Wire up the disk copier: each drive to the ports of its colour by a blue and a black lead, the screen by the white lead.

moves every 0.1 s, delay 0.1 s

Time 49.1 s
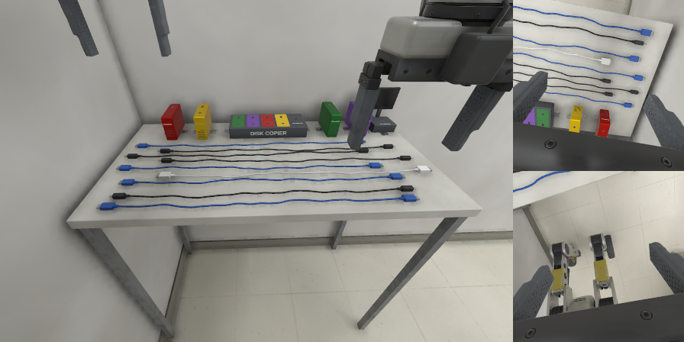C538 R544538310500600500600500498110e604494270 L447519350500600500400500502110e422484285 E501539

hold
R500498500 L500498500
R500492500e500492500 L500492500e500492500
R500485500e500484500 L500485500e500484500
R500479500e500479500 L500479500e500479500
R500474500e499478500 L500474500e502478501
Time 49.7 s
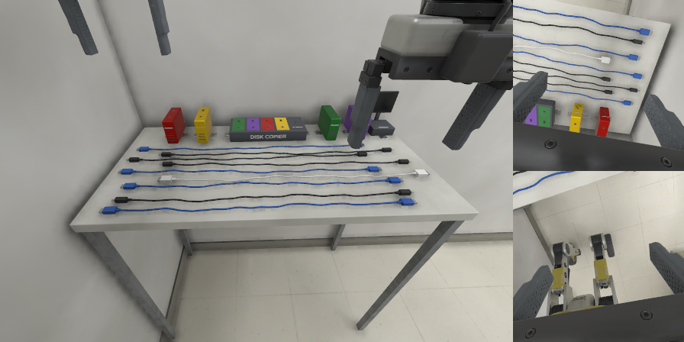C538 R544537310500600500600500498110e603494270 L447519350500600500400500502110e422484285 E501539

R500474500e499477500 L500474500e502478500
R500477500e500478500 L500477500e501479500
R500480500e500479500 L500480500e500479500
R500480500e500479500 L500480500e500479500
R500480500e500480500 L500480500e500479500
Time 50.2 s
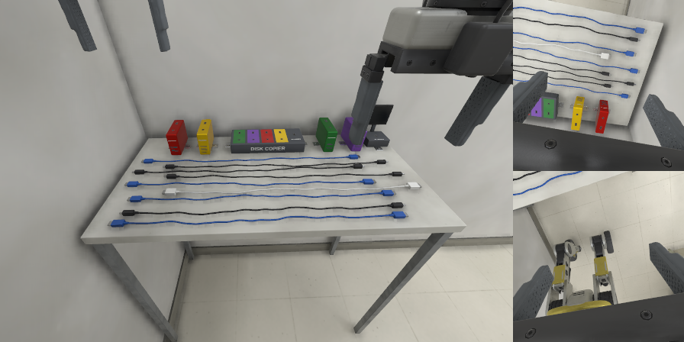C538 R544536310500600500600500498110e603494270 L447518350500600500400500502110e423484285 E501539

R500480500e500480500 L500480500e499480500
R500480500e500480500 L500480500e499480500
R500483500e501480500 L500483500e498480500
R500488500e501483500 L500488500e497482499
hold
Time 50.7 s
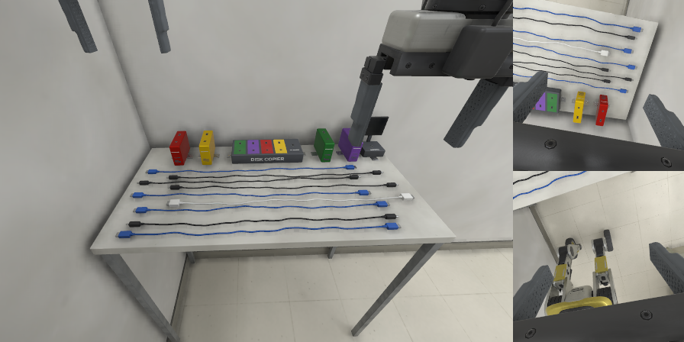C538 R544537310500600500600500498110e603495270 L447519350500600500400500502110e422485285 E501539

hold
hold
hold
hold
B500500499
B500500493
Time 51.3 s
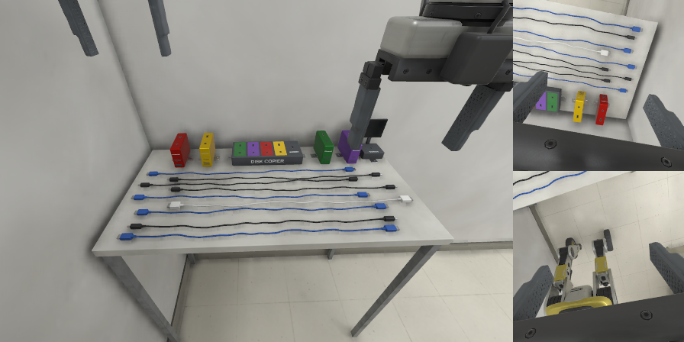C538 R544538310500600500600500498110e603494270 L447519350500600500400500502110e422484285 E501539

B500500483
B500500471
L502500500 B500500459
R501500499 B500500449
B500500441
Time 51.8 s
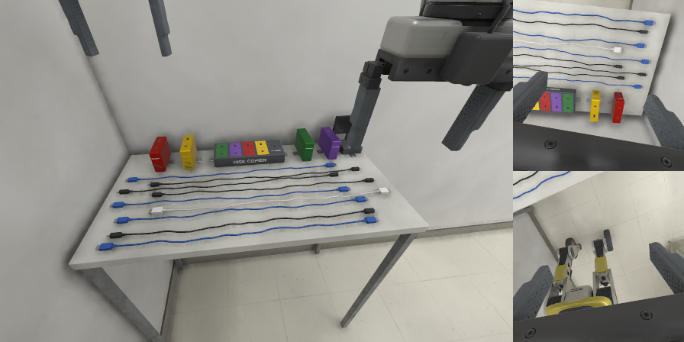C538 R544538310500600500600500498110e603494272 L448519350500600500400500502110e421484284 E501539

L501499500 B500500434
B500500428
R501500500 B500500424
B500500423
L500500500 B500500423
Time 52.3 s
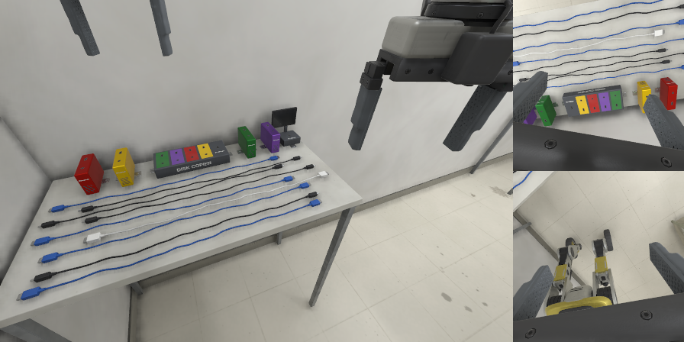C538 R544538309500600500600500498110e602494273 L448519350500600500400500502110e420484283 E501539

B500500425
B500500429
B500500434
B500500441
B500500450
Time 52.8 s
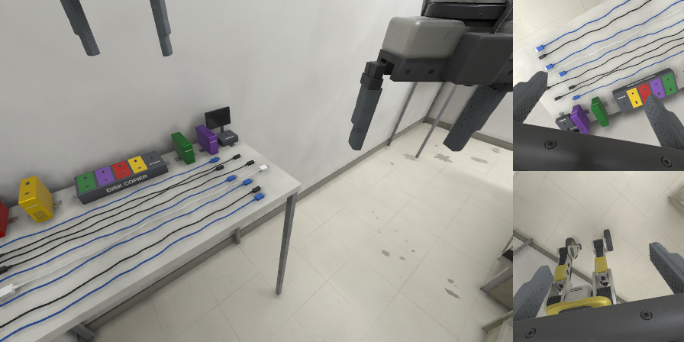C538 R544538309500600500600500498110e603494272 L448519350500600500400500502110e421484284 E501539

L499500500 B500500460
R499499500 B500500470
B500500482
R499500500 L499500500 B501500493
R498500501 L498500499 B508500500
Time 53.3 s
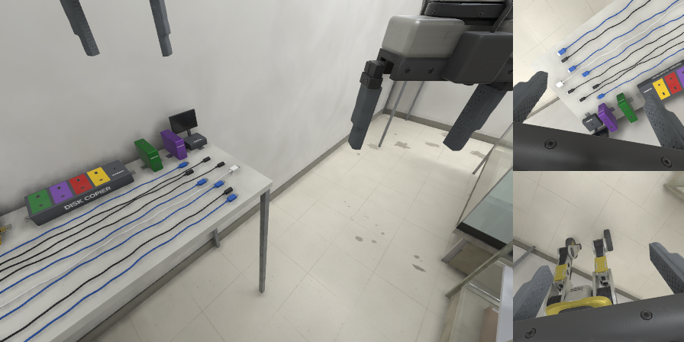C538 R544537309500600500600500498110e604494270 L448519350500600500400500502110e422484285 E501539

L498500500 B521500501
R500501502 B535500500
B547500499
B555500499
B560500499
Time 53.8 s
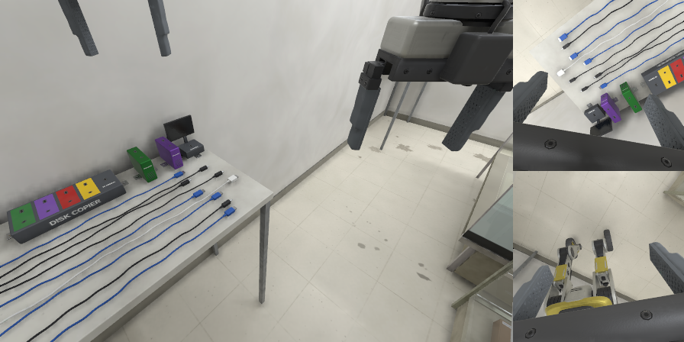C538 R544538309500600500600500498110e603494267 L447519350500600500400500502110e422484282 E501539

B561500500
B558500500
B553500499
B544500499
B533500500
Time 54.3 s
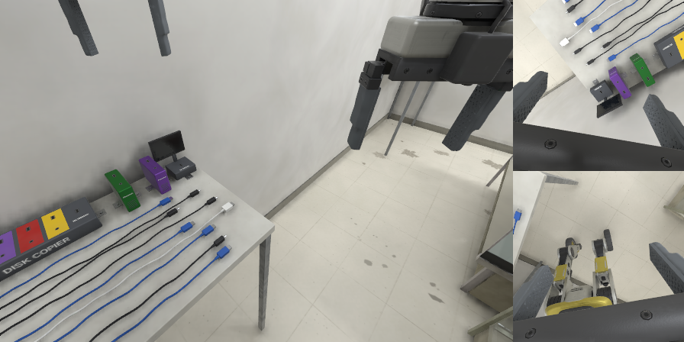C538 R544538309500600500600500498110e604494270 L447519350500600500400500502110e422484285 E501539

B519500500
B506500501
B500500507
B499500518
B500500529
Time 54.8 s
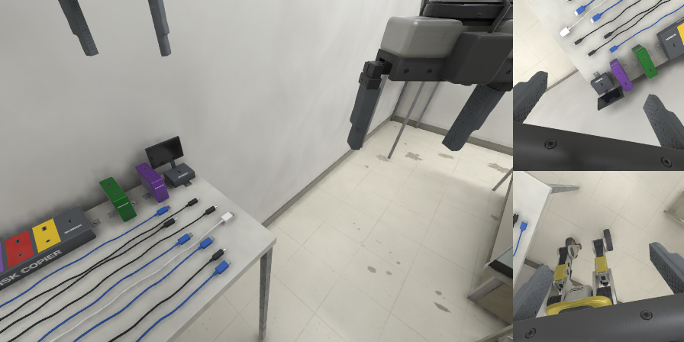C538 R544538309500600500600500498110e603494270 L447519350500600500400500502110e422484285 E501539

R499500502 L498501501 B500500540
B500500549
R499500500 B500500557
R499500500 B501500564
B501500570
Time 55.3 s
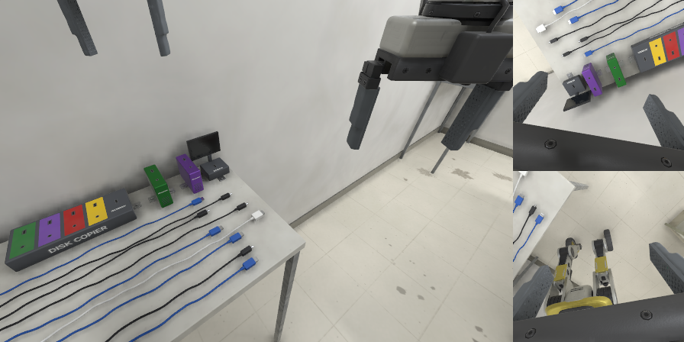C538 R544538310500600500600500498110e604494268 L447519350500600500400500502110e423484287 E501539

L499500500 B500500575
R499500500 B500500578
B500500578
B500500577
B500500575
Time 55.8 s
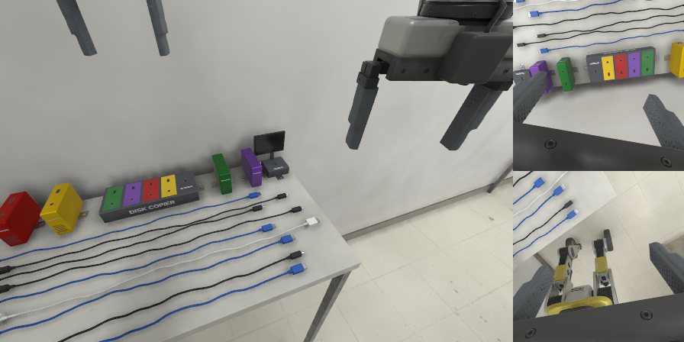C538 R544537310500600500600500498110e603494271 L447519350500600500400500502110e422484285 E501539

B500500572
B500500566
B500500559
L501500500 B500500551
R501500499 B500500542
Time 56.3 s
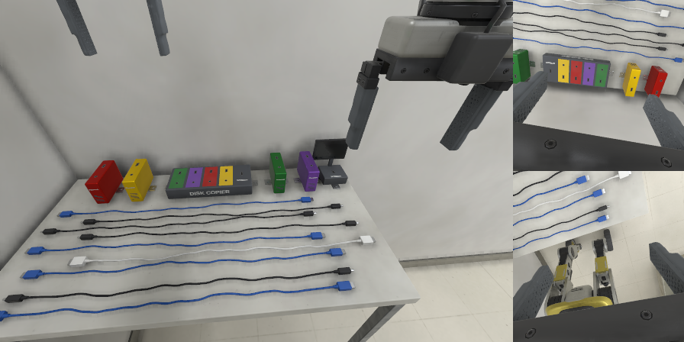C538 R544538310500600500600500498110e603494271 L447519350500600500400500502110e422484285 E501539

B500500532
L501500500 B500500522
R501500500 B500500510
L502500501
hold
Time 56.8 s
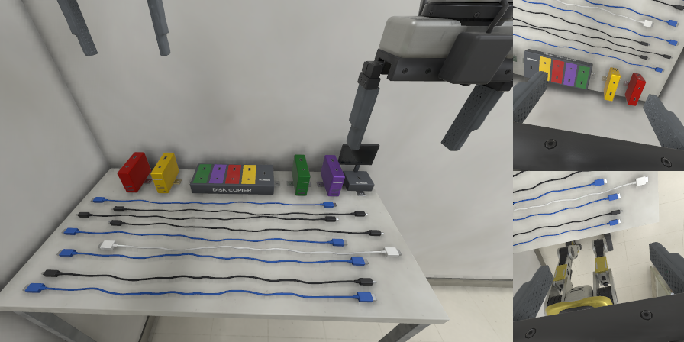C538 R544538310500600500600500498110e603494270 L447519350500600500400500502110e422484285 E501539

R501500500
hold
hold
hold
R479502497497504509480 L495507499499503502480
R456504494494508519460 L489514498498506505460
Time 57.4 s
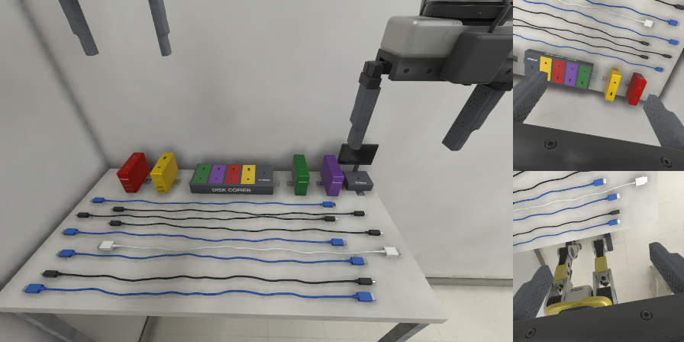C538 R544538310500600500600500498110e603494270 L447519350500600500400500502110e422484285 E501539

R440501493490513526500e495507512 L484520497496508507500
R431495493486518531476e494508513 L482522496496509507480
R427486495482522533500e495510514 L482523494496510508500
R428478498479525534480e494511515 L481524494495512508480
R434473505476528532500e494511514 L481524493495512508500
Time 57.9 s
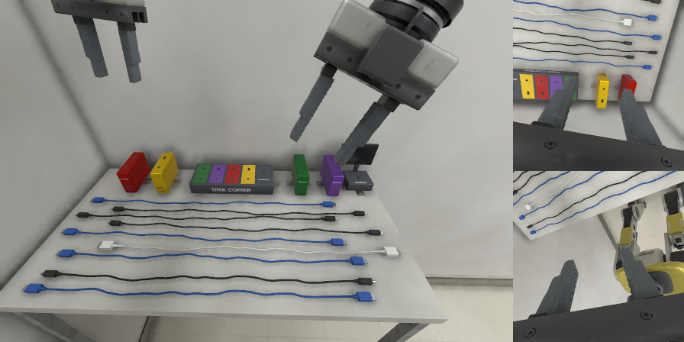C538 R512536306452587487585542467050e600498277 L439529348487599495402489518050e418486285 E501539

R442470512474529530500e494510512 L482523493495512508500
R451469520473530528500 L483521493495512507500
R460470527472531526500 L484520493495512507500
R469474535470531523500 L485519493495512507500e488510501
R477479540469531522500 L486518492494512506500
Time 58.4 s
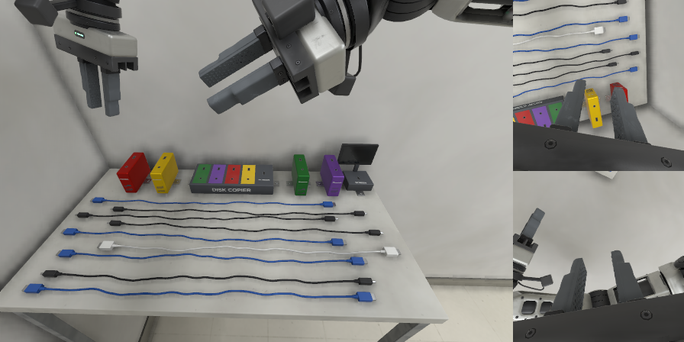C538 R483520314410543495525543413030e597502284 L430542344472595490412478541030e413489285 E501539

R485487546469532520500 L486518493494512505500
R493494549469533519500 L486517492495512506500
R501502550468534517500 L487517492495512506500
R508511549468534516500 L488517492495512505500
R515521548469535514500 L488516492495512505500
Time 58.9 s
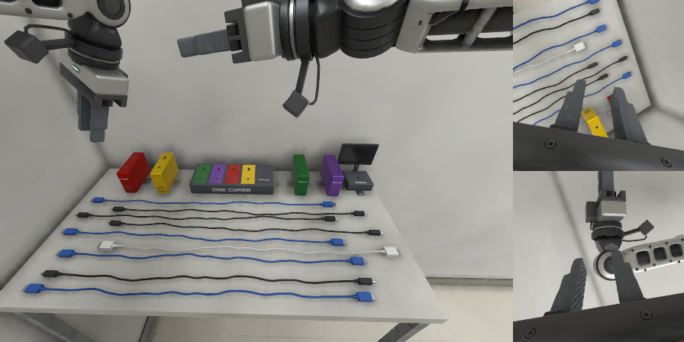C538 R476515338408517535462485409030e590498285 L422551340459590489426474562030e407493285 E501539

R521530545469535512500e477477497 L489516492494512505500
R528537539469536511500 L489515492494512504500e489510499
R534545532469537509500 L490515492495513504500e488510498
R539550523470538506500e470481496 L491515491495513504500e490507497
R543553514471540504500e480496504 L492514491494513504500
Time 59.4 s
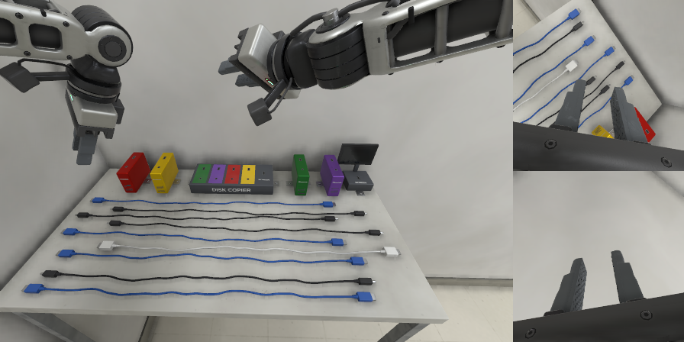C538 R488532360440532573430434472030e578487284 L416560335449585491446476580030e402497284 E501539

R547557501472540502500e495513513 L492514491494514504500
R550560489472540499500e503523518 L493514492494514504500e490508497
R552556476473540495500e499520516 L493513491494514504500e488512497
R552551465474540492500e490511511 L494514491494514503500e489511497
R550542453476539488500e484503507 L494514490495515503500e491506496
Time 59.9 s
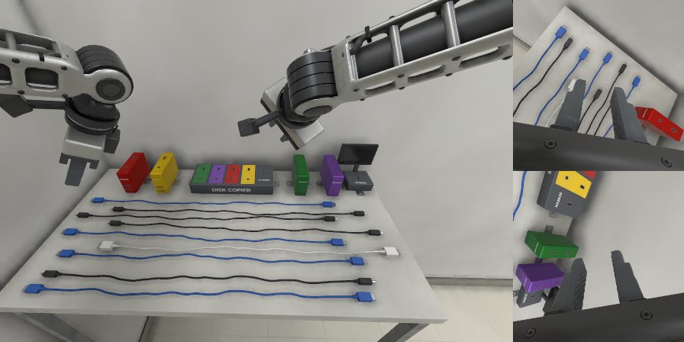C538 R514562358497571570443441557030e574492290 L412568330440580497471482594030e397501282 E501539

R549533446477537485500e483502506 L496513490495515503500
R544521446480533483500e485503506 L497511491495513503500
R537510450483528482500e491510508 L498510492495511502500e493508497
R529502456486523483500e494510507 L498509493496510502500e491511497
R521498464489517485500 L499507494497508501500e492509497
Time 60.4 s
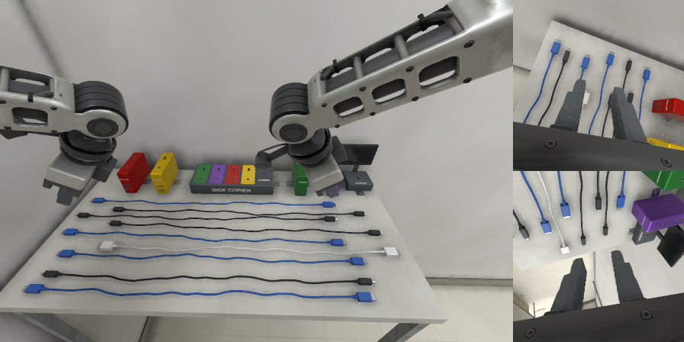C538 R536577334547584528482479596030e567495293 L410574326437577504494490599030e393505281 E501539

R511497479494510491500 L500503497498505501500e495504498
R504499493
L500500500500500500500
hold
hold
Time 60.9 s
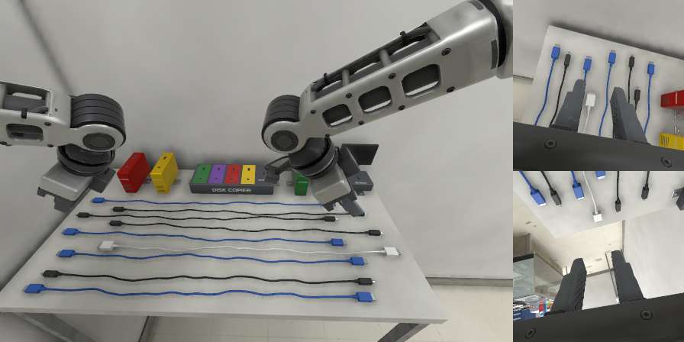C538 R544577321564576505500494600030e565496295 L409577324436576508505494600030e391507280 E501539

hold
B504500500
B516500499
B531500498
B545500498
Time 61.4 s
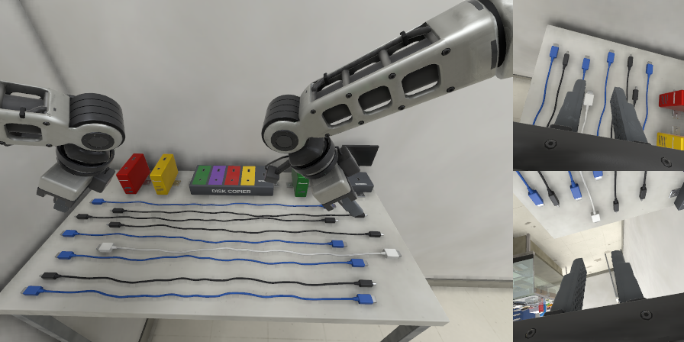C538 R544576321564576505500493600030e565497296 L409576324436576508505493600030e391507281 E501539

B552500497
B552500497
B545500498
B533500499
B517500499
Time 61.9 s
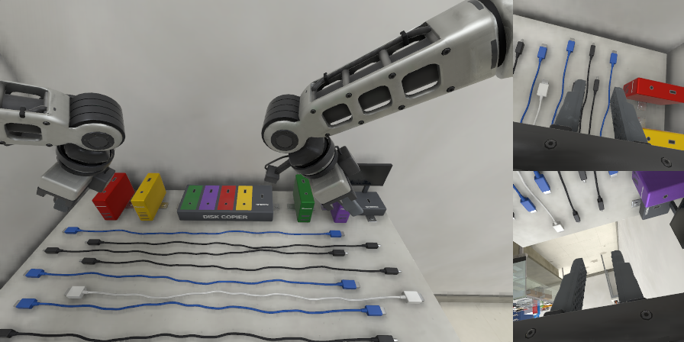C538 R544577321564576505500493600030e565496296 L409577324436576508505494600030e391507282 E501539

hold
hold
hold
hold
hold
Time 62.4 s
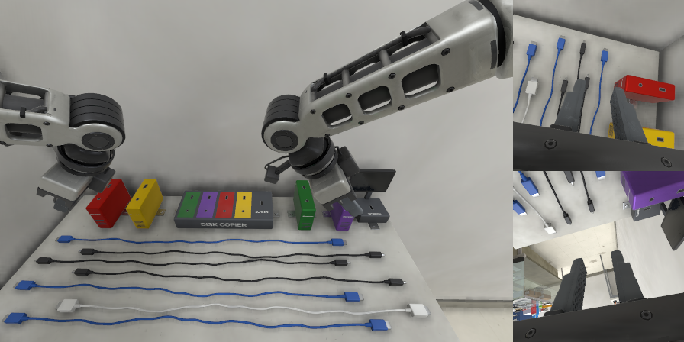C538 R544576321564576505500493600030e565497295 L409576324436576508505493600030e391507280 E501539

hold
hold
E499510
E498532
E496555
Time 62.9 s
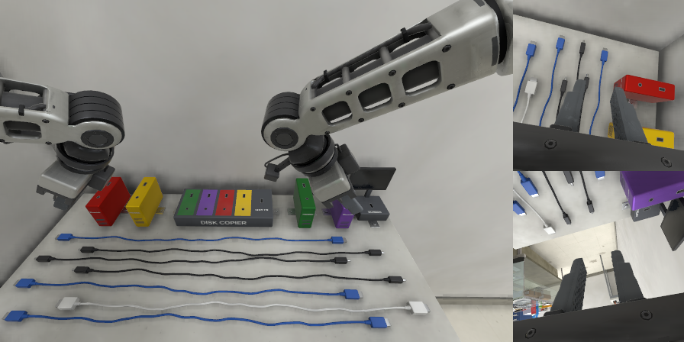C539 R544576321564576505500493600030e565496295 L409576324436576508505494600030e391507280 E501539

E496565
E497552
hold
hold
hold
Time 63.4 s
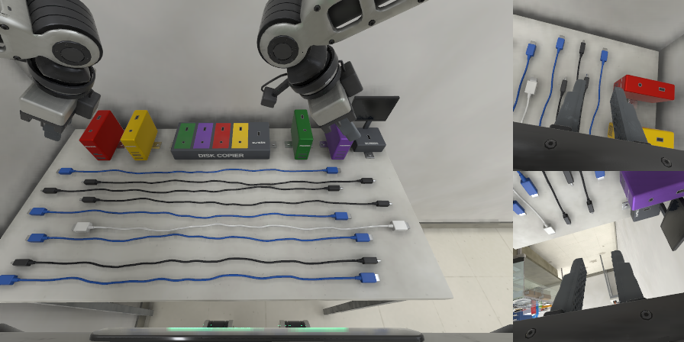C554 R543571325564576506499493600030e564491299 L408571326436576507503494600030e390502281 E500555

hold
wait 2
R497511502500495498507 L492511501500505502507
R494523504500490495512 L484523503501511505513e487521496
R492532505500487493500 L478532505501515507500e481535493
R491536506501485491500 L474537505501517508500e480540489
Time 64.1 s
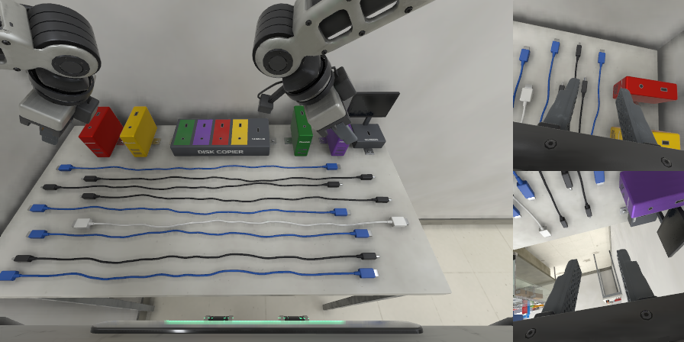C555 R541576326566574511491494599042e561494301 L404576327434574513511493599043e387506281 E500555

R490541507501483489500e473536515 L471541506501518511500e481542486
R490543507500483488500e472543514 L470543506500519512500e485542484
R494543506499486490500e478542510 L472542505500516511500e488538485
R499538505500489492500e487540507 L475539504501512509500e492532487
R505531503500494495500e497532505 L482531502501506505500e495524491
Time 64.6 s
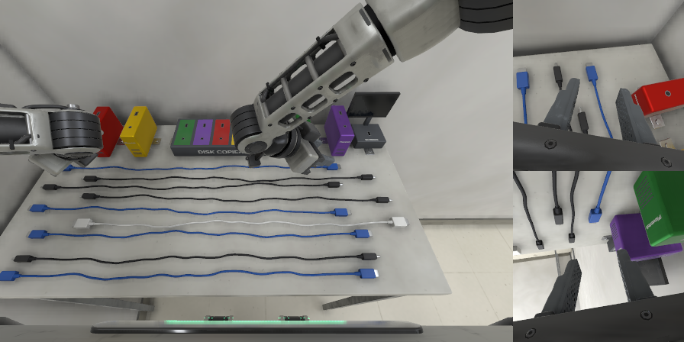C555 R537598329573561531463498593042e547513307 L390598330429561535543498590043e379527274 E500555

R508523501e505522503 L488522501500502502500
R506512500e507513502 L494511501
L499504500
R500500500
hold
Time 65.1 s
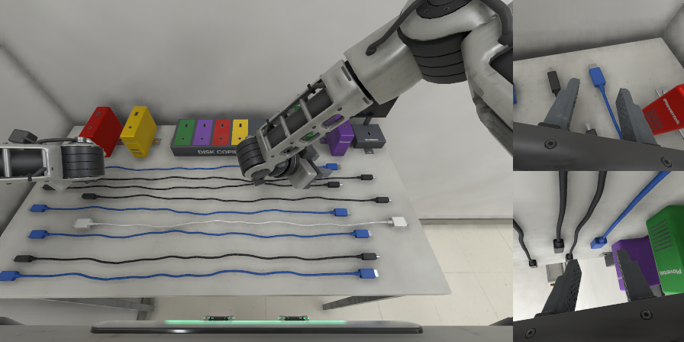C555 R539608330574557535458500591042e547524309 L384608330428557539548500588043e378534272 E500555

R502500501500500500497 L498500501500500500496
R508503504500499500500e511503501 L492502504
R515505507500498500496e521508502 L486505507
R517507508500497501500 L485508508e499502498
R515509507500497501500e517508500 L487509508500500499497e498506496
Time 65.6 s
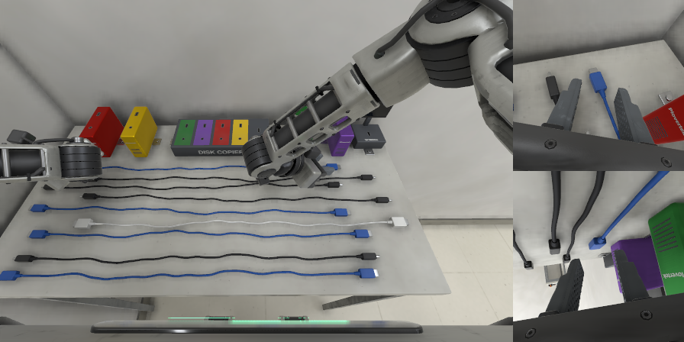C555 R543610332574557536456500590037e552527309 L380610332428557539548500588039e378535272 E500555

R511510506500498500500e515513500 L488510505e499508497
R509510505e514516499 L491510504
R506512503 L495511503
R503511501 L498511502
R501507500
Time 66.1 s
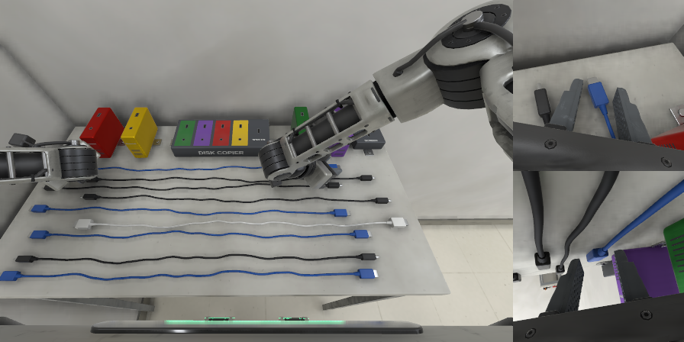C555 R549616335572558538454500589037e559533309 L375616335428558539548500588036e378537272 E500555

L499505500
R501505500499499501464 L499505500500500500464
hold
R501505501500500501500
hold
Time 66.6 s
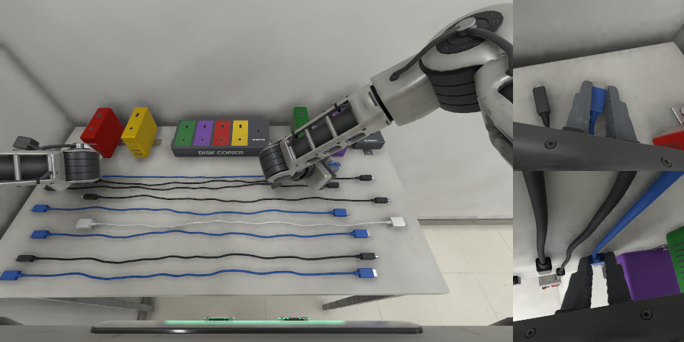C555 R549616335573557538453500588016e559533310 L375616335428556540548499588016e378538273 E500555

hold
hold
hold
L500501501500500500500
hold
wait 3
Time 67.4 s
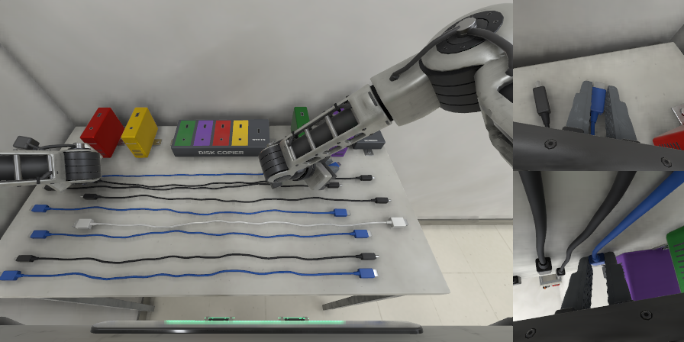C555 R549616335573557538454500589016e559533310 L375616335427556539547500588016e379538273 E500555

hold
hold
hold
L500500501500500500515
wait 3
L501499500
L504495498499500499500
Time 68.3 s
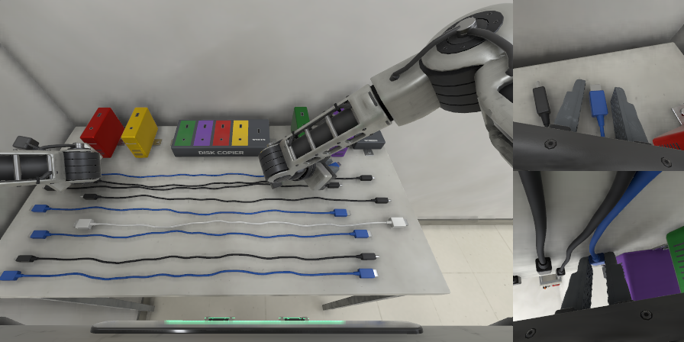C555 R549616335573557538454500589016e559533309 L375616335427556539547499588031e379538273 E500555

L507491496
L511490494
L514491493
L515492493
L514493493
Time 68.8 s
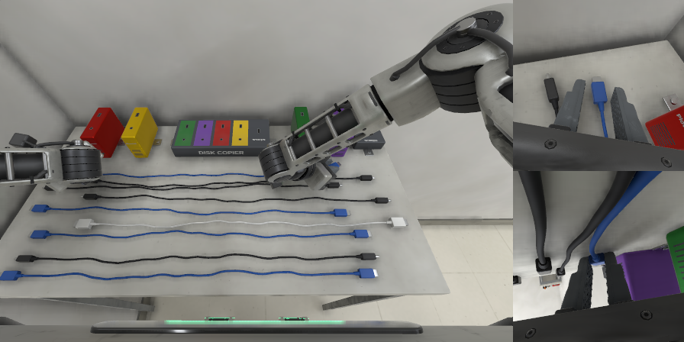C555 R549616335573557538454500589016e559533310 L380612332428557539548500588031e378536272 E500555

L513494494
L511496495
L507498498
hold
hold
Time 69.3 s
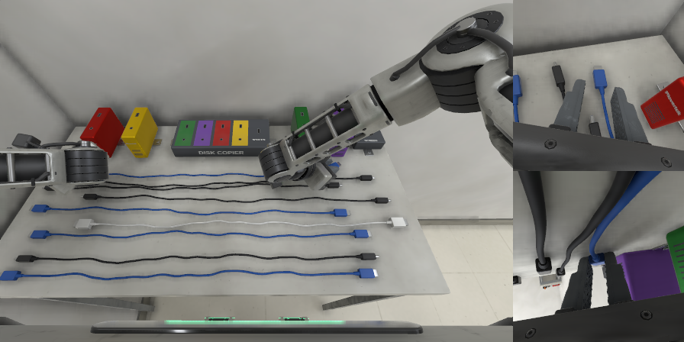C555 R549616335573557538454500589016e559533309 L386609329428557539547500588031e378536272 E500555

hold
L500500500
L498501502
L491504507500498500500
L484508511500496500500
L483511511500496500500
L486513509
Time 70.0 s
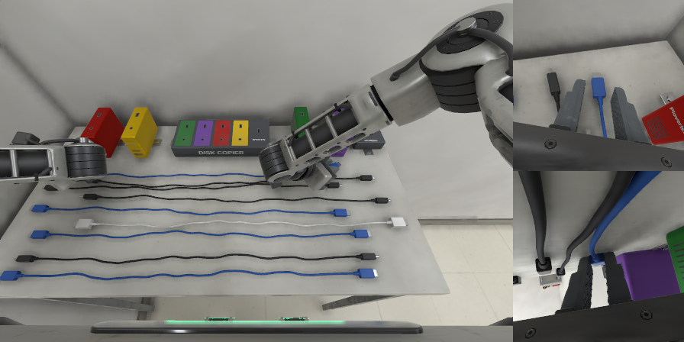C555 R549616335573557538454500589016e559533309 L382611331427557537545500589031e378537273 E500555

L491513506500499500500
L496512503
L499508502
hold
L500502501
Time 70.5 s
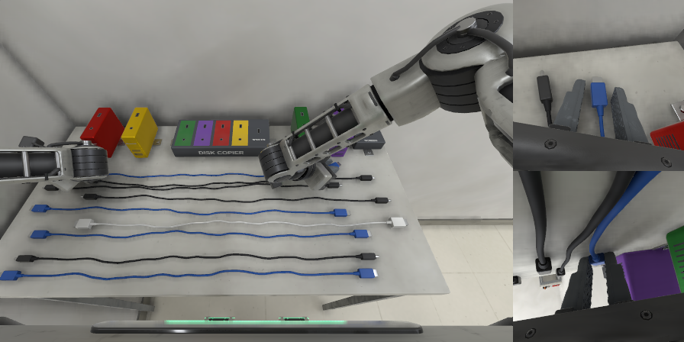C555 R549616335573557538454500589016e559533310 L377616334426557535542500591031e380539275 E500555

L500502501499500499469
hold
hold
hold
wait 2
R495493500499500503500 L506490500503497498500
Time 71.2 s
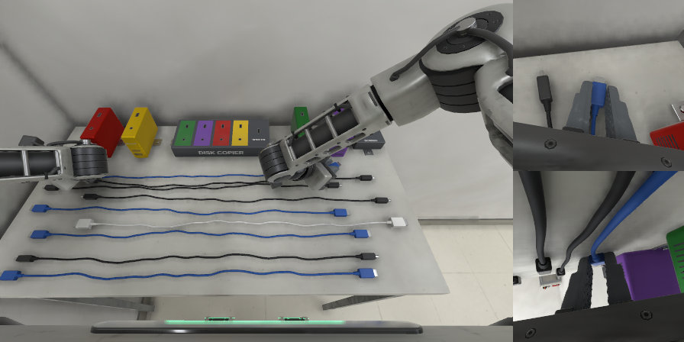C555 R549616335573557538454500589016e559533310 L377616334426558535542500591016e380539275 E500555

R488481498499500506500 L512478499507494495500
R482470499500501509500 L514468499512489493500e496488496
R477469499499502511500 L513467500515485491500
R475473503498502513500 L512471504519481488500
R473478506498502515500 L509476506521478487500
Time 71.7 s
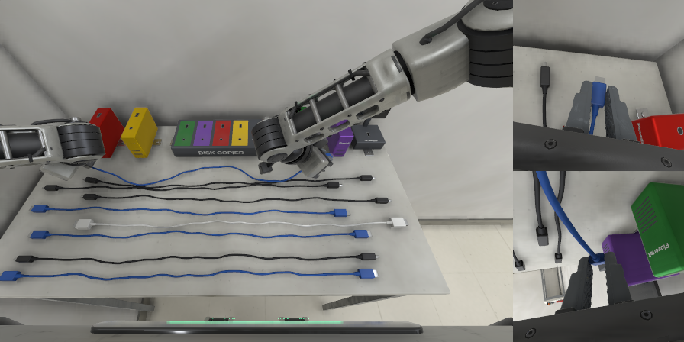C555 R540604334564568536456494589016e562525309 L383603334427560532523477595016e378535273 E500555

R473481507498502516500 L507478507522476487500
R473483507498502516500 L506480508522476487500
R474485507498502516500 L505482508522476488500
R474485507497503516500 L504482508522475488500
R475486508497503516500 L504483508522475488500
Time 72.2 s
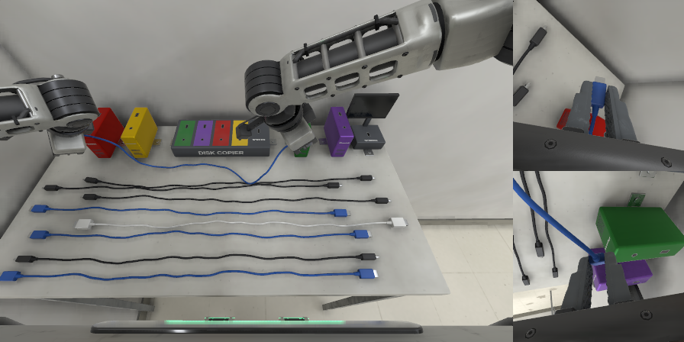C555 R527595338544584532461486591016e567519308 L387592337429566527478443579016e378534273 E500555

R475487508497503516500e505496499 L504483509521475489500e502496507
R475488508497503516500 L504484509521474490500
R474488508497503516500 L504484509521473490500
R475489508496503516500 L504486509521473490500
R475489509496503516500 L504486509521473491500
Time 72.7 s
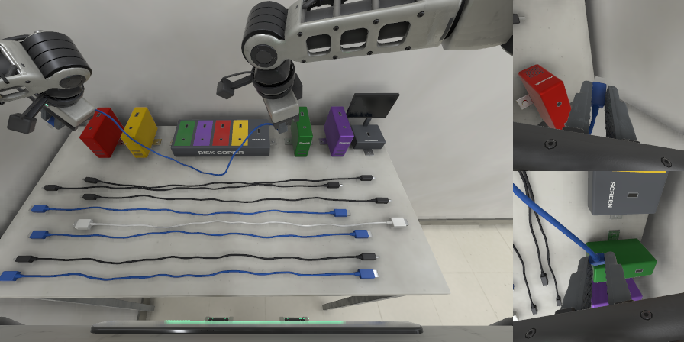C555 R513588342519595524472481594016e569518307 L389583342432571520436430531016e380533276 E500555

R475490509496504516500 L503486509520473492500
R475491509496504515500 L504488510520473492500
R476493510495503515500 L504490511520472492500e508499511
R476494511495503515500 L504491511519472493500e509498512
R476496511495503516500 L504492512519472494500
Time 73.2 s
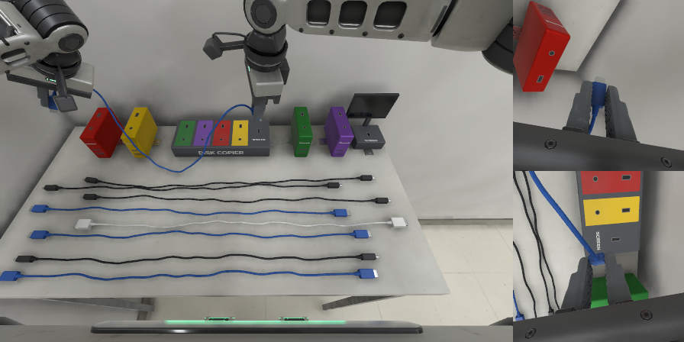C555 R498582348489598515485484597016e569522308 L391576348436576513426444461016e384533282 E500555

R476498512495503516500 L505494513519471494500
R477501513495503515500 L505498513519471494500
R478504514494504515500e492514501 L505502514519471495500
R479508515494504515500 L505506516519471496500
R479511516494503515500 L505508517518470496500
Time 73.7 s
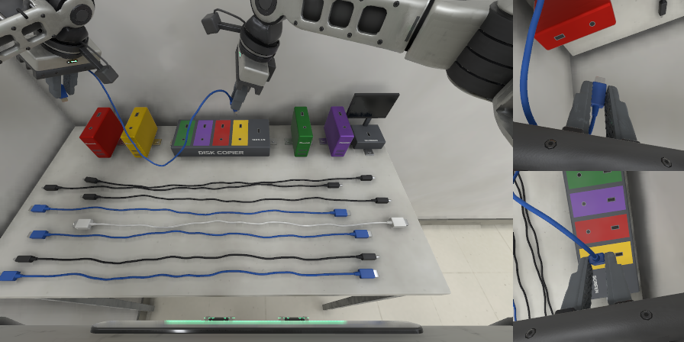C555 R486582355462592506495491599016e565530309 L394574355439579506458474413016e391535289 E500555

R480517517494503514500 L505514517517471496500
R481521517495502513500 L505519517515474497500
R488524512497502509500 L504523512510483499500
R495524508499501504500 L502523508505492500500
R498521505 L500521504e505506502
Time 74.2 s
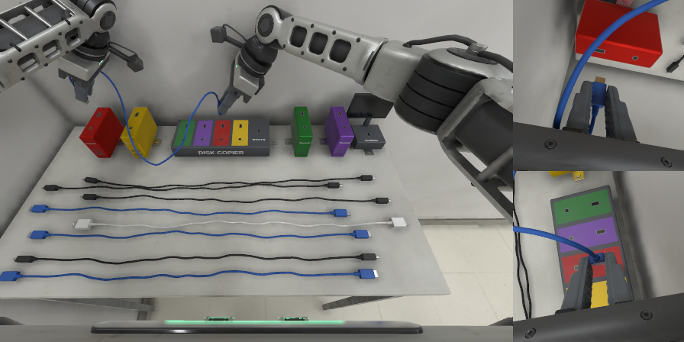C555 R477593363443582500500500600016e556542308 L396584363442582500499499400016e400540296 E500555

R499517503500500500500 L500517503e503503501
R500510501 L500510501
hold
L500500500
hold
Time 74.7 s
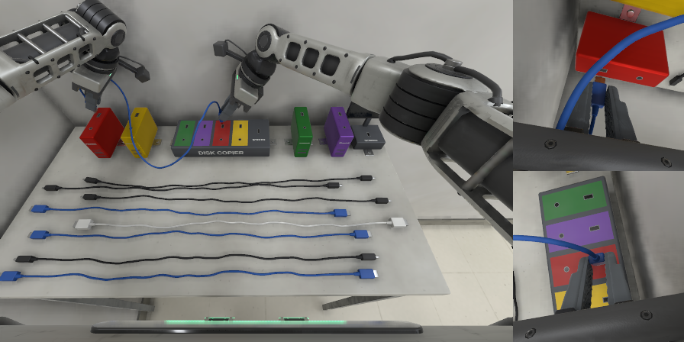C555 R476599364442582500500500600016e552546307 L396590364442582500500500400016e402543297 E500555

hold
R501501500 L500500500
R500504500 L500503500
R499507499 L500506500
R499507499 L500507500
R500505500 L500505500
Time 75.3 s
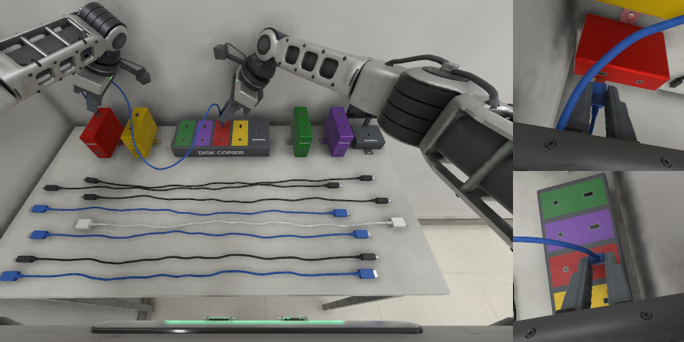C555 R476601364442582500500500600016e552547307 L396591364442582500500500400016e402543297 E500555

R500505500 L500505500
R500506500 L500506500
R500509500 L500508500
R500512500 L500512500
R500516500 L500515500500500499500
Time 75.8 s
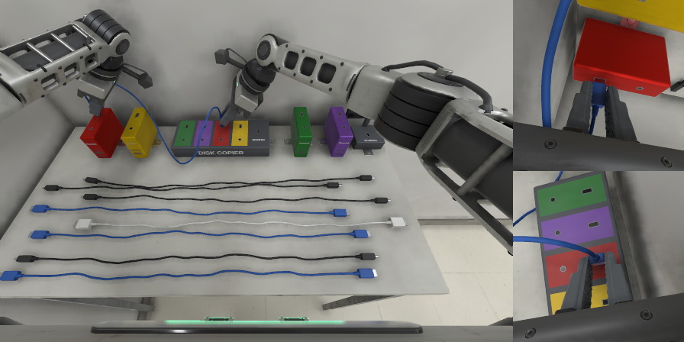C555 R476603364442581501500499600016e551548307 L396594365442581501500501400016e403545297 E500555

R500518500 L500518500
R500517500
hold
R500509500 L500509500
R500505500 L500504500
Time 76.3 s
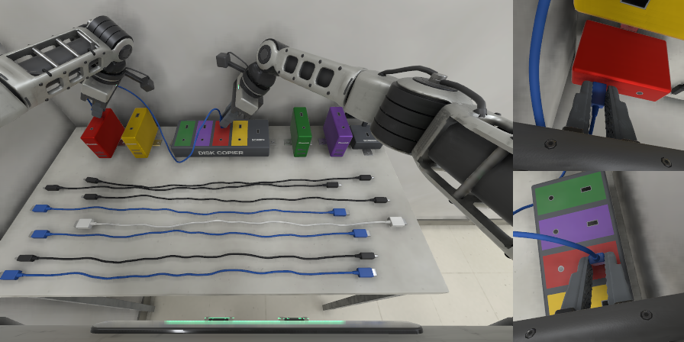C554 R476604365441580501500499600016e550550307 L396595365441581501500502400016e403546298 E500555

R500501500 L500501500
R500499500 L500498500
R500498500
hold
hold
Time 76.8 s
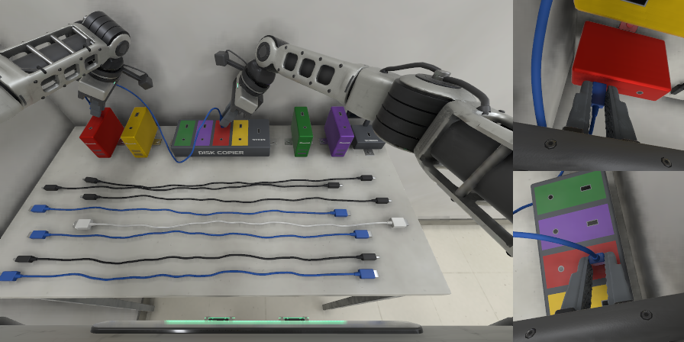C555 R476604364443582500500500600016e551549306 L397595364443582500500500400016e403545296 E500555

R500499499 L500499500
R500500500500500500514 L500500500500500500514
hold
L500501500
hold
R501499500 L501499500
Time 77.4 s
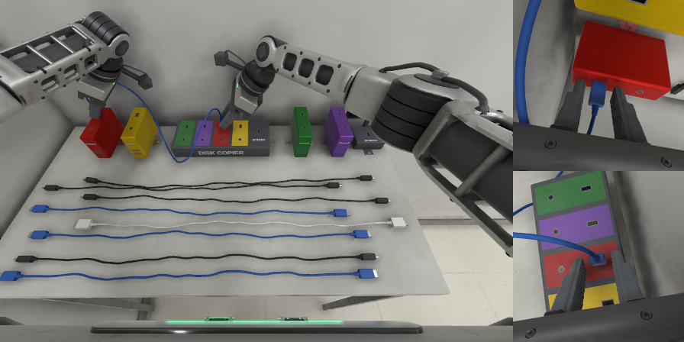C555 R476604364443582500500500600030e551549307 L396595364443582500500500400030e403545297 E500555

R504489499e509492503 L503490500
R506477500 L506480500
R508471500 L507474499
R508468499 L508472499
R510466499 L509470499499501500500e501485504
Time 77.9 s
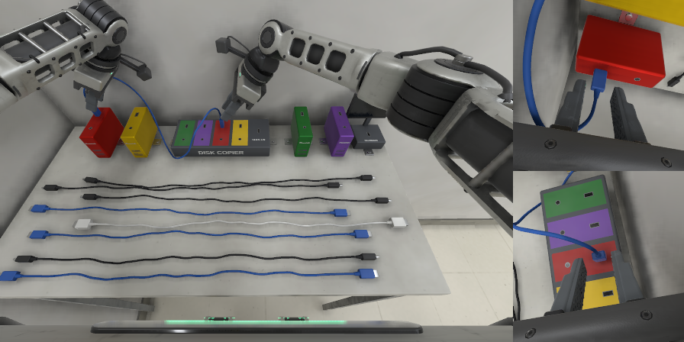C555 R479596364443582500500500600030e555544308 L398588364443582500500500400030e402543297 E500555

R512465497500500499500 L510470497498503501500e500484503
R517466490500500495500 L509470491494509501500
R523469483499500490500 L508473484489517502500e489485494
R527477477499500486500 L507480477485523503500e484478491
R528485474500500484500e520474497 L506488473482527504500e481475488
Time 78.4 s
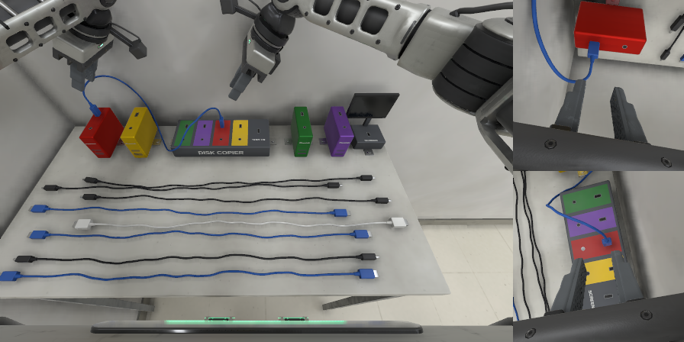C555 R487577360449586501501500600030e566533308 L403572360441581501485491401030e400535297 E500555

R527493472500500484500e518477496 L503494472480528504500e483474485
R526497472499500484500 L502498472480528504500e485475486
R526501474499500483500 L502502473479528505500e488474486
R526502476499500483500 L502503475479528505500e492476489
R526505478499500483500 L502505477479527505500e495479491
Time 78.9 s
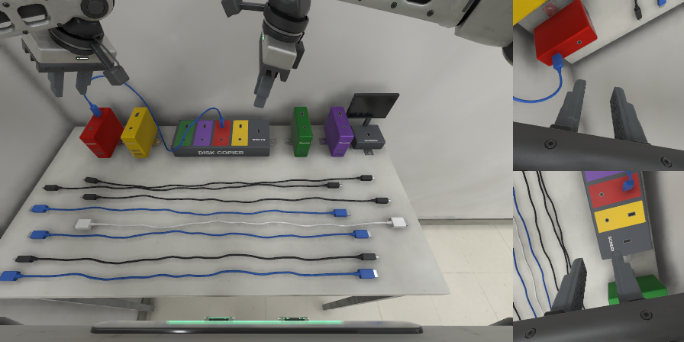C555 R502573345477597500501500600030e575522306 L405568345436577506442457431030e392520290 E500555

R527506481499500483500 L502507479479526505500e497484493
R527508483499500484500 L501509482478526506500
R527508485500500484500 L502511485478526506500
R527510487500500483500 L502512486478525506500
R527511489500500483497 L502514487477525506497
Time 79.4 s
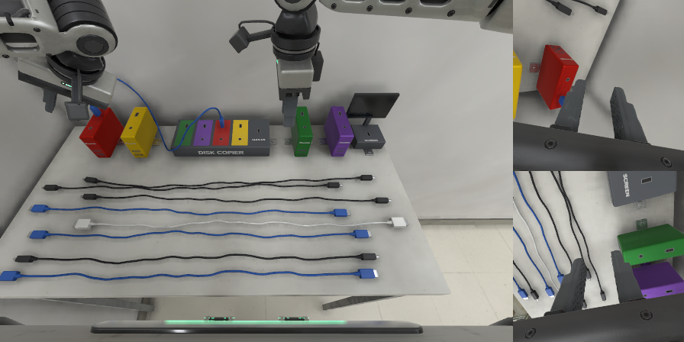C555 R516577335508600499501500600030e577517305 L406572334431572509427432489030e389514286 E500555

R526512491499500483500 L501515489477525507500
R527513493499501483500 L502516491477525507500
R527514494500501484500 L502517492476525507500e506500506
R527515494500500484500 L502518493476525508500e508500508
R528516495500500483500 L502518494476524508500e509501509
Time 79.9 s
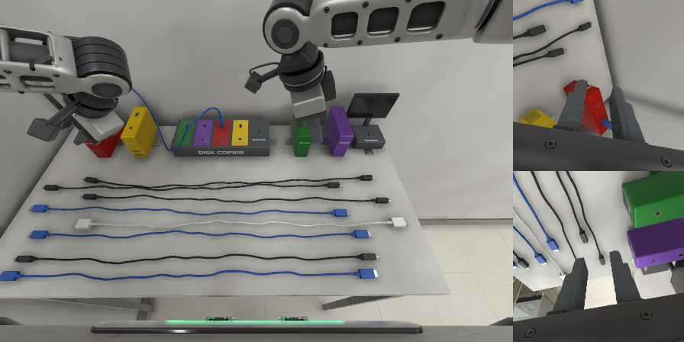C555 R531583330539592499503500600027e576517305 L407581328427568512446433551027e390515287 E500555

R528516496500500483500 L502520493476523508500
R527517496500500484500 L502521493475523508500
R527518495500500484500e492508503 L501521494475523508500
R528520496500500483500e492510503 L500522494475522509500
R527522496500500484500e492514503 L499525494475521509500
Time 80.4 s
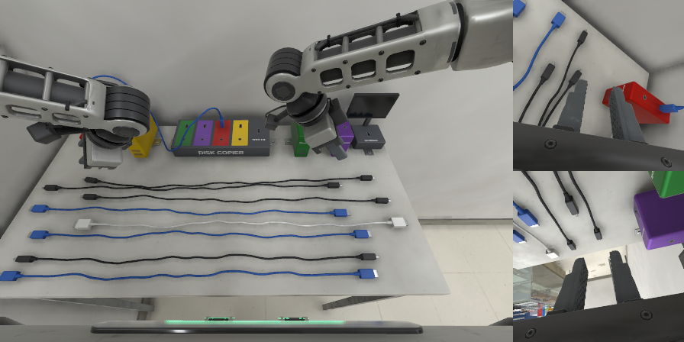C555 R546593327565576498503500600027e572521307 L408592325423562516488462592027e395517292 E500555

R523526497500500487500e491517503 L496528496479518507500
R517527498500500490500e490520503 L494529497484514505500e503522504
R511524499500500493500 L494525499489509504500e500521502
R507520500500500495500 L494520499493505503500e498518500
R503512500 L497511500497503501500
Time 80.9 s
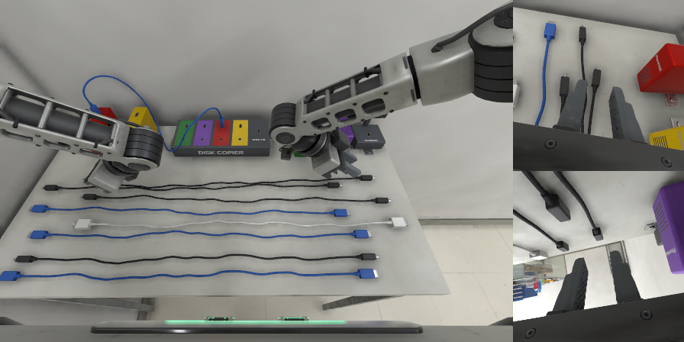C555 R557605326580560498503500600027e568530308 L406605323421558518519495598027e399526296 E500555

hold
R500499500 L500500500
hold
hold
hold
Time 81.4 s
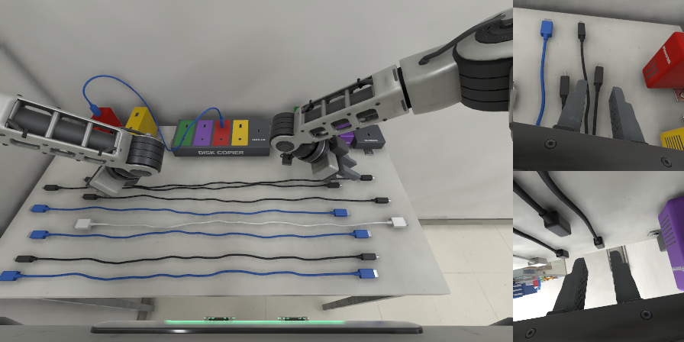C555 R558609326582557498503500600027e567532308 L405609323420558519523500597027e399528296 E500555

R508503500500500500497 L493503502500498500497
R516506501500499500494e507501499 L485505504500497500500e489510491
R519507501e512501497 L483507504500497500497e487513490
R517507500500499500500 L483507504500497500496e490510491
R514509499 L487508503500498500500e495508495
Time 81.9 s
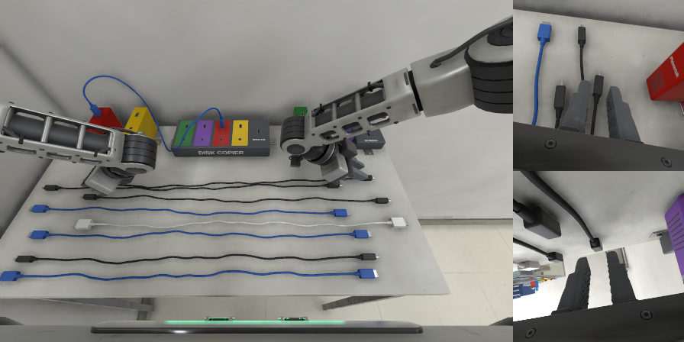C555 R565611326582557499502499600021e570532308 L399611324420558515518500598020e395531293 E500555

R511510500 L490510502500498500500e495509495
R507510500 L493511501e497511496
R504510500 L496510501e498509497
R501507500500499500500 Le500506499
L499504500
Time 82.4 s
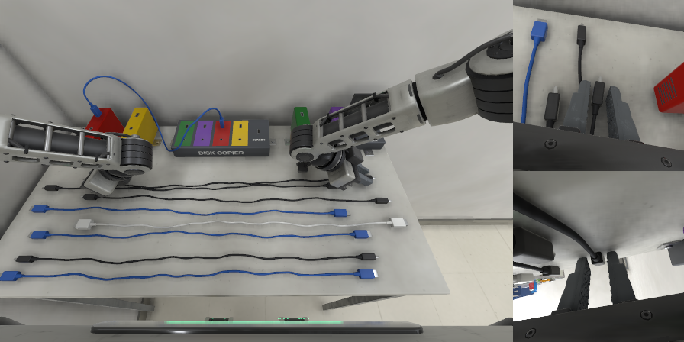C555 R569616326582557499501500600021e572535307 L395616326419557513516500599020e393536291 E500555

R500502501
R500502501500500501479 L499504500500501499480
hold
R500502501500500500500
hold
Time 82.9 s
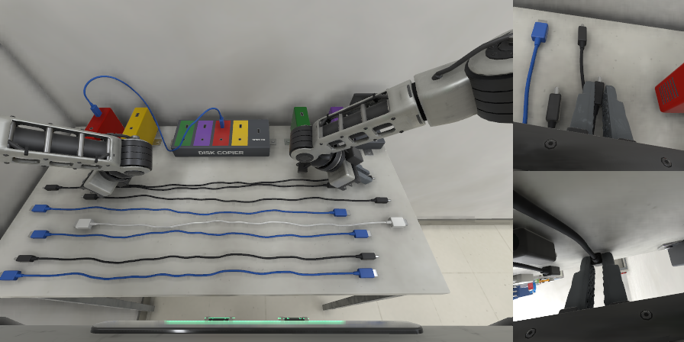C555 R569616326582557499501500600011e572535307 L395616325419557513516500599011e393537291 E500555

hold
hold
R494490500500500503500 L506492501504498498500
R488478499500500505500 L511480500507496497500
R481470499500500507500 L513471499511493496500
R475470499500500510500 L511469499515490495500
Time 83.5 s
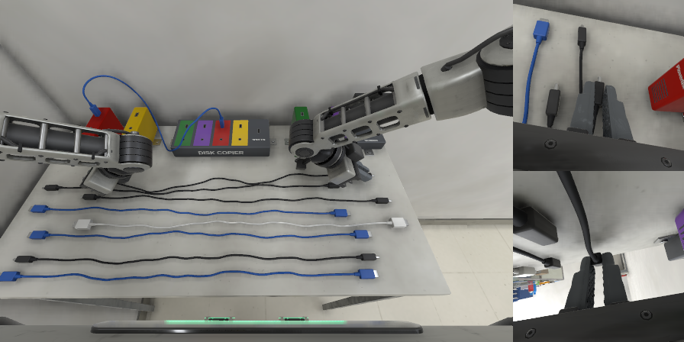C555 R566612325580560500501500600011e574532306 L397612325420558514514495599011e392535290 E500555

R469472502500500514500 L507470502520486493500
R463476504500500517500 L503472505524482492500
R459479505500500518500e500485499 L500474506527480491500
R457480506499500519500e499486499 L498475507528479490500
R457481507499500520500 L497477507527479489500
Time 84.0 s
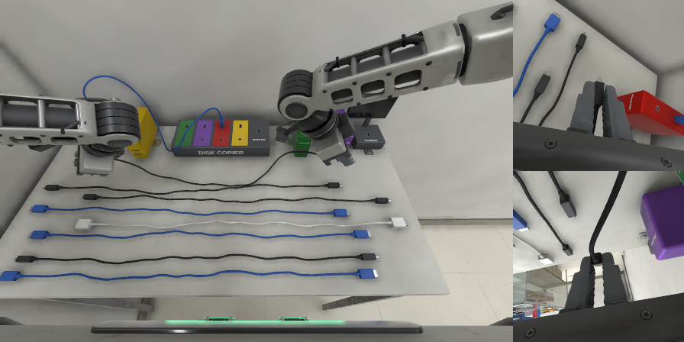C555 R548598327561579500500500600011e576522306 L401596327424563516483457589011e386530284 E500555

R458483507500500520500 L497478507527478489500e489494487
R458484507500500520500 L496479507527478489500e492493488
R458485507500500520500 L496480508526477488500
R458486508500500520500 L496481508525477488500
R458487508500500520500 L496482509525476488500
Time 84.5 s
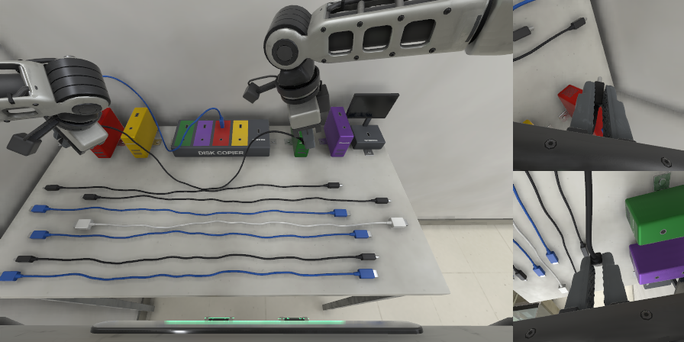C555 R525588331528596500500500600011e576519306 L399584330431570520442431542011e381527277 E500555

R459489509500500520500 L496483509525476488500
R459491510500500520500e495505502 L496485510524476488500
R460493511500500520500 L497488511523475487500
R461495512500500520500 L498491512523475487500
R463500514500500520500 L498495514523475487500
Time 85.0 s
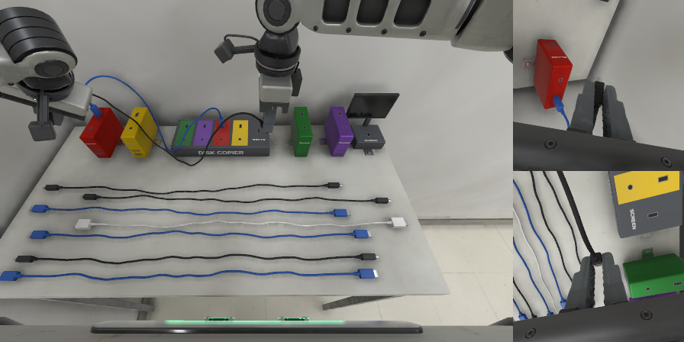C555 R505582335494600500500500600011e573522307 L397576335438575523421440485011e378527273 E500555

R464504516501500520500 L499499517522474486500e501501502
R464510518501500520500 L499504519521474486500e502502505
R466516520500500520500 L500509520520474486500e503503506
R471521519500500517500 L501516519518477488500
R477523517500501514500 L501520516515481490500
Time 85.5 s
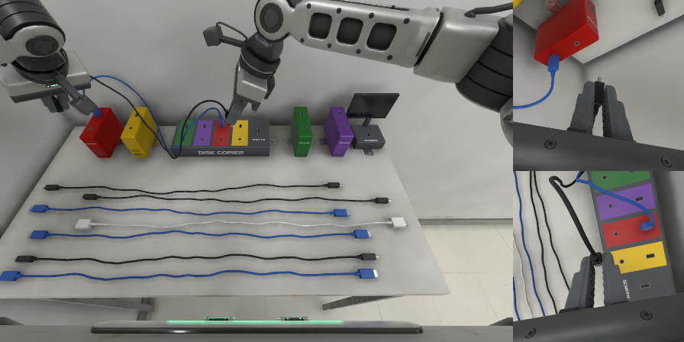C555 R483585345455589500500500600011e569534308 L396575345447581527435482426011e379528275 E500555

R486525512501501509500 L500522511509488493500
R494525507501500504500 L500523507504495497500
R498521504 L501521504
R500517503e496504499 L500517503
R501510501e498501500 L500509502
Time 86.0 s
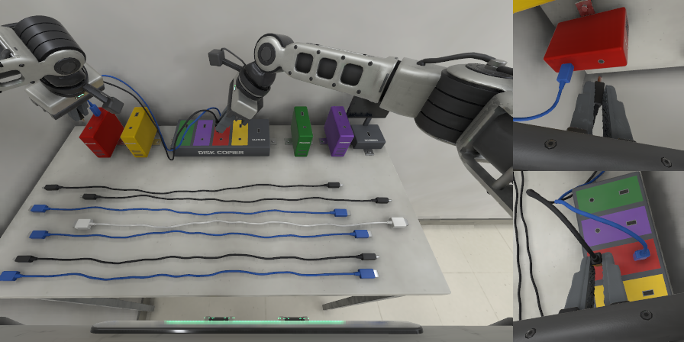C555 R476598351442582500500500600011e564546307 L397587351450582529450500413011e381533278 E500555

hold
hold
hold
R500503500 L500503499
R500507500 L500506499
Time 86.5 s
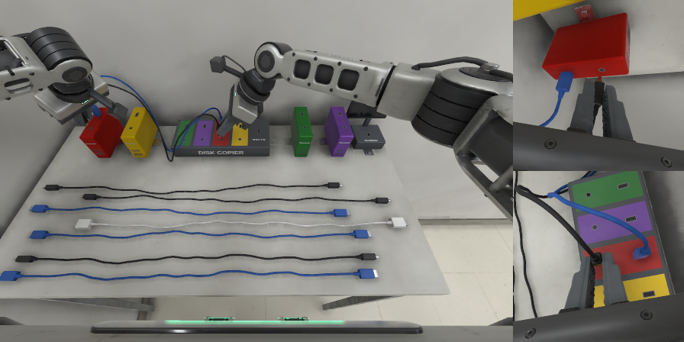C555 R476600351443582500500500600011e564547307 L397590351450582529450500413011e381534278 E500555

R500507500 L500507500
R500505500 L500506501
R500505500 L500505500
R500506500 L500506500
R500509499 L500509500
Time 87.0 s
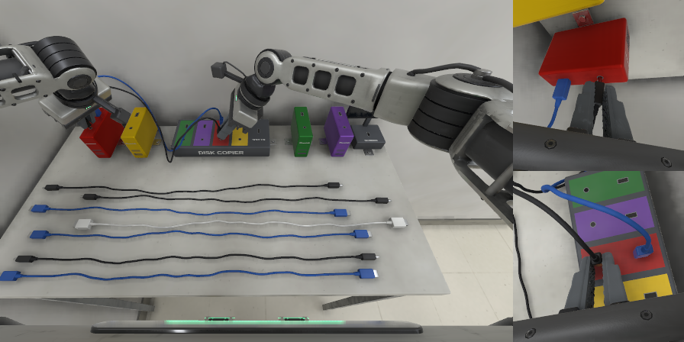C555 R476603352442582501500500600011e563548306 L397592351450582529450500413011e382535278 E500555

R500512499 L500513500
R500515499 L500516500
R500517499 L500518500
R500515499 L500517500
L500514500
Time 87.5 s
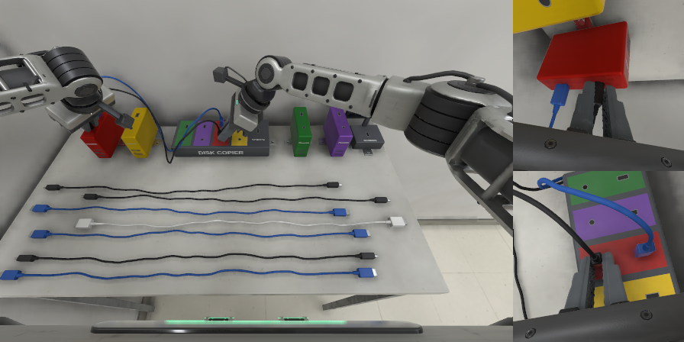C554 R476606352441581501501499600011e562550307 L396595352448580530450501413011e382536280 E500555

R500510499 L500510500
R500506499 L500505500
R500502499 L500502500
R500500499 L500499500
R500499499
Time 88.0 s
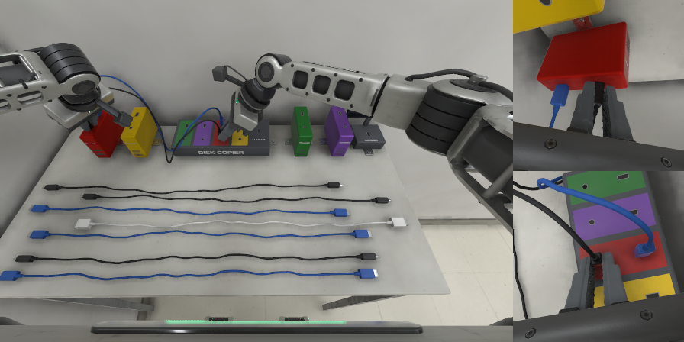C555 R476605352442581501500499600011e563550306 L397594351449581529450500413011e382536279 E500555

L500498500
hold
hold
R500503500 L500499500
R500507500 L500500500
R500508500
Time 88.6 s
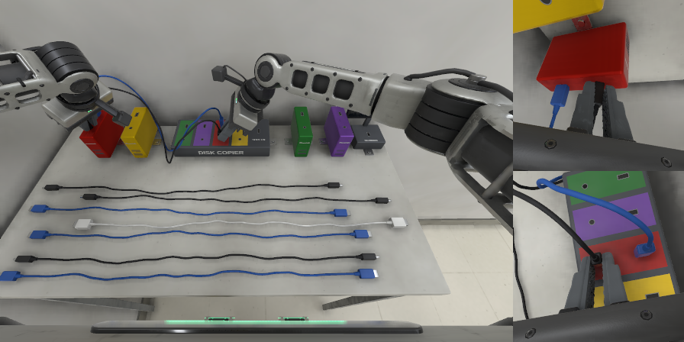C555 R476605352442582500500500600011e563550306 L396595351450582529450500413011e382536278 E500555

hold
R500505500
R500502500500500499514 L500500500500500500514
R500501500
hold
R500500500
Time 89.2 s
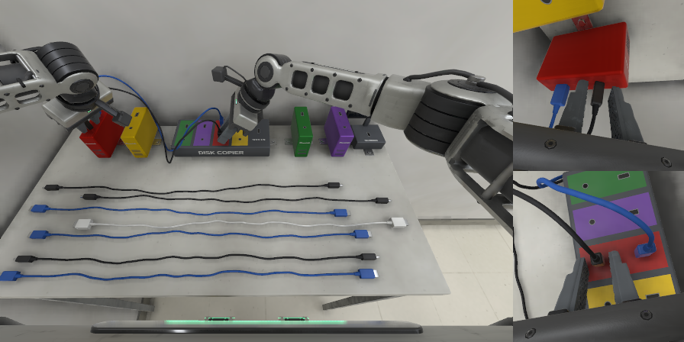C555 R476606351442582500500500600025e563550306 L397594351450582529450500413025e382536278 E500555

R501498500 L500499500
R503488500 L503491499
R506476500e509486503 L505481497
R508468500e512481503 L507474496
R509467500e512481502 L507473495
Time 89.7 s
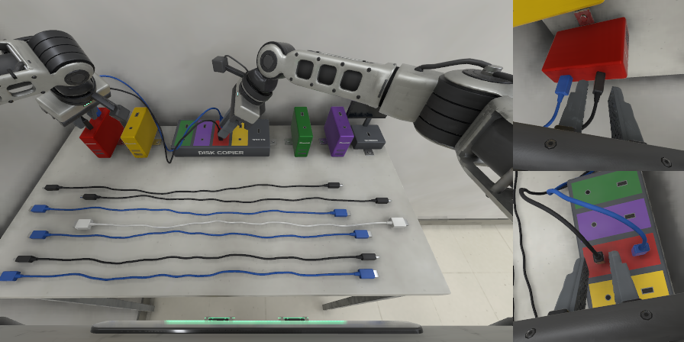C555 R478599351443582500500500600025e565547306 L398589350450582529450500413025e381535278 E500555

R509465499 L507471495499501500500
R511462498500500498500 L507470494498503502500
R516462493500500493500 L506469490493508505500
R522465488499500488500e506485501 L503471486487515509500e500485500
R525475483499501483500 L499480483481521512500
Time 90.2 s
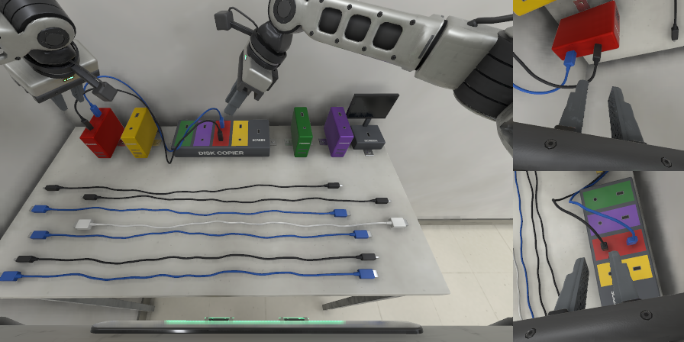C555 R484581350446584501500499600025e571536307 L401574347449581528445495417025e381530278 E500555

R526487480500501479500e503459500 L495489483477525514500e501494499
R525496478500500478500e499457500 L493497483475526514500e498494497
R525500479499500478500 L492502483475526513500
R525505480499500478500 L492505484474526513500
R524507482499500478500 L492509485473526513500
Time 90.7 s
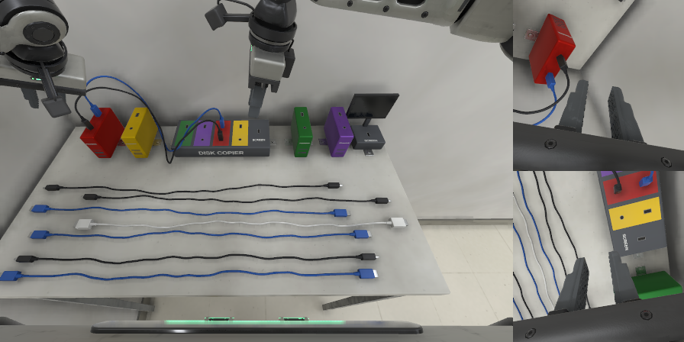C555 R497574339481598500501500600025e573521307 L399569338441578520422451460025e380525276 E500555

R524511483499500477500 L492513486472525512500
R525513485500500477500 L492516486472525511500
R525515486500500478500 L492518487471525510500
R525516487499500478500e484498502 L492520487471524510500
R526518488499500478500e483499502 L492522488470523509500e502501503
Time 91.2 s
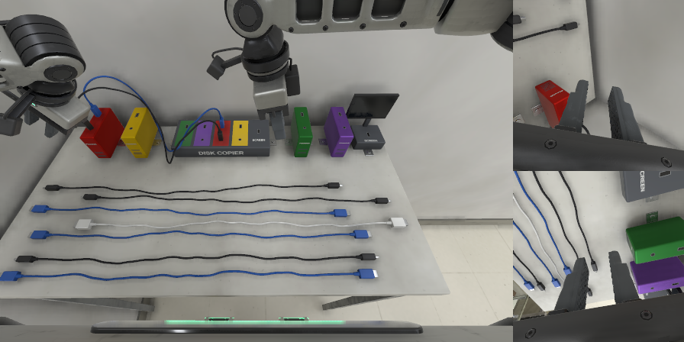C555 R511580330523597499502500600025e566517308 L394576330432572512433432529025e379526275 E500555

R526520489500500478500 L491524489470523509500e503502505
R526521490500500478500 L492525489469522508500e503504505
R525522490500500478500e477503501 L492527489469522507500e503505508
R526525490500500478500e476507501 L490529490468521507500e505506508
R525526490500501479500e478518502 L489530490469520506500e505507510
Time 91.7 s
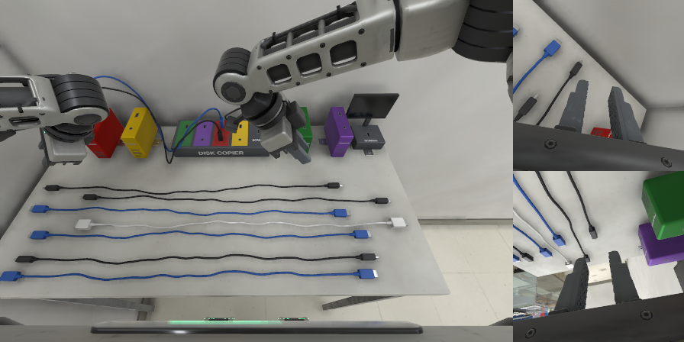C555 R525591324560580499502500600025e556518309 L390589324423564504468457585025e381528278 E500555

R522530493500501483500e484524501 L490533492474516505500
R518531496500500487500 L491533495480512504500
R512527498500500491500 L492528498486508502500e507510508
R507521499500500495500 L494520499492505501500e506503507
R503512499 L496512499e503503503
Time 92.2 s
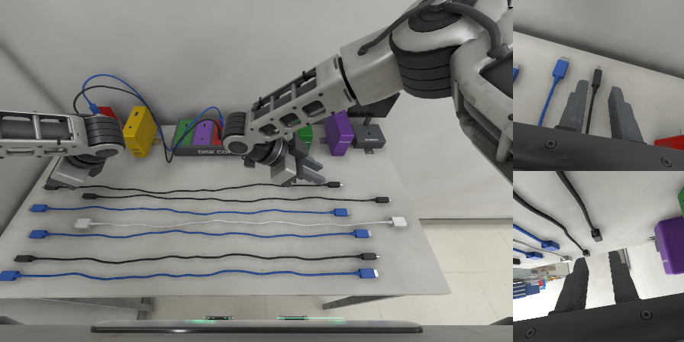C555 R536607321582558498503500600025e547529309 L384607320418557498497499600025e385533282 E500555

hold
R499500500 L500500500
hold
R502501500500500500497 L499500501500500500497
R510504500500499500500 L490503500
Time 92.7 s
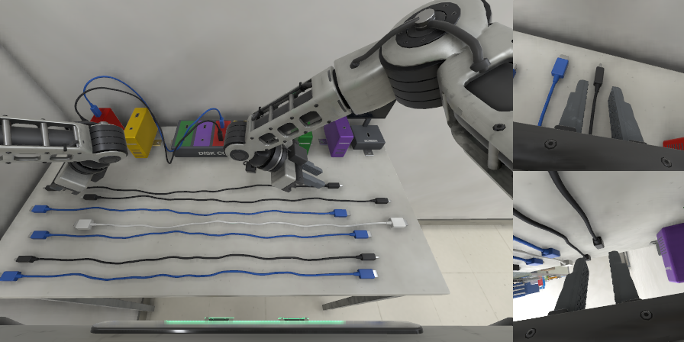C555 R537609320582557498503500600025e546532309 L383609320418557499498500600025e385534283 E500555

R519507500 L480507500500500500497
R521510500500499500500 L478510500
R518512500 L482512500
R512513501500499500500 L488513499
R507512500 L493513499
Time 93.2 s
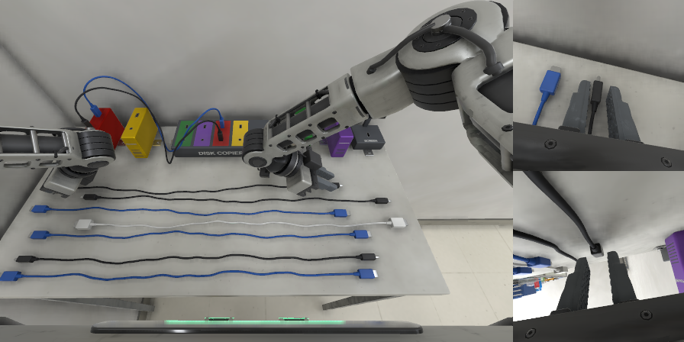C555 R546614320582557499501500600022e551533309 L374614320418557498498500600020e383535280 E500555

R503508500 L497508500
hold
L500502500500500499500
R501502500500500500478 L500502500500500499480
hold
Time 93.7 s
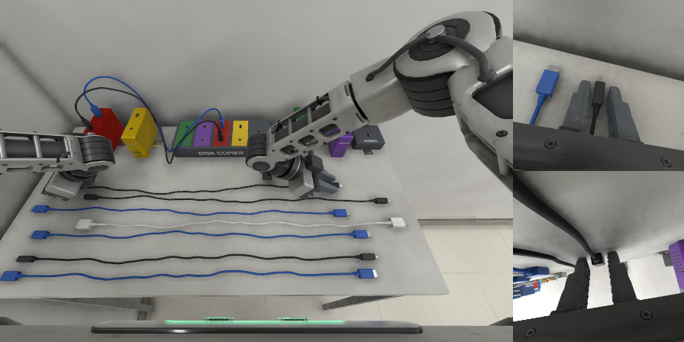C555 R547617321582557500500500600022e552535309 L373617320418557498498500600020e383537281 E500555

hold
hold
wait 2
R494490502501500503500 L506490501500500498500
R489477502502500505500 L513477502500500495500
R488469502503501508500 L520469503500500492500
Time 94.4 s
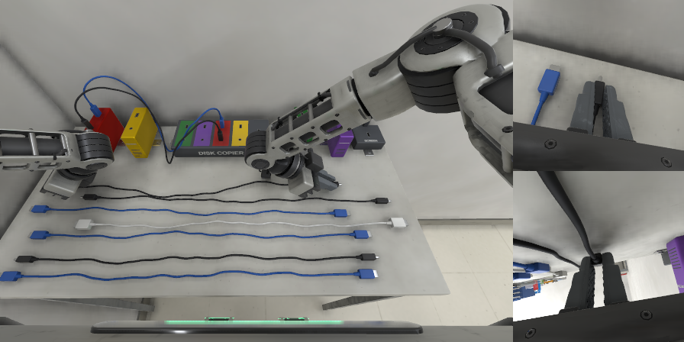C555 R545614321581559500500499600011e553534309 L375614320419559499498500600011e383536280 E500555

R490468503504502510500 L526469504500500489500
R496469506506502514500 L532472507500500485500
R501471508507503517500e535467493 L538475509500499482500
R505472509508504520500 L543477510500500480500
R507472510508504521500 L546478511500500478500
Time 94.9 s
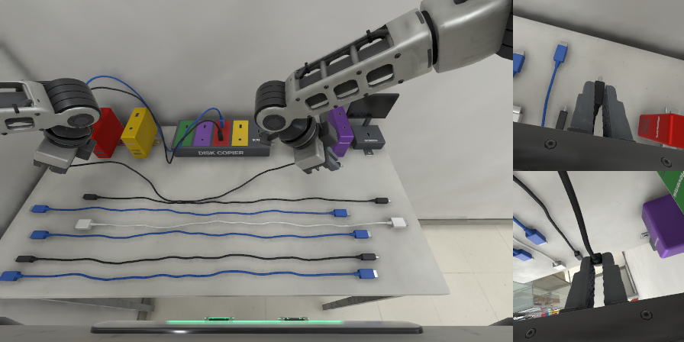C555 R542597324563577505506489599011e565517308 L392598324438578498498500600011e380528276 E500555

R509473511508504522500 L549479512500500477500
R511474512508505524500 L550480513500500476500
R512475513507506525500 L551481514501500474500e504492505
R512475514507506525500 L553481515501500473500e506493508
R511477515506506526500 L554483516500500473500e507499510
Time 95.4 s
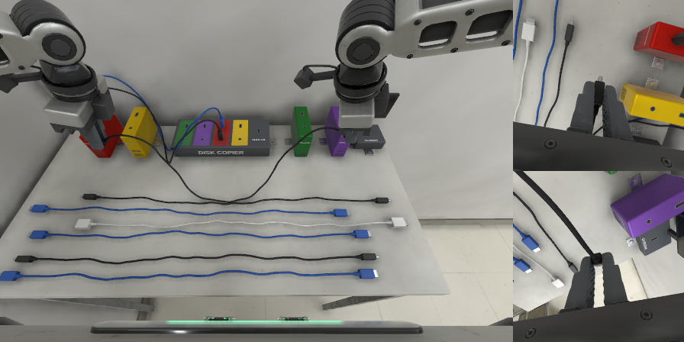C555 R548582330525596514522480595011e594508294 L419586330479598499499501600011e381524278 E500555

R511480517506506528500 L554488517500500472500e508503511
R510486519505506528500 L553493520501501472500e508508511
R509491521504507528500 L552498522501500472500e508511510
R506500523503506527500 L547507524501500473500
R504509524503505525500 L541515525501500475500
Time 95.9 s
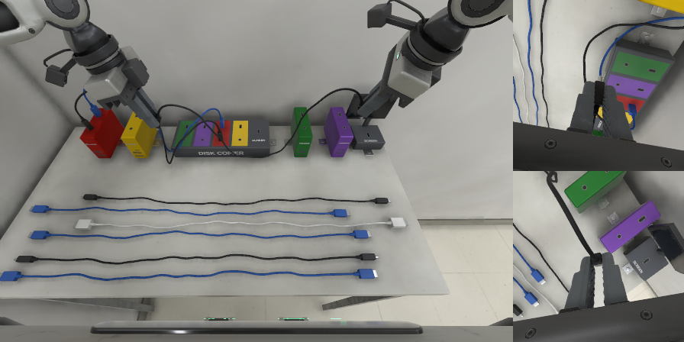C555 R553574339481595523541487590011e615515276 L446582339525597499500501600011e386526284 E500555

R503515523502505521500 L533521523501500479500
R503519519502504516500 L525526519501500484500
R502523513501502510500e500512502 L514528513501500490500
R501524507e498506504 L506527508
R499522504500500501500 L502523504
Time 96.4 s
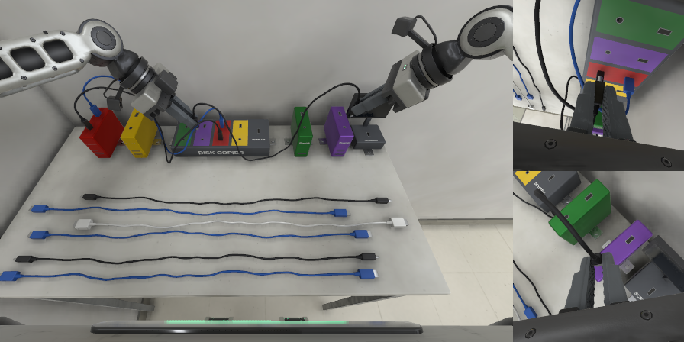C555 R555584350451582529550500587011e618525273 L462594351557582500500500600011e392538290 E500555

R499518503 L500518502500500500500
R500510501 L499510501
hold
L500501500
hold
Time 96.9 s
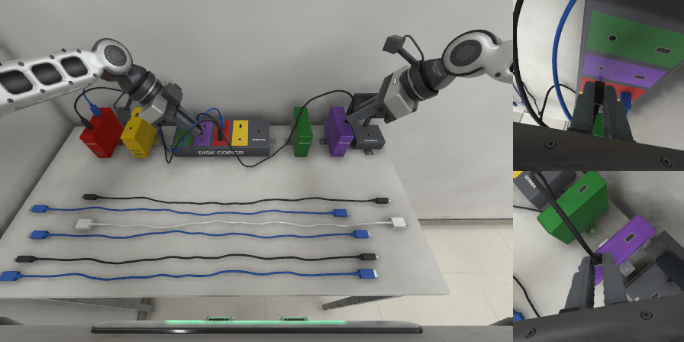C555 R555590351450582529550500587011e617527274 L463600352558582500500500600011e394542291 E500555

hold
R500503501 L499503500
R500506501 L499506500
R500507500 L500507500
R500505500 L501505500
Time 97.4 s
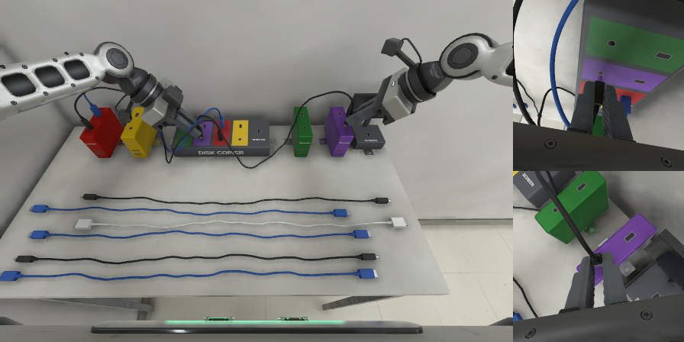C555 R555591351450582529550500587011e617528275 L463602352557582500501500600011e395543291 E500555

R500505500 L500505500
R500506500 L500506500
R500509500 L500509500
R500513500 L500513500
R500517500 L500517500
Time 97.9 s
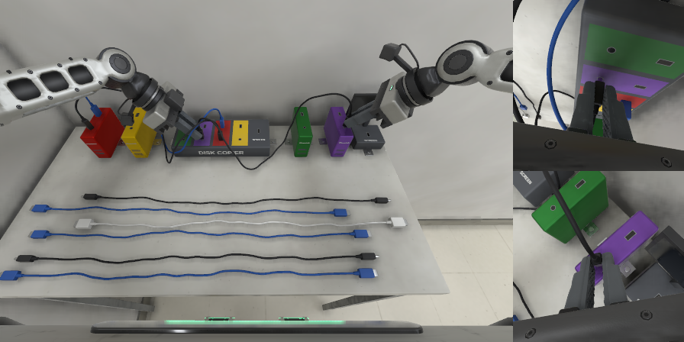C555 R555593352450581530550499586011e617529276 L463604352558581500500500600011e395544292 E500555

R500519500 L500519500e503503502
R500519500 L500519500
R500515500 L500514500
R500510500 L500510500
R500505500 L500505500
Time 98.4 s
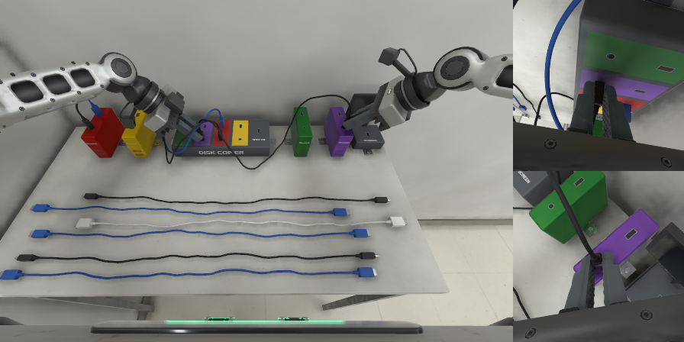C554 R555595352449581531550499586011e617530276 L463605353559581500500499600011e395544292 E500555

R500502500 L500502500
R500499500 L500499500
hold
hold
hold
hold
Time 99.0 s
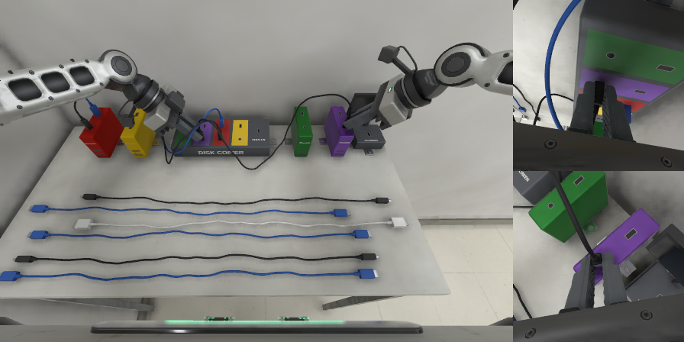C555 R555594351451582529550500587011e617529275 L463605351557582500500500600011e395544291 E500555

R500500500500500500514 L500500500500500500514
hold
L500501500
R500501500
R501499500 L500499500
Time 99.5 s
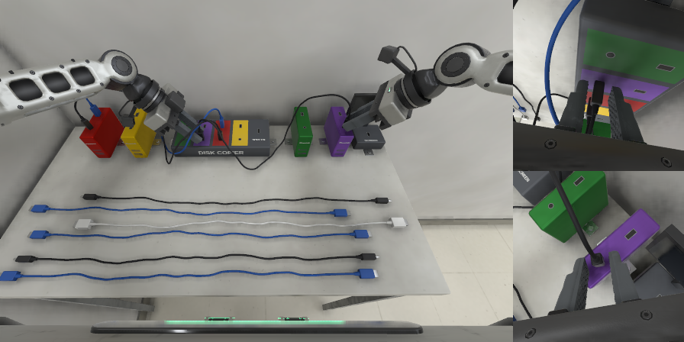C555 R555594351451582529550500587025e617529275 L463605352557582500500500600025e395544291 E500555

R503490498 L497488500
R505480497 L494476500
R506475496e504489492 L492468500
R507473495 L492466499
R508471495500500499500 L490464499
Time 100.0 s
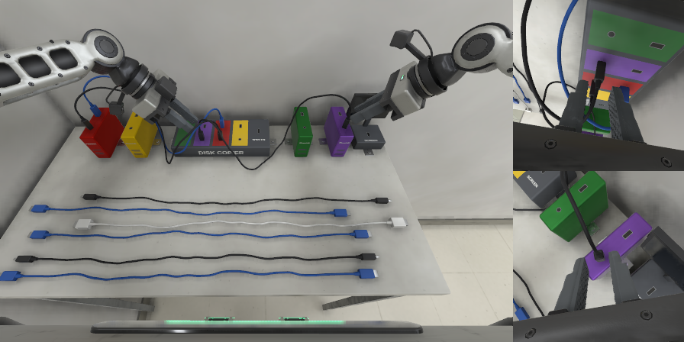C555 R557587350451582529550500587025e618527273 L461597352557582500500500600025e393540290 E500555

R507469493500499498500 L489462497500500502500
R507469489499498492500 L483462492500500508500e491474494
R507471484498497485500 L478465485499500515500e491471493
R504481477497495475500 L472476474499500525500
R500493472495494467500 L468490467500500532500
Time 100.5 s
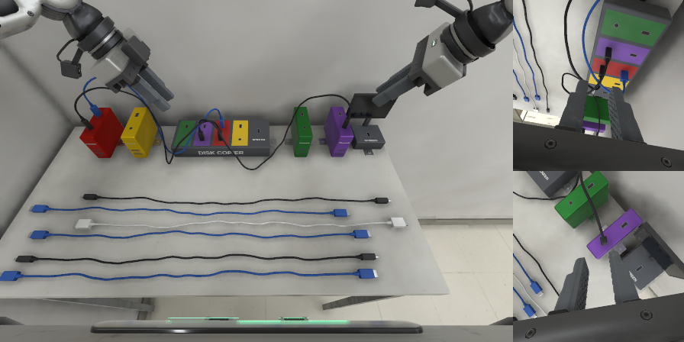C555 R561571345460588527548495588025e620520268 L452577348547588500500500600025e388529287 E500555

R499506471494493464500e479476525 L465504465500500536500
R499515470493492463500 L464513466499500537500
R499524469491492463500 L464520467499500538500e504490503
R498530468489492464500 L464526468499501538500
R498536468488493465500 L464531470499501537500
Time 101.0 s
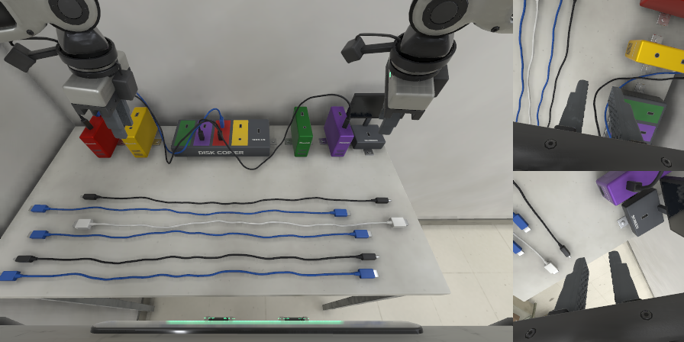C555 R560576327527596512524481595025e608509282 L432580328477597500500500600025e387520284 E500555

R498539468488494466500e441509546 L465533472500500535500
R499541471488494469500e442518540 L467534475500500532500
R501540476489495473500 L471534479500500529500
R504538483491497480500 L478534485499500522500
R506534490493498487500 L484532491499500515500
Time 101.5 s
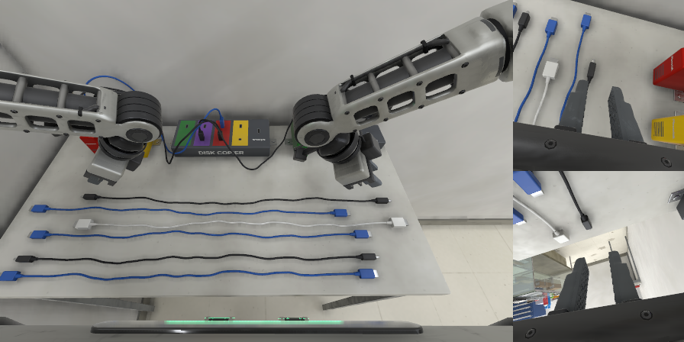C555 R560598312575566499505495600025e579517304 L414598315426567501501500600025e394527292 E500555

R506528495496499492500 L489527496500500509500
R505522498498500496500 L493521499500500505500
R504512500499500498500 L496512500
L499504500
R500500500
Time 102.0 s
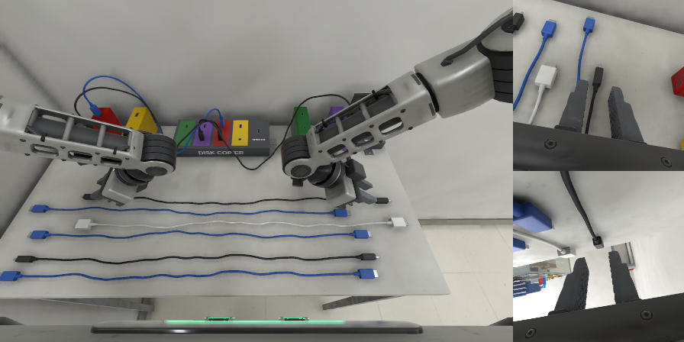C555 R563609310582557497504500600025e571529307 L409609313418557500500500600025e399536296 E500555

hold
R501501500500500501497 L499501500500500500497
R510504500 L490504500500501500500
R519507500500499500500 L481508500
R521510500500498500500 L479510500500501500500
R518512499 L482511500
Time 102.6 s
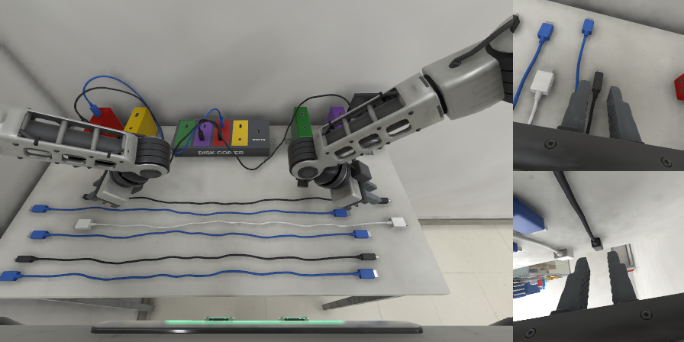C555 R566610310582558497504500600022e574529307 L406610313418557501501500600022e396536294 E500555

R513513499 L488513500
R507512500 L494513500
R503508501 L498508500
L499502500
R500502500
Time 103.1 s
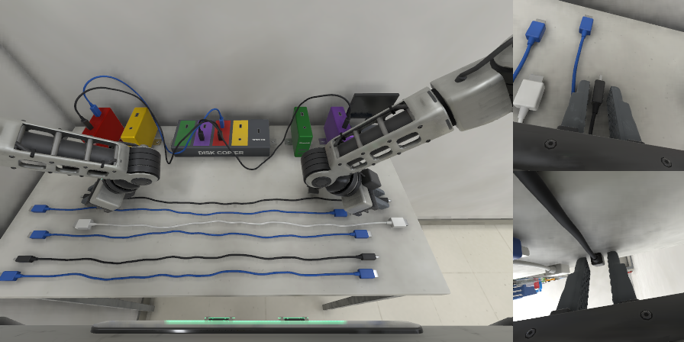C555 R573616310582558498502500600022e577532306 L399616314418557501502500600022e394538292 E500555

R500502500500500500478 L499502500500500499478
hold
hold
hold
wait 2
R494490503500500503500e500488500 L505490503500500498500e500492501
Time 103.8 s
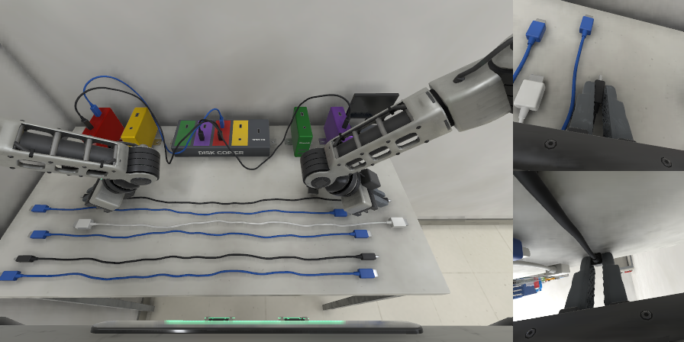C555 R573616310582557498502500600011e577532306 L399616314418557502502500600011e394538292 E500555

R488479507500500505500 L511479505500500495500e497485499
R482471510500500508500 L514470507500500493500e493479496
R477470510500500510500 L514468508500500490500
R470471512500500514500 L513469511500500486500
R464474514500500517500 L511471512500500483500
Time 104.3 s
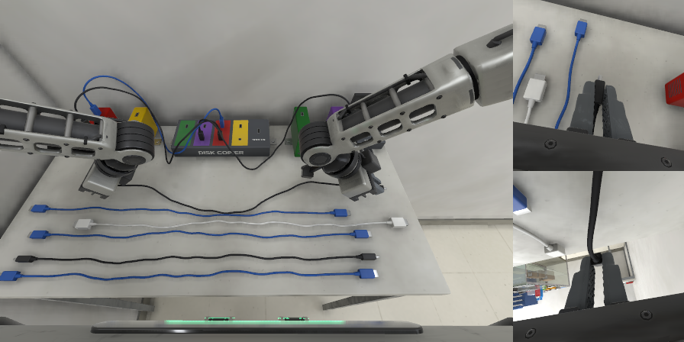C555 R566605314575566499502500600011e579522305 L405605316425566502502500600011e391529290 E500555

R459477516500500520500 L509472513500500480500
R456479517500500522500 L508473515500500478500
R455479518500500523500e505488496 L507473516500500477500
R453479518500500524500 L507473517500499476500
R451480519500499526500 L507474517500499475500
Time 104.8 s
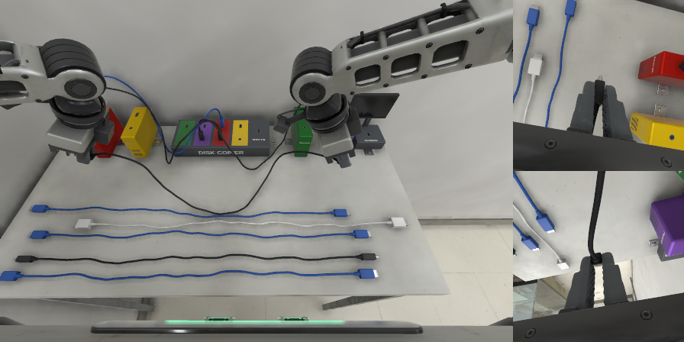C555 R546594321549587499502501600011e582514303 L410591323451587501502499600011e382521278 E500555

R450482520500499527500 L507475518500500474500
R449484521500500527500 L508477519500500473500
R448487522500500528500e499509502 L508479520500500472500
R448492523501500529500 L509485522500500471500
R450498525501500529500 L509491524500499471500e502503505
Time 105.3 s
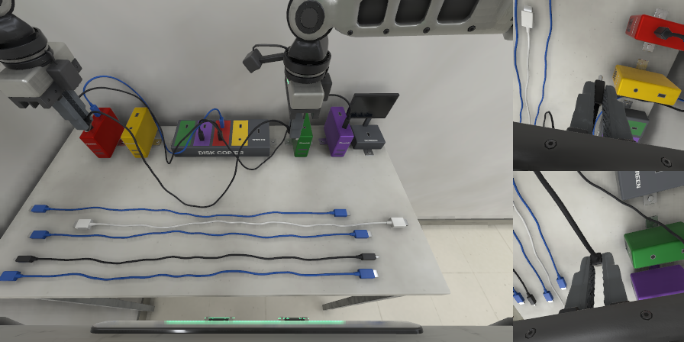C555 R519583332502600499501501600011e582517303 L414577333498600501501499600011e377521271 E500555

R454507526500500527500 L509500526500499473500
R460515525500500525500 L509508526500500475500
R467522522501500521500 L508516522500500479500
R475526518501500517500 L507520518500500484500
R485528512500500510500 L504523513500500491500
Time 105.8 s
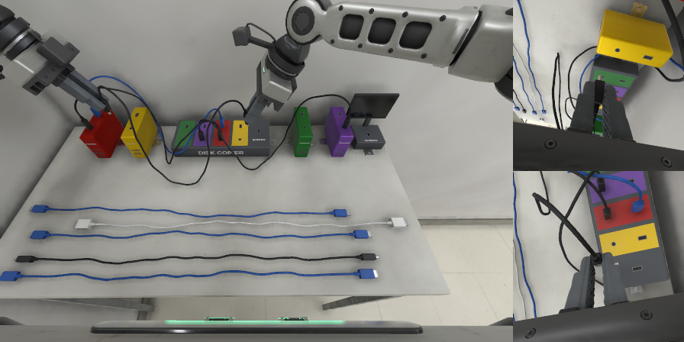C555 R493587347451587500500500600011e578533305 L419577347550587500500500600011e380526276 E500555

R494527507500500504500 L502524508500500496500
R498523504 L501521504
R500518503e497507499 L500517502
R500510501500500500500e498502500 L500510501
R500503500
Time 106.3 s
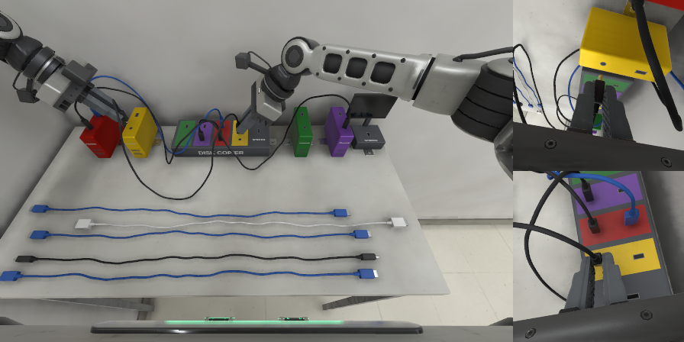C555 R488599351442582500500500600011e574543305 L420588351558582500500500600011e383532281 E500555

hold
hold
hold
R500504500 L499503500
R501507500 L499506500
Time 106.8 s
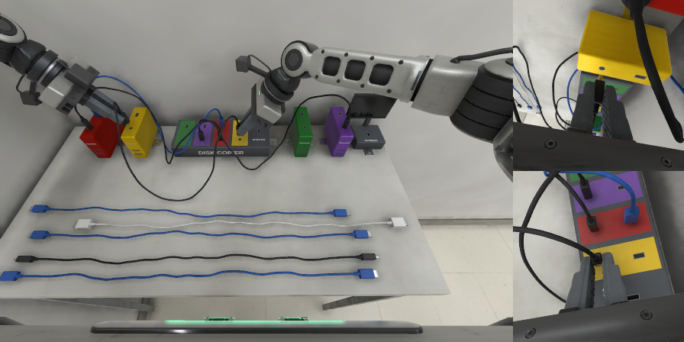C555 R488600351442582500500500600011e574543305 L420590352558582500500500600011e383532281 E500555

R500507500 L500507500
R500505500 L500506500
R500505500 L500505500
R500506500 L500506500
R500509500 L500509500
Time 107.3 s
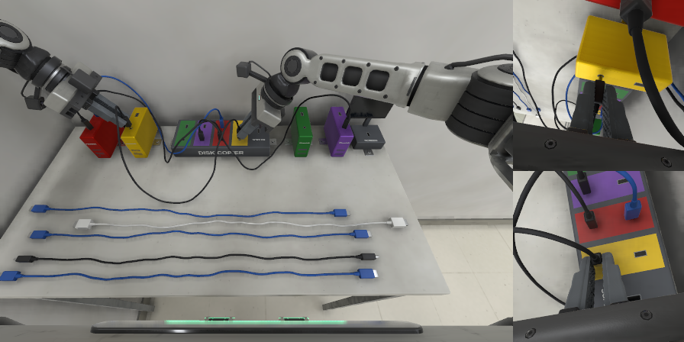C555 R488603352442582500500500600011e574545305 L420593352558582500500500600011e384534281 E500555

R500513500 L500513500e501502500
R500516500 L500516500500500501500e501503501
R500518500 L500518500e502503503
L500516500
L500514500
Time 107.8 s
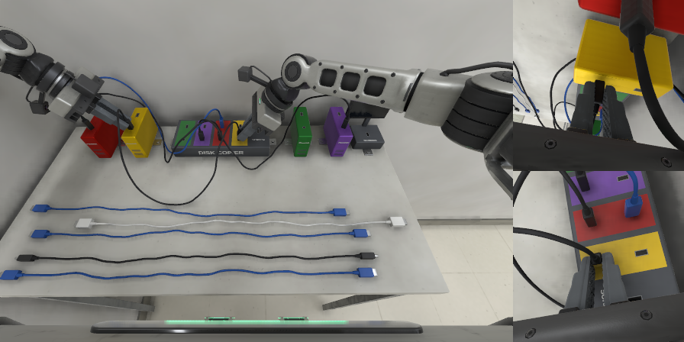C554 R488605352441581501500499600011e573547305 L420595353558581501500499600011e384534283 E500555

R500510500 L500510500
R500506500 L500505500
R500502500 L500502500
R500500500 L500499500
R500499500
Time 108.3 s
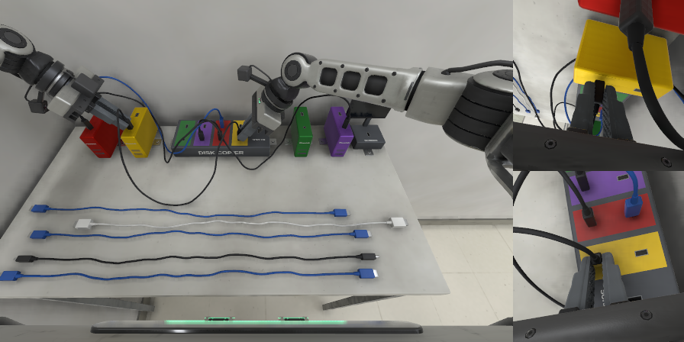C555 R489605352442581500500500600011e573546305 L420595352558582500500500600011e384534282 E500555

hold
hold
R500500500
R500500500500500500514 L500500500500500500514
hold
hold
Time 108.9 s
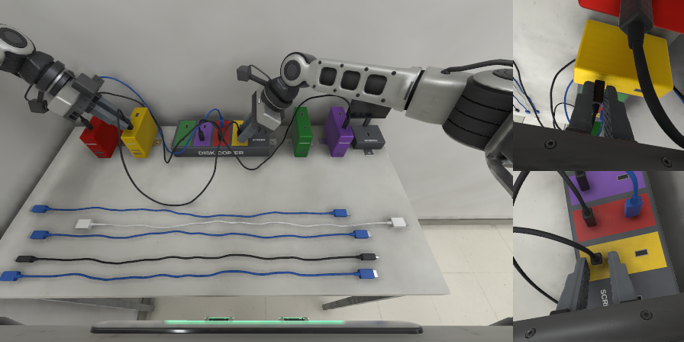C555 R489605352442582500500500600025e573546305 L420595352557582500500500600025e384534281 E500555

R500501500
R500499500 L500499500
R503489500 L497491500
R506477500500500500503 L494482500500500500503
R508471500e511483500 L493476500
R507468500e512481499 L492474499
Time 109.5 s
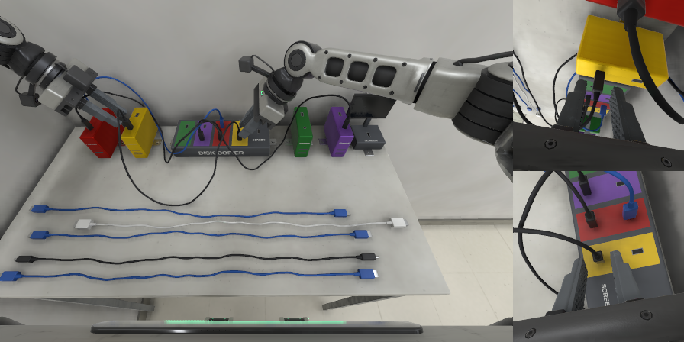C555 R490599352442582500500500600028e575544305 L418589352557582500500500600028e383532281 E500555

R509466500e510481500 L491472499500500501500
R510464498500500499503 L491471499500500503503
R514463494500500495500 L489470495500500510500
R517466490499500490500 L486472489500500519500
R518474485499500485500 L485478484500500527500e495477490
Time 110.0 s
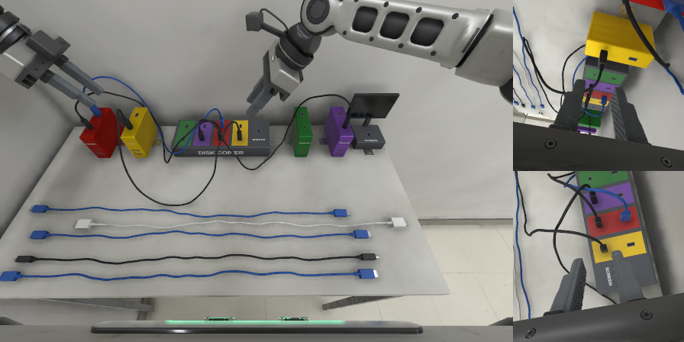C555 R496579350447585500500500600031e581532304 L413573350548588500500500600031e381526278 E500555

R518484482500500482500 L486487482500500532500e497478491
R517493481500500481500 L488494481501501535500
R516499480500500480500e493477500 L488499480500501535500
R517503477499500478500e490476500 L487504478500500535500
R520506474499500476500 L486508475500500535500
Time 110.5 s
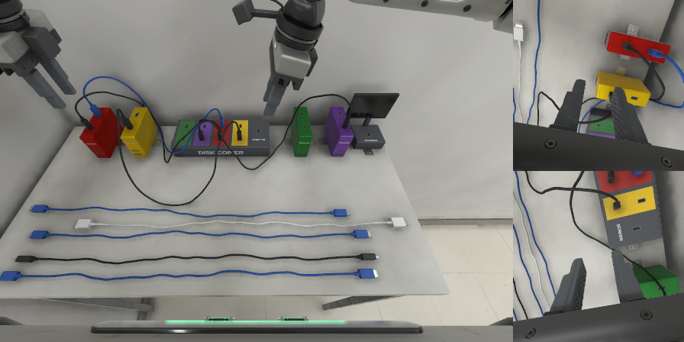C555 R506574340479598500501500600031e581518304 L406569340488599502501499600031e380516274 E500555

R524513468499500472500 L484515470500501534500
R528519464500500468500 L482522467500501531500
R529523462500500466500 L480529465500500525500
R528526461500500467500e465499507 L480532465500500519500
R527528463500500469500e463505507 L481534466499500514500
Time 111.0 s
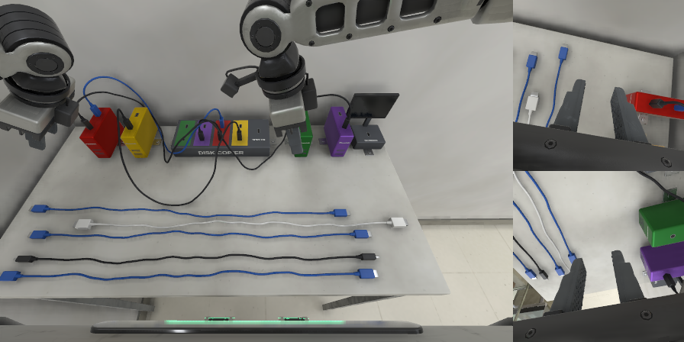C555 R520583321535594499501500600031e570511305 L396580322437578503503498600031e380518274 E500555

R526528466500500471500 L482535469499500511500
R524530469499500473500 L483535473500500510500
R522530474499500476500 L484535477500500509500e501513502
R518530483500501483500 L487533484499500508500
R514529490500501489500 L489530492500500507500
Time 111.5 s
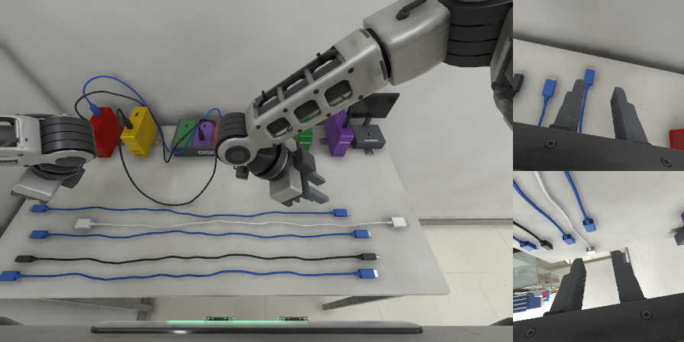C555 R533598304576565499501500600031e552519309 L387598308423563503503499600031e377525272 E500555

R509525496500500493500e494514501 L492526496500500505500e504518507
R506520499500499496500 L494520499500500504500e504517505
R502512500500500498500 L497511500e502508503
hold
L500500500
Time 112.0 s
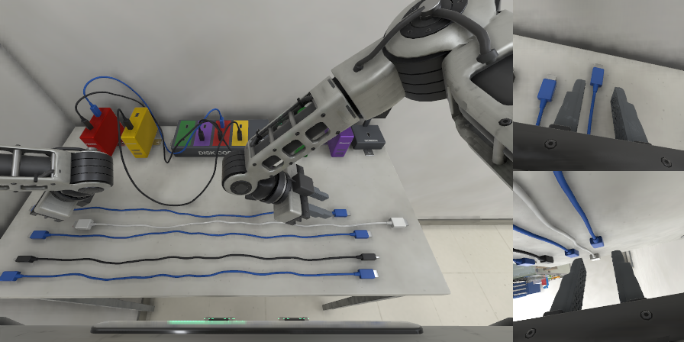C555 R537609303582557499502500600031e545529309 L383609306418557503503499600031e380533276 E500555

R500499500
hold
hold
R511504499500500500497 L490504500500500500497
R521508499500500500494 L480508500500500500494e492506485
R522510499 L478510499e492508484
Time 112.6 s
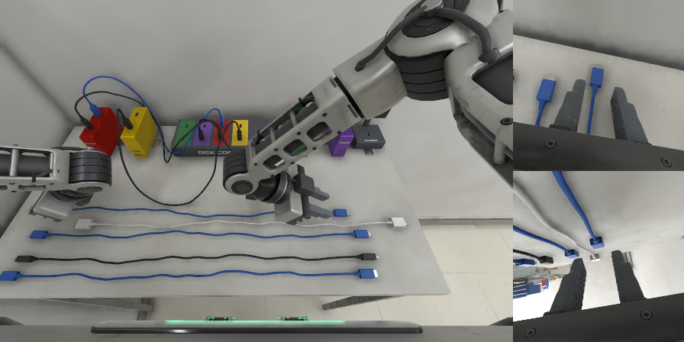C555 R539609302582558499502500600028e547529309 L382609306418557503503499600029e379533275 E500555

R517511500 L481511500e494506488
R512513500 L488513501e498509494
R507513500 L493512500
R503508500 L497508500
hold
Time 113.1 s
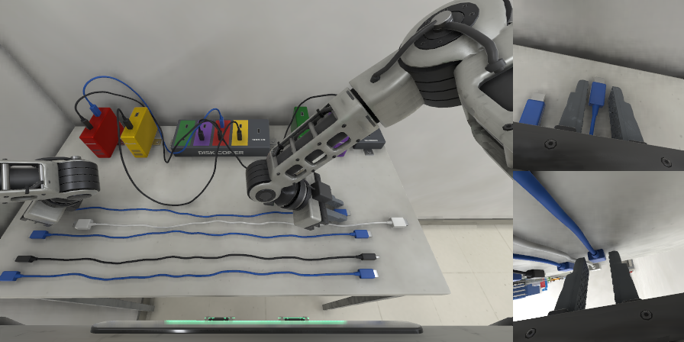C555 R547616302582558499502500600025e552532309 L373616306418557503503500600025e377537269 E500555

hold
R500502500500500500475 L500502500499500499475
hold
hold
hold
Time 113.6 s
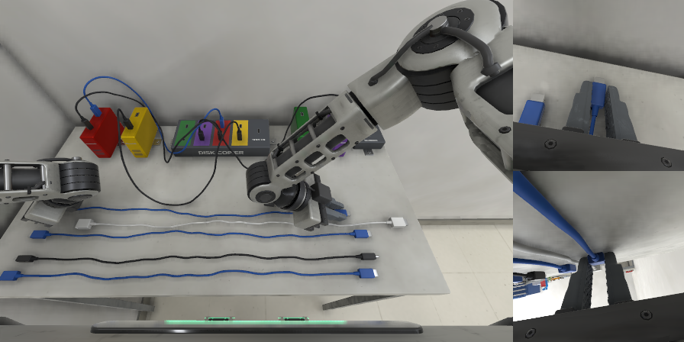C555 R547616302582557498502500600016e551533310 L373616306418557502503500600016e377537270 E500555

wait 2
R495491506503502501500 L505491505500500498500
R490480511507504501500 L512480509500500495500
R488472514511507501500 L517472512500500493500
R489470516514510502500 L521471514500500491500
R494471520519515503500 L527474518500500488500
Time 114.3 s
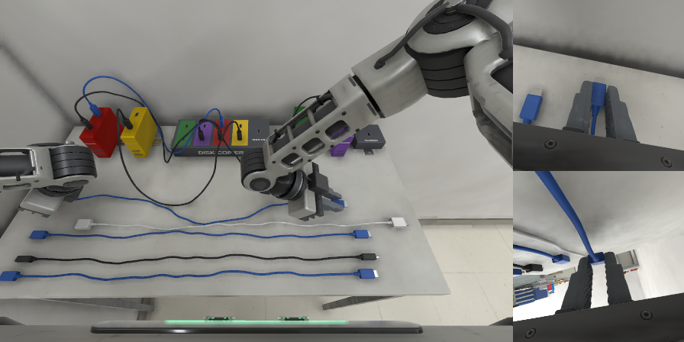C555 R544609306581558499508490599016e551527309 L377609309422562502503500600016e376534268 E500555

R499474523524518503500 L533477521500500485500
R502476523526520503500 L536479522500500484500
R504477523527522503500e510476496 L537481522500500483500
R505478523528523504500 L537483522500500482500e507490511
R506479523528523504500 L536484523500499482500e508490513
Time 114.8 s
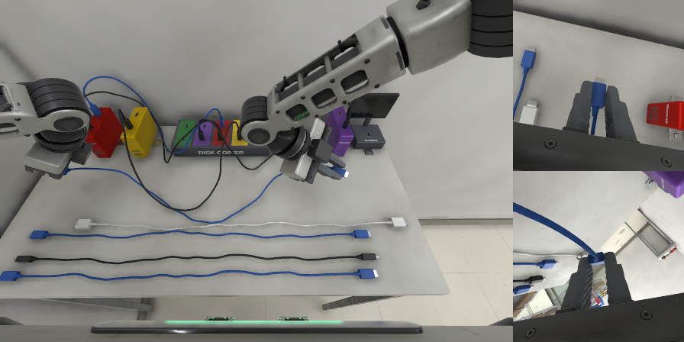C555 R543595318577563499541452577016e556515308 L395596320442581502503499600016e377529272 E500555

R507481523527523504500 L537485523500499482500e507492512
R507481523526524503500 L537485522500500482500e507495511
R507481523526524503500 L536486522500500482500e508495512
R507482522526524504500 L536487522500500482500
R507484523526524504500 L536489522500500482500
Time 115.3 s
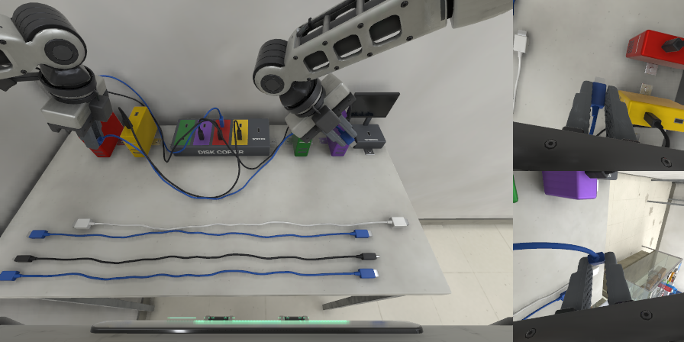C555 R546584329573568499566430527016e562506306 L413588331469595502502499600016e382525279 E500555

R507486522525525504500 L536490521500500482500
R506486522524526504500 L535491521500500482500
R506488522524526504500 L534492522500499482500
R506490523524526503500 L534495522500499482500
R505493522524526503500 L534497521500500482500
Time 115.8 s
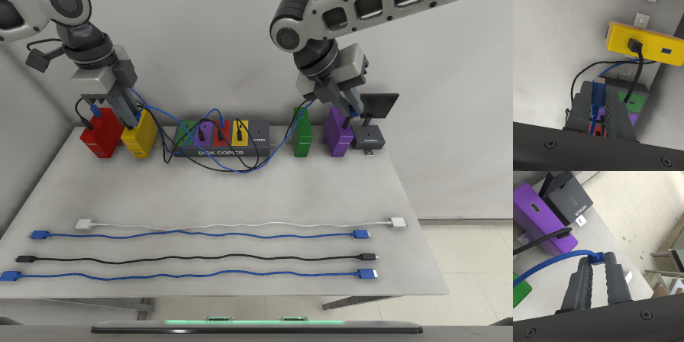C555 R550576342567575499566440454016e566503304 L435583344506600500501499600016e388526286 E500555

R504497522523527504500e497500500 L533501521500500482500e511507511
R504500522523527504500 L531505521501500482500
R503504522523528504500 L530510521500500482500
R502510522522527504500 L529514521500499482500
R501515521519525504500e497521507 L527519520500499484500
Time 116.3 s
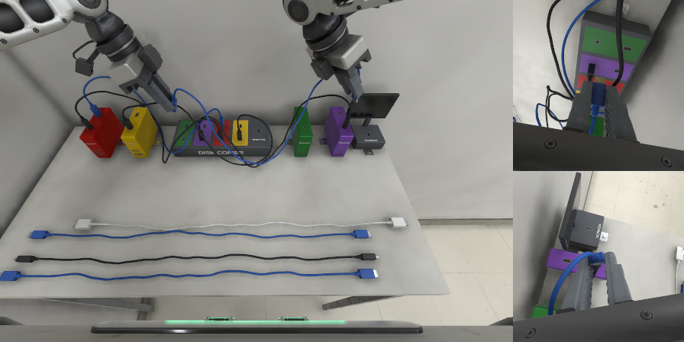C555 R553575355561579500532475408016e564505305 L452584355539592500501500600016e395532293 E500555

R501519519516522503500e496523506 L522523518500500486500
R502523513511514502500 L514525513500500491500
R500524508505506501500 L506525507
R499521504 L502521504501500499500
R500517503e501518502 L501517503
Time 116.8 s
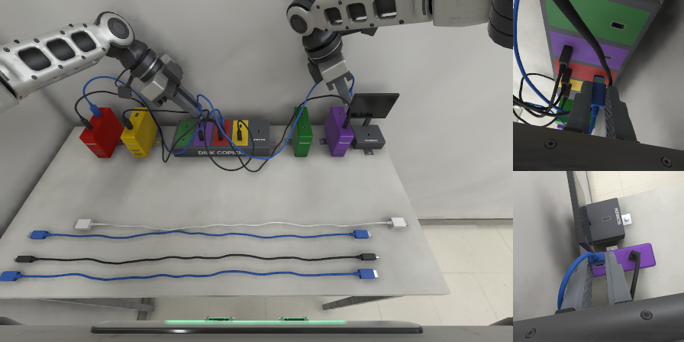C555 R554585363557582500500500400016e562516308 L462596363557582499500501600016e403542297 E500555

R500509502 L500510501
R501503501
hold
hold
hold
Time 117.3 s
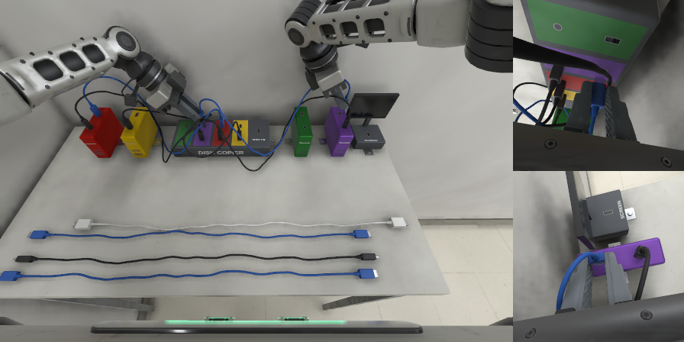C555 R553590364557582500500500400016e562521309 L462600364557582500500500600016e404545298 E500555

R500503500 L500503500
R500506500 L500506500
R500507500 L501507500
R500506500 L501506501
R500505500 L500505500
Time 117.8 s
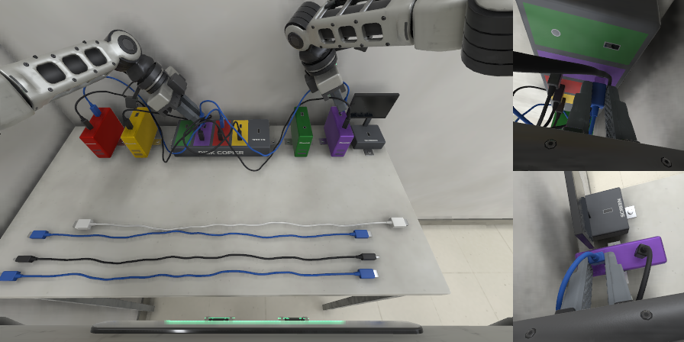C555 R553592364557582500500500400016e561522309 L462602364557582500500500600016e405546298 E500555

R500506500 L500506500
R500509500 L500509500
R500513500500500500500 L500513500
R500516500 L500517500
R500519500 L500519500
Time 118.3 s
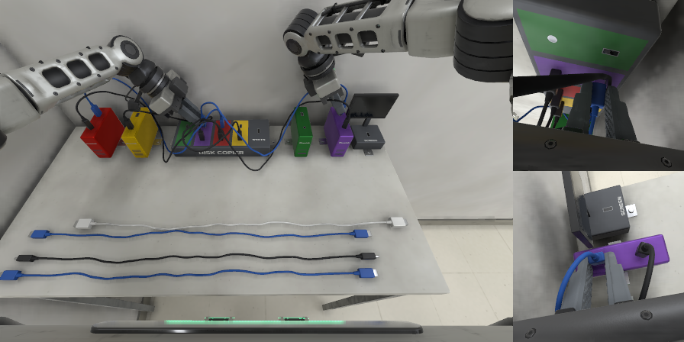C555 R554594365558581501500501400016e560524310 L462604365558581501500499600016e406547299 E500555

R500519500 L500519500e503503501
R500514500 L500516500
R500510500 L500510500
R500505500 L500505500
R500502500 L500502500
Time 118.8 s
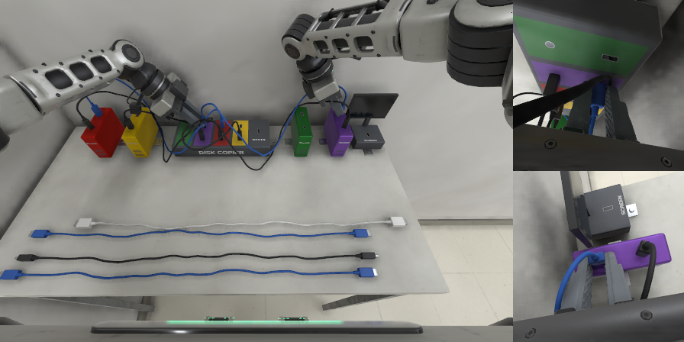C554 R554595365559581501500501400016e560525310 L462606365559581501500499600016e406547299 E500555

R500499500 L500499500
hold
L500498500
hold
hold
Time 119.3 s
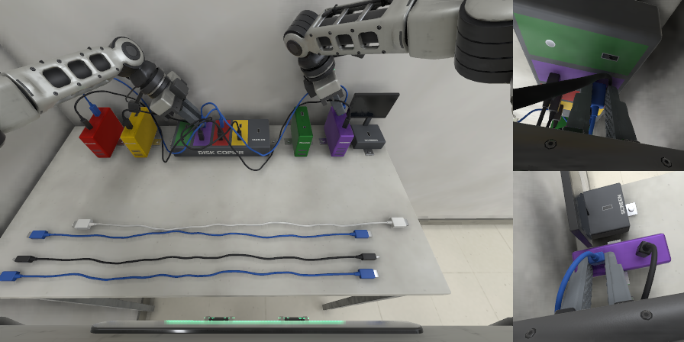C555 R553595364557582500500500400016e561524309 L462605364557582500500500600016e405546298 E500555

L500499500
R500500500500500500514 L500500500500500500514
hold
hold
L500501500
R499500500 L499499500
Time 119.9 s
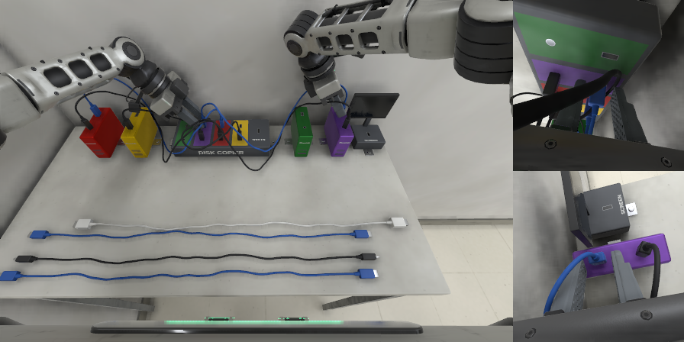C555 R554595364557582500500500400030e561524309 L462605364557582500500500600030e406546298 E500555

R497491500 L497489500
R495481500 L495477500
R493476499 L493471500
R493474499e497483498 L492470499
R492473500 L492467500
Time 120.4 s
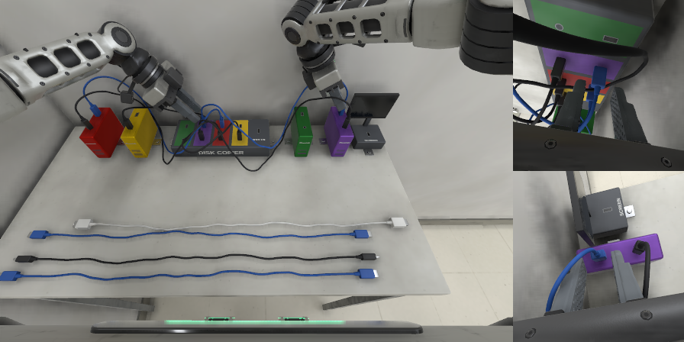C555 R552588364557582500500500400030e561520309 L460597364557582500500500600030e403543297 E500555

R491471500 L492465499e493482499
R490470498 L491464498e492481497
R490470494 L490464494e490484495
R492477485 L491472485e483489487
R494485478 L494482477e479492483
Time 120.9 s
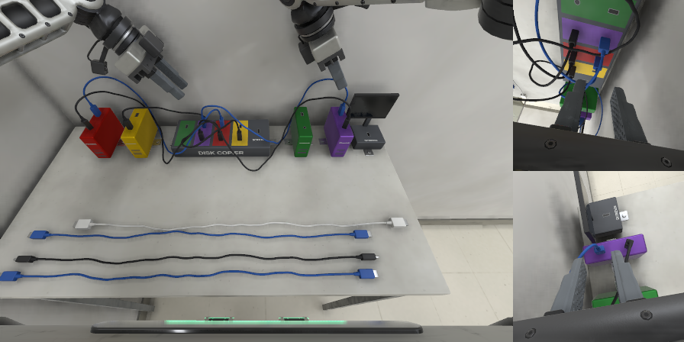C555 R547574363557582500500500400030e559511307 L456580363557582500500500600030e398534296 E500555

R497493483 L497491483
hold
R500501500
hold
B499500500
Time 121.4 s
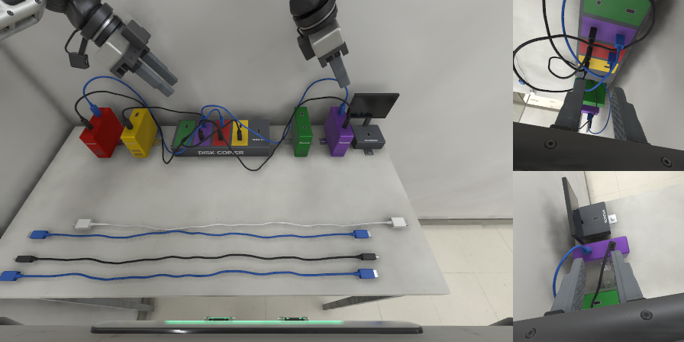C555 R545568356557582500500500400030e562507306 L454573357557582500500500600030e393532291 E500555

B492500500
B481500500
B476500500
B482500500
hold
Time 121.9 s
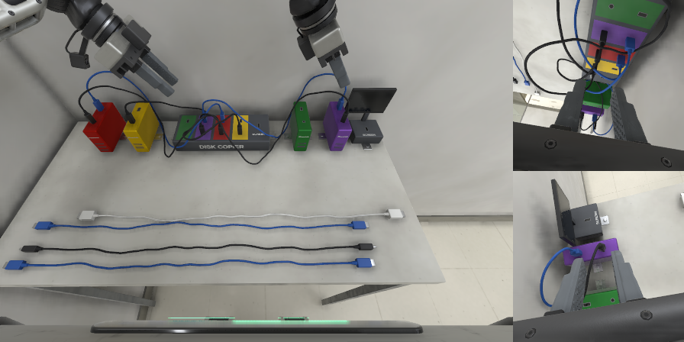C555 R545568356557582500500499400030e562507304 L454573357557582500500500600030e393532289 E500555

hold
hold
hold
hold
hold
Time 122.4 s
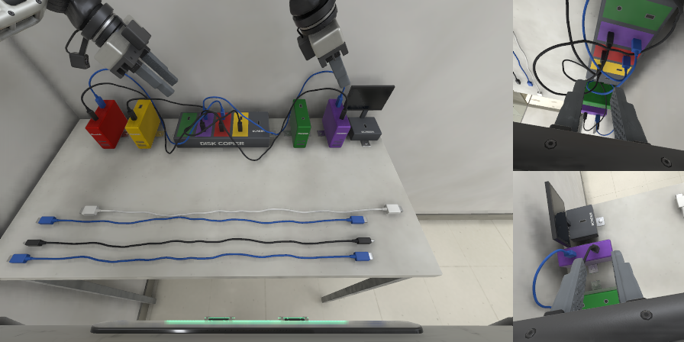C555 R545568356557582500500500400030e562507306 L454573357557582500500500600030e393532291 E500555

hold
hold
R502504493494491499500 L495503493499499504503
R505508487487482497503 L489506487498499507505
R507510484483478497500 L486508484498498509500
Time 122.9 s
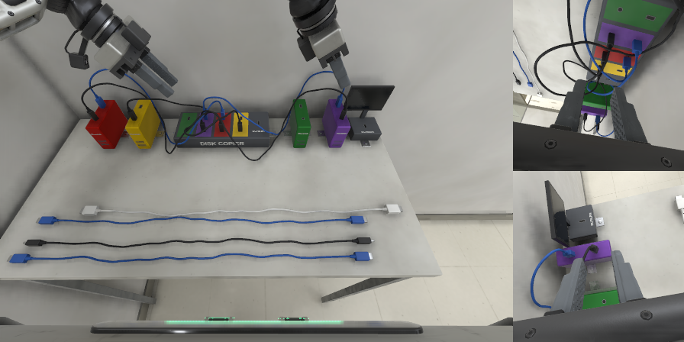C555 R545569355558582500505496400030e563507306 L453574356555583500500501600033e392532290 E500555

R506511483482476497500 L485508483498498510503
R507512481480475496500 L484509481497498511500
R507513480479474496500e507500499 L483510480497498511500
R507513480478473496500e507501499 L482510480498498511500
R507512480477473496500e506501499 L482509479498498512503
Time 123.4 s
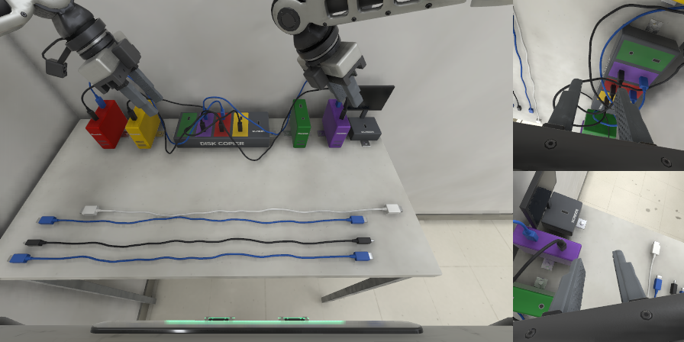C555 R548574347563578500542465416033e568508305 L446578347540591498496504600038e387530285 E500555

R508513479476473496503 L482510479497497512500
R508513479476474496500 L482510480497497512500
R508514479475474496500 L483510480498498512500
R508513480475474496500 L483510479498498512500
R508513480475475496500 L482510479498497512500
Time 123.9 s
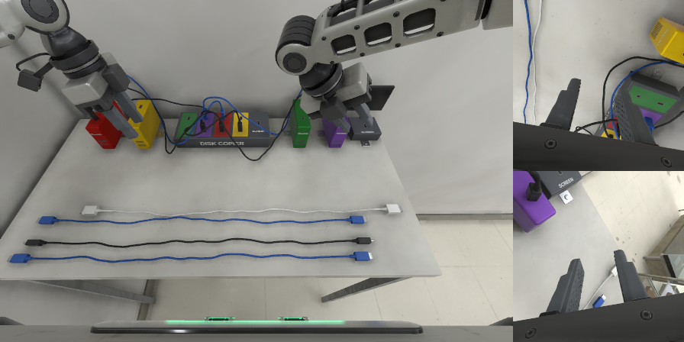C555 R553582334569572500570433476036e572510305 L435584335517598496490506599041e382528279 E500555

R507513479474475496500e500504501 L482510479498497512500
R507513479474475496500 L482510479498498512500
R507513479474476496500 L482510479498498512500
R508514479473476496500 L482510479499497512500
R507513480473476496500 L483510479499497512500e495498493
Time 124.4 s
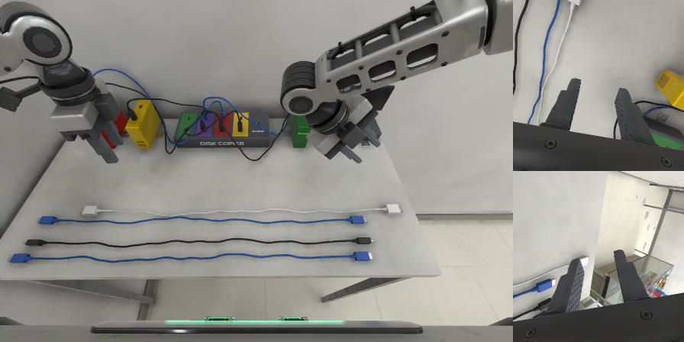C555 R557589323574567500561433542036e574512305 L425589323495600493483506598041e379529274 E500555

R507513480473477496500 L483510479499498512500
R507513479472478496500 L482510480499498512500
R508514479472478496500 L482511479499497512500
R509515480472478496500 L481511479499497512500
R510518480472479496500e494510503 L480515480499498512500
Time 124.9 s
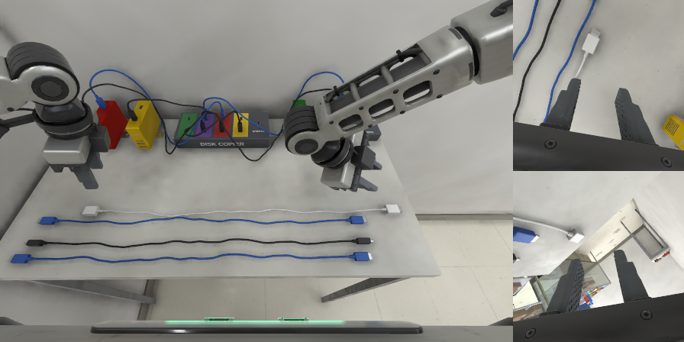C555 R561596312578562500531461587036e573518306 L416595313475596491478503598041e376529270 E500555

R511522482474482496500e494512503 L480519482499498510500
R512523489484489498500e500517501 L483521489499499506500
R511521496494496499500e504516500 L487520496500500503500
R507512499499499500500e502507500 L493512499
hold
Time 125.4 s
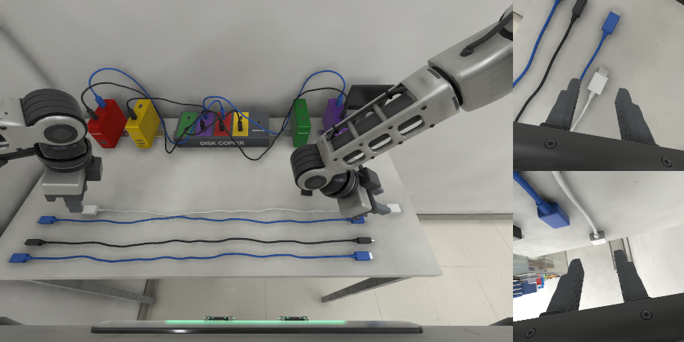C555 R567607304582557500500500600036e572525307 L405604305459591489475500597041e375532267 E500555

hold
hold
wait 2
L501500501
hold
hold
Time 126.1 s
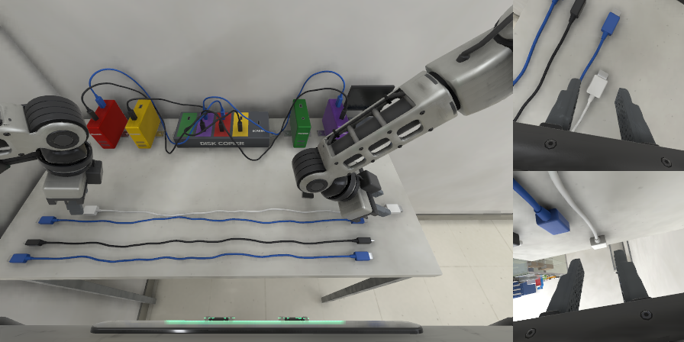C555 R567609304582557500500500600036e572525307 L405606305459591490475500597041e375533267 E500555

hold
R508503500500500500496 L496506499500500500497
R516507501500500500494 L492513498500499500496
R519508501 L491515498
R516508501e514506496 L492515498
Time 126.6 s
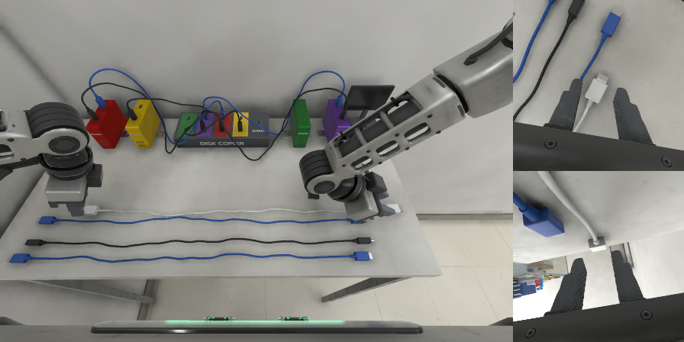C555 R572611304582557500500500600030e575525306 L403609304459591489474500597037e375533266 E500555

R513509500e514511496 L493514498
R509510500e511512496 L495514499e500502500
R506510500e508512497 L497513500e501500503
R504509501e505511498 L499510500e501502502
R502505500e503507499 L500505500e501502501
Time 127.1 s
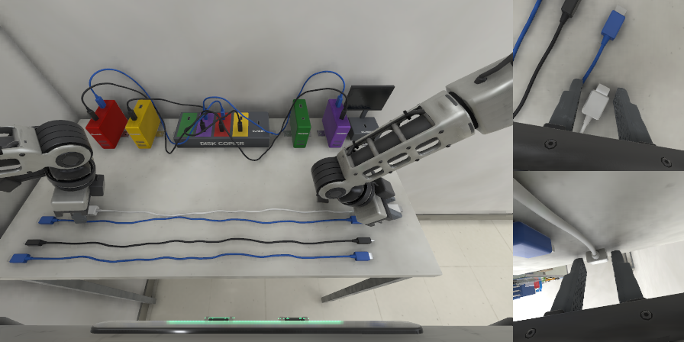C555 R577616304582557500500500600030e581530304 L400616304459591489474500597037e375534266 E500555

R500502500 L499504500500500499500
R500502500500500500470 L500504500500500499463
hold
L499504501
hold
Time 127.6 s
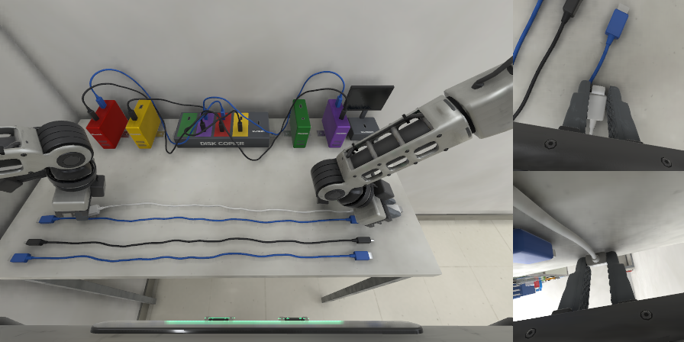C555 R578616304582557500500500600020e581532304 L400617304460591488474501597020e375535267 E500555

hold
hold
R496493507500500502500 L505495507
R491483513500500504500 L511485513
R486476515500500506500 L516477516
R484474516500500507500 L519474515
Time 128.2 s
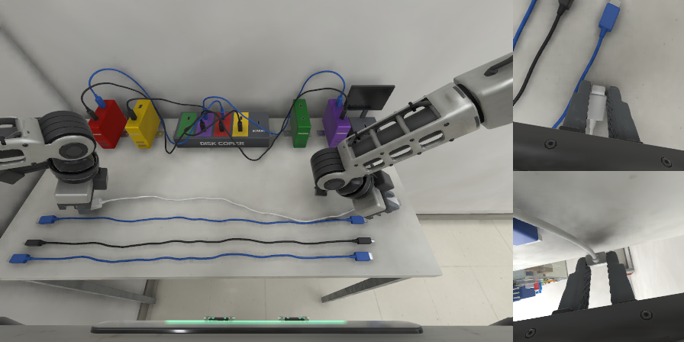C555 R575611307580560500500500600020e582529304 L403612307460591489474500597020e376534268 E500555

R479475520500500510500 L520476514500500499500
R473476522500500513500 L520479513500500498500
R469478524500500516500 L521481511500501497500
R466479525500500519500 L521483509500501497500
R464480526500500521500 L521485509500501496500
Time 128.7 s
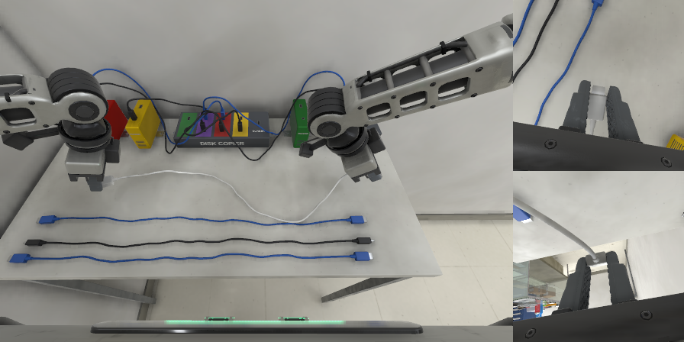C555 R563599318566575500500500600020e585519302 L413601313462592490475500597020e380532276 E500555

R462480527500500522500e502490497 L522486509500501496500
R461481528500500523500e501492498 L522486508500501496500
R459481529500500523500 L522486507500501495500
R458482530500500524500 L523486507500502494500
R457484530500500526500 L524486508500502493500e507493510
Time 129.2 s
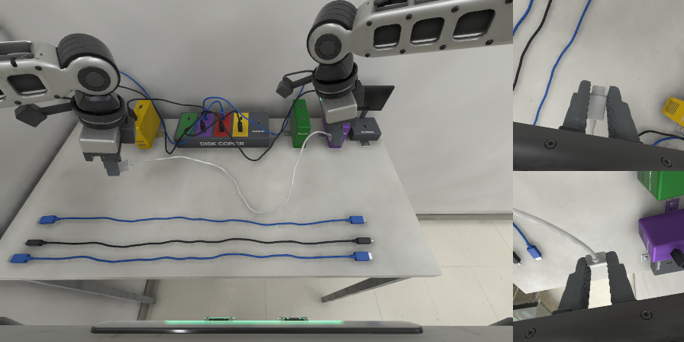C555 R540587335526597500500500600020e586514301 L427593318470595490477503597020e384530282 E500555

R457487531500500527500 L525486509501502491500e505493506
R457490532500500527500 L527485509501503488500e505494505
R457496533500500527500 L527484509501504485500
R458501533501500527500 L527484509502505482500
R462509531501500525500e487526507 L526484509503506478500
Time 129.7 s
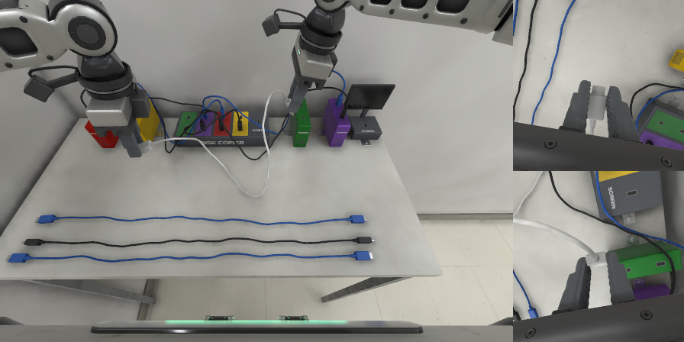C555 R516581352476597499500501600020e583521303 L441583323491599493484506599020e387526285 E500555

R467517528500500523500e483530506 L525485508504506476500
R473523524500500519500e482530505 L522487508504506477500e489506489
R480527519500501514500 L519490506504505479500
R489527513500501508500 L514492504503504483500
R495524507 L509494503503503488500
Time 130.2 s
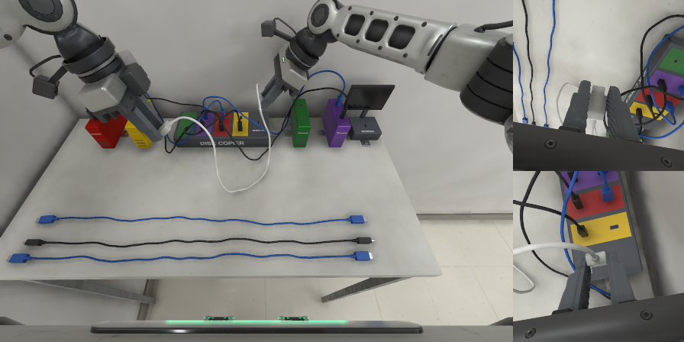C555 R502591366444583500500500600020e574537306 L453577326531595498496503600020e383528280 E500555

R499521503 L506497502502502491500
R500517502 L504498501502502493500
R500510501
hold
hold
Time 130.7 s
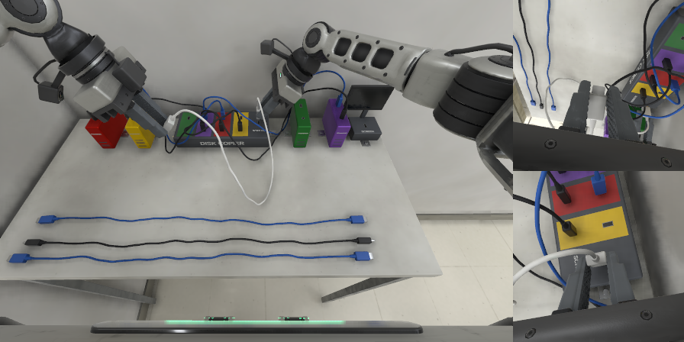C555 R501600367443582500500500600020e569543306 L455575327543590500500500600020e381530277 E500555

L500500500
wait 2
R500502500
R500506500
R500507500
R500506500500500501500
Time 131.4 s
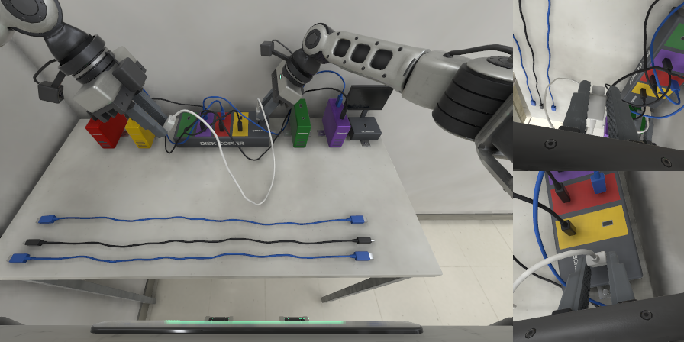C555 R501601367443582500500500600020e569544306 L455575327542591500500500600020e381530277 E500555

R500505500
R500506500
R500508500
R500512499
R500516500
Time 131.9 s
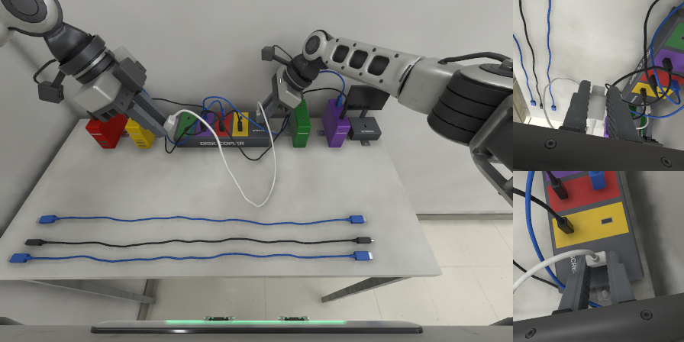C555 R501603368442581500500500600020e568546306 L455575327542591500500500600020e381530277 E500555

R500518500
R500518500500500498500
hold
R500510500
R500506500
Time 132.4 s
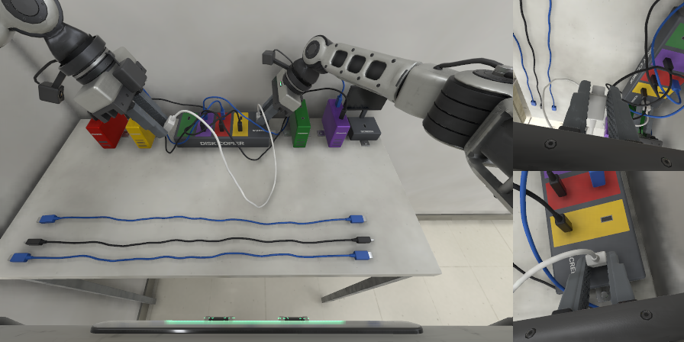C555 R501605368441581500500500600020e568547306 L455575328542591500500500600020e380530278 E500555

R500502500
R500499500
R500498500
hold
hold
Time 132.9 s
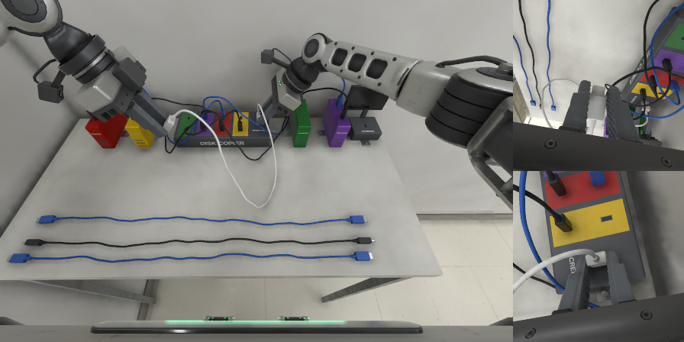C555 R501605367443582500500500600020e568546306 L455575327542591500500500600020e381530277 E500555

R500499500
R500500500500500500514
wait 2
R500501500
R501499500
R503489500e505491501
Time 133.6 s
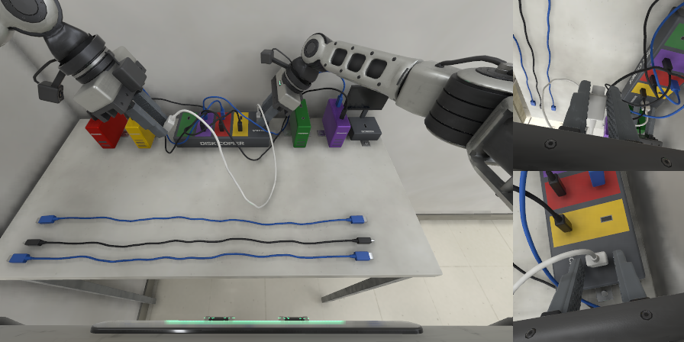C555 R501605368443582500500500600034e568546306 L455575327542591500500500600020e381530277 E500555

R506477500e510483502
R508469500e512483501
R508467499e512485500
R509465499e514482498 L501500500
R509462497499502500500
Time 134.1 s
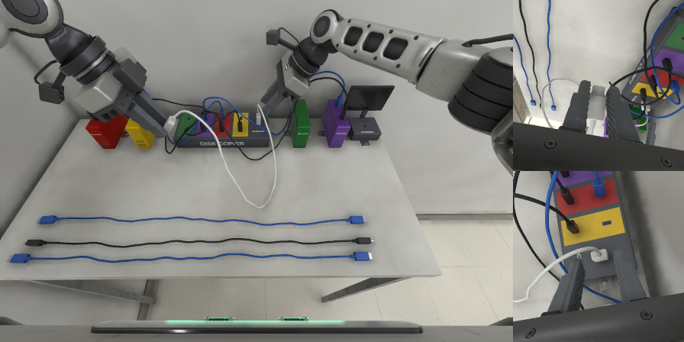C555 R504593367443582500500500600034e573540306 L455576327542591500500500600020e381530277 E500555

R511461491498507499500 L504500501500500499500
R512461483497513498497 L507500502500500498500
R512466472495521497500 L511500502500500497500
R511472463494527497500e539470479 L514499503500500497500
R509478459494531499500e535469477 L516500504500500496500
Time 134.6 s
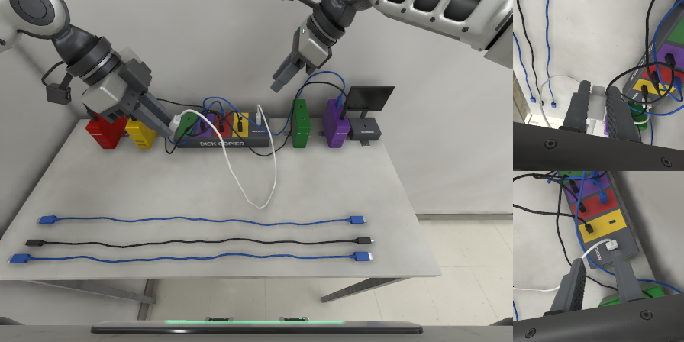C555 R510573360446584508520504598031e588528301 L458576328545589500500500600020e382531278 E500555

R508484459494532500497 L517500504500500496500
R504488462495532502500 L519500504500500495500
R501489466495532503500 L521500505500500495500
R497490471496532505500 L524500506500500494500
R494492477497533506496 L527500507500500494500
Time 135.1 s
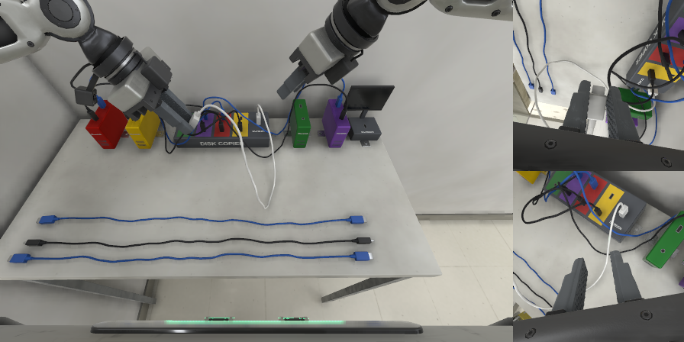C555 R513564339456585530571512569028e602514290 L468576330552585499500501600020e385533283 E500555

R489494483498533508500 L531500508500499493500
R485495488499532510500 L534500509501499492500e514505514
R482497492500531511500 L537500509501500491500e518507516
R483499495500528511500 L539500509500500490500e518509515
R487503500500519509500 L535500508500500491500
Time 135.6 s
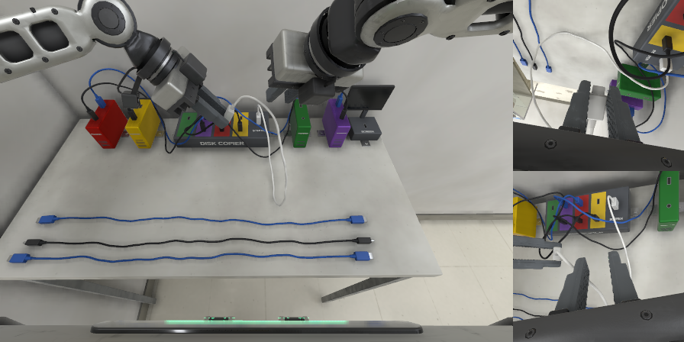C555 R507560331468580552595526517024e596508293 L486575334563578500500500600020e394536291 E500555

R492507504500509505500 L528500507500500493500
R496505504500503502500e494500504 L517499504
hold
hold
R500501500
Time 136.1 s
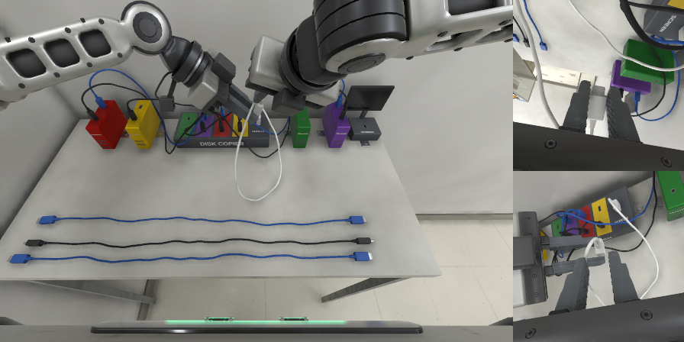C555 R503562331472577558594535500024e590508297 L498576337571571499500501600020e400539296 E500555

hold
hold
hold
R500501501 L499500500
hold
hold
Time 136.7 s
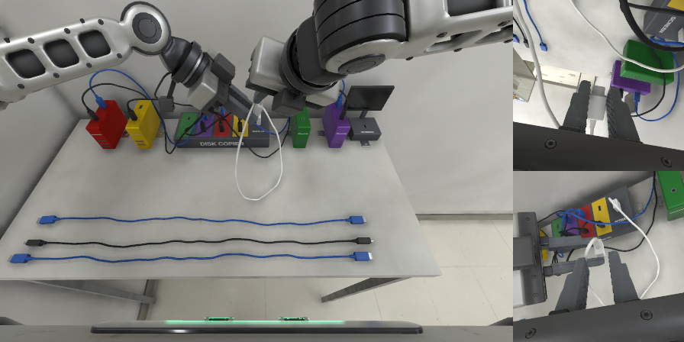C555 R503562332472577557594535500024e590509297 L498576337571571500500501600020e400539296 E500555

hold
R500501501
R498507505
R495513509
R494515511
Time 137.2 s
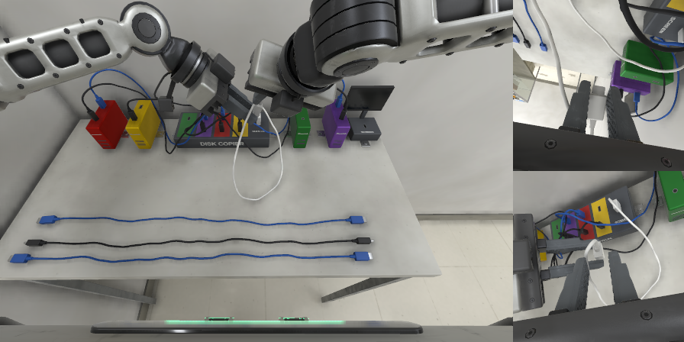C555 R502564333471577557594535500024e590510298 L498576337570571500500501600020e400539296 E500555

R495513510
R496512508499500500500
R497511507
R498507505
hold
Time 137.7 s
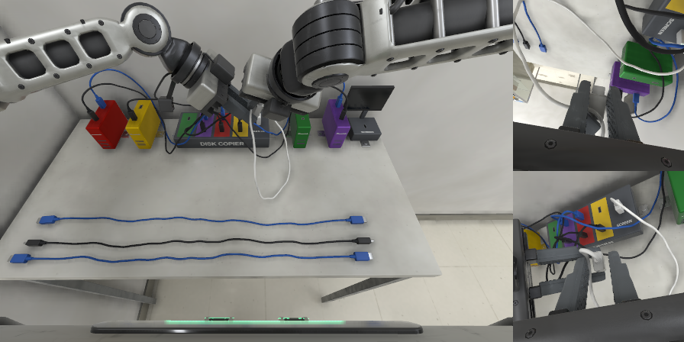C555 R500570337471577557594535500024e587514300 L498576337570571500500501600020e400539296 E500555

hold
R500502501500501499476
hold
hold
R500502501500500500500
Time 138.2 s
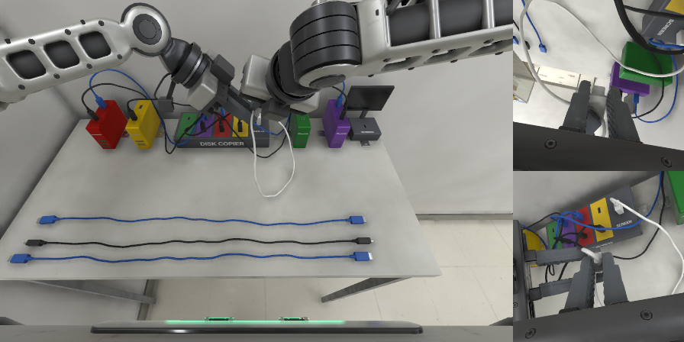C555 R500571338472577557594534500011e586514301 L498576337570571500500501600020e400539296 E500555

hold
hold
hold
L501497499500501499516
hold
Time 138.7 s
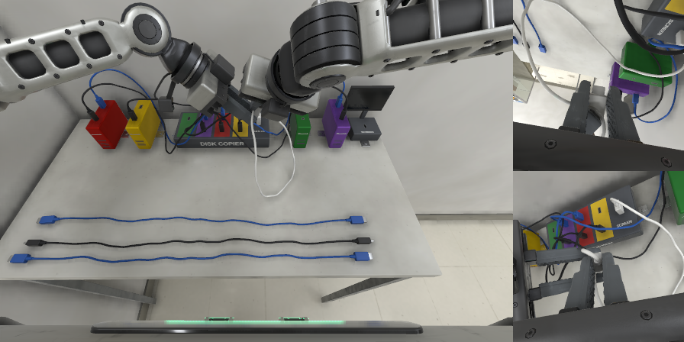C555 R500571338472577557594534500011e586514301 L498576337570571500500501600020e400539296 E500555

hold
L500500499500500499500
R503500501 L499499499
R513501503500500498500 L497497499
R524503505500500497500e517497490 L494494500
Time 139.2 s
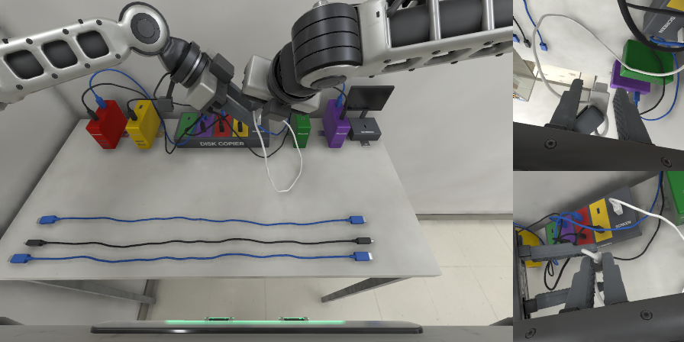C555 R501571338472577557594534500011e586514301 L498575337571570500500500600036e400540296 E500555

R530504507500500497500e521497487 L493493500
R532504507500500496500 L492492500
R535504508500500495500 L489492500500500501500
R538505508501500495500 L486492499500500504500
R541505509501500495500 L479493497500500508500
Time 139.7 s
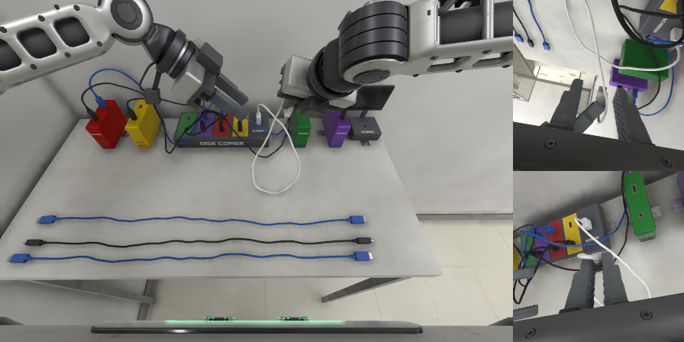C555 R516573341477579557596528500011e597514294 L493572337571571500500500600036e397538294 E500555

R544505510500501495500e524502479 L470495496501500513500
R546505510500501494500e522500478 L460498494501500520500
R546506510500500494500e520502478 L453500493501499525497
R544506510500500495500e518504479 L448502492501499529497
R540506511500500495500 L445502491500500530500
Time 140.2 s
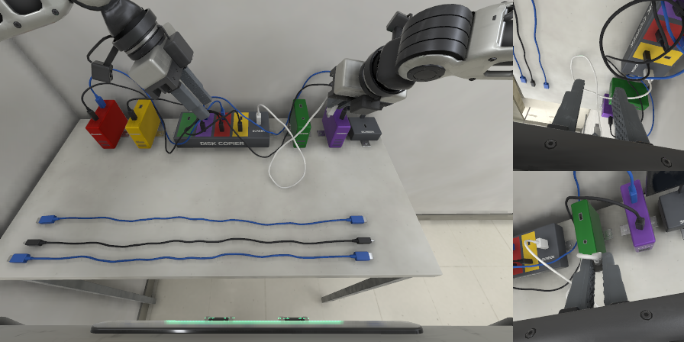C555 R543576347486581557599517500011e610516282 L473569334542591502499498600033e392529291 E500555

R537507512500500495500 L444503491500499530500e495482494
R535508513500500495500 L443505492501499529500e495484493
R532509514500500495500 L444505492501500528500
R528510515500500496500 L445505492501500527500
R524510516500501496500 L447505492501500525500
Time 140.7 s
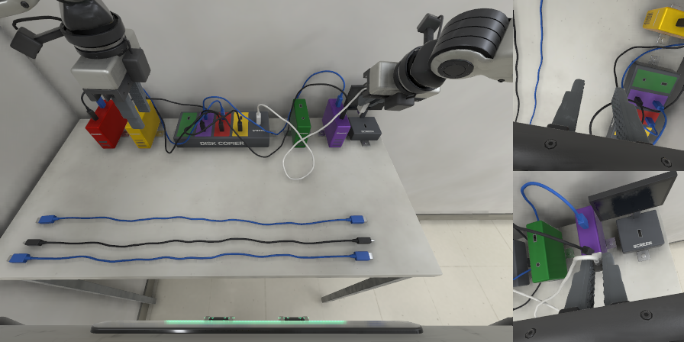C555 R562580354493582557600508500011e616518274 L442571330490599504500496600033e389520287 E500555

R522510516501501496500 L449505493501499523497
R521511515501500497500 L452505493500499521500
R520513514500500497500e498501504 L456505493500500520500e495496492
R517517514500500497500 L460505494501500519500e496491493
R513519514 L466504496501500517500e499489496
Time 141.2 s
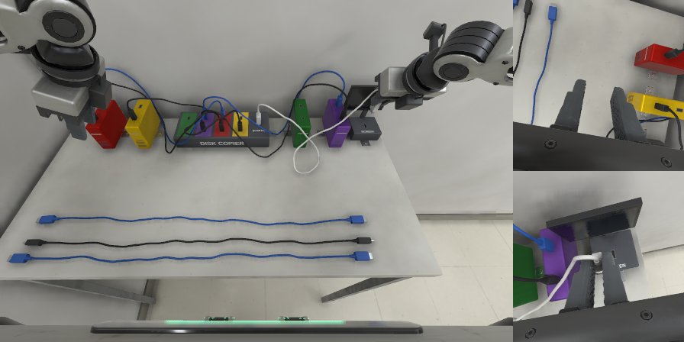C555 R574587362499582557600502500011e616520275 L416574326452587506501494600030e385519282 E500555

R509523509500500499500 L479502498500500513500e501491500
R504523506500500499500 L491500499500500508500e505493504
R501520504 L498500499500500505500
R500516502 L500500500500500503500
R500509501 L500500500
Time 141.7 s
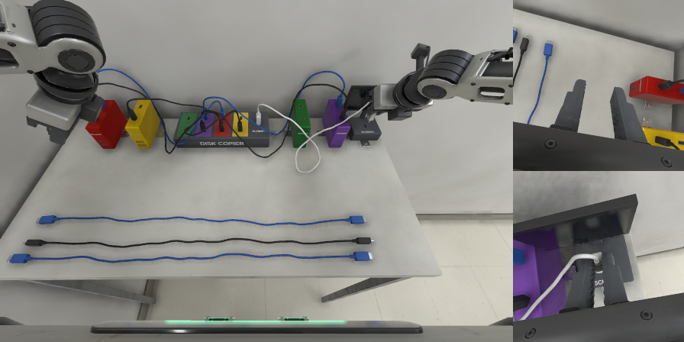C555 R577598366500582557600500500011e613524279 L408575325437577506502494600030e385515282 E500555

hold
hold
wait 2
R500504499
R500507498
R500508499
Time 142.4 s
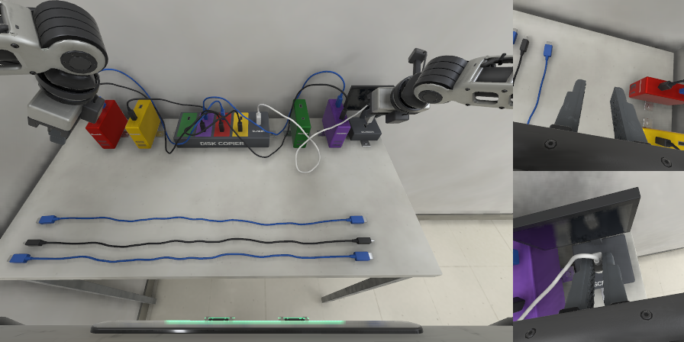C555 R577600366500582557600500500011e613525280 L408575325436577506502494600030e386515282 E500555

R500506500
R500503501
R500502502
R500502503
R500502503
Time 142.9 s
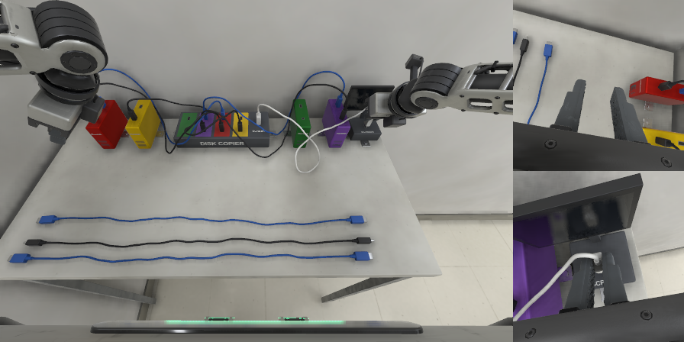C555 R577603366500582557600500500011e613526281 L408575325436577506502494600030e386515282 E500555

R500502502
R500503502
R500505501
R500506500
R500509500
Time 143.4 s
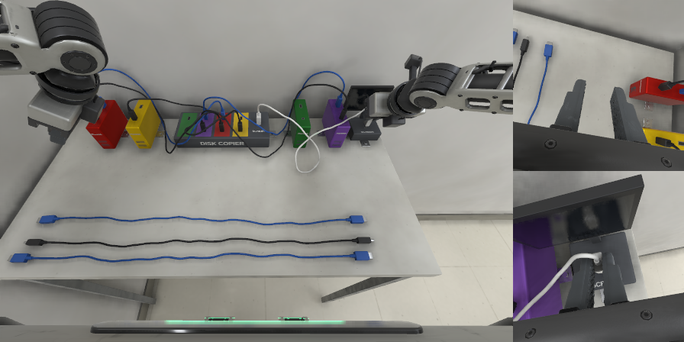C555 R577603367500582558600500500011e612527281 L408575325436577506502494600030e386515282 E500555

R500512500
R500516500
R500518500
R500516500
R500514500
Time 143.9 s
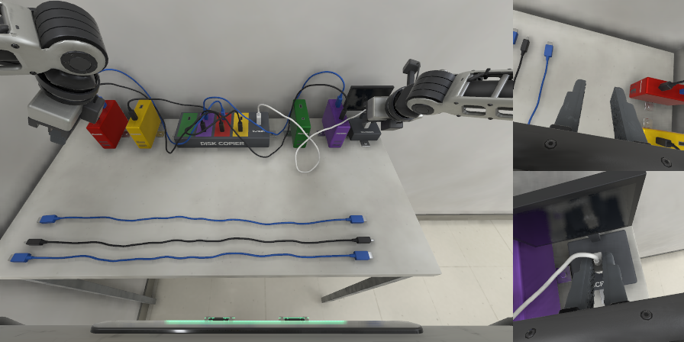C555 R577605367500581559600500500011e613528282 L408575325436577506502494600030e386515283 E500555

R500510500
R500505500
R500501500
R500499500
hold
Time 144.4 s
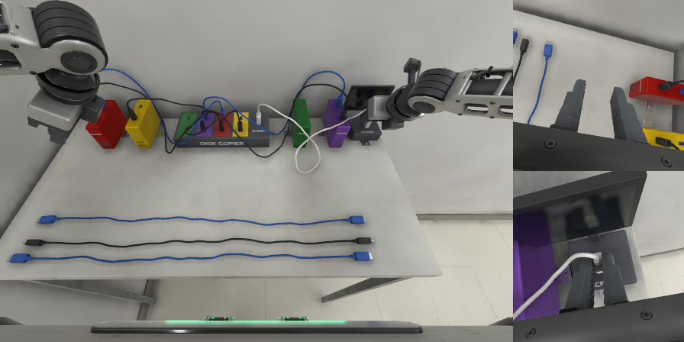C555 R577605366500582558600500500011e613528281 L408575325436577506502494600030e386515282 E500555

R500498500
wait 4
R500497499
R500496499
hold
hold
R500497499
R500498500500500500514
hold
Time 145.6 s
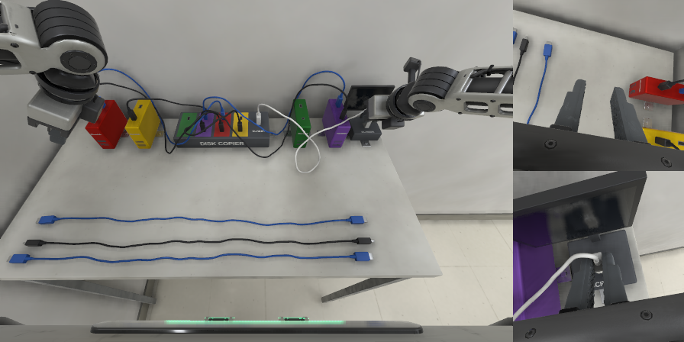C555 R577605366500582557600500500011e612528281 L408575325436577506502494600030e385515282 E500555

hold
hold
hold
hold
R500500498500500499504 L500502499500500501500
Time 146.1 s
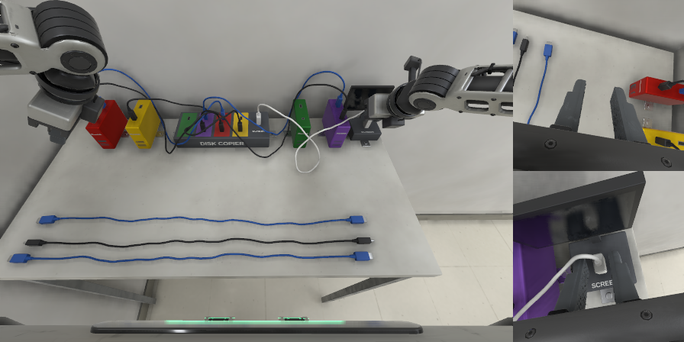C555 R577604367500582557600500500025e612527281 L408575325436577506502494600030e386515282 E500555

R498492493500501496500e499493501 L496510490500500503500
R495483487499502491500 L491518481499499505500
R490474479497497485500 L488522477498499506500
R485470473493491479500 L488522477498499507500
R481467469488485475500 L490520479499500506500
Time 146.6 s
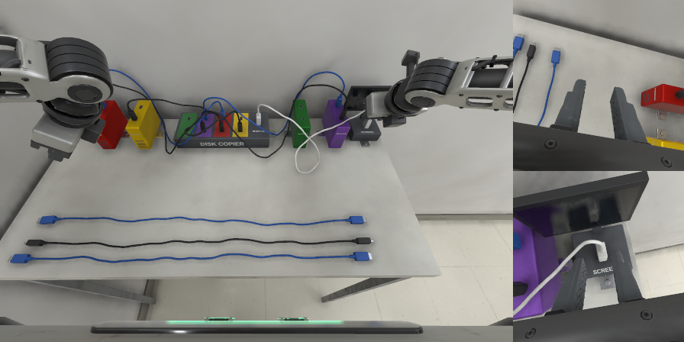C555 R575598361510582556599487501029e612523281 L405582318431573505502495600030e384518281 E500555

R478468465483481473503 L491518482499500505500
R477475461480479473500e475469517 L492516484499499504500
R476483459478478473500e467471521 L493514486499499504500
R476493457476478473500e462478524 L494513487499500504500
R476502454475479474500e456487527 L494511488499500504500
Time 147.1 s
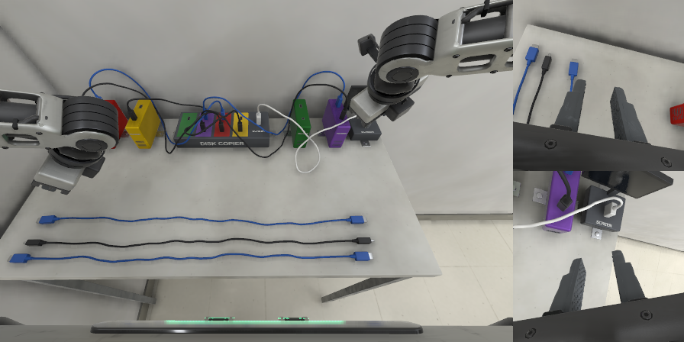C555 R564584344532586540580453537032e602508288 L400590309425566503501497600030e383524280 E500555

R476510452474480475500e452495528 L494511488499500503500
R477515451473481476500e447503528 L495511489499500503500
R478519452472483477500 L495511490499499503500
R479521454473485479500 L495510491499500503500
R481524457473486482500 L494512491499500502500
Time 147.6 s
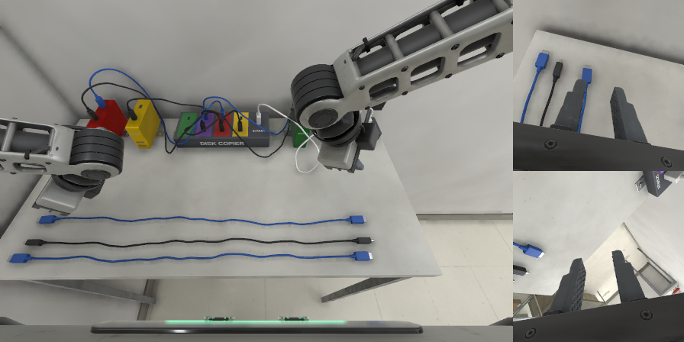C555 R551587319561577518532455583032e575507303 L397597303421561502501499600030e383527280 E500555

R485526461475488484500 L494513492500500502500
R493528472479491487500 L493515494
R499529484484494491500 L492517497500500501500
R503527493490497495500 L492515498
R505521498495498498500 L494512499
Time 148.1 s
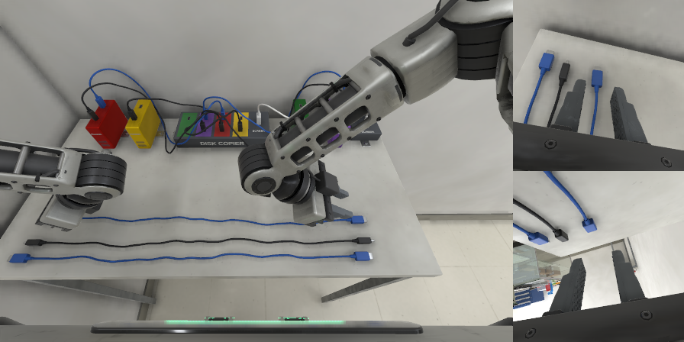C555 R544602299581559501502495600032e555525309 L393605299418558501501500600030e383531280 E500555

R504512500498499499500 L496507500
hold
hold
R500500500
hold
hold
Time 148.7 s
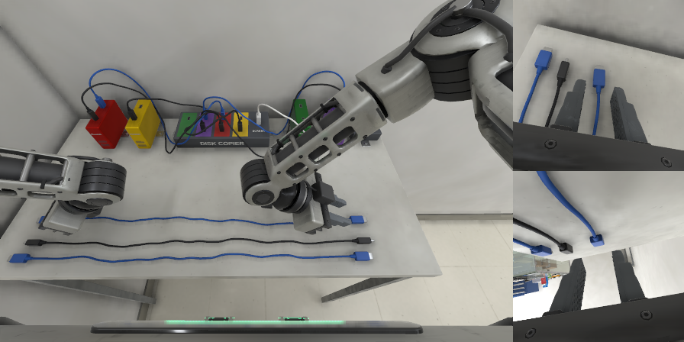C555 R545608298582557500500500600032e553530309 L391608299418558501501500600030e382532280 E500555

R500501500
hold
R500501501
hold
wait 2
R510504499500499500496 L490505500500497500497e499497499
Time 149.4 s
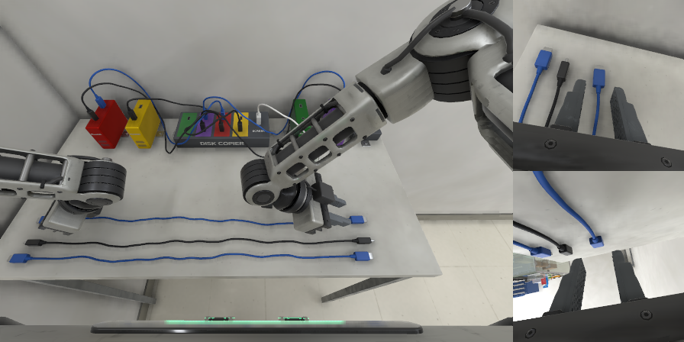C555 R545609298582557500500500600032e553530309 L391608299418558501501500600030e382532280 E500555

R520508499500499500493 L480509501500494500495e496499494
R521510500500499500500 L479511502500494500500e494506490
R517511500500499500500 L482513501500496500500e494509490
R512513500 L487514500e497509494
R507513500 L493513500e499511496
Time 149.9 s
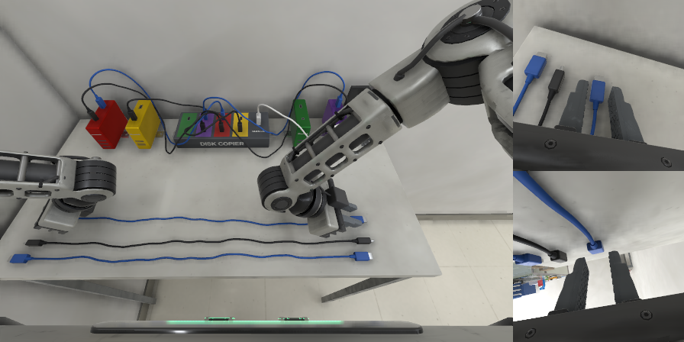C555 R553613298582557501499500600025e558531309 L383613299418557494493500600025e380534276 E500555

R503508500 L498508500500500500500
hold
hold
R500502500500499501475 L500502500500500500475
hold
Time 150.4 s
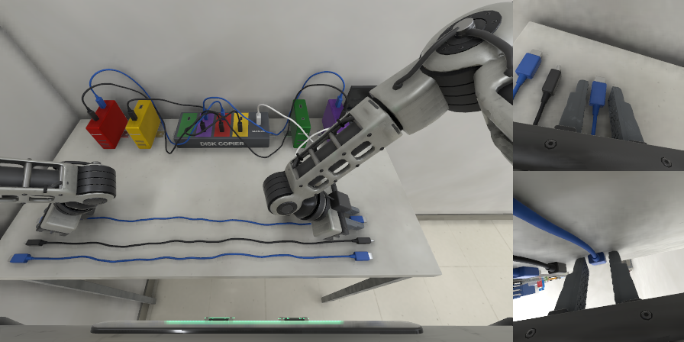C555 R555616298582557501498500600025e559533309 L381616300418557494493500600025e380537276 E500555

R501502501 L500502500500500499500
hold
hold
hold
R496492508500500502500 L504492507503498499500
R490482516500500504500 L509482514506496499500
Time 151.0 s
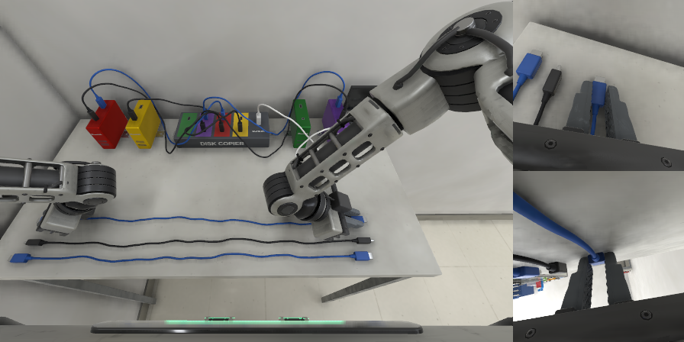C555 R555616298582557502498500600016e559533309 L381616299418557494493500600016e380537276 E500555

R486475520500500506500e505473500 L513475519509494499500
R484474521500500507500 L515473521512492500500
R479474525500500510500 L516472525517487499500
R475476527500501514500 L516473527522483499500
R473478528500500517500 L516474528526481499500
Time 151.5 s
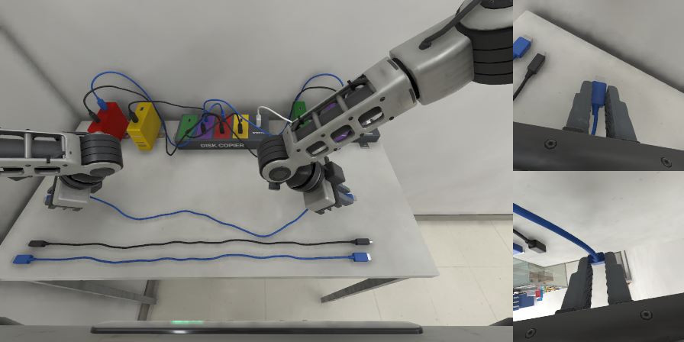C555 R547606309574567502498500600016e562523309 L388605310420560494478480596016e382534279 E500555

R473480528500500518500 L516476528528479498500
R473482527500500518500 L516477527529478498500e509490513
R473483527500500518500e507497497 L515479527528478498500e512483515
R473484526500500518500e509494496 L514480526527477498500e513482515
R473485526500500519500e508495497 L514480526527476498500e514481514
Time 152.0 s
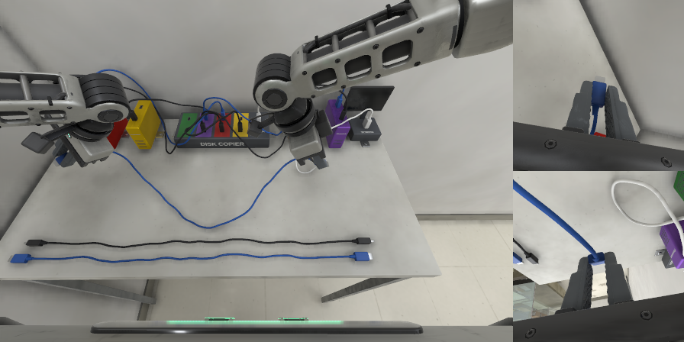C555 R533593324548587501498499600016e569514307 L397591325425566496445441558016e387527285 E500555

R473486526500500519500 L514481525527476498500e513486512
R474487525500500518500 L514482525527476497500e513488511
R474488525500500518500 L514484525526476497500e514488511
R474489525500500518500 L514484526526475497500e515492512
R474491526499500518500 L514486526526475497500e515496512
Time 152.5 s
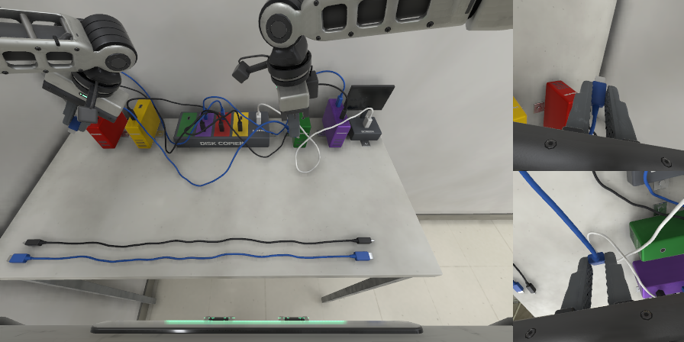C555 R518585338516599501499499600016e572514306 L405580338430571497429430494016e394519292 E500555

R474492526500500518500 L513488526525474497500e518490512
R474495525500501519500 L513490526525474497500e519491512
R476497526500501519500 L514491526525474497500
R476500526500500518500 L514496526524473497500
R476504526500500518500 L513500526523473497500
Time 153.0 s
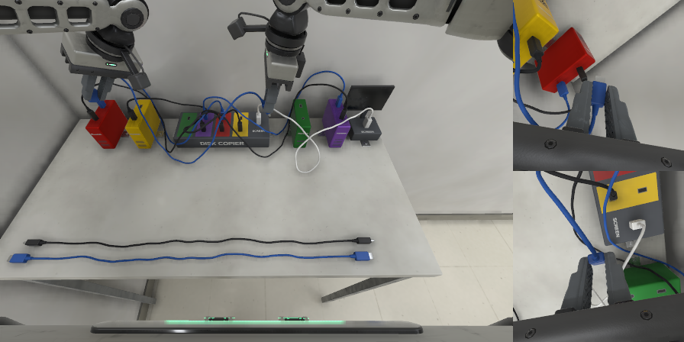C555 R504581352481598500500500600016e571521307 L412574353436577499444452432016e404516298 E500555

R476510527500500518500 L513505526523473497500
R478514527500500518500 L513509527522473497500
R479518525500500517500 L512515526520475497500
R482522523500501514500 L510520523518479497500
R489525516500501509500 L506523515511486498500
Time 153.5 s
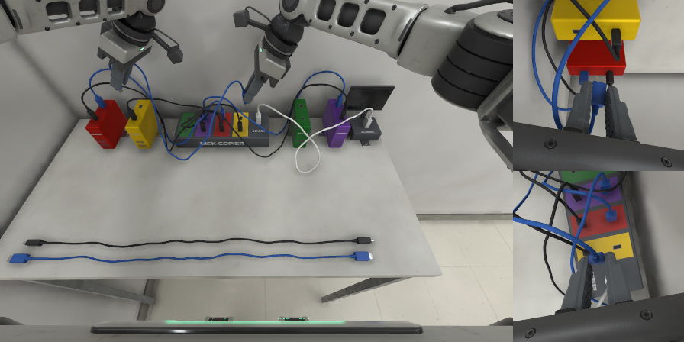C555 R492587367450586500499500600016e562535309 L420577367441581499487489401016e416522305 E500555

R496525509 L503523509505494499500e514511506
R499521505501500501500 L501521505
R500517503 L500516503
R500510501 L500510501
L500503500500500500500
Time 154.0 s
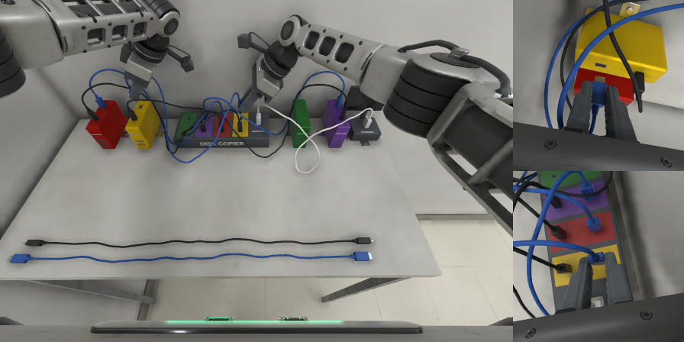C555 R489600372443582500500500600016e552543308 L421589372443582501499500400016e423529308 E500555

hold
R500500500
hold
hold
R500503500 L500503500
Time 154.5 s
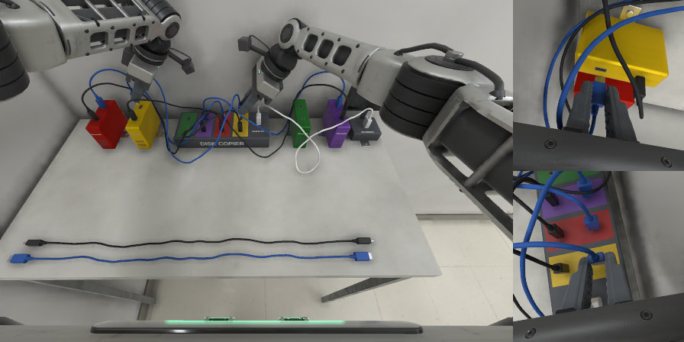C555 R489600372443582500500500600016e552544308 L422590372443582501499500400016e423529308 E500555

R500506500 L500506501
R500507501499500500500 L500507501
R501506501 L500505501
R500505500 L500505500
R500506500 L500506500
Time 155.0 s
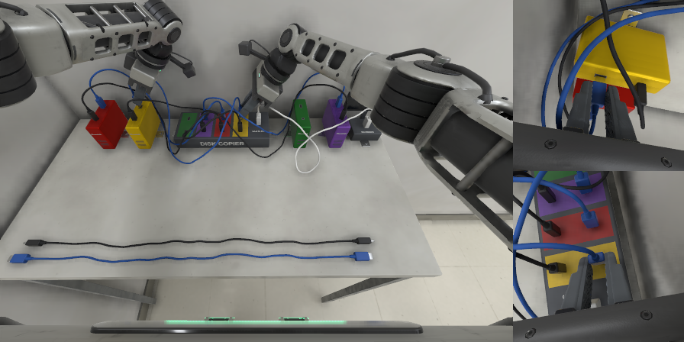C555 R489603372443582500500500600016e549545307 L422593372443582501499500400016e424531308 E500555

R500509500 L500509500
R500512500 L500512500
R500516500 L500516500
R500518500 L500518500
R500516500 L500517500
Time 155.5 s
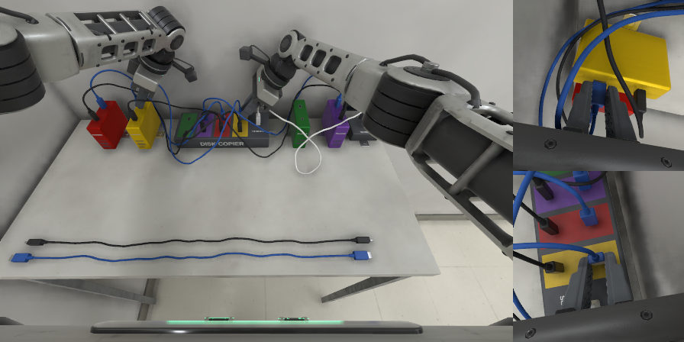C554 R489605373442581500500500600016e546547308 L421595373442581502500502400016e425533309 E500555

L500514500
R500510500 L500510500
R500505500 L500505500
R500502500 L500501500
R500499500 L500499500
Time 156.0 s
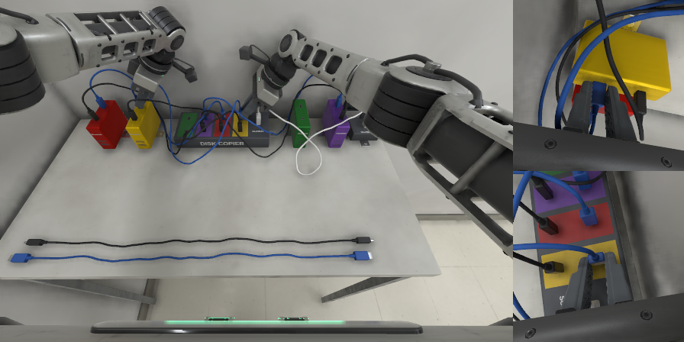C555 R489605373442581500500500600016e547547307 L421595373442581501499501400016e425533309 E500555

L500498500
hold
hold
L500499500
R500500500500500500514 L500500500500500500514
hold
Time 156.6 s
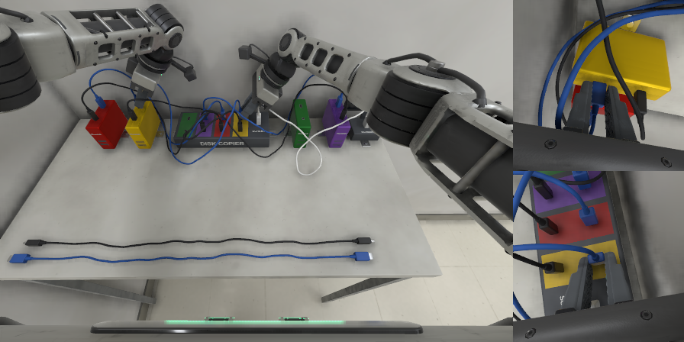C555 R489605372443582500500500600016e548546307 L422595372443582501499500400016e424532308 E500555

hold
hold
R500499499 L501499500
R503489499 L503491500
R506478500e517488505 L506481500
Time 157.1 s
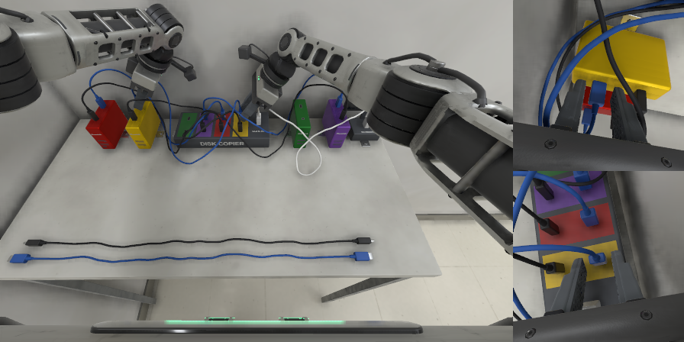C555 R489604372443582499500500600030e548546307 L422594372443582500499500400030e424532308 E500555

R508470501e519481504 L508475500
R508468500 L508474499
R509466499 L508472499e502483500
R511464497499500499500 L507470498498502501500e502481499
R514464491499500495500 L505470491494508502500
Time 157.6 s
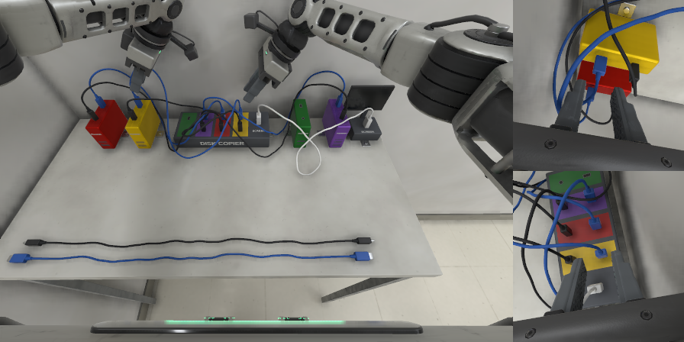C555 R493589372443582500500500600030e558537309 L425582372443582501499500400030e424525308 E500555

R517466484500500491500 L502472484489515502500
R520475476500499486500 L495479476483521502500
R521483471500499483500 L491486470479525503500e476484489
R520492469500500482500 L488493468477526504500e478483488
R520498468500500481500 L487498468476526503500e479485487
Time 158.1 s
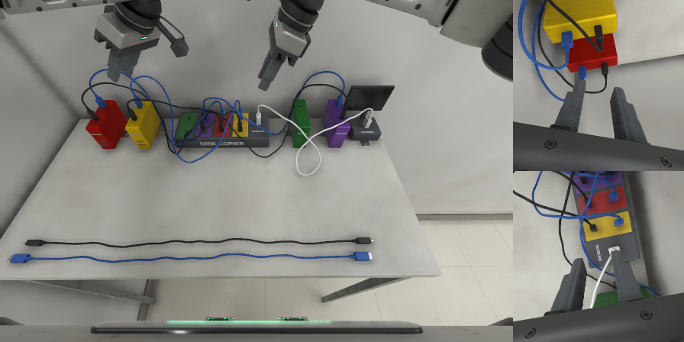C555 R503573360463593500500500600030e571524307 L424568360439579499465472411030e416516304 E500555

R519502467499500481500 L487502468475526503500e479490487
R519504466499500482500 L486505467475526503500e482487487
R519505466499500482500 L486508466475526502500e482488486
R519507465500500481497 L486509464475525502500e481494486
R519510464500500481500 L485512464474524502500e481500487
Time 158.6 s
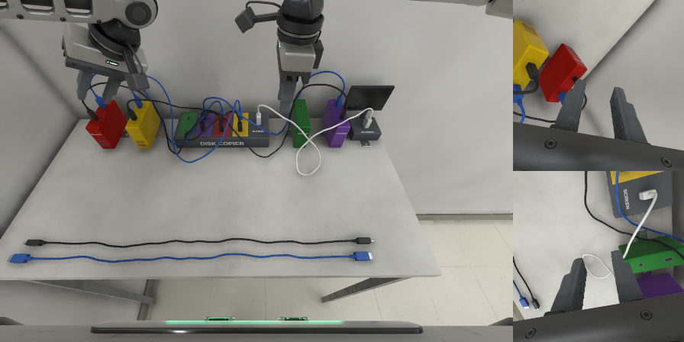C555 R513575344494600499501501600030e576514305 L417570344434575496435440453030e405509297 E500555

R519511463499500481500 L485514464474524502500e481503487
R519512462499500482500 L486515463474524502500e482503487
R519514461500500482500 L486516462473524502500e484504488
R520515461500500481500 L485518462473523501500e485505488
R520516461499500481500 L485520461472523501500
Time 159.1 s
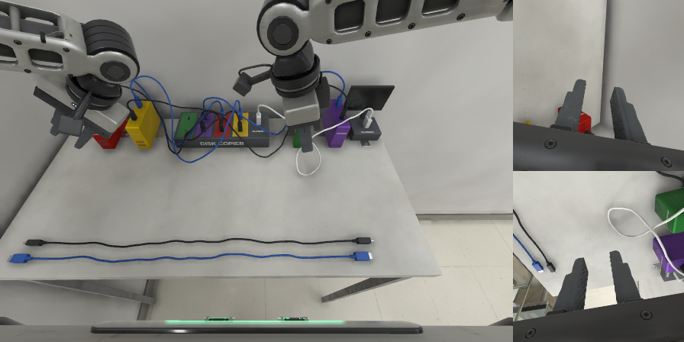C555 R524582321532595499501500600027e574509304 L408579322427568493432431525030e395510290 E500555

R520517461499500482500e482500504 L485521461472522501500
R520518460500501482500 L485522461472522501500
R520519460500501481500 L485523462472522500500
R520520461499500482500 L485523463472521500500
R520521464499500483500 L486524465472520501500e495509498
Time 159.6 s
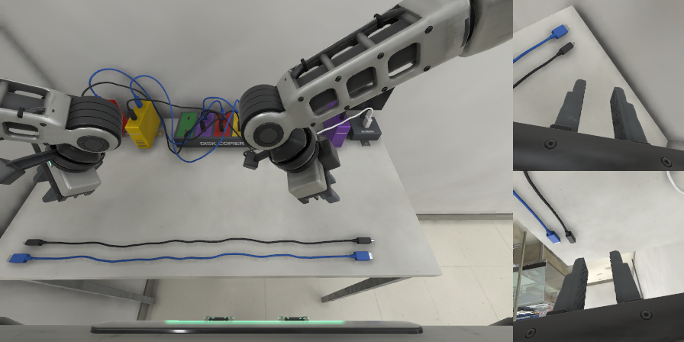C555 R535591299563578499502500600027e564511307 L400590301423563491457459580030e388514284 E500555

R519523468500500484500 L486526468474518500500e498511500
R516526478500500486500 L487528478478514500500e496516500
R512527487500500490500 L489528487484511500500e497522500
R509524494500500494500 L492525495489507500500e499518502
R507519498500500496500 L494519498493504500500e502514503
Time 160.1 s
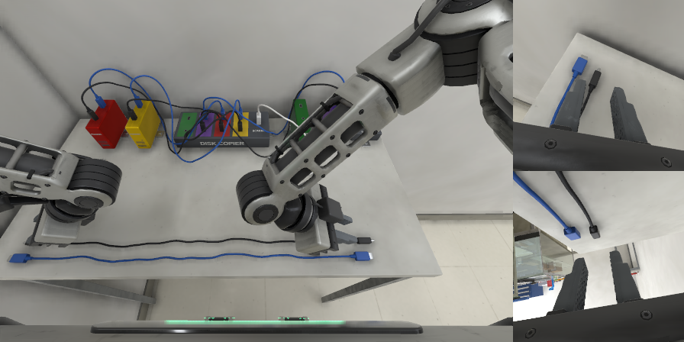C555 R544605287580560499501500600027e552525309 L393605288419558488483496598030e386523284 E500555

R503511500 L497511500497502500500
hold
R500501500
hold
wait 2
R510503500500500500496 L490504499500500500496
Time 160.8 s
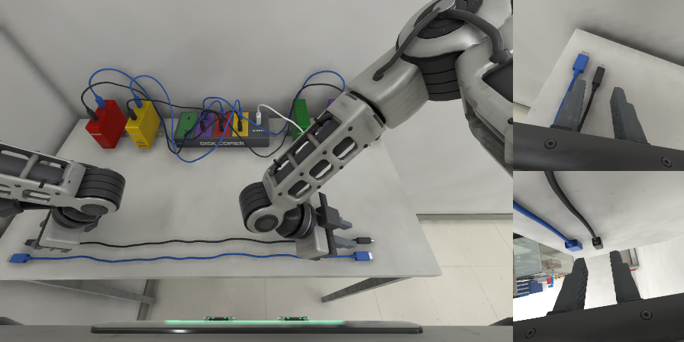C555 R545609286582558499501500600027e550529309 L392609288419557488485500599030e386526284 E500555

R520507500500499500493 L480508497500500500493
R522510499 L478510497
R518512499500499500500e508502500 L482511497e487511481
R512513500e503506500 L489513498e491515485
R507512500 L493513499e495512492
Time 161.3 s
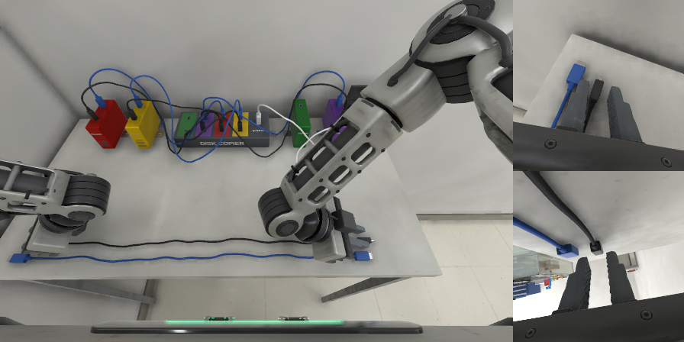C555 R554613286582558500500500600020e554530309 L383613287419557488485500599023e381529277 E500555

R503508500 L497508500e498508496
Le499501499
hold
R500502500500500500480 L500502501500500499477
hold
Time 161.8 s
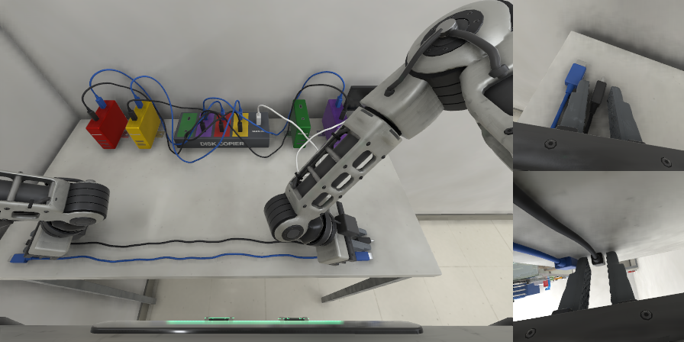C555 R556616286582557500500500600020e555533310 L382616287419557488485500599023e380533276 E500555

hold
hold
hold
hold
R496492508500500502500 L504493507500501498500e496501493
R491483515500500504500 L509483514500501496500e492501486
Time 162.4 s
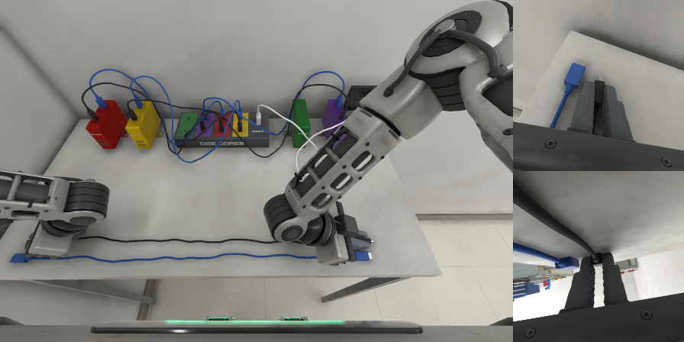C555 R555616286582557500500500600011e555533310 L382616287419557488485500599011e380533276 E500555

R488476519500500505500 L513476518500500495500e493496489
R487474520500500506500 L515474520500500494500e498492497
R487473523500500510500 L519475524501500491500
R488474526500500513500 L524476527501500487500
R489474528500500516500 L528477528501501483500
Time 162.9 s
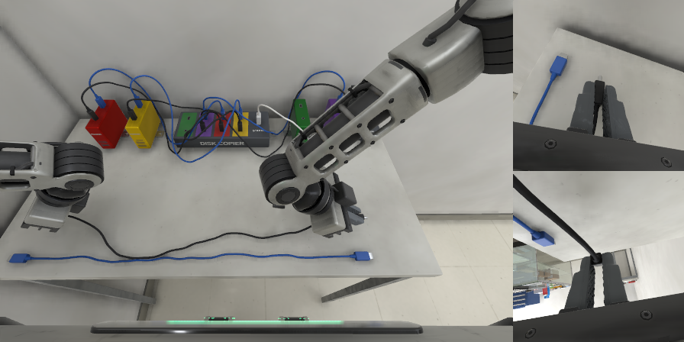C555 R550605295576565500500500600011e561519309 L388606295425565488486501599011e377530271 E500555

R490474530500500519500 L530479530501501481500
R490475531500500521500 L531480531501501480500
R490475532500500522500 L534480532501501478500
R490475533500500523500 L535480533501501477500
R489475534500500524500e534494482 L536481534502502476500
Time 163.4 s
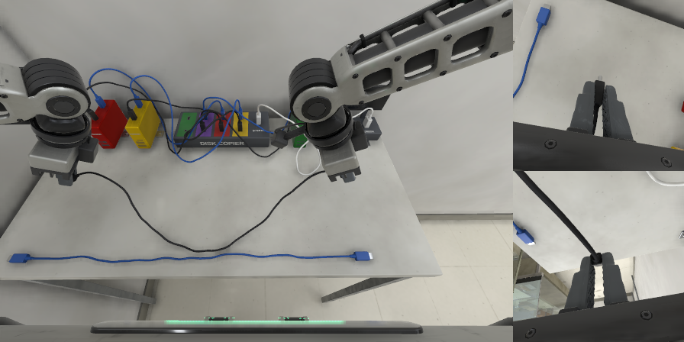C555 R544591311550587500500500600011e581507301 L404594311450586490488505599011e378524273 E500555

R489476535500500525500e530499483 L537482535502502475500
R489477536500500525500e526505486 L538483536502501474500
R489480537500500526500e522511489 L539486538503501473500
R488483538500500527500e516514493 L538490538503502473500
R488489538500500527500 L537496538503502473500
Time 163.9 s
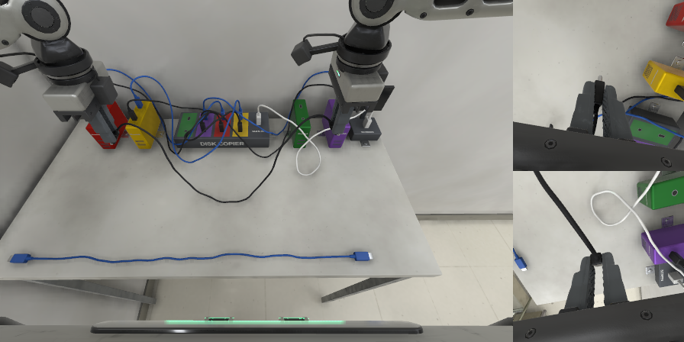C555 R538578330506600500500500600011e596508293 L425584330495600493493506600011e382522279 E500555

R488495538500500527500 L536502538504502473500
R489504536500500525500 L532510536504501475500e513515516
R490511533500500522500 L527517533503501478500
R491517528501500518500 L522522528502501482500
R493520522501500514500 L517526522502500487500
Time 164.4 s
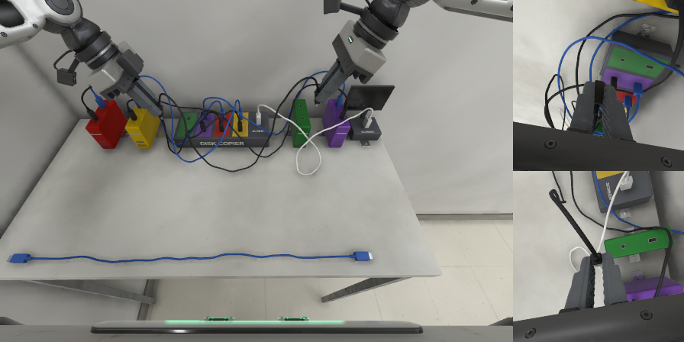C555 R532576352454589499500501600011e599521294 L445585352546589498500502600011e389529288 E500555

R496522514500500508500 L509526514502500493500
R498522507 L503525507501500497500
R499520503 L500521503
R499516503e496506502 L500517502
R500509502e497501502 L500509501
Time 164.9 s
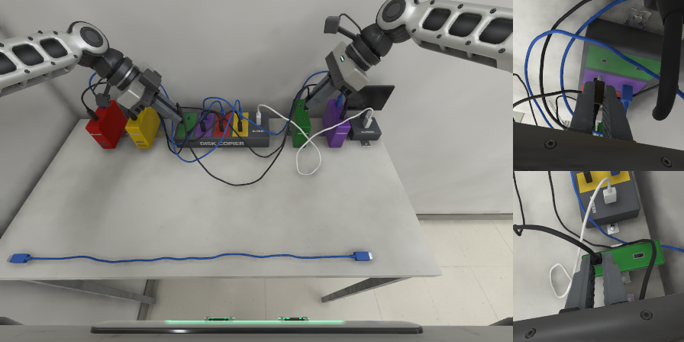C555 R530586359443582500500501600011e596532297 L450597359558582500500500600011e395539292 E500555

L500503500
hold
hold
R499503499 L500504499
R499506499 L500507499
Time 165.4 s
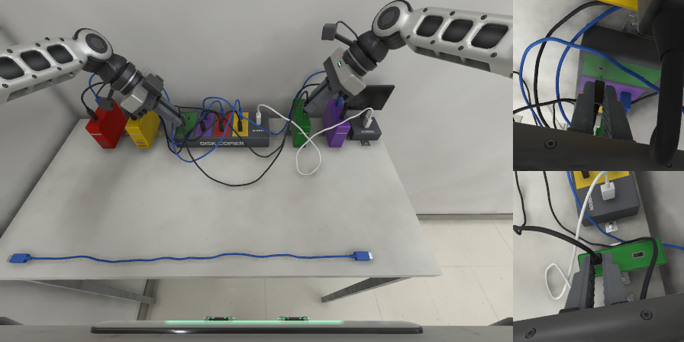C555 R530589360443582500500501600011e595532297 L450600360557582500500500600011e396540293 E500555

R499507499 L500507500
R500506500 L500505500
R500505500 L500505500
R500506500 L500506500
R500509499 L500509500
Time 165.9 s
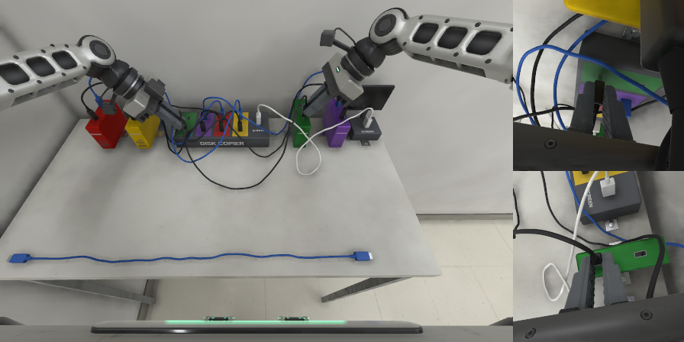C555 R530592360443582500500500600011e595533297 L450603360557582500500500600011e396542293 E500555

R500512499500500500500 L500512500
R499516500 L500515500
R499518500 L500517500e504503503
R499515500 L500515500
R499514499 L500514500
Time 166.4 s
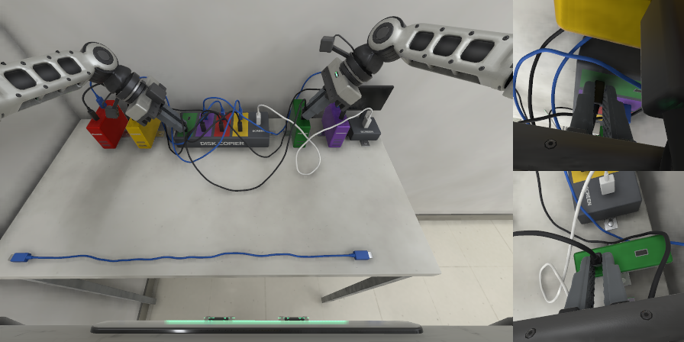C554 R530595361442581501500499600011e594536298 L450605361558581501500499600011e397543294 E500555

R499510499 L500510500
R499505499 L500505500
R499502499 L500502500
R499499499 L500499500
hold
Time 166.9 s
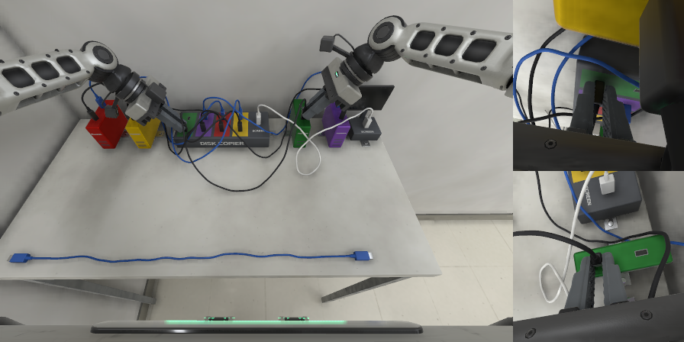C555 R530594360442582501501500600011e595535297 L450605360558582500500500600011e397542293 E500555

R499498500
hold
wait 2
R500499500
R500500500500500500514 L500500500500500500514
hold
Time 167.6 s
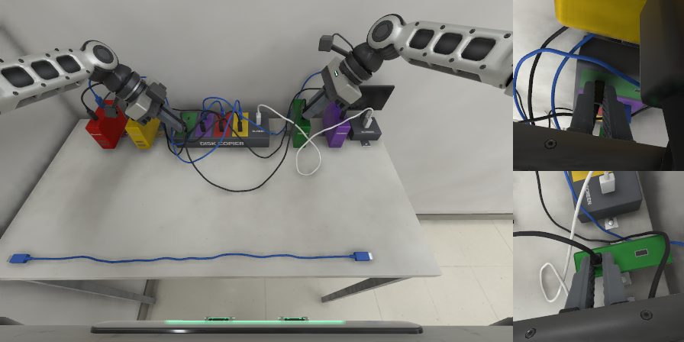C555 R530595359443582500500500600011e594535297 L450605360557582500500500600011e397542293 E500555

hold
hold
R501500500 L499499500500500500503
R503491500 L497489500
R506482500500500500503e504489499 L495478500
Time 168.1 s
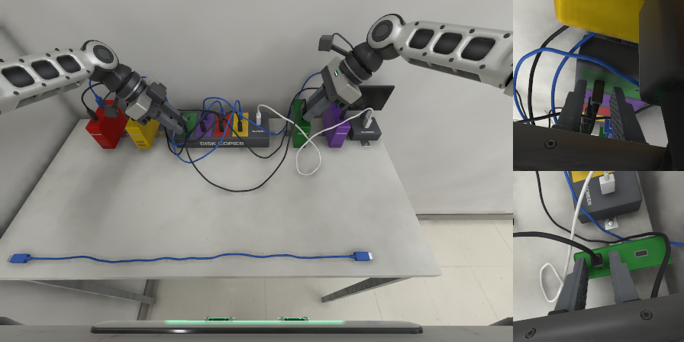C555 R530594360443582500500500600025e594535297 L450605360557582500500500600028e397542293 E500555

R508476499e507486496 L493471499
R508474499e506488497 L492468499500500500506
R508471500e506487497 L491465500
R509470499500500499503e505484496 L489464499499500501503
R509470495500500495500 L485464494498500505500
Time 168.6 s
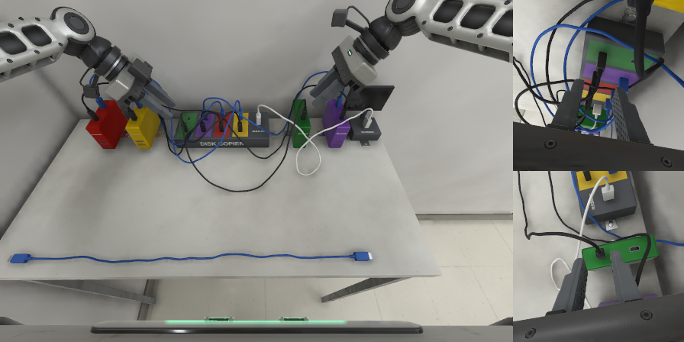C555 R533583359443582500500500600028e597528295 L447591360557582500500500600034e393535291 E500555

R509472488500500489500 L480466488497499511500
R507478479500500480500 L472473479495498519500
R504487471500500473500 L465484471494497527500
R502497463500499469500e490468500 L463496464494497531500e490478486
R502506458500499468500e486470501 L464505458493497531500e489483484
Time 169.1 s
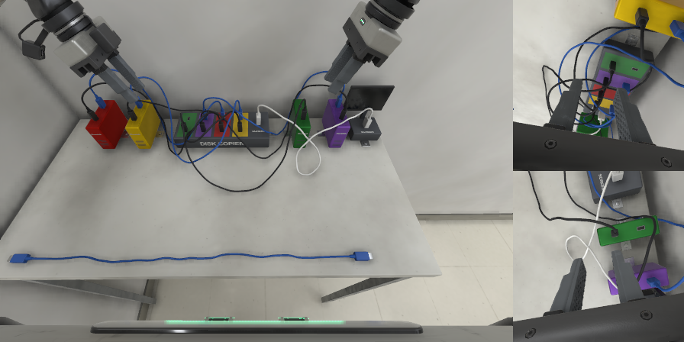C555 R537569351468595500500500600031e598515293 L433574351533594496496506600037e388524287 E500555

R502513454500500471500e484476503 L466511454494496529500e488491483
R501516452500500474500 L468514452495497527500e487496482
R501518451500500476500 L471516452496497525500
R501520451500500477500 L473517452496497523500
R500521451500501478500 L475519452496498521500
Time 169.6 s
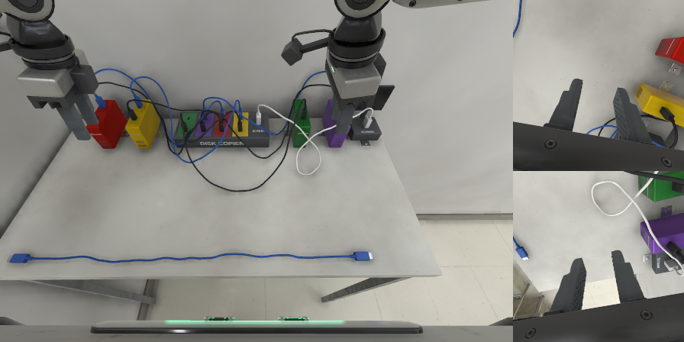C555 R538575326521598501499499600031e590503295 L415579327481597488485509598037e381519277 E500555

R500522451499501480500 L476519452497498520500
R501522452499500481500e459503516 L477519453497498520500
R501522454500500482500e454508516 L478518455497498519500
R501522456500500482500e451515515 L478519458498498518500
R502523457499501483500e451523513 L479520460498499517500
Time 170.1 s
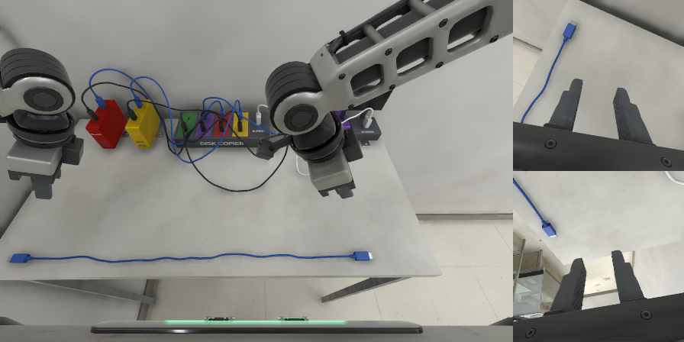C555 R539586302553585501499500600031e569504304 L403588304449584483479507597037e376524269 E500555

R502524461500501484500e452528510 L480521463498499517500
R503525466500500485500e454532506 L481521467499499516500
R505526476500500488500 L484524476499499512500
R506527485500500491500 L487526486499499509500
R506525493499500494500 L491524494499499507500
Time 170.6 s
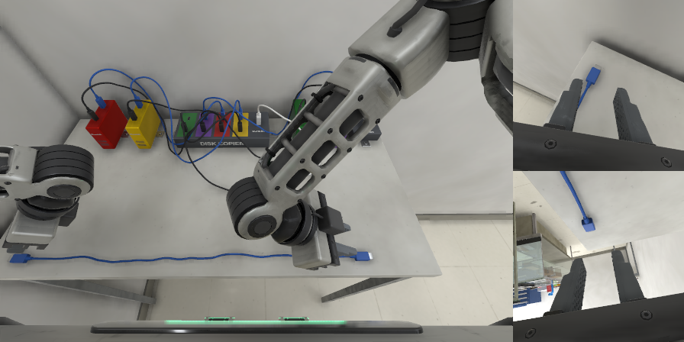C555 R540600280578563501499499600031e545519308 L391601283425563479475501597037e375530268 E500555

R505520499499500496500 L494520498500500504500
R503511501500500498500 L497511500500500502500
R501504500 L499503500
Le501496503
L500500500
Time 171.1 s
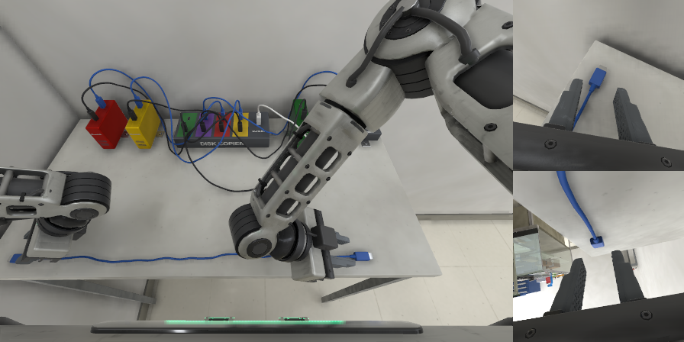C555 R542609279582557501499500600031e540528308 L388609281421557479474500597037e378535272 E500555

hold
R502500500500500500497 L499501499500500499497
R510503500 L490504497
R519507500500500500497 L482507495e491504481
R521510500 L480510495e491506480
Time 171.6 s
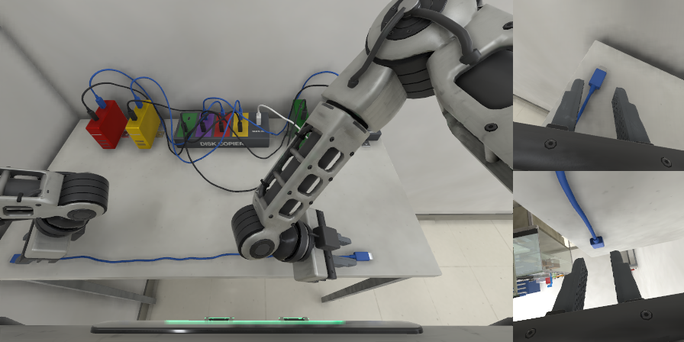C555 R543609278582557501499500600028e541528308 L387610281421558479474500597034e377534271 E500555

R518511500e516509502 L483512495e494506485
R512513500e517516501 L488513497e497506492
R507513500 L493512498500500500497e500504499
R503508501 L497508499e502504502
hold
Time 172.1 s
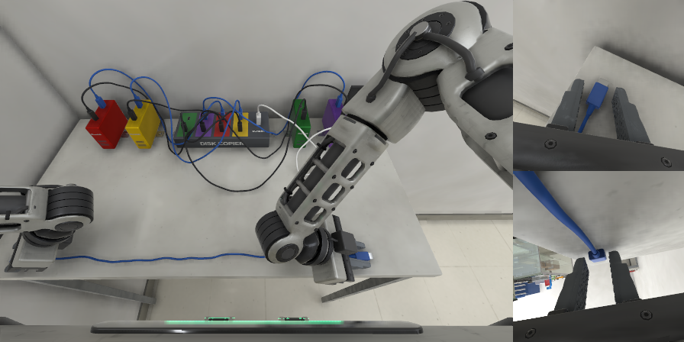C555 R552616278582557501499500600025e548533309 L378616279421558478474500596031e374536264 E500555

hold
R500502500500500501475 L500502500500500500469
hold
L500502500500500499500
hold
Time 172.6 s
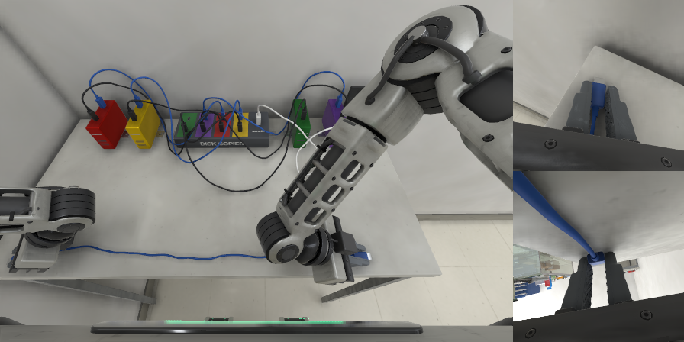C555 R552616279582557501499500600016e548534309 L378616279421557478474500596016e374537265 E500555

hold
hold
R496493507 L504494507500501499500
R492485513 L508485513501502498500
R489478517500500501500 L511478517
R488476517501500501500 L512476518501502499500
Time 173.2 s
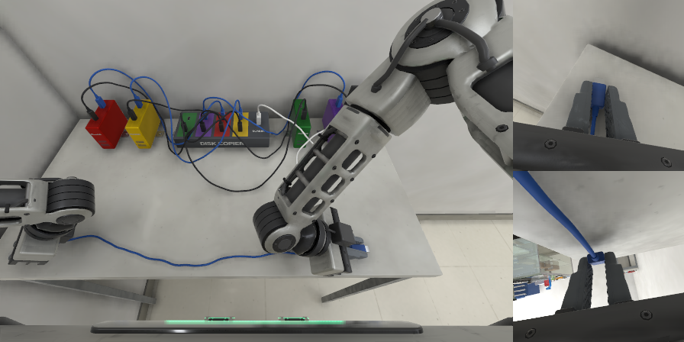C555 R550612282581558500499500600016e549530309 L380612282422559480475500597016e374536265 E500555

R487474520501500501500 L513474521501504498500
R487473522501499502500 L513473522501507497500
R487473524502499504500 L512473523502510496500
R488475524503499505500 L511474524503512496500
R489476523503499506500 L511476524504514496500
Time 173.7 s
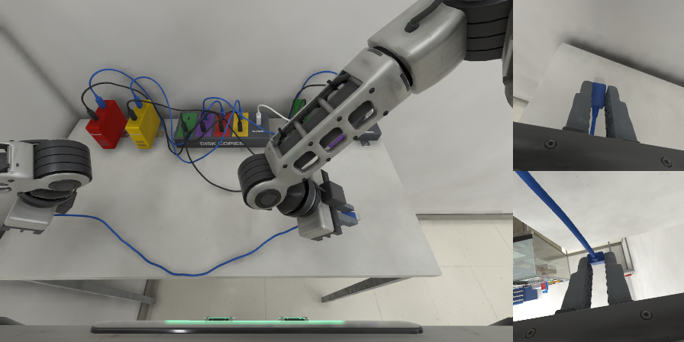C555 R543598294578562503498497600016e552517309 L387598294423563492488498599016e374531265 E500555

R490479521503499505500 L509480521504513496500
R495488513502499503500 L505488512503508498500
hold
L500500501500501500500
R500500500
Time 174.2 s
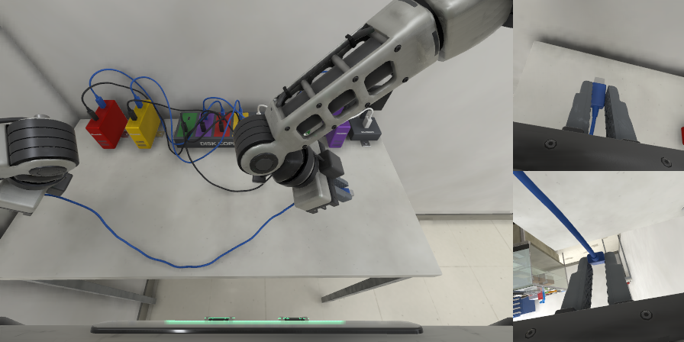C555 R540591301574567506497494600016e556510307 L391591301426567506503493600016e373528263 E500555

hold
B501500500
B507500500
B514500500
B516500500
R500501501
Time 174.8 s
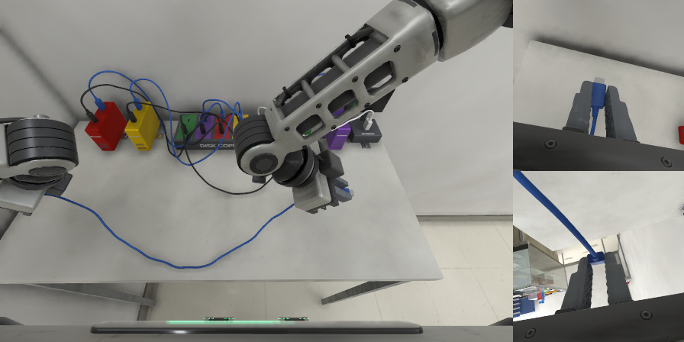C555 R540590301574567506497494600016e556510307 L391591301426567507503493600016e373528263 E500555

hold
hold
hold
hold
hold
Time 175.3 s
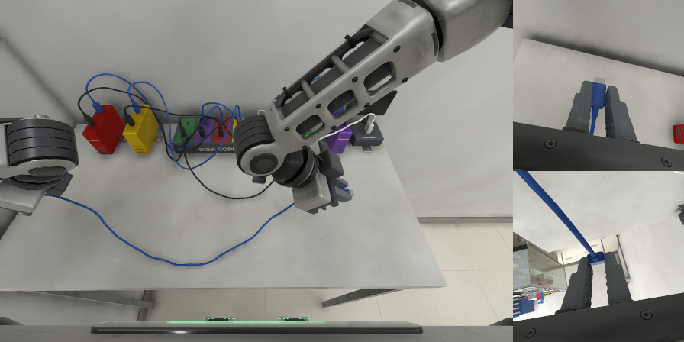C555 R540591301574567506497494600016e556510307 L391591301426567507503494600016e373528263 E500555

hold
R498496509500500506500 L509497509500500494500
R497493518499500511500 L517495519499500489500
R497491523499500514500 L522494523499500486500
R496490525499500516500 L524494525500500484500
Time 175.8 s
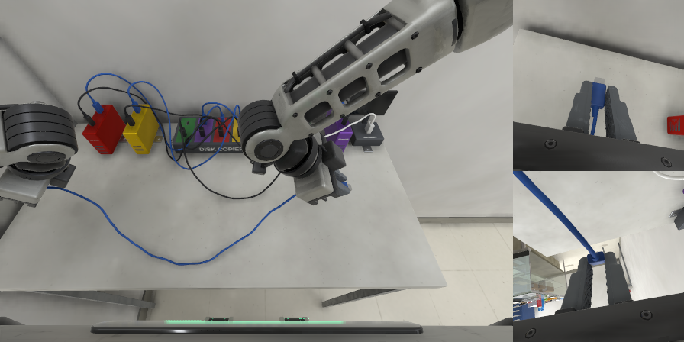C555 R540589305569573506498494600016e561508306 L394590305431573506503494600016e374527265 E500555

R495488527500500517500 L525493527500501483500
R495488528500499518500 L527492528499501482500
R495488530499499519500 L530491531499500481500
R494487533499500521500 L531491533500500479500
R494487535499500522500e528503489 L533491535500501478500
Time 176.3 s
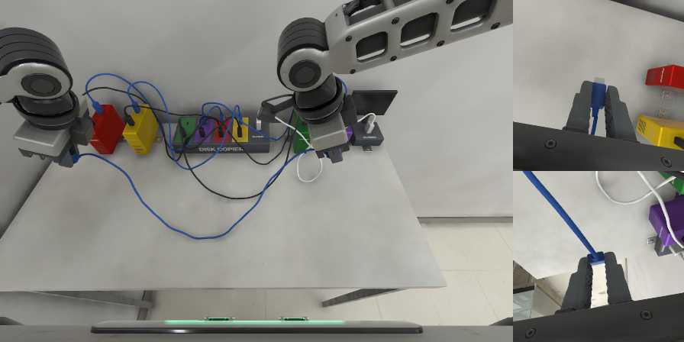C555 R537584318545589505499495600016e579505301 L407586318455589505501495600016e377524271 E500555

R493486536499499523500 L535491537499501476500
R493485539499499525500 L537491539499500475500e512497518
R493486541498500526500 L538492541499500474500e515499521
R493490542498500527500 L539496543499500473500
R493496543499499528500 L539503543499500472500
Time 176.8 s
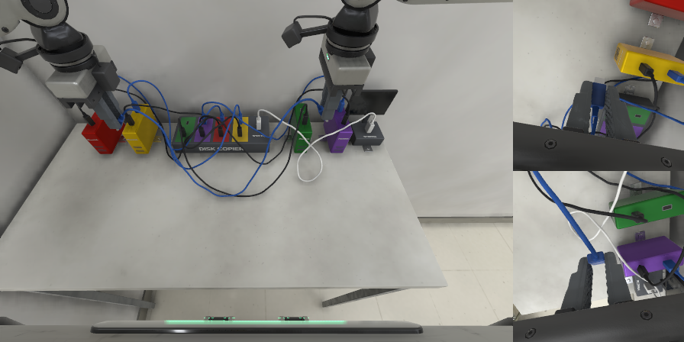C555 R534575340498600502500498600016e592510296 L428580340502600502500498600016e384523281 E500555

R493504541499499528500 L535512541500500472500
R494510537499500526500e498529506 L531519538500500474500
R495516532500500522500 L525524532500500478500
R496521526500500517500 L519527525500500483500
R498524517500500510500 L511528516500500490500
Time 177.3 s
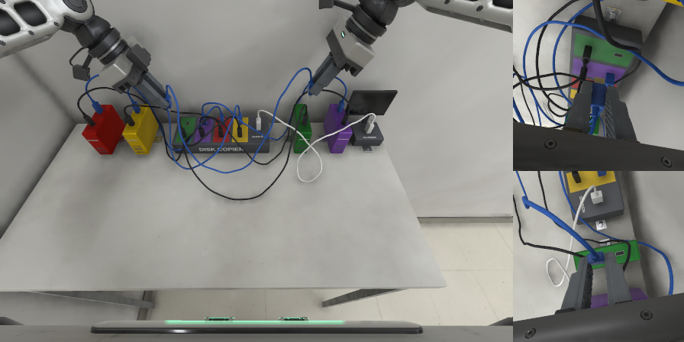C555 R530578361451587500500500600016e593525298 L447587362549587501500499600016e396534293 E500555

R499524509500500504500 L505527509500500496500
R499521504 L501523504
R499518502 L500518502
R500510502 L499511501
hold
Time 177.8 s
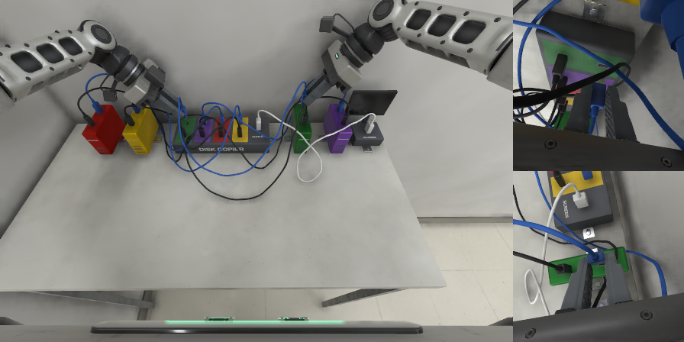C555 R530590367443582500500500600016e588535301 L450600367558582500500500600016e403543297 E500555

R500500500
hold
L500500500
hold
hold
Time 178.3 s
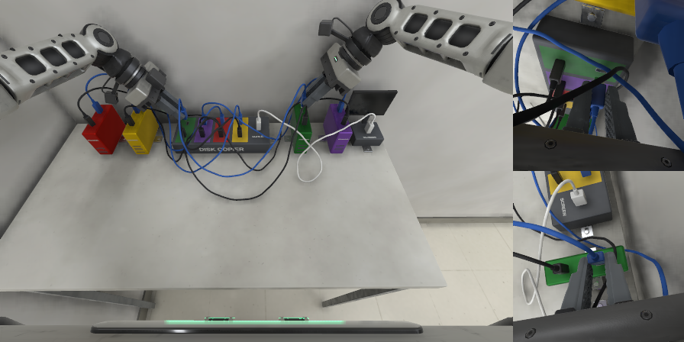C555 R530591367443582500500500600016e588535301 L450601367557582501500500600016e403543297 E500555

hold
hold
hold
hold
R501503500 L501504500499501500500
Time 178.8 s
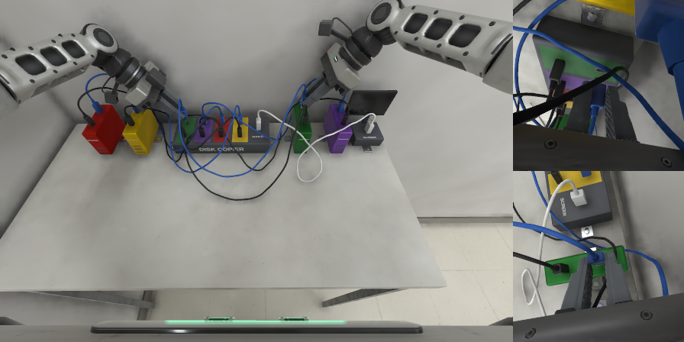C555 R530591367443582500500500600016e588535301 L450601367557582500500500600016e403543297 E500555

R501507500500500501500 L501507501
R500508501 L501507501
R500505501 L500505500
R499505500 L500505500
R500506499 L500506500
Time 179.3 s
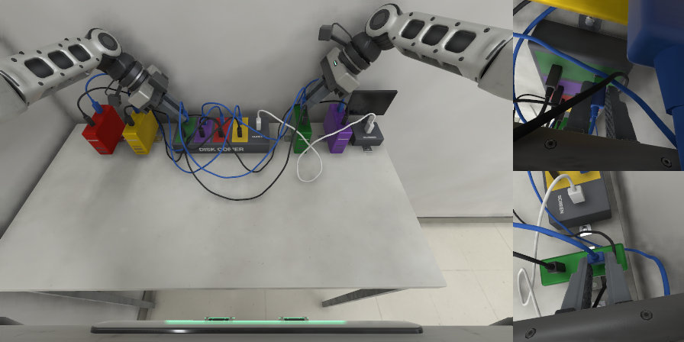C555 R530593367442582500500500600016e588537301 L450603367557582499501501600016e405544298 E500555

R500509500 L500509500
R500512500e498503500 L500513500
R500515500500500499500e498503501 L500516500
R500517500e499505499 L500518500
R500515500e498505500 L500515500
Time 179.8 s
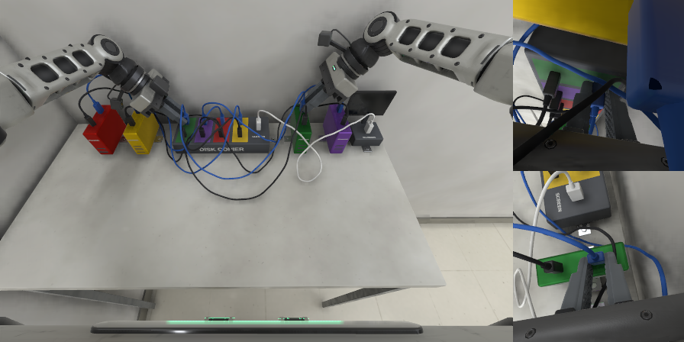C555 R530596368441581501500499600016e587538302 L450606368558581500501500600016e406546299 E500555

R500514500 L500514500
R500510500 L500510500
R500505500 L500505500e498496500
R500502500 L500502500
R500499500 L500499500
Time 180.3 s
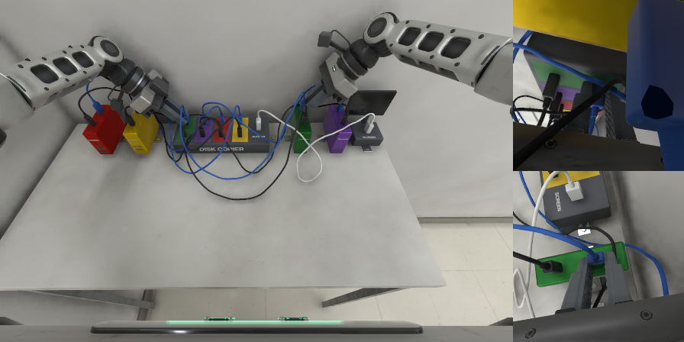C555 R530595368442581501500499600016e588538301 L450606368558581500501500600016e406546299 E500555

hold
hold
L500499500
hold
L500498500
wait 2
L501499500
R500500500500500500514 L501500500500500500514
hold
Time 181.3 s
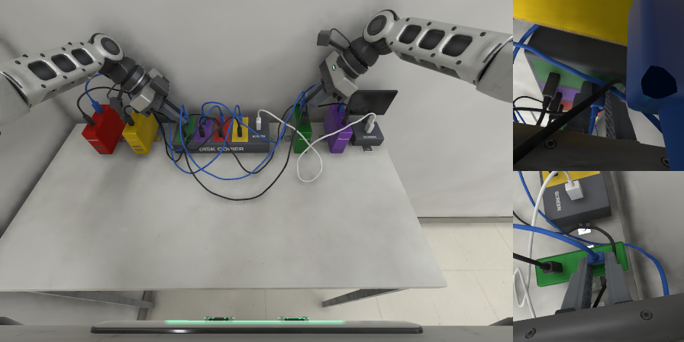C555 R530595367443582500500500600016e588537301 L450606367557582499501500600016e405545298 E500555

hold
hold
R500500500 L499499499
R503491499 L496488499
R506481500 L494477500
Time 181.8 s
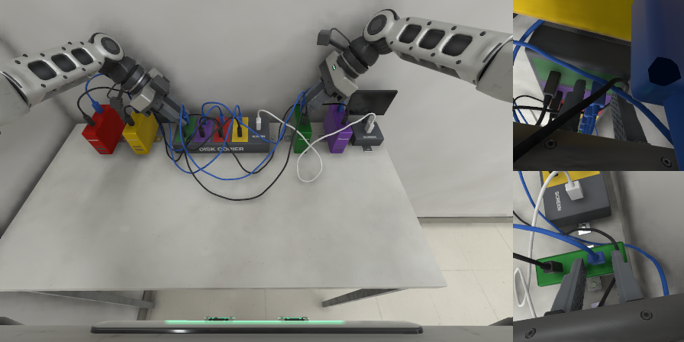C555 R530595367443582500500500600030e588537301 L450605367557582499501501600030e405544298 E500555

R508475500 L493470500
R508473500 L492469500
R508472499e506484498 L492466499
R508471497500500500505e509482496 L492465497500500500505
R509471489 L493465489500500502500e485479493
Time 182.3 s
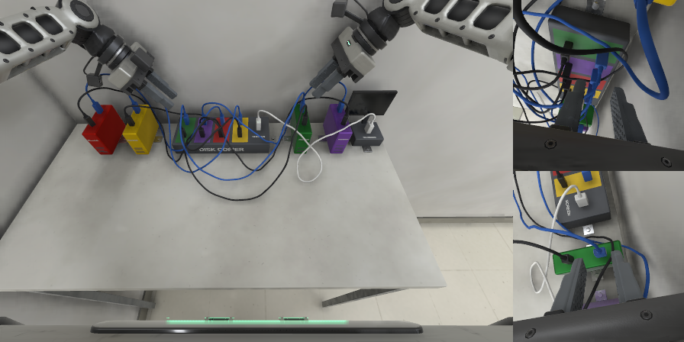C555 R534581367443582500500500600030e591531299 L446588367557582500501500600030e401538297 E500555

R508474481500500500507 L494467481499500505508e481480487
R507478473 L497471472500500507500e477482482
R505485466500500501507 L499479465501500509507
R504491461 L501486462500500510500
R502495460500500500508 L503491461500500510508
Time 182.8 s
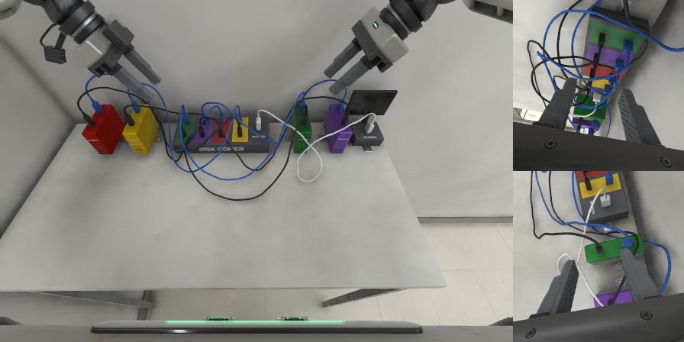C555 R538569353442582501501499600049e603524291 L444572353546589501500499600049e390528288 E500555

R501498461 L504495460500500510500
R501500461499499500506 L504497460500500510507
R501500462e517498477 L504497462500501510500e491491487
R501500463499499500507e517497476 L504497463500501510506e493489488
R500500464e514499478 L504497464500500509500
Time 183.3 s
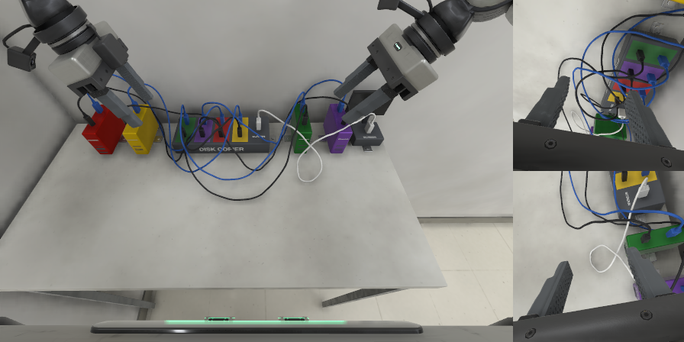C555 R539568332443582501500499600070e615524277 L446570332529596502500498600070e382523279 E500555

R500501467 L503497467500500508500
R500500480500500500500 L502498480500500505500
L501500494
hold
hold
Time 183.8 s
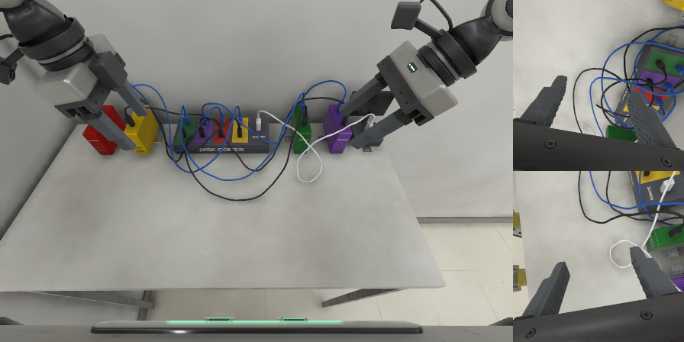C555 R539569321443582501500499600070e620524268 L447569321519598503500497600070e380521275 E500555

hold
hold
hold
L501501500
hold
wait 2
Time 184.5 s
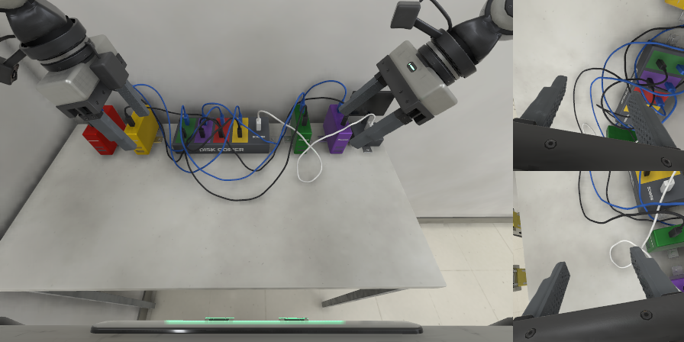C555 R539569321443582501500499600070e620524269 L447570321519598502500498600070e380521275 E500555

hold
hold
hold
hold
hold
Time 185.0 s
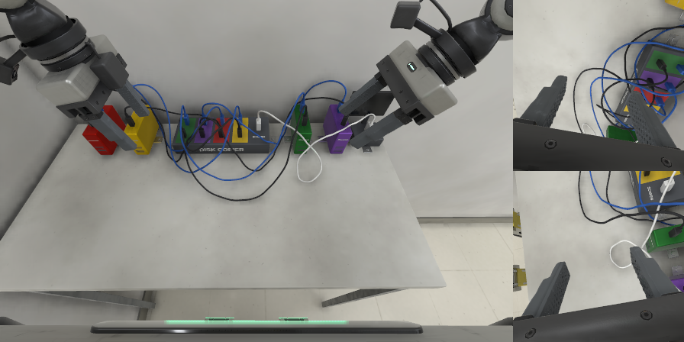C555 R539569321443582501500499600070e620524269 L447570321519598502500498600070e380521275 E500555

hold
hold
hold
hold
hold
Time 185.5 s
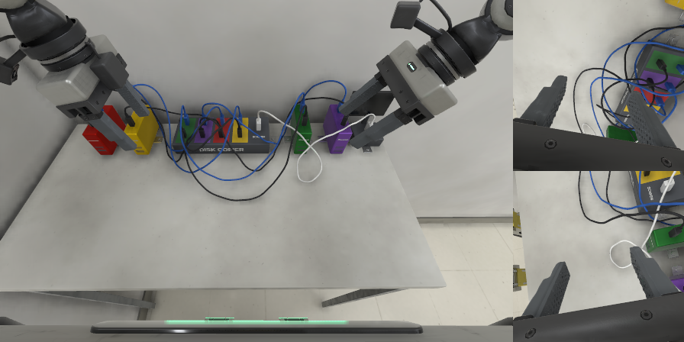C555 R539569321443582501500499600070e620524269 L447570321519598502500498600070e380521275 E500555

done
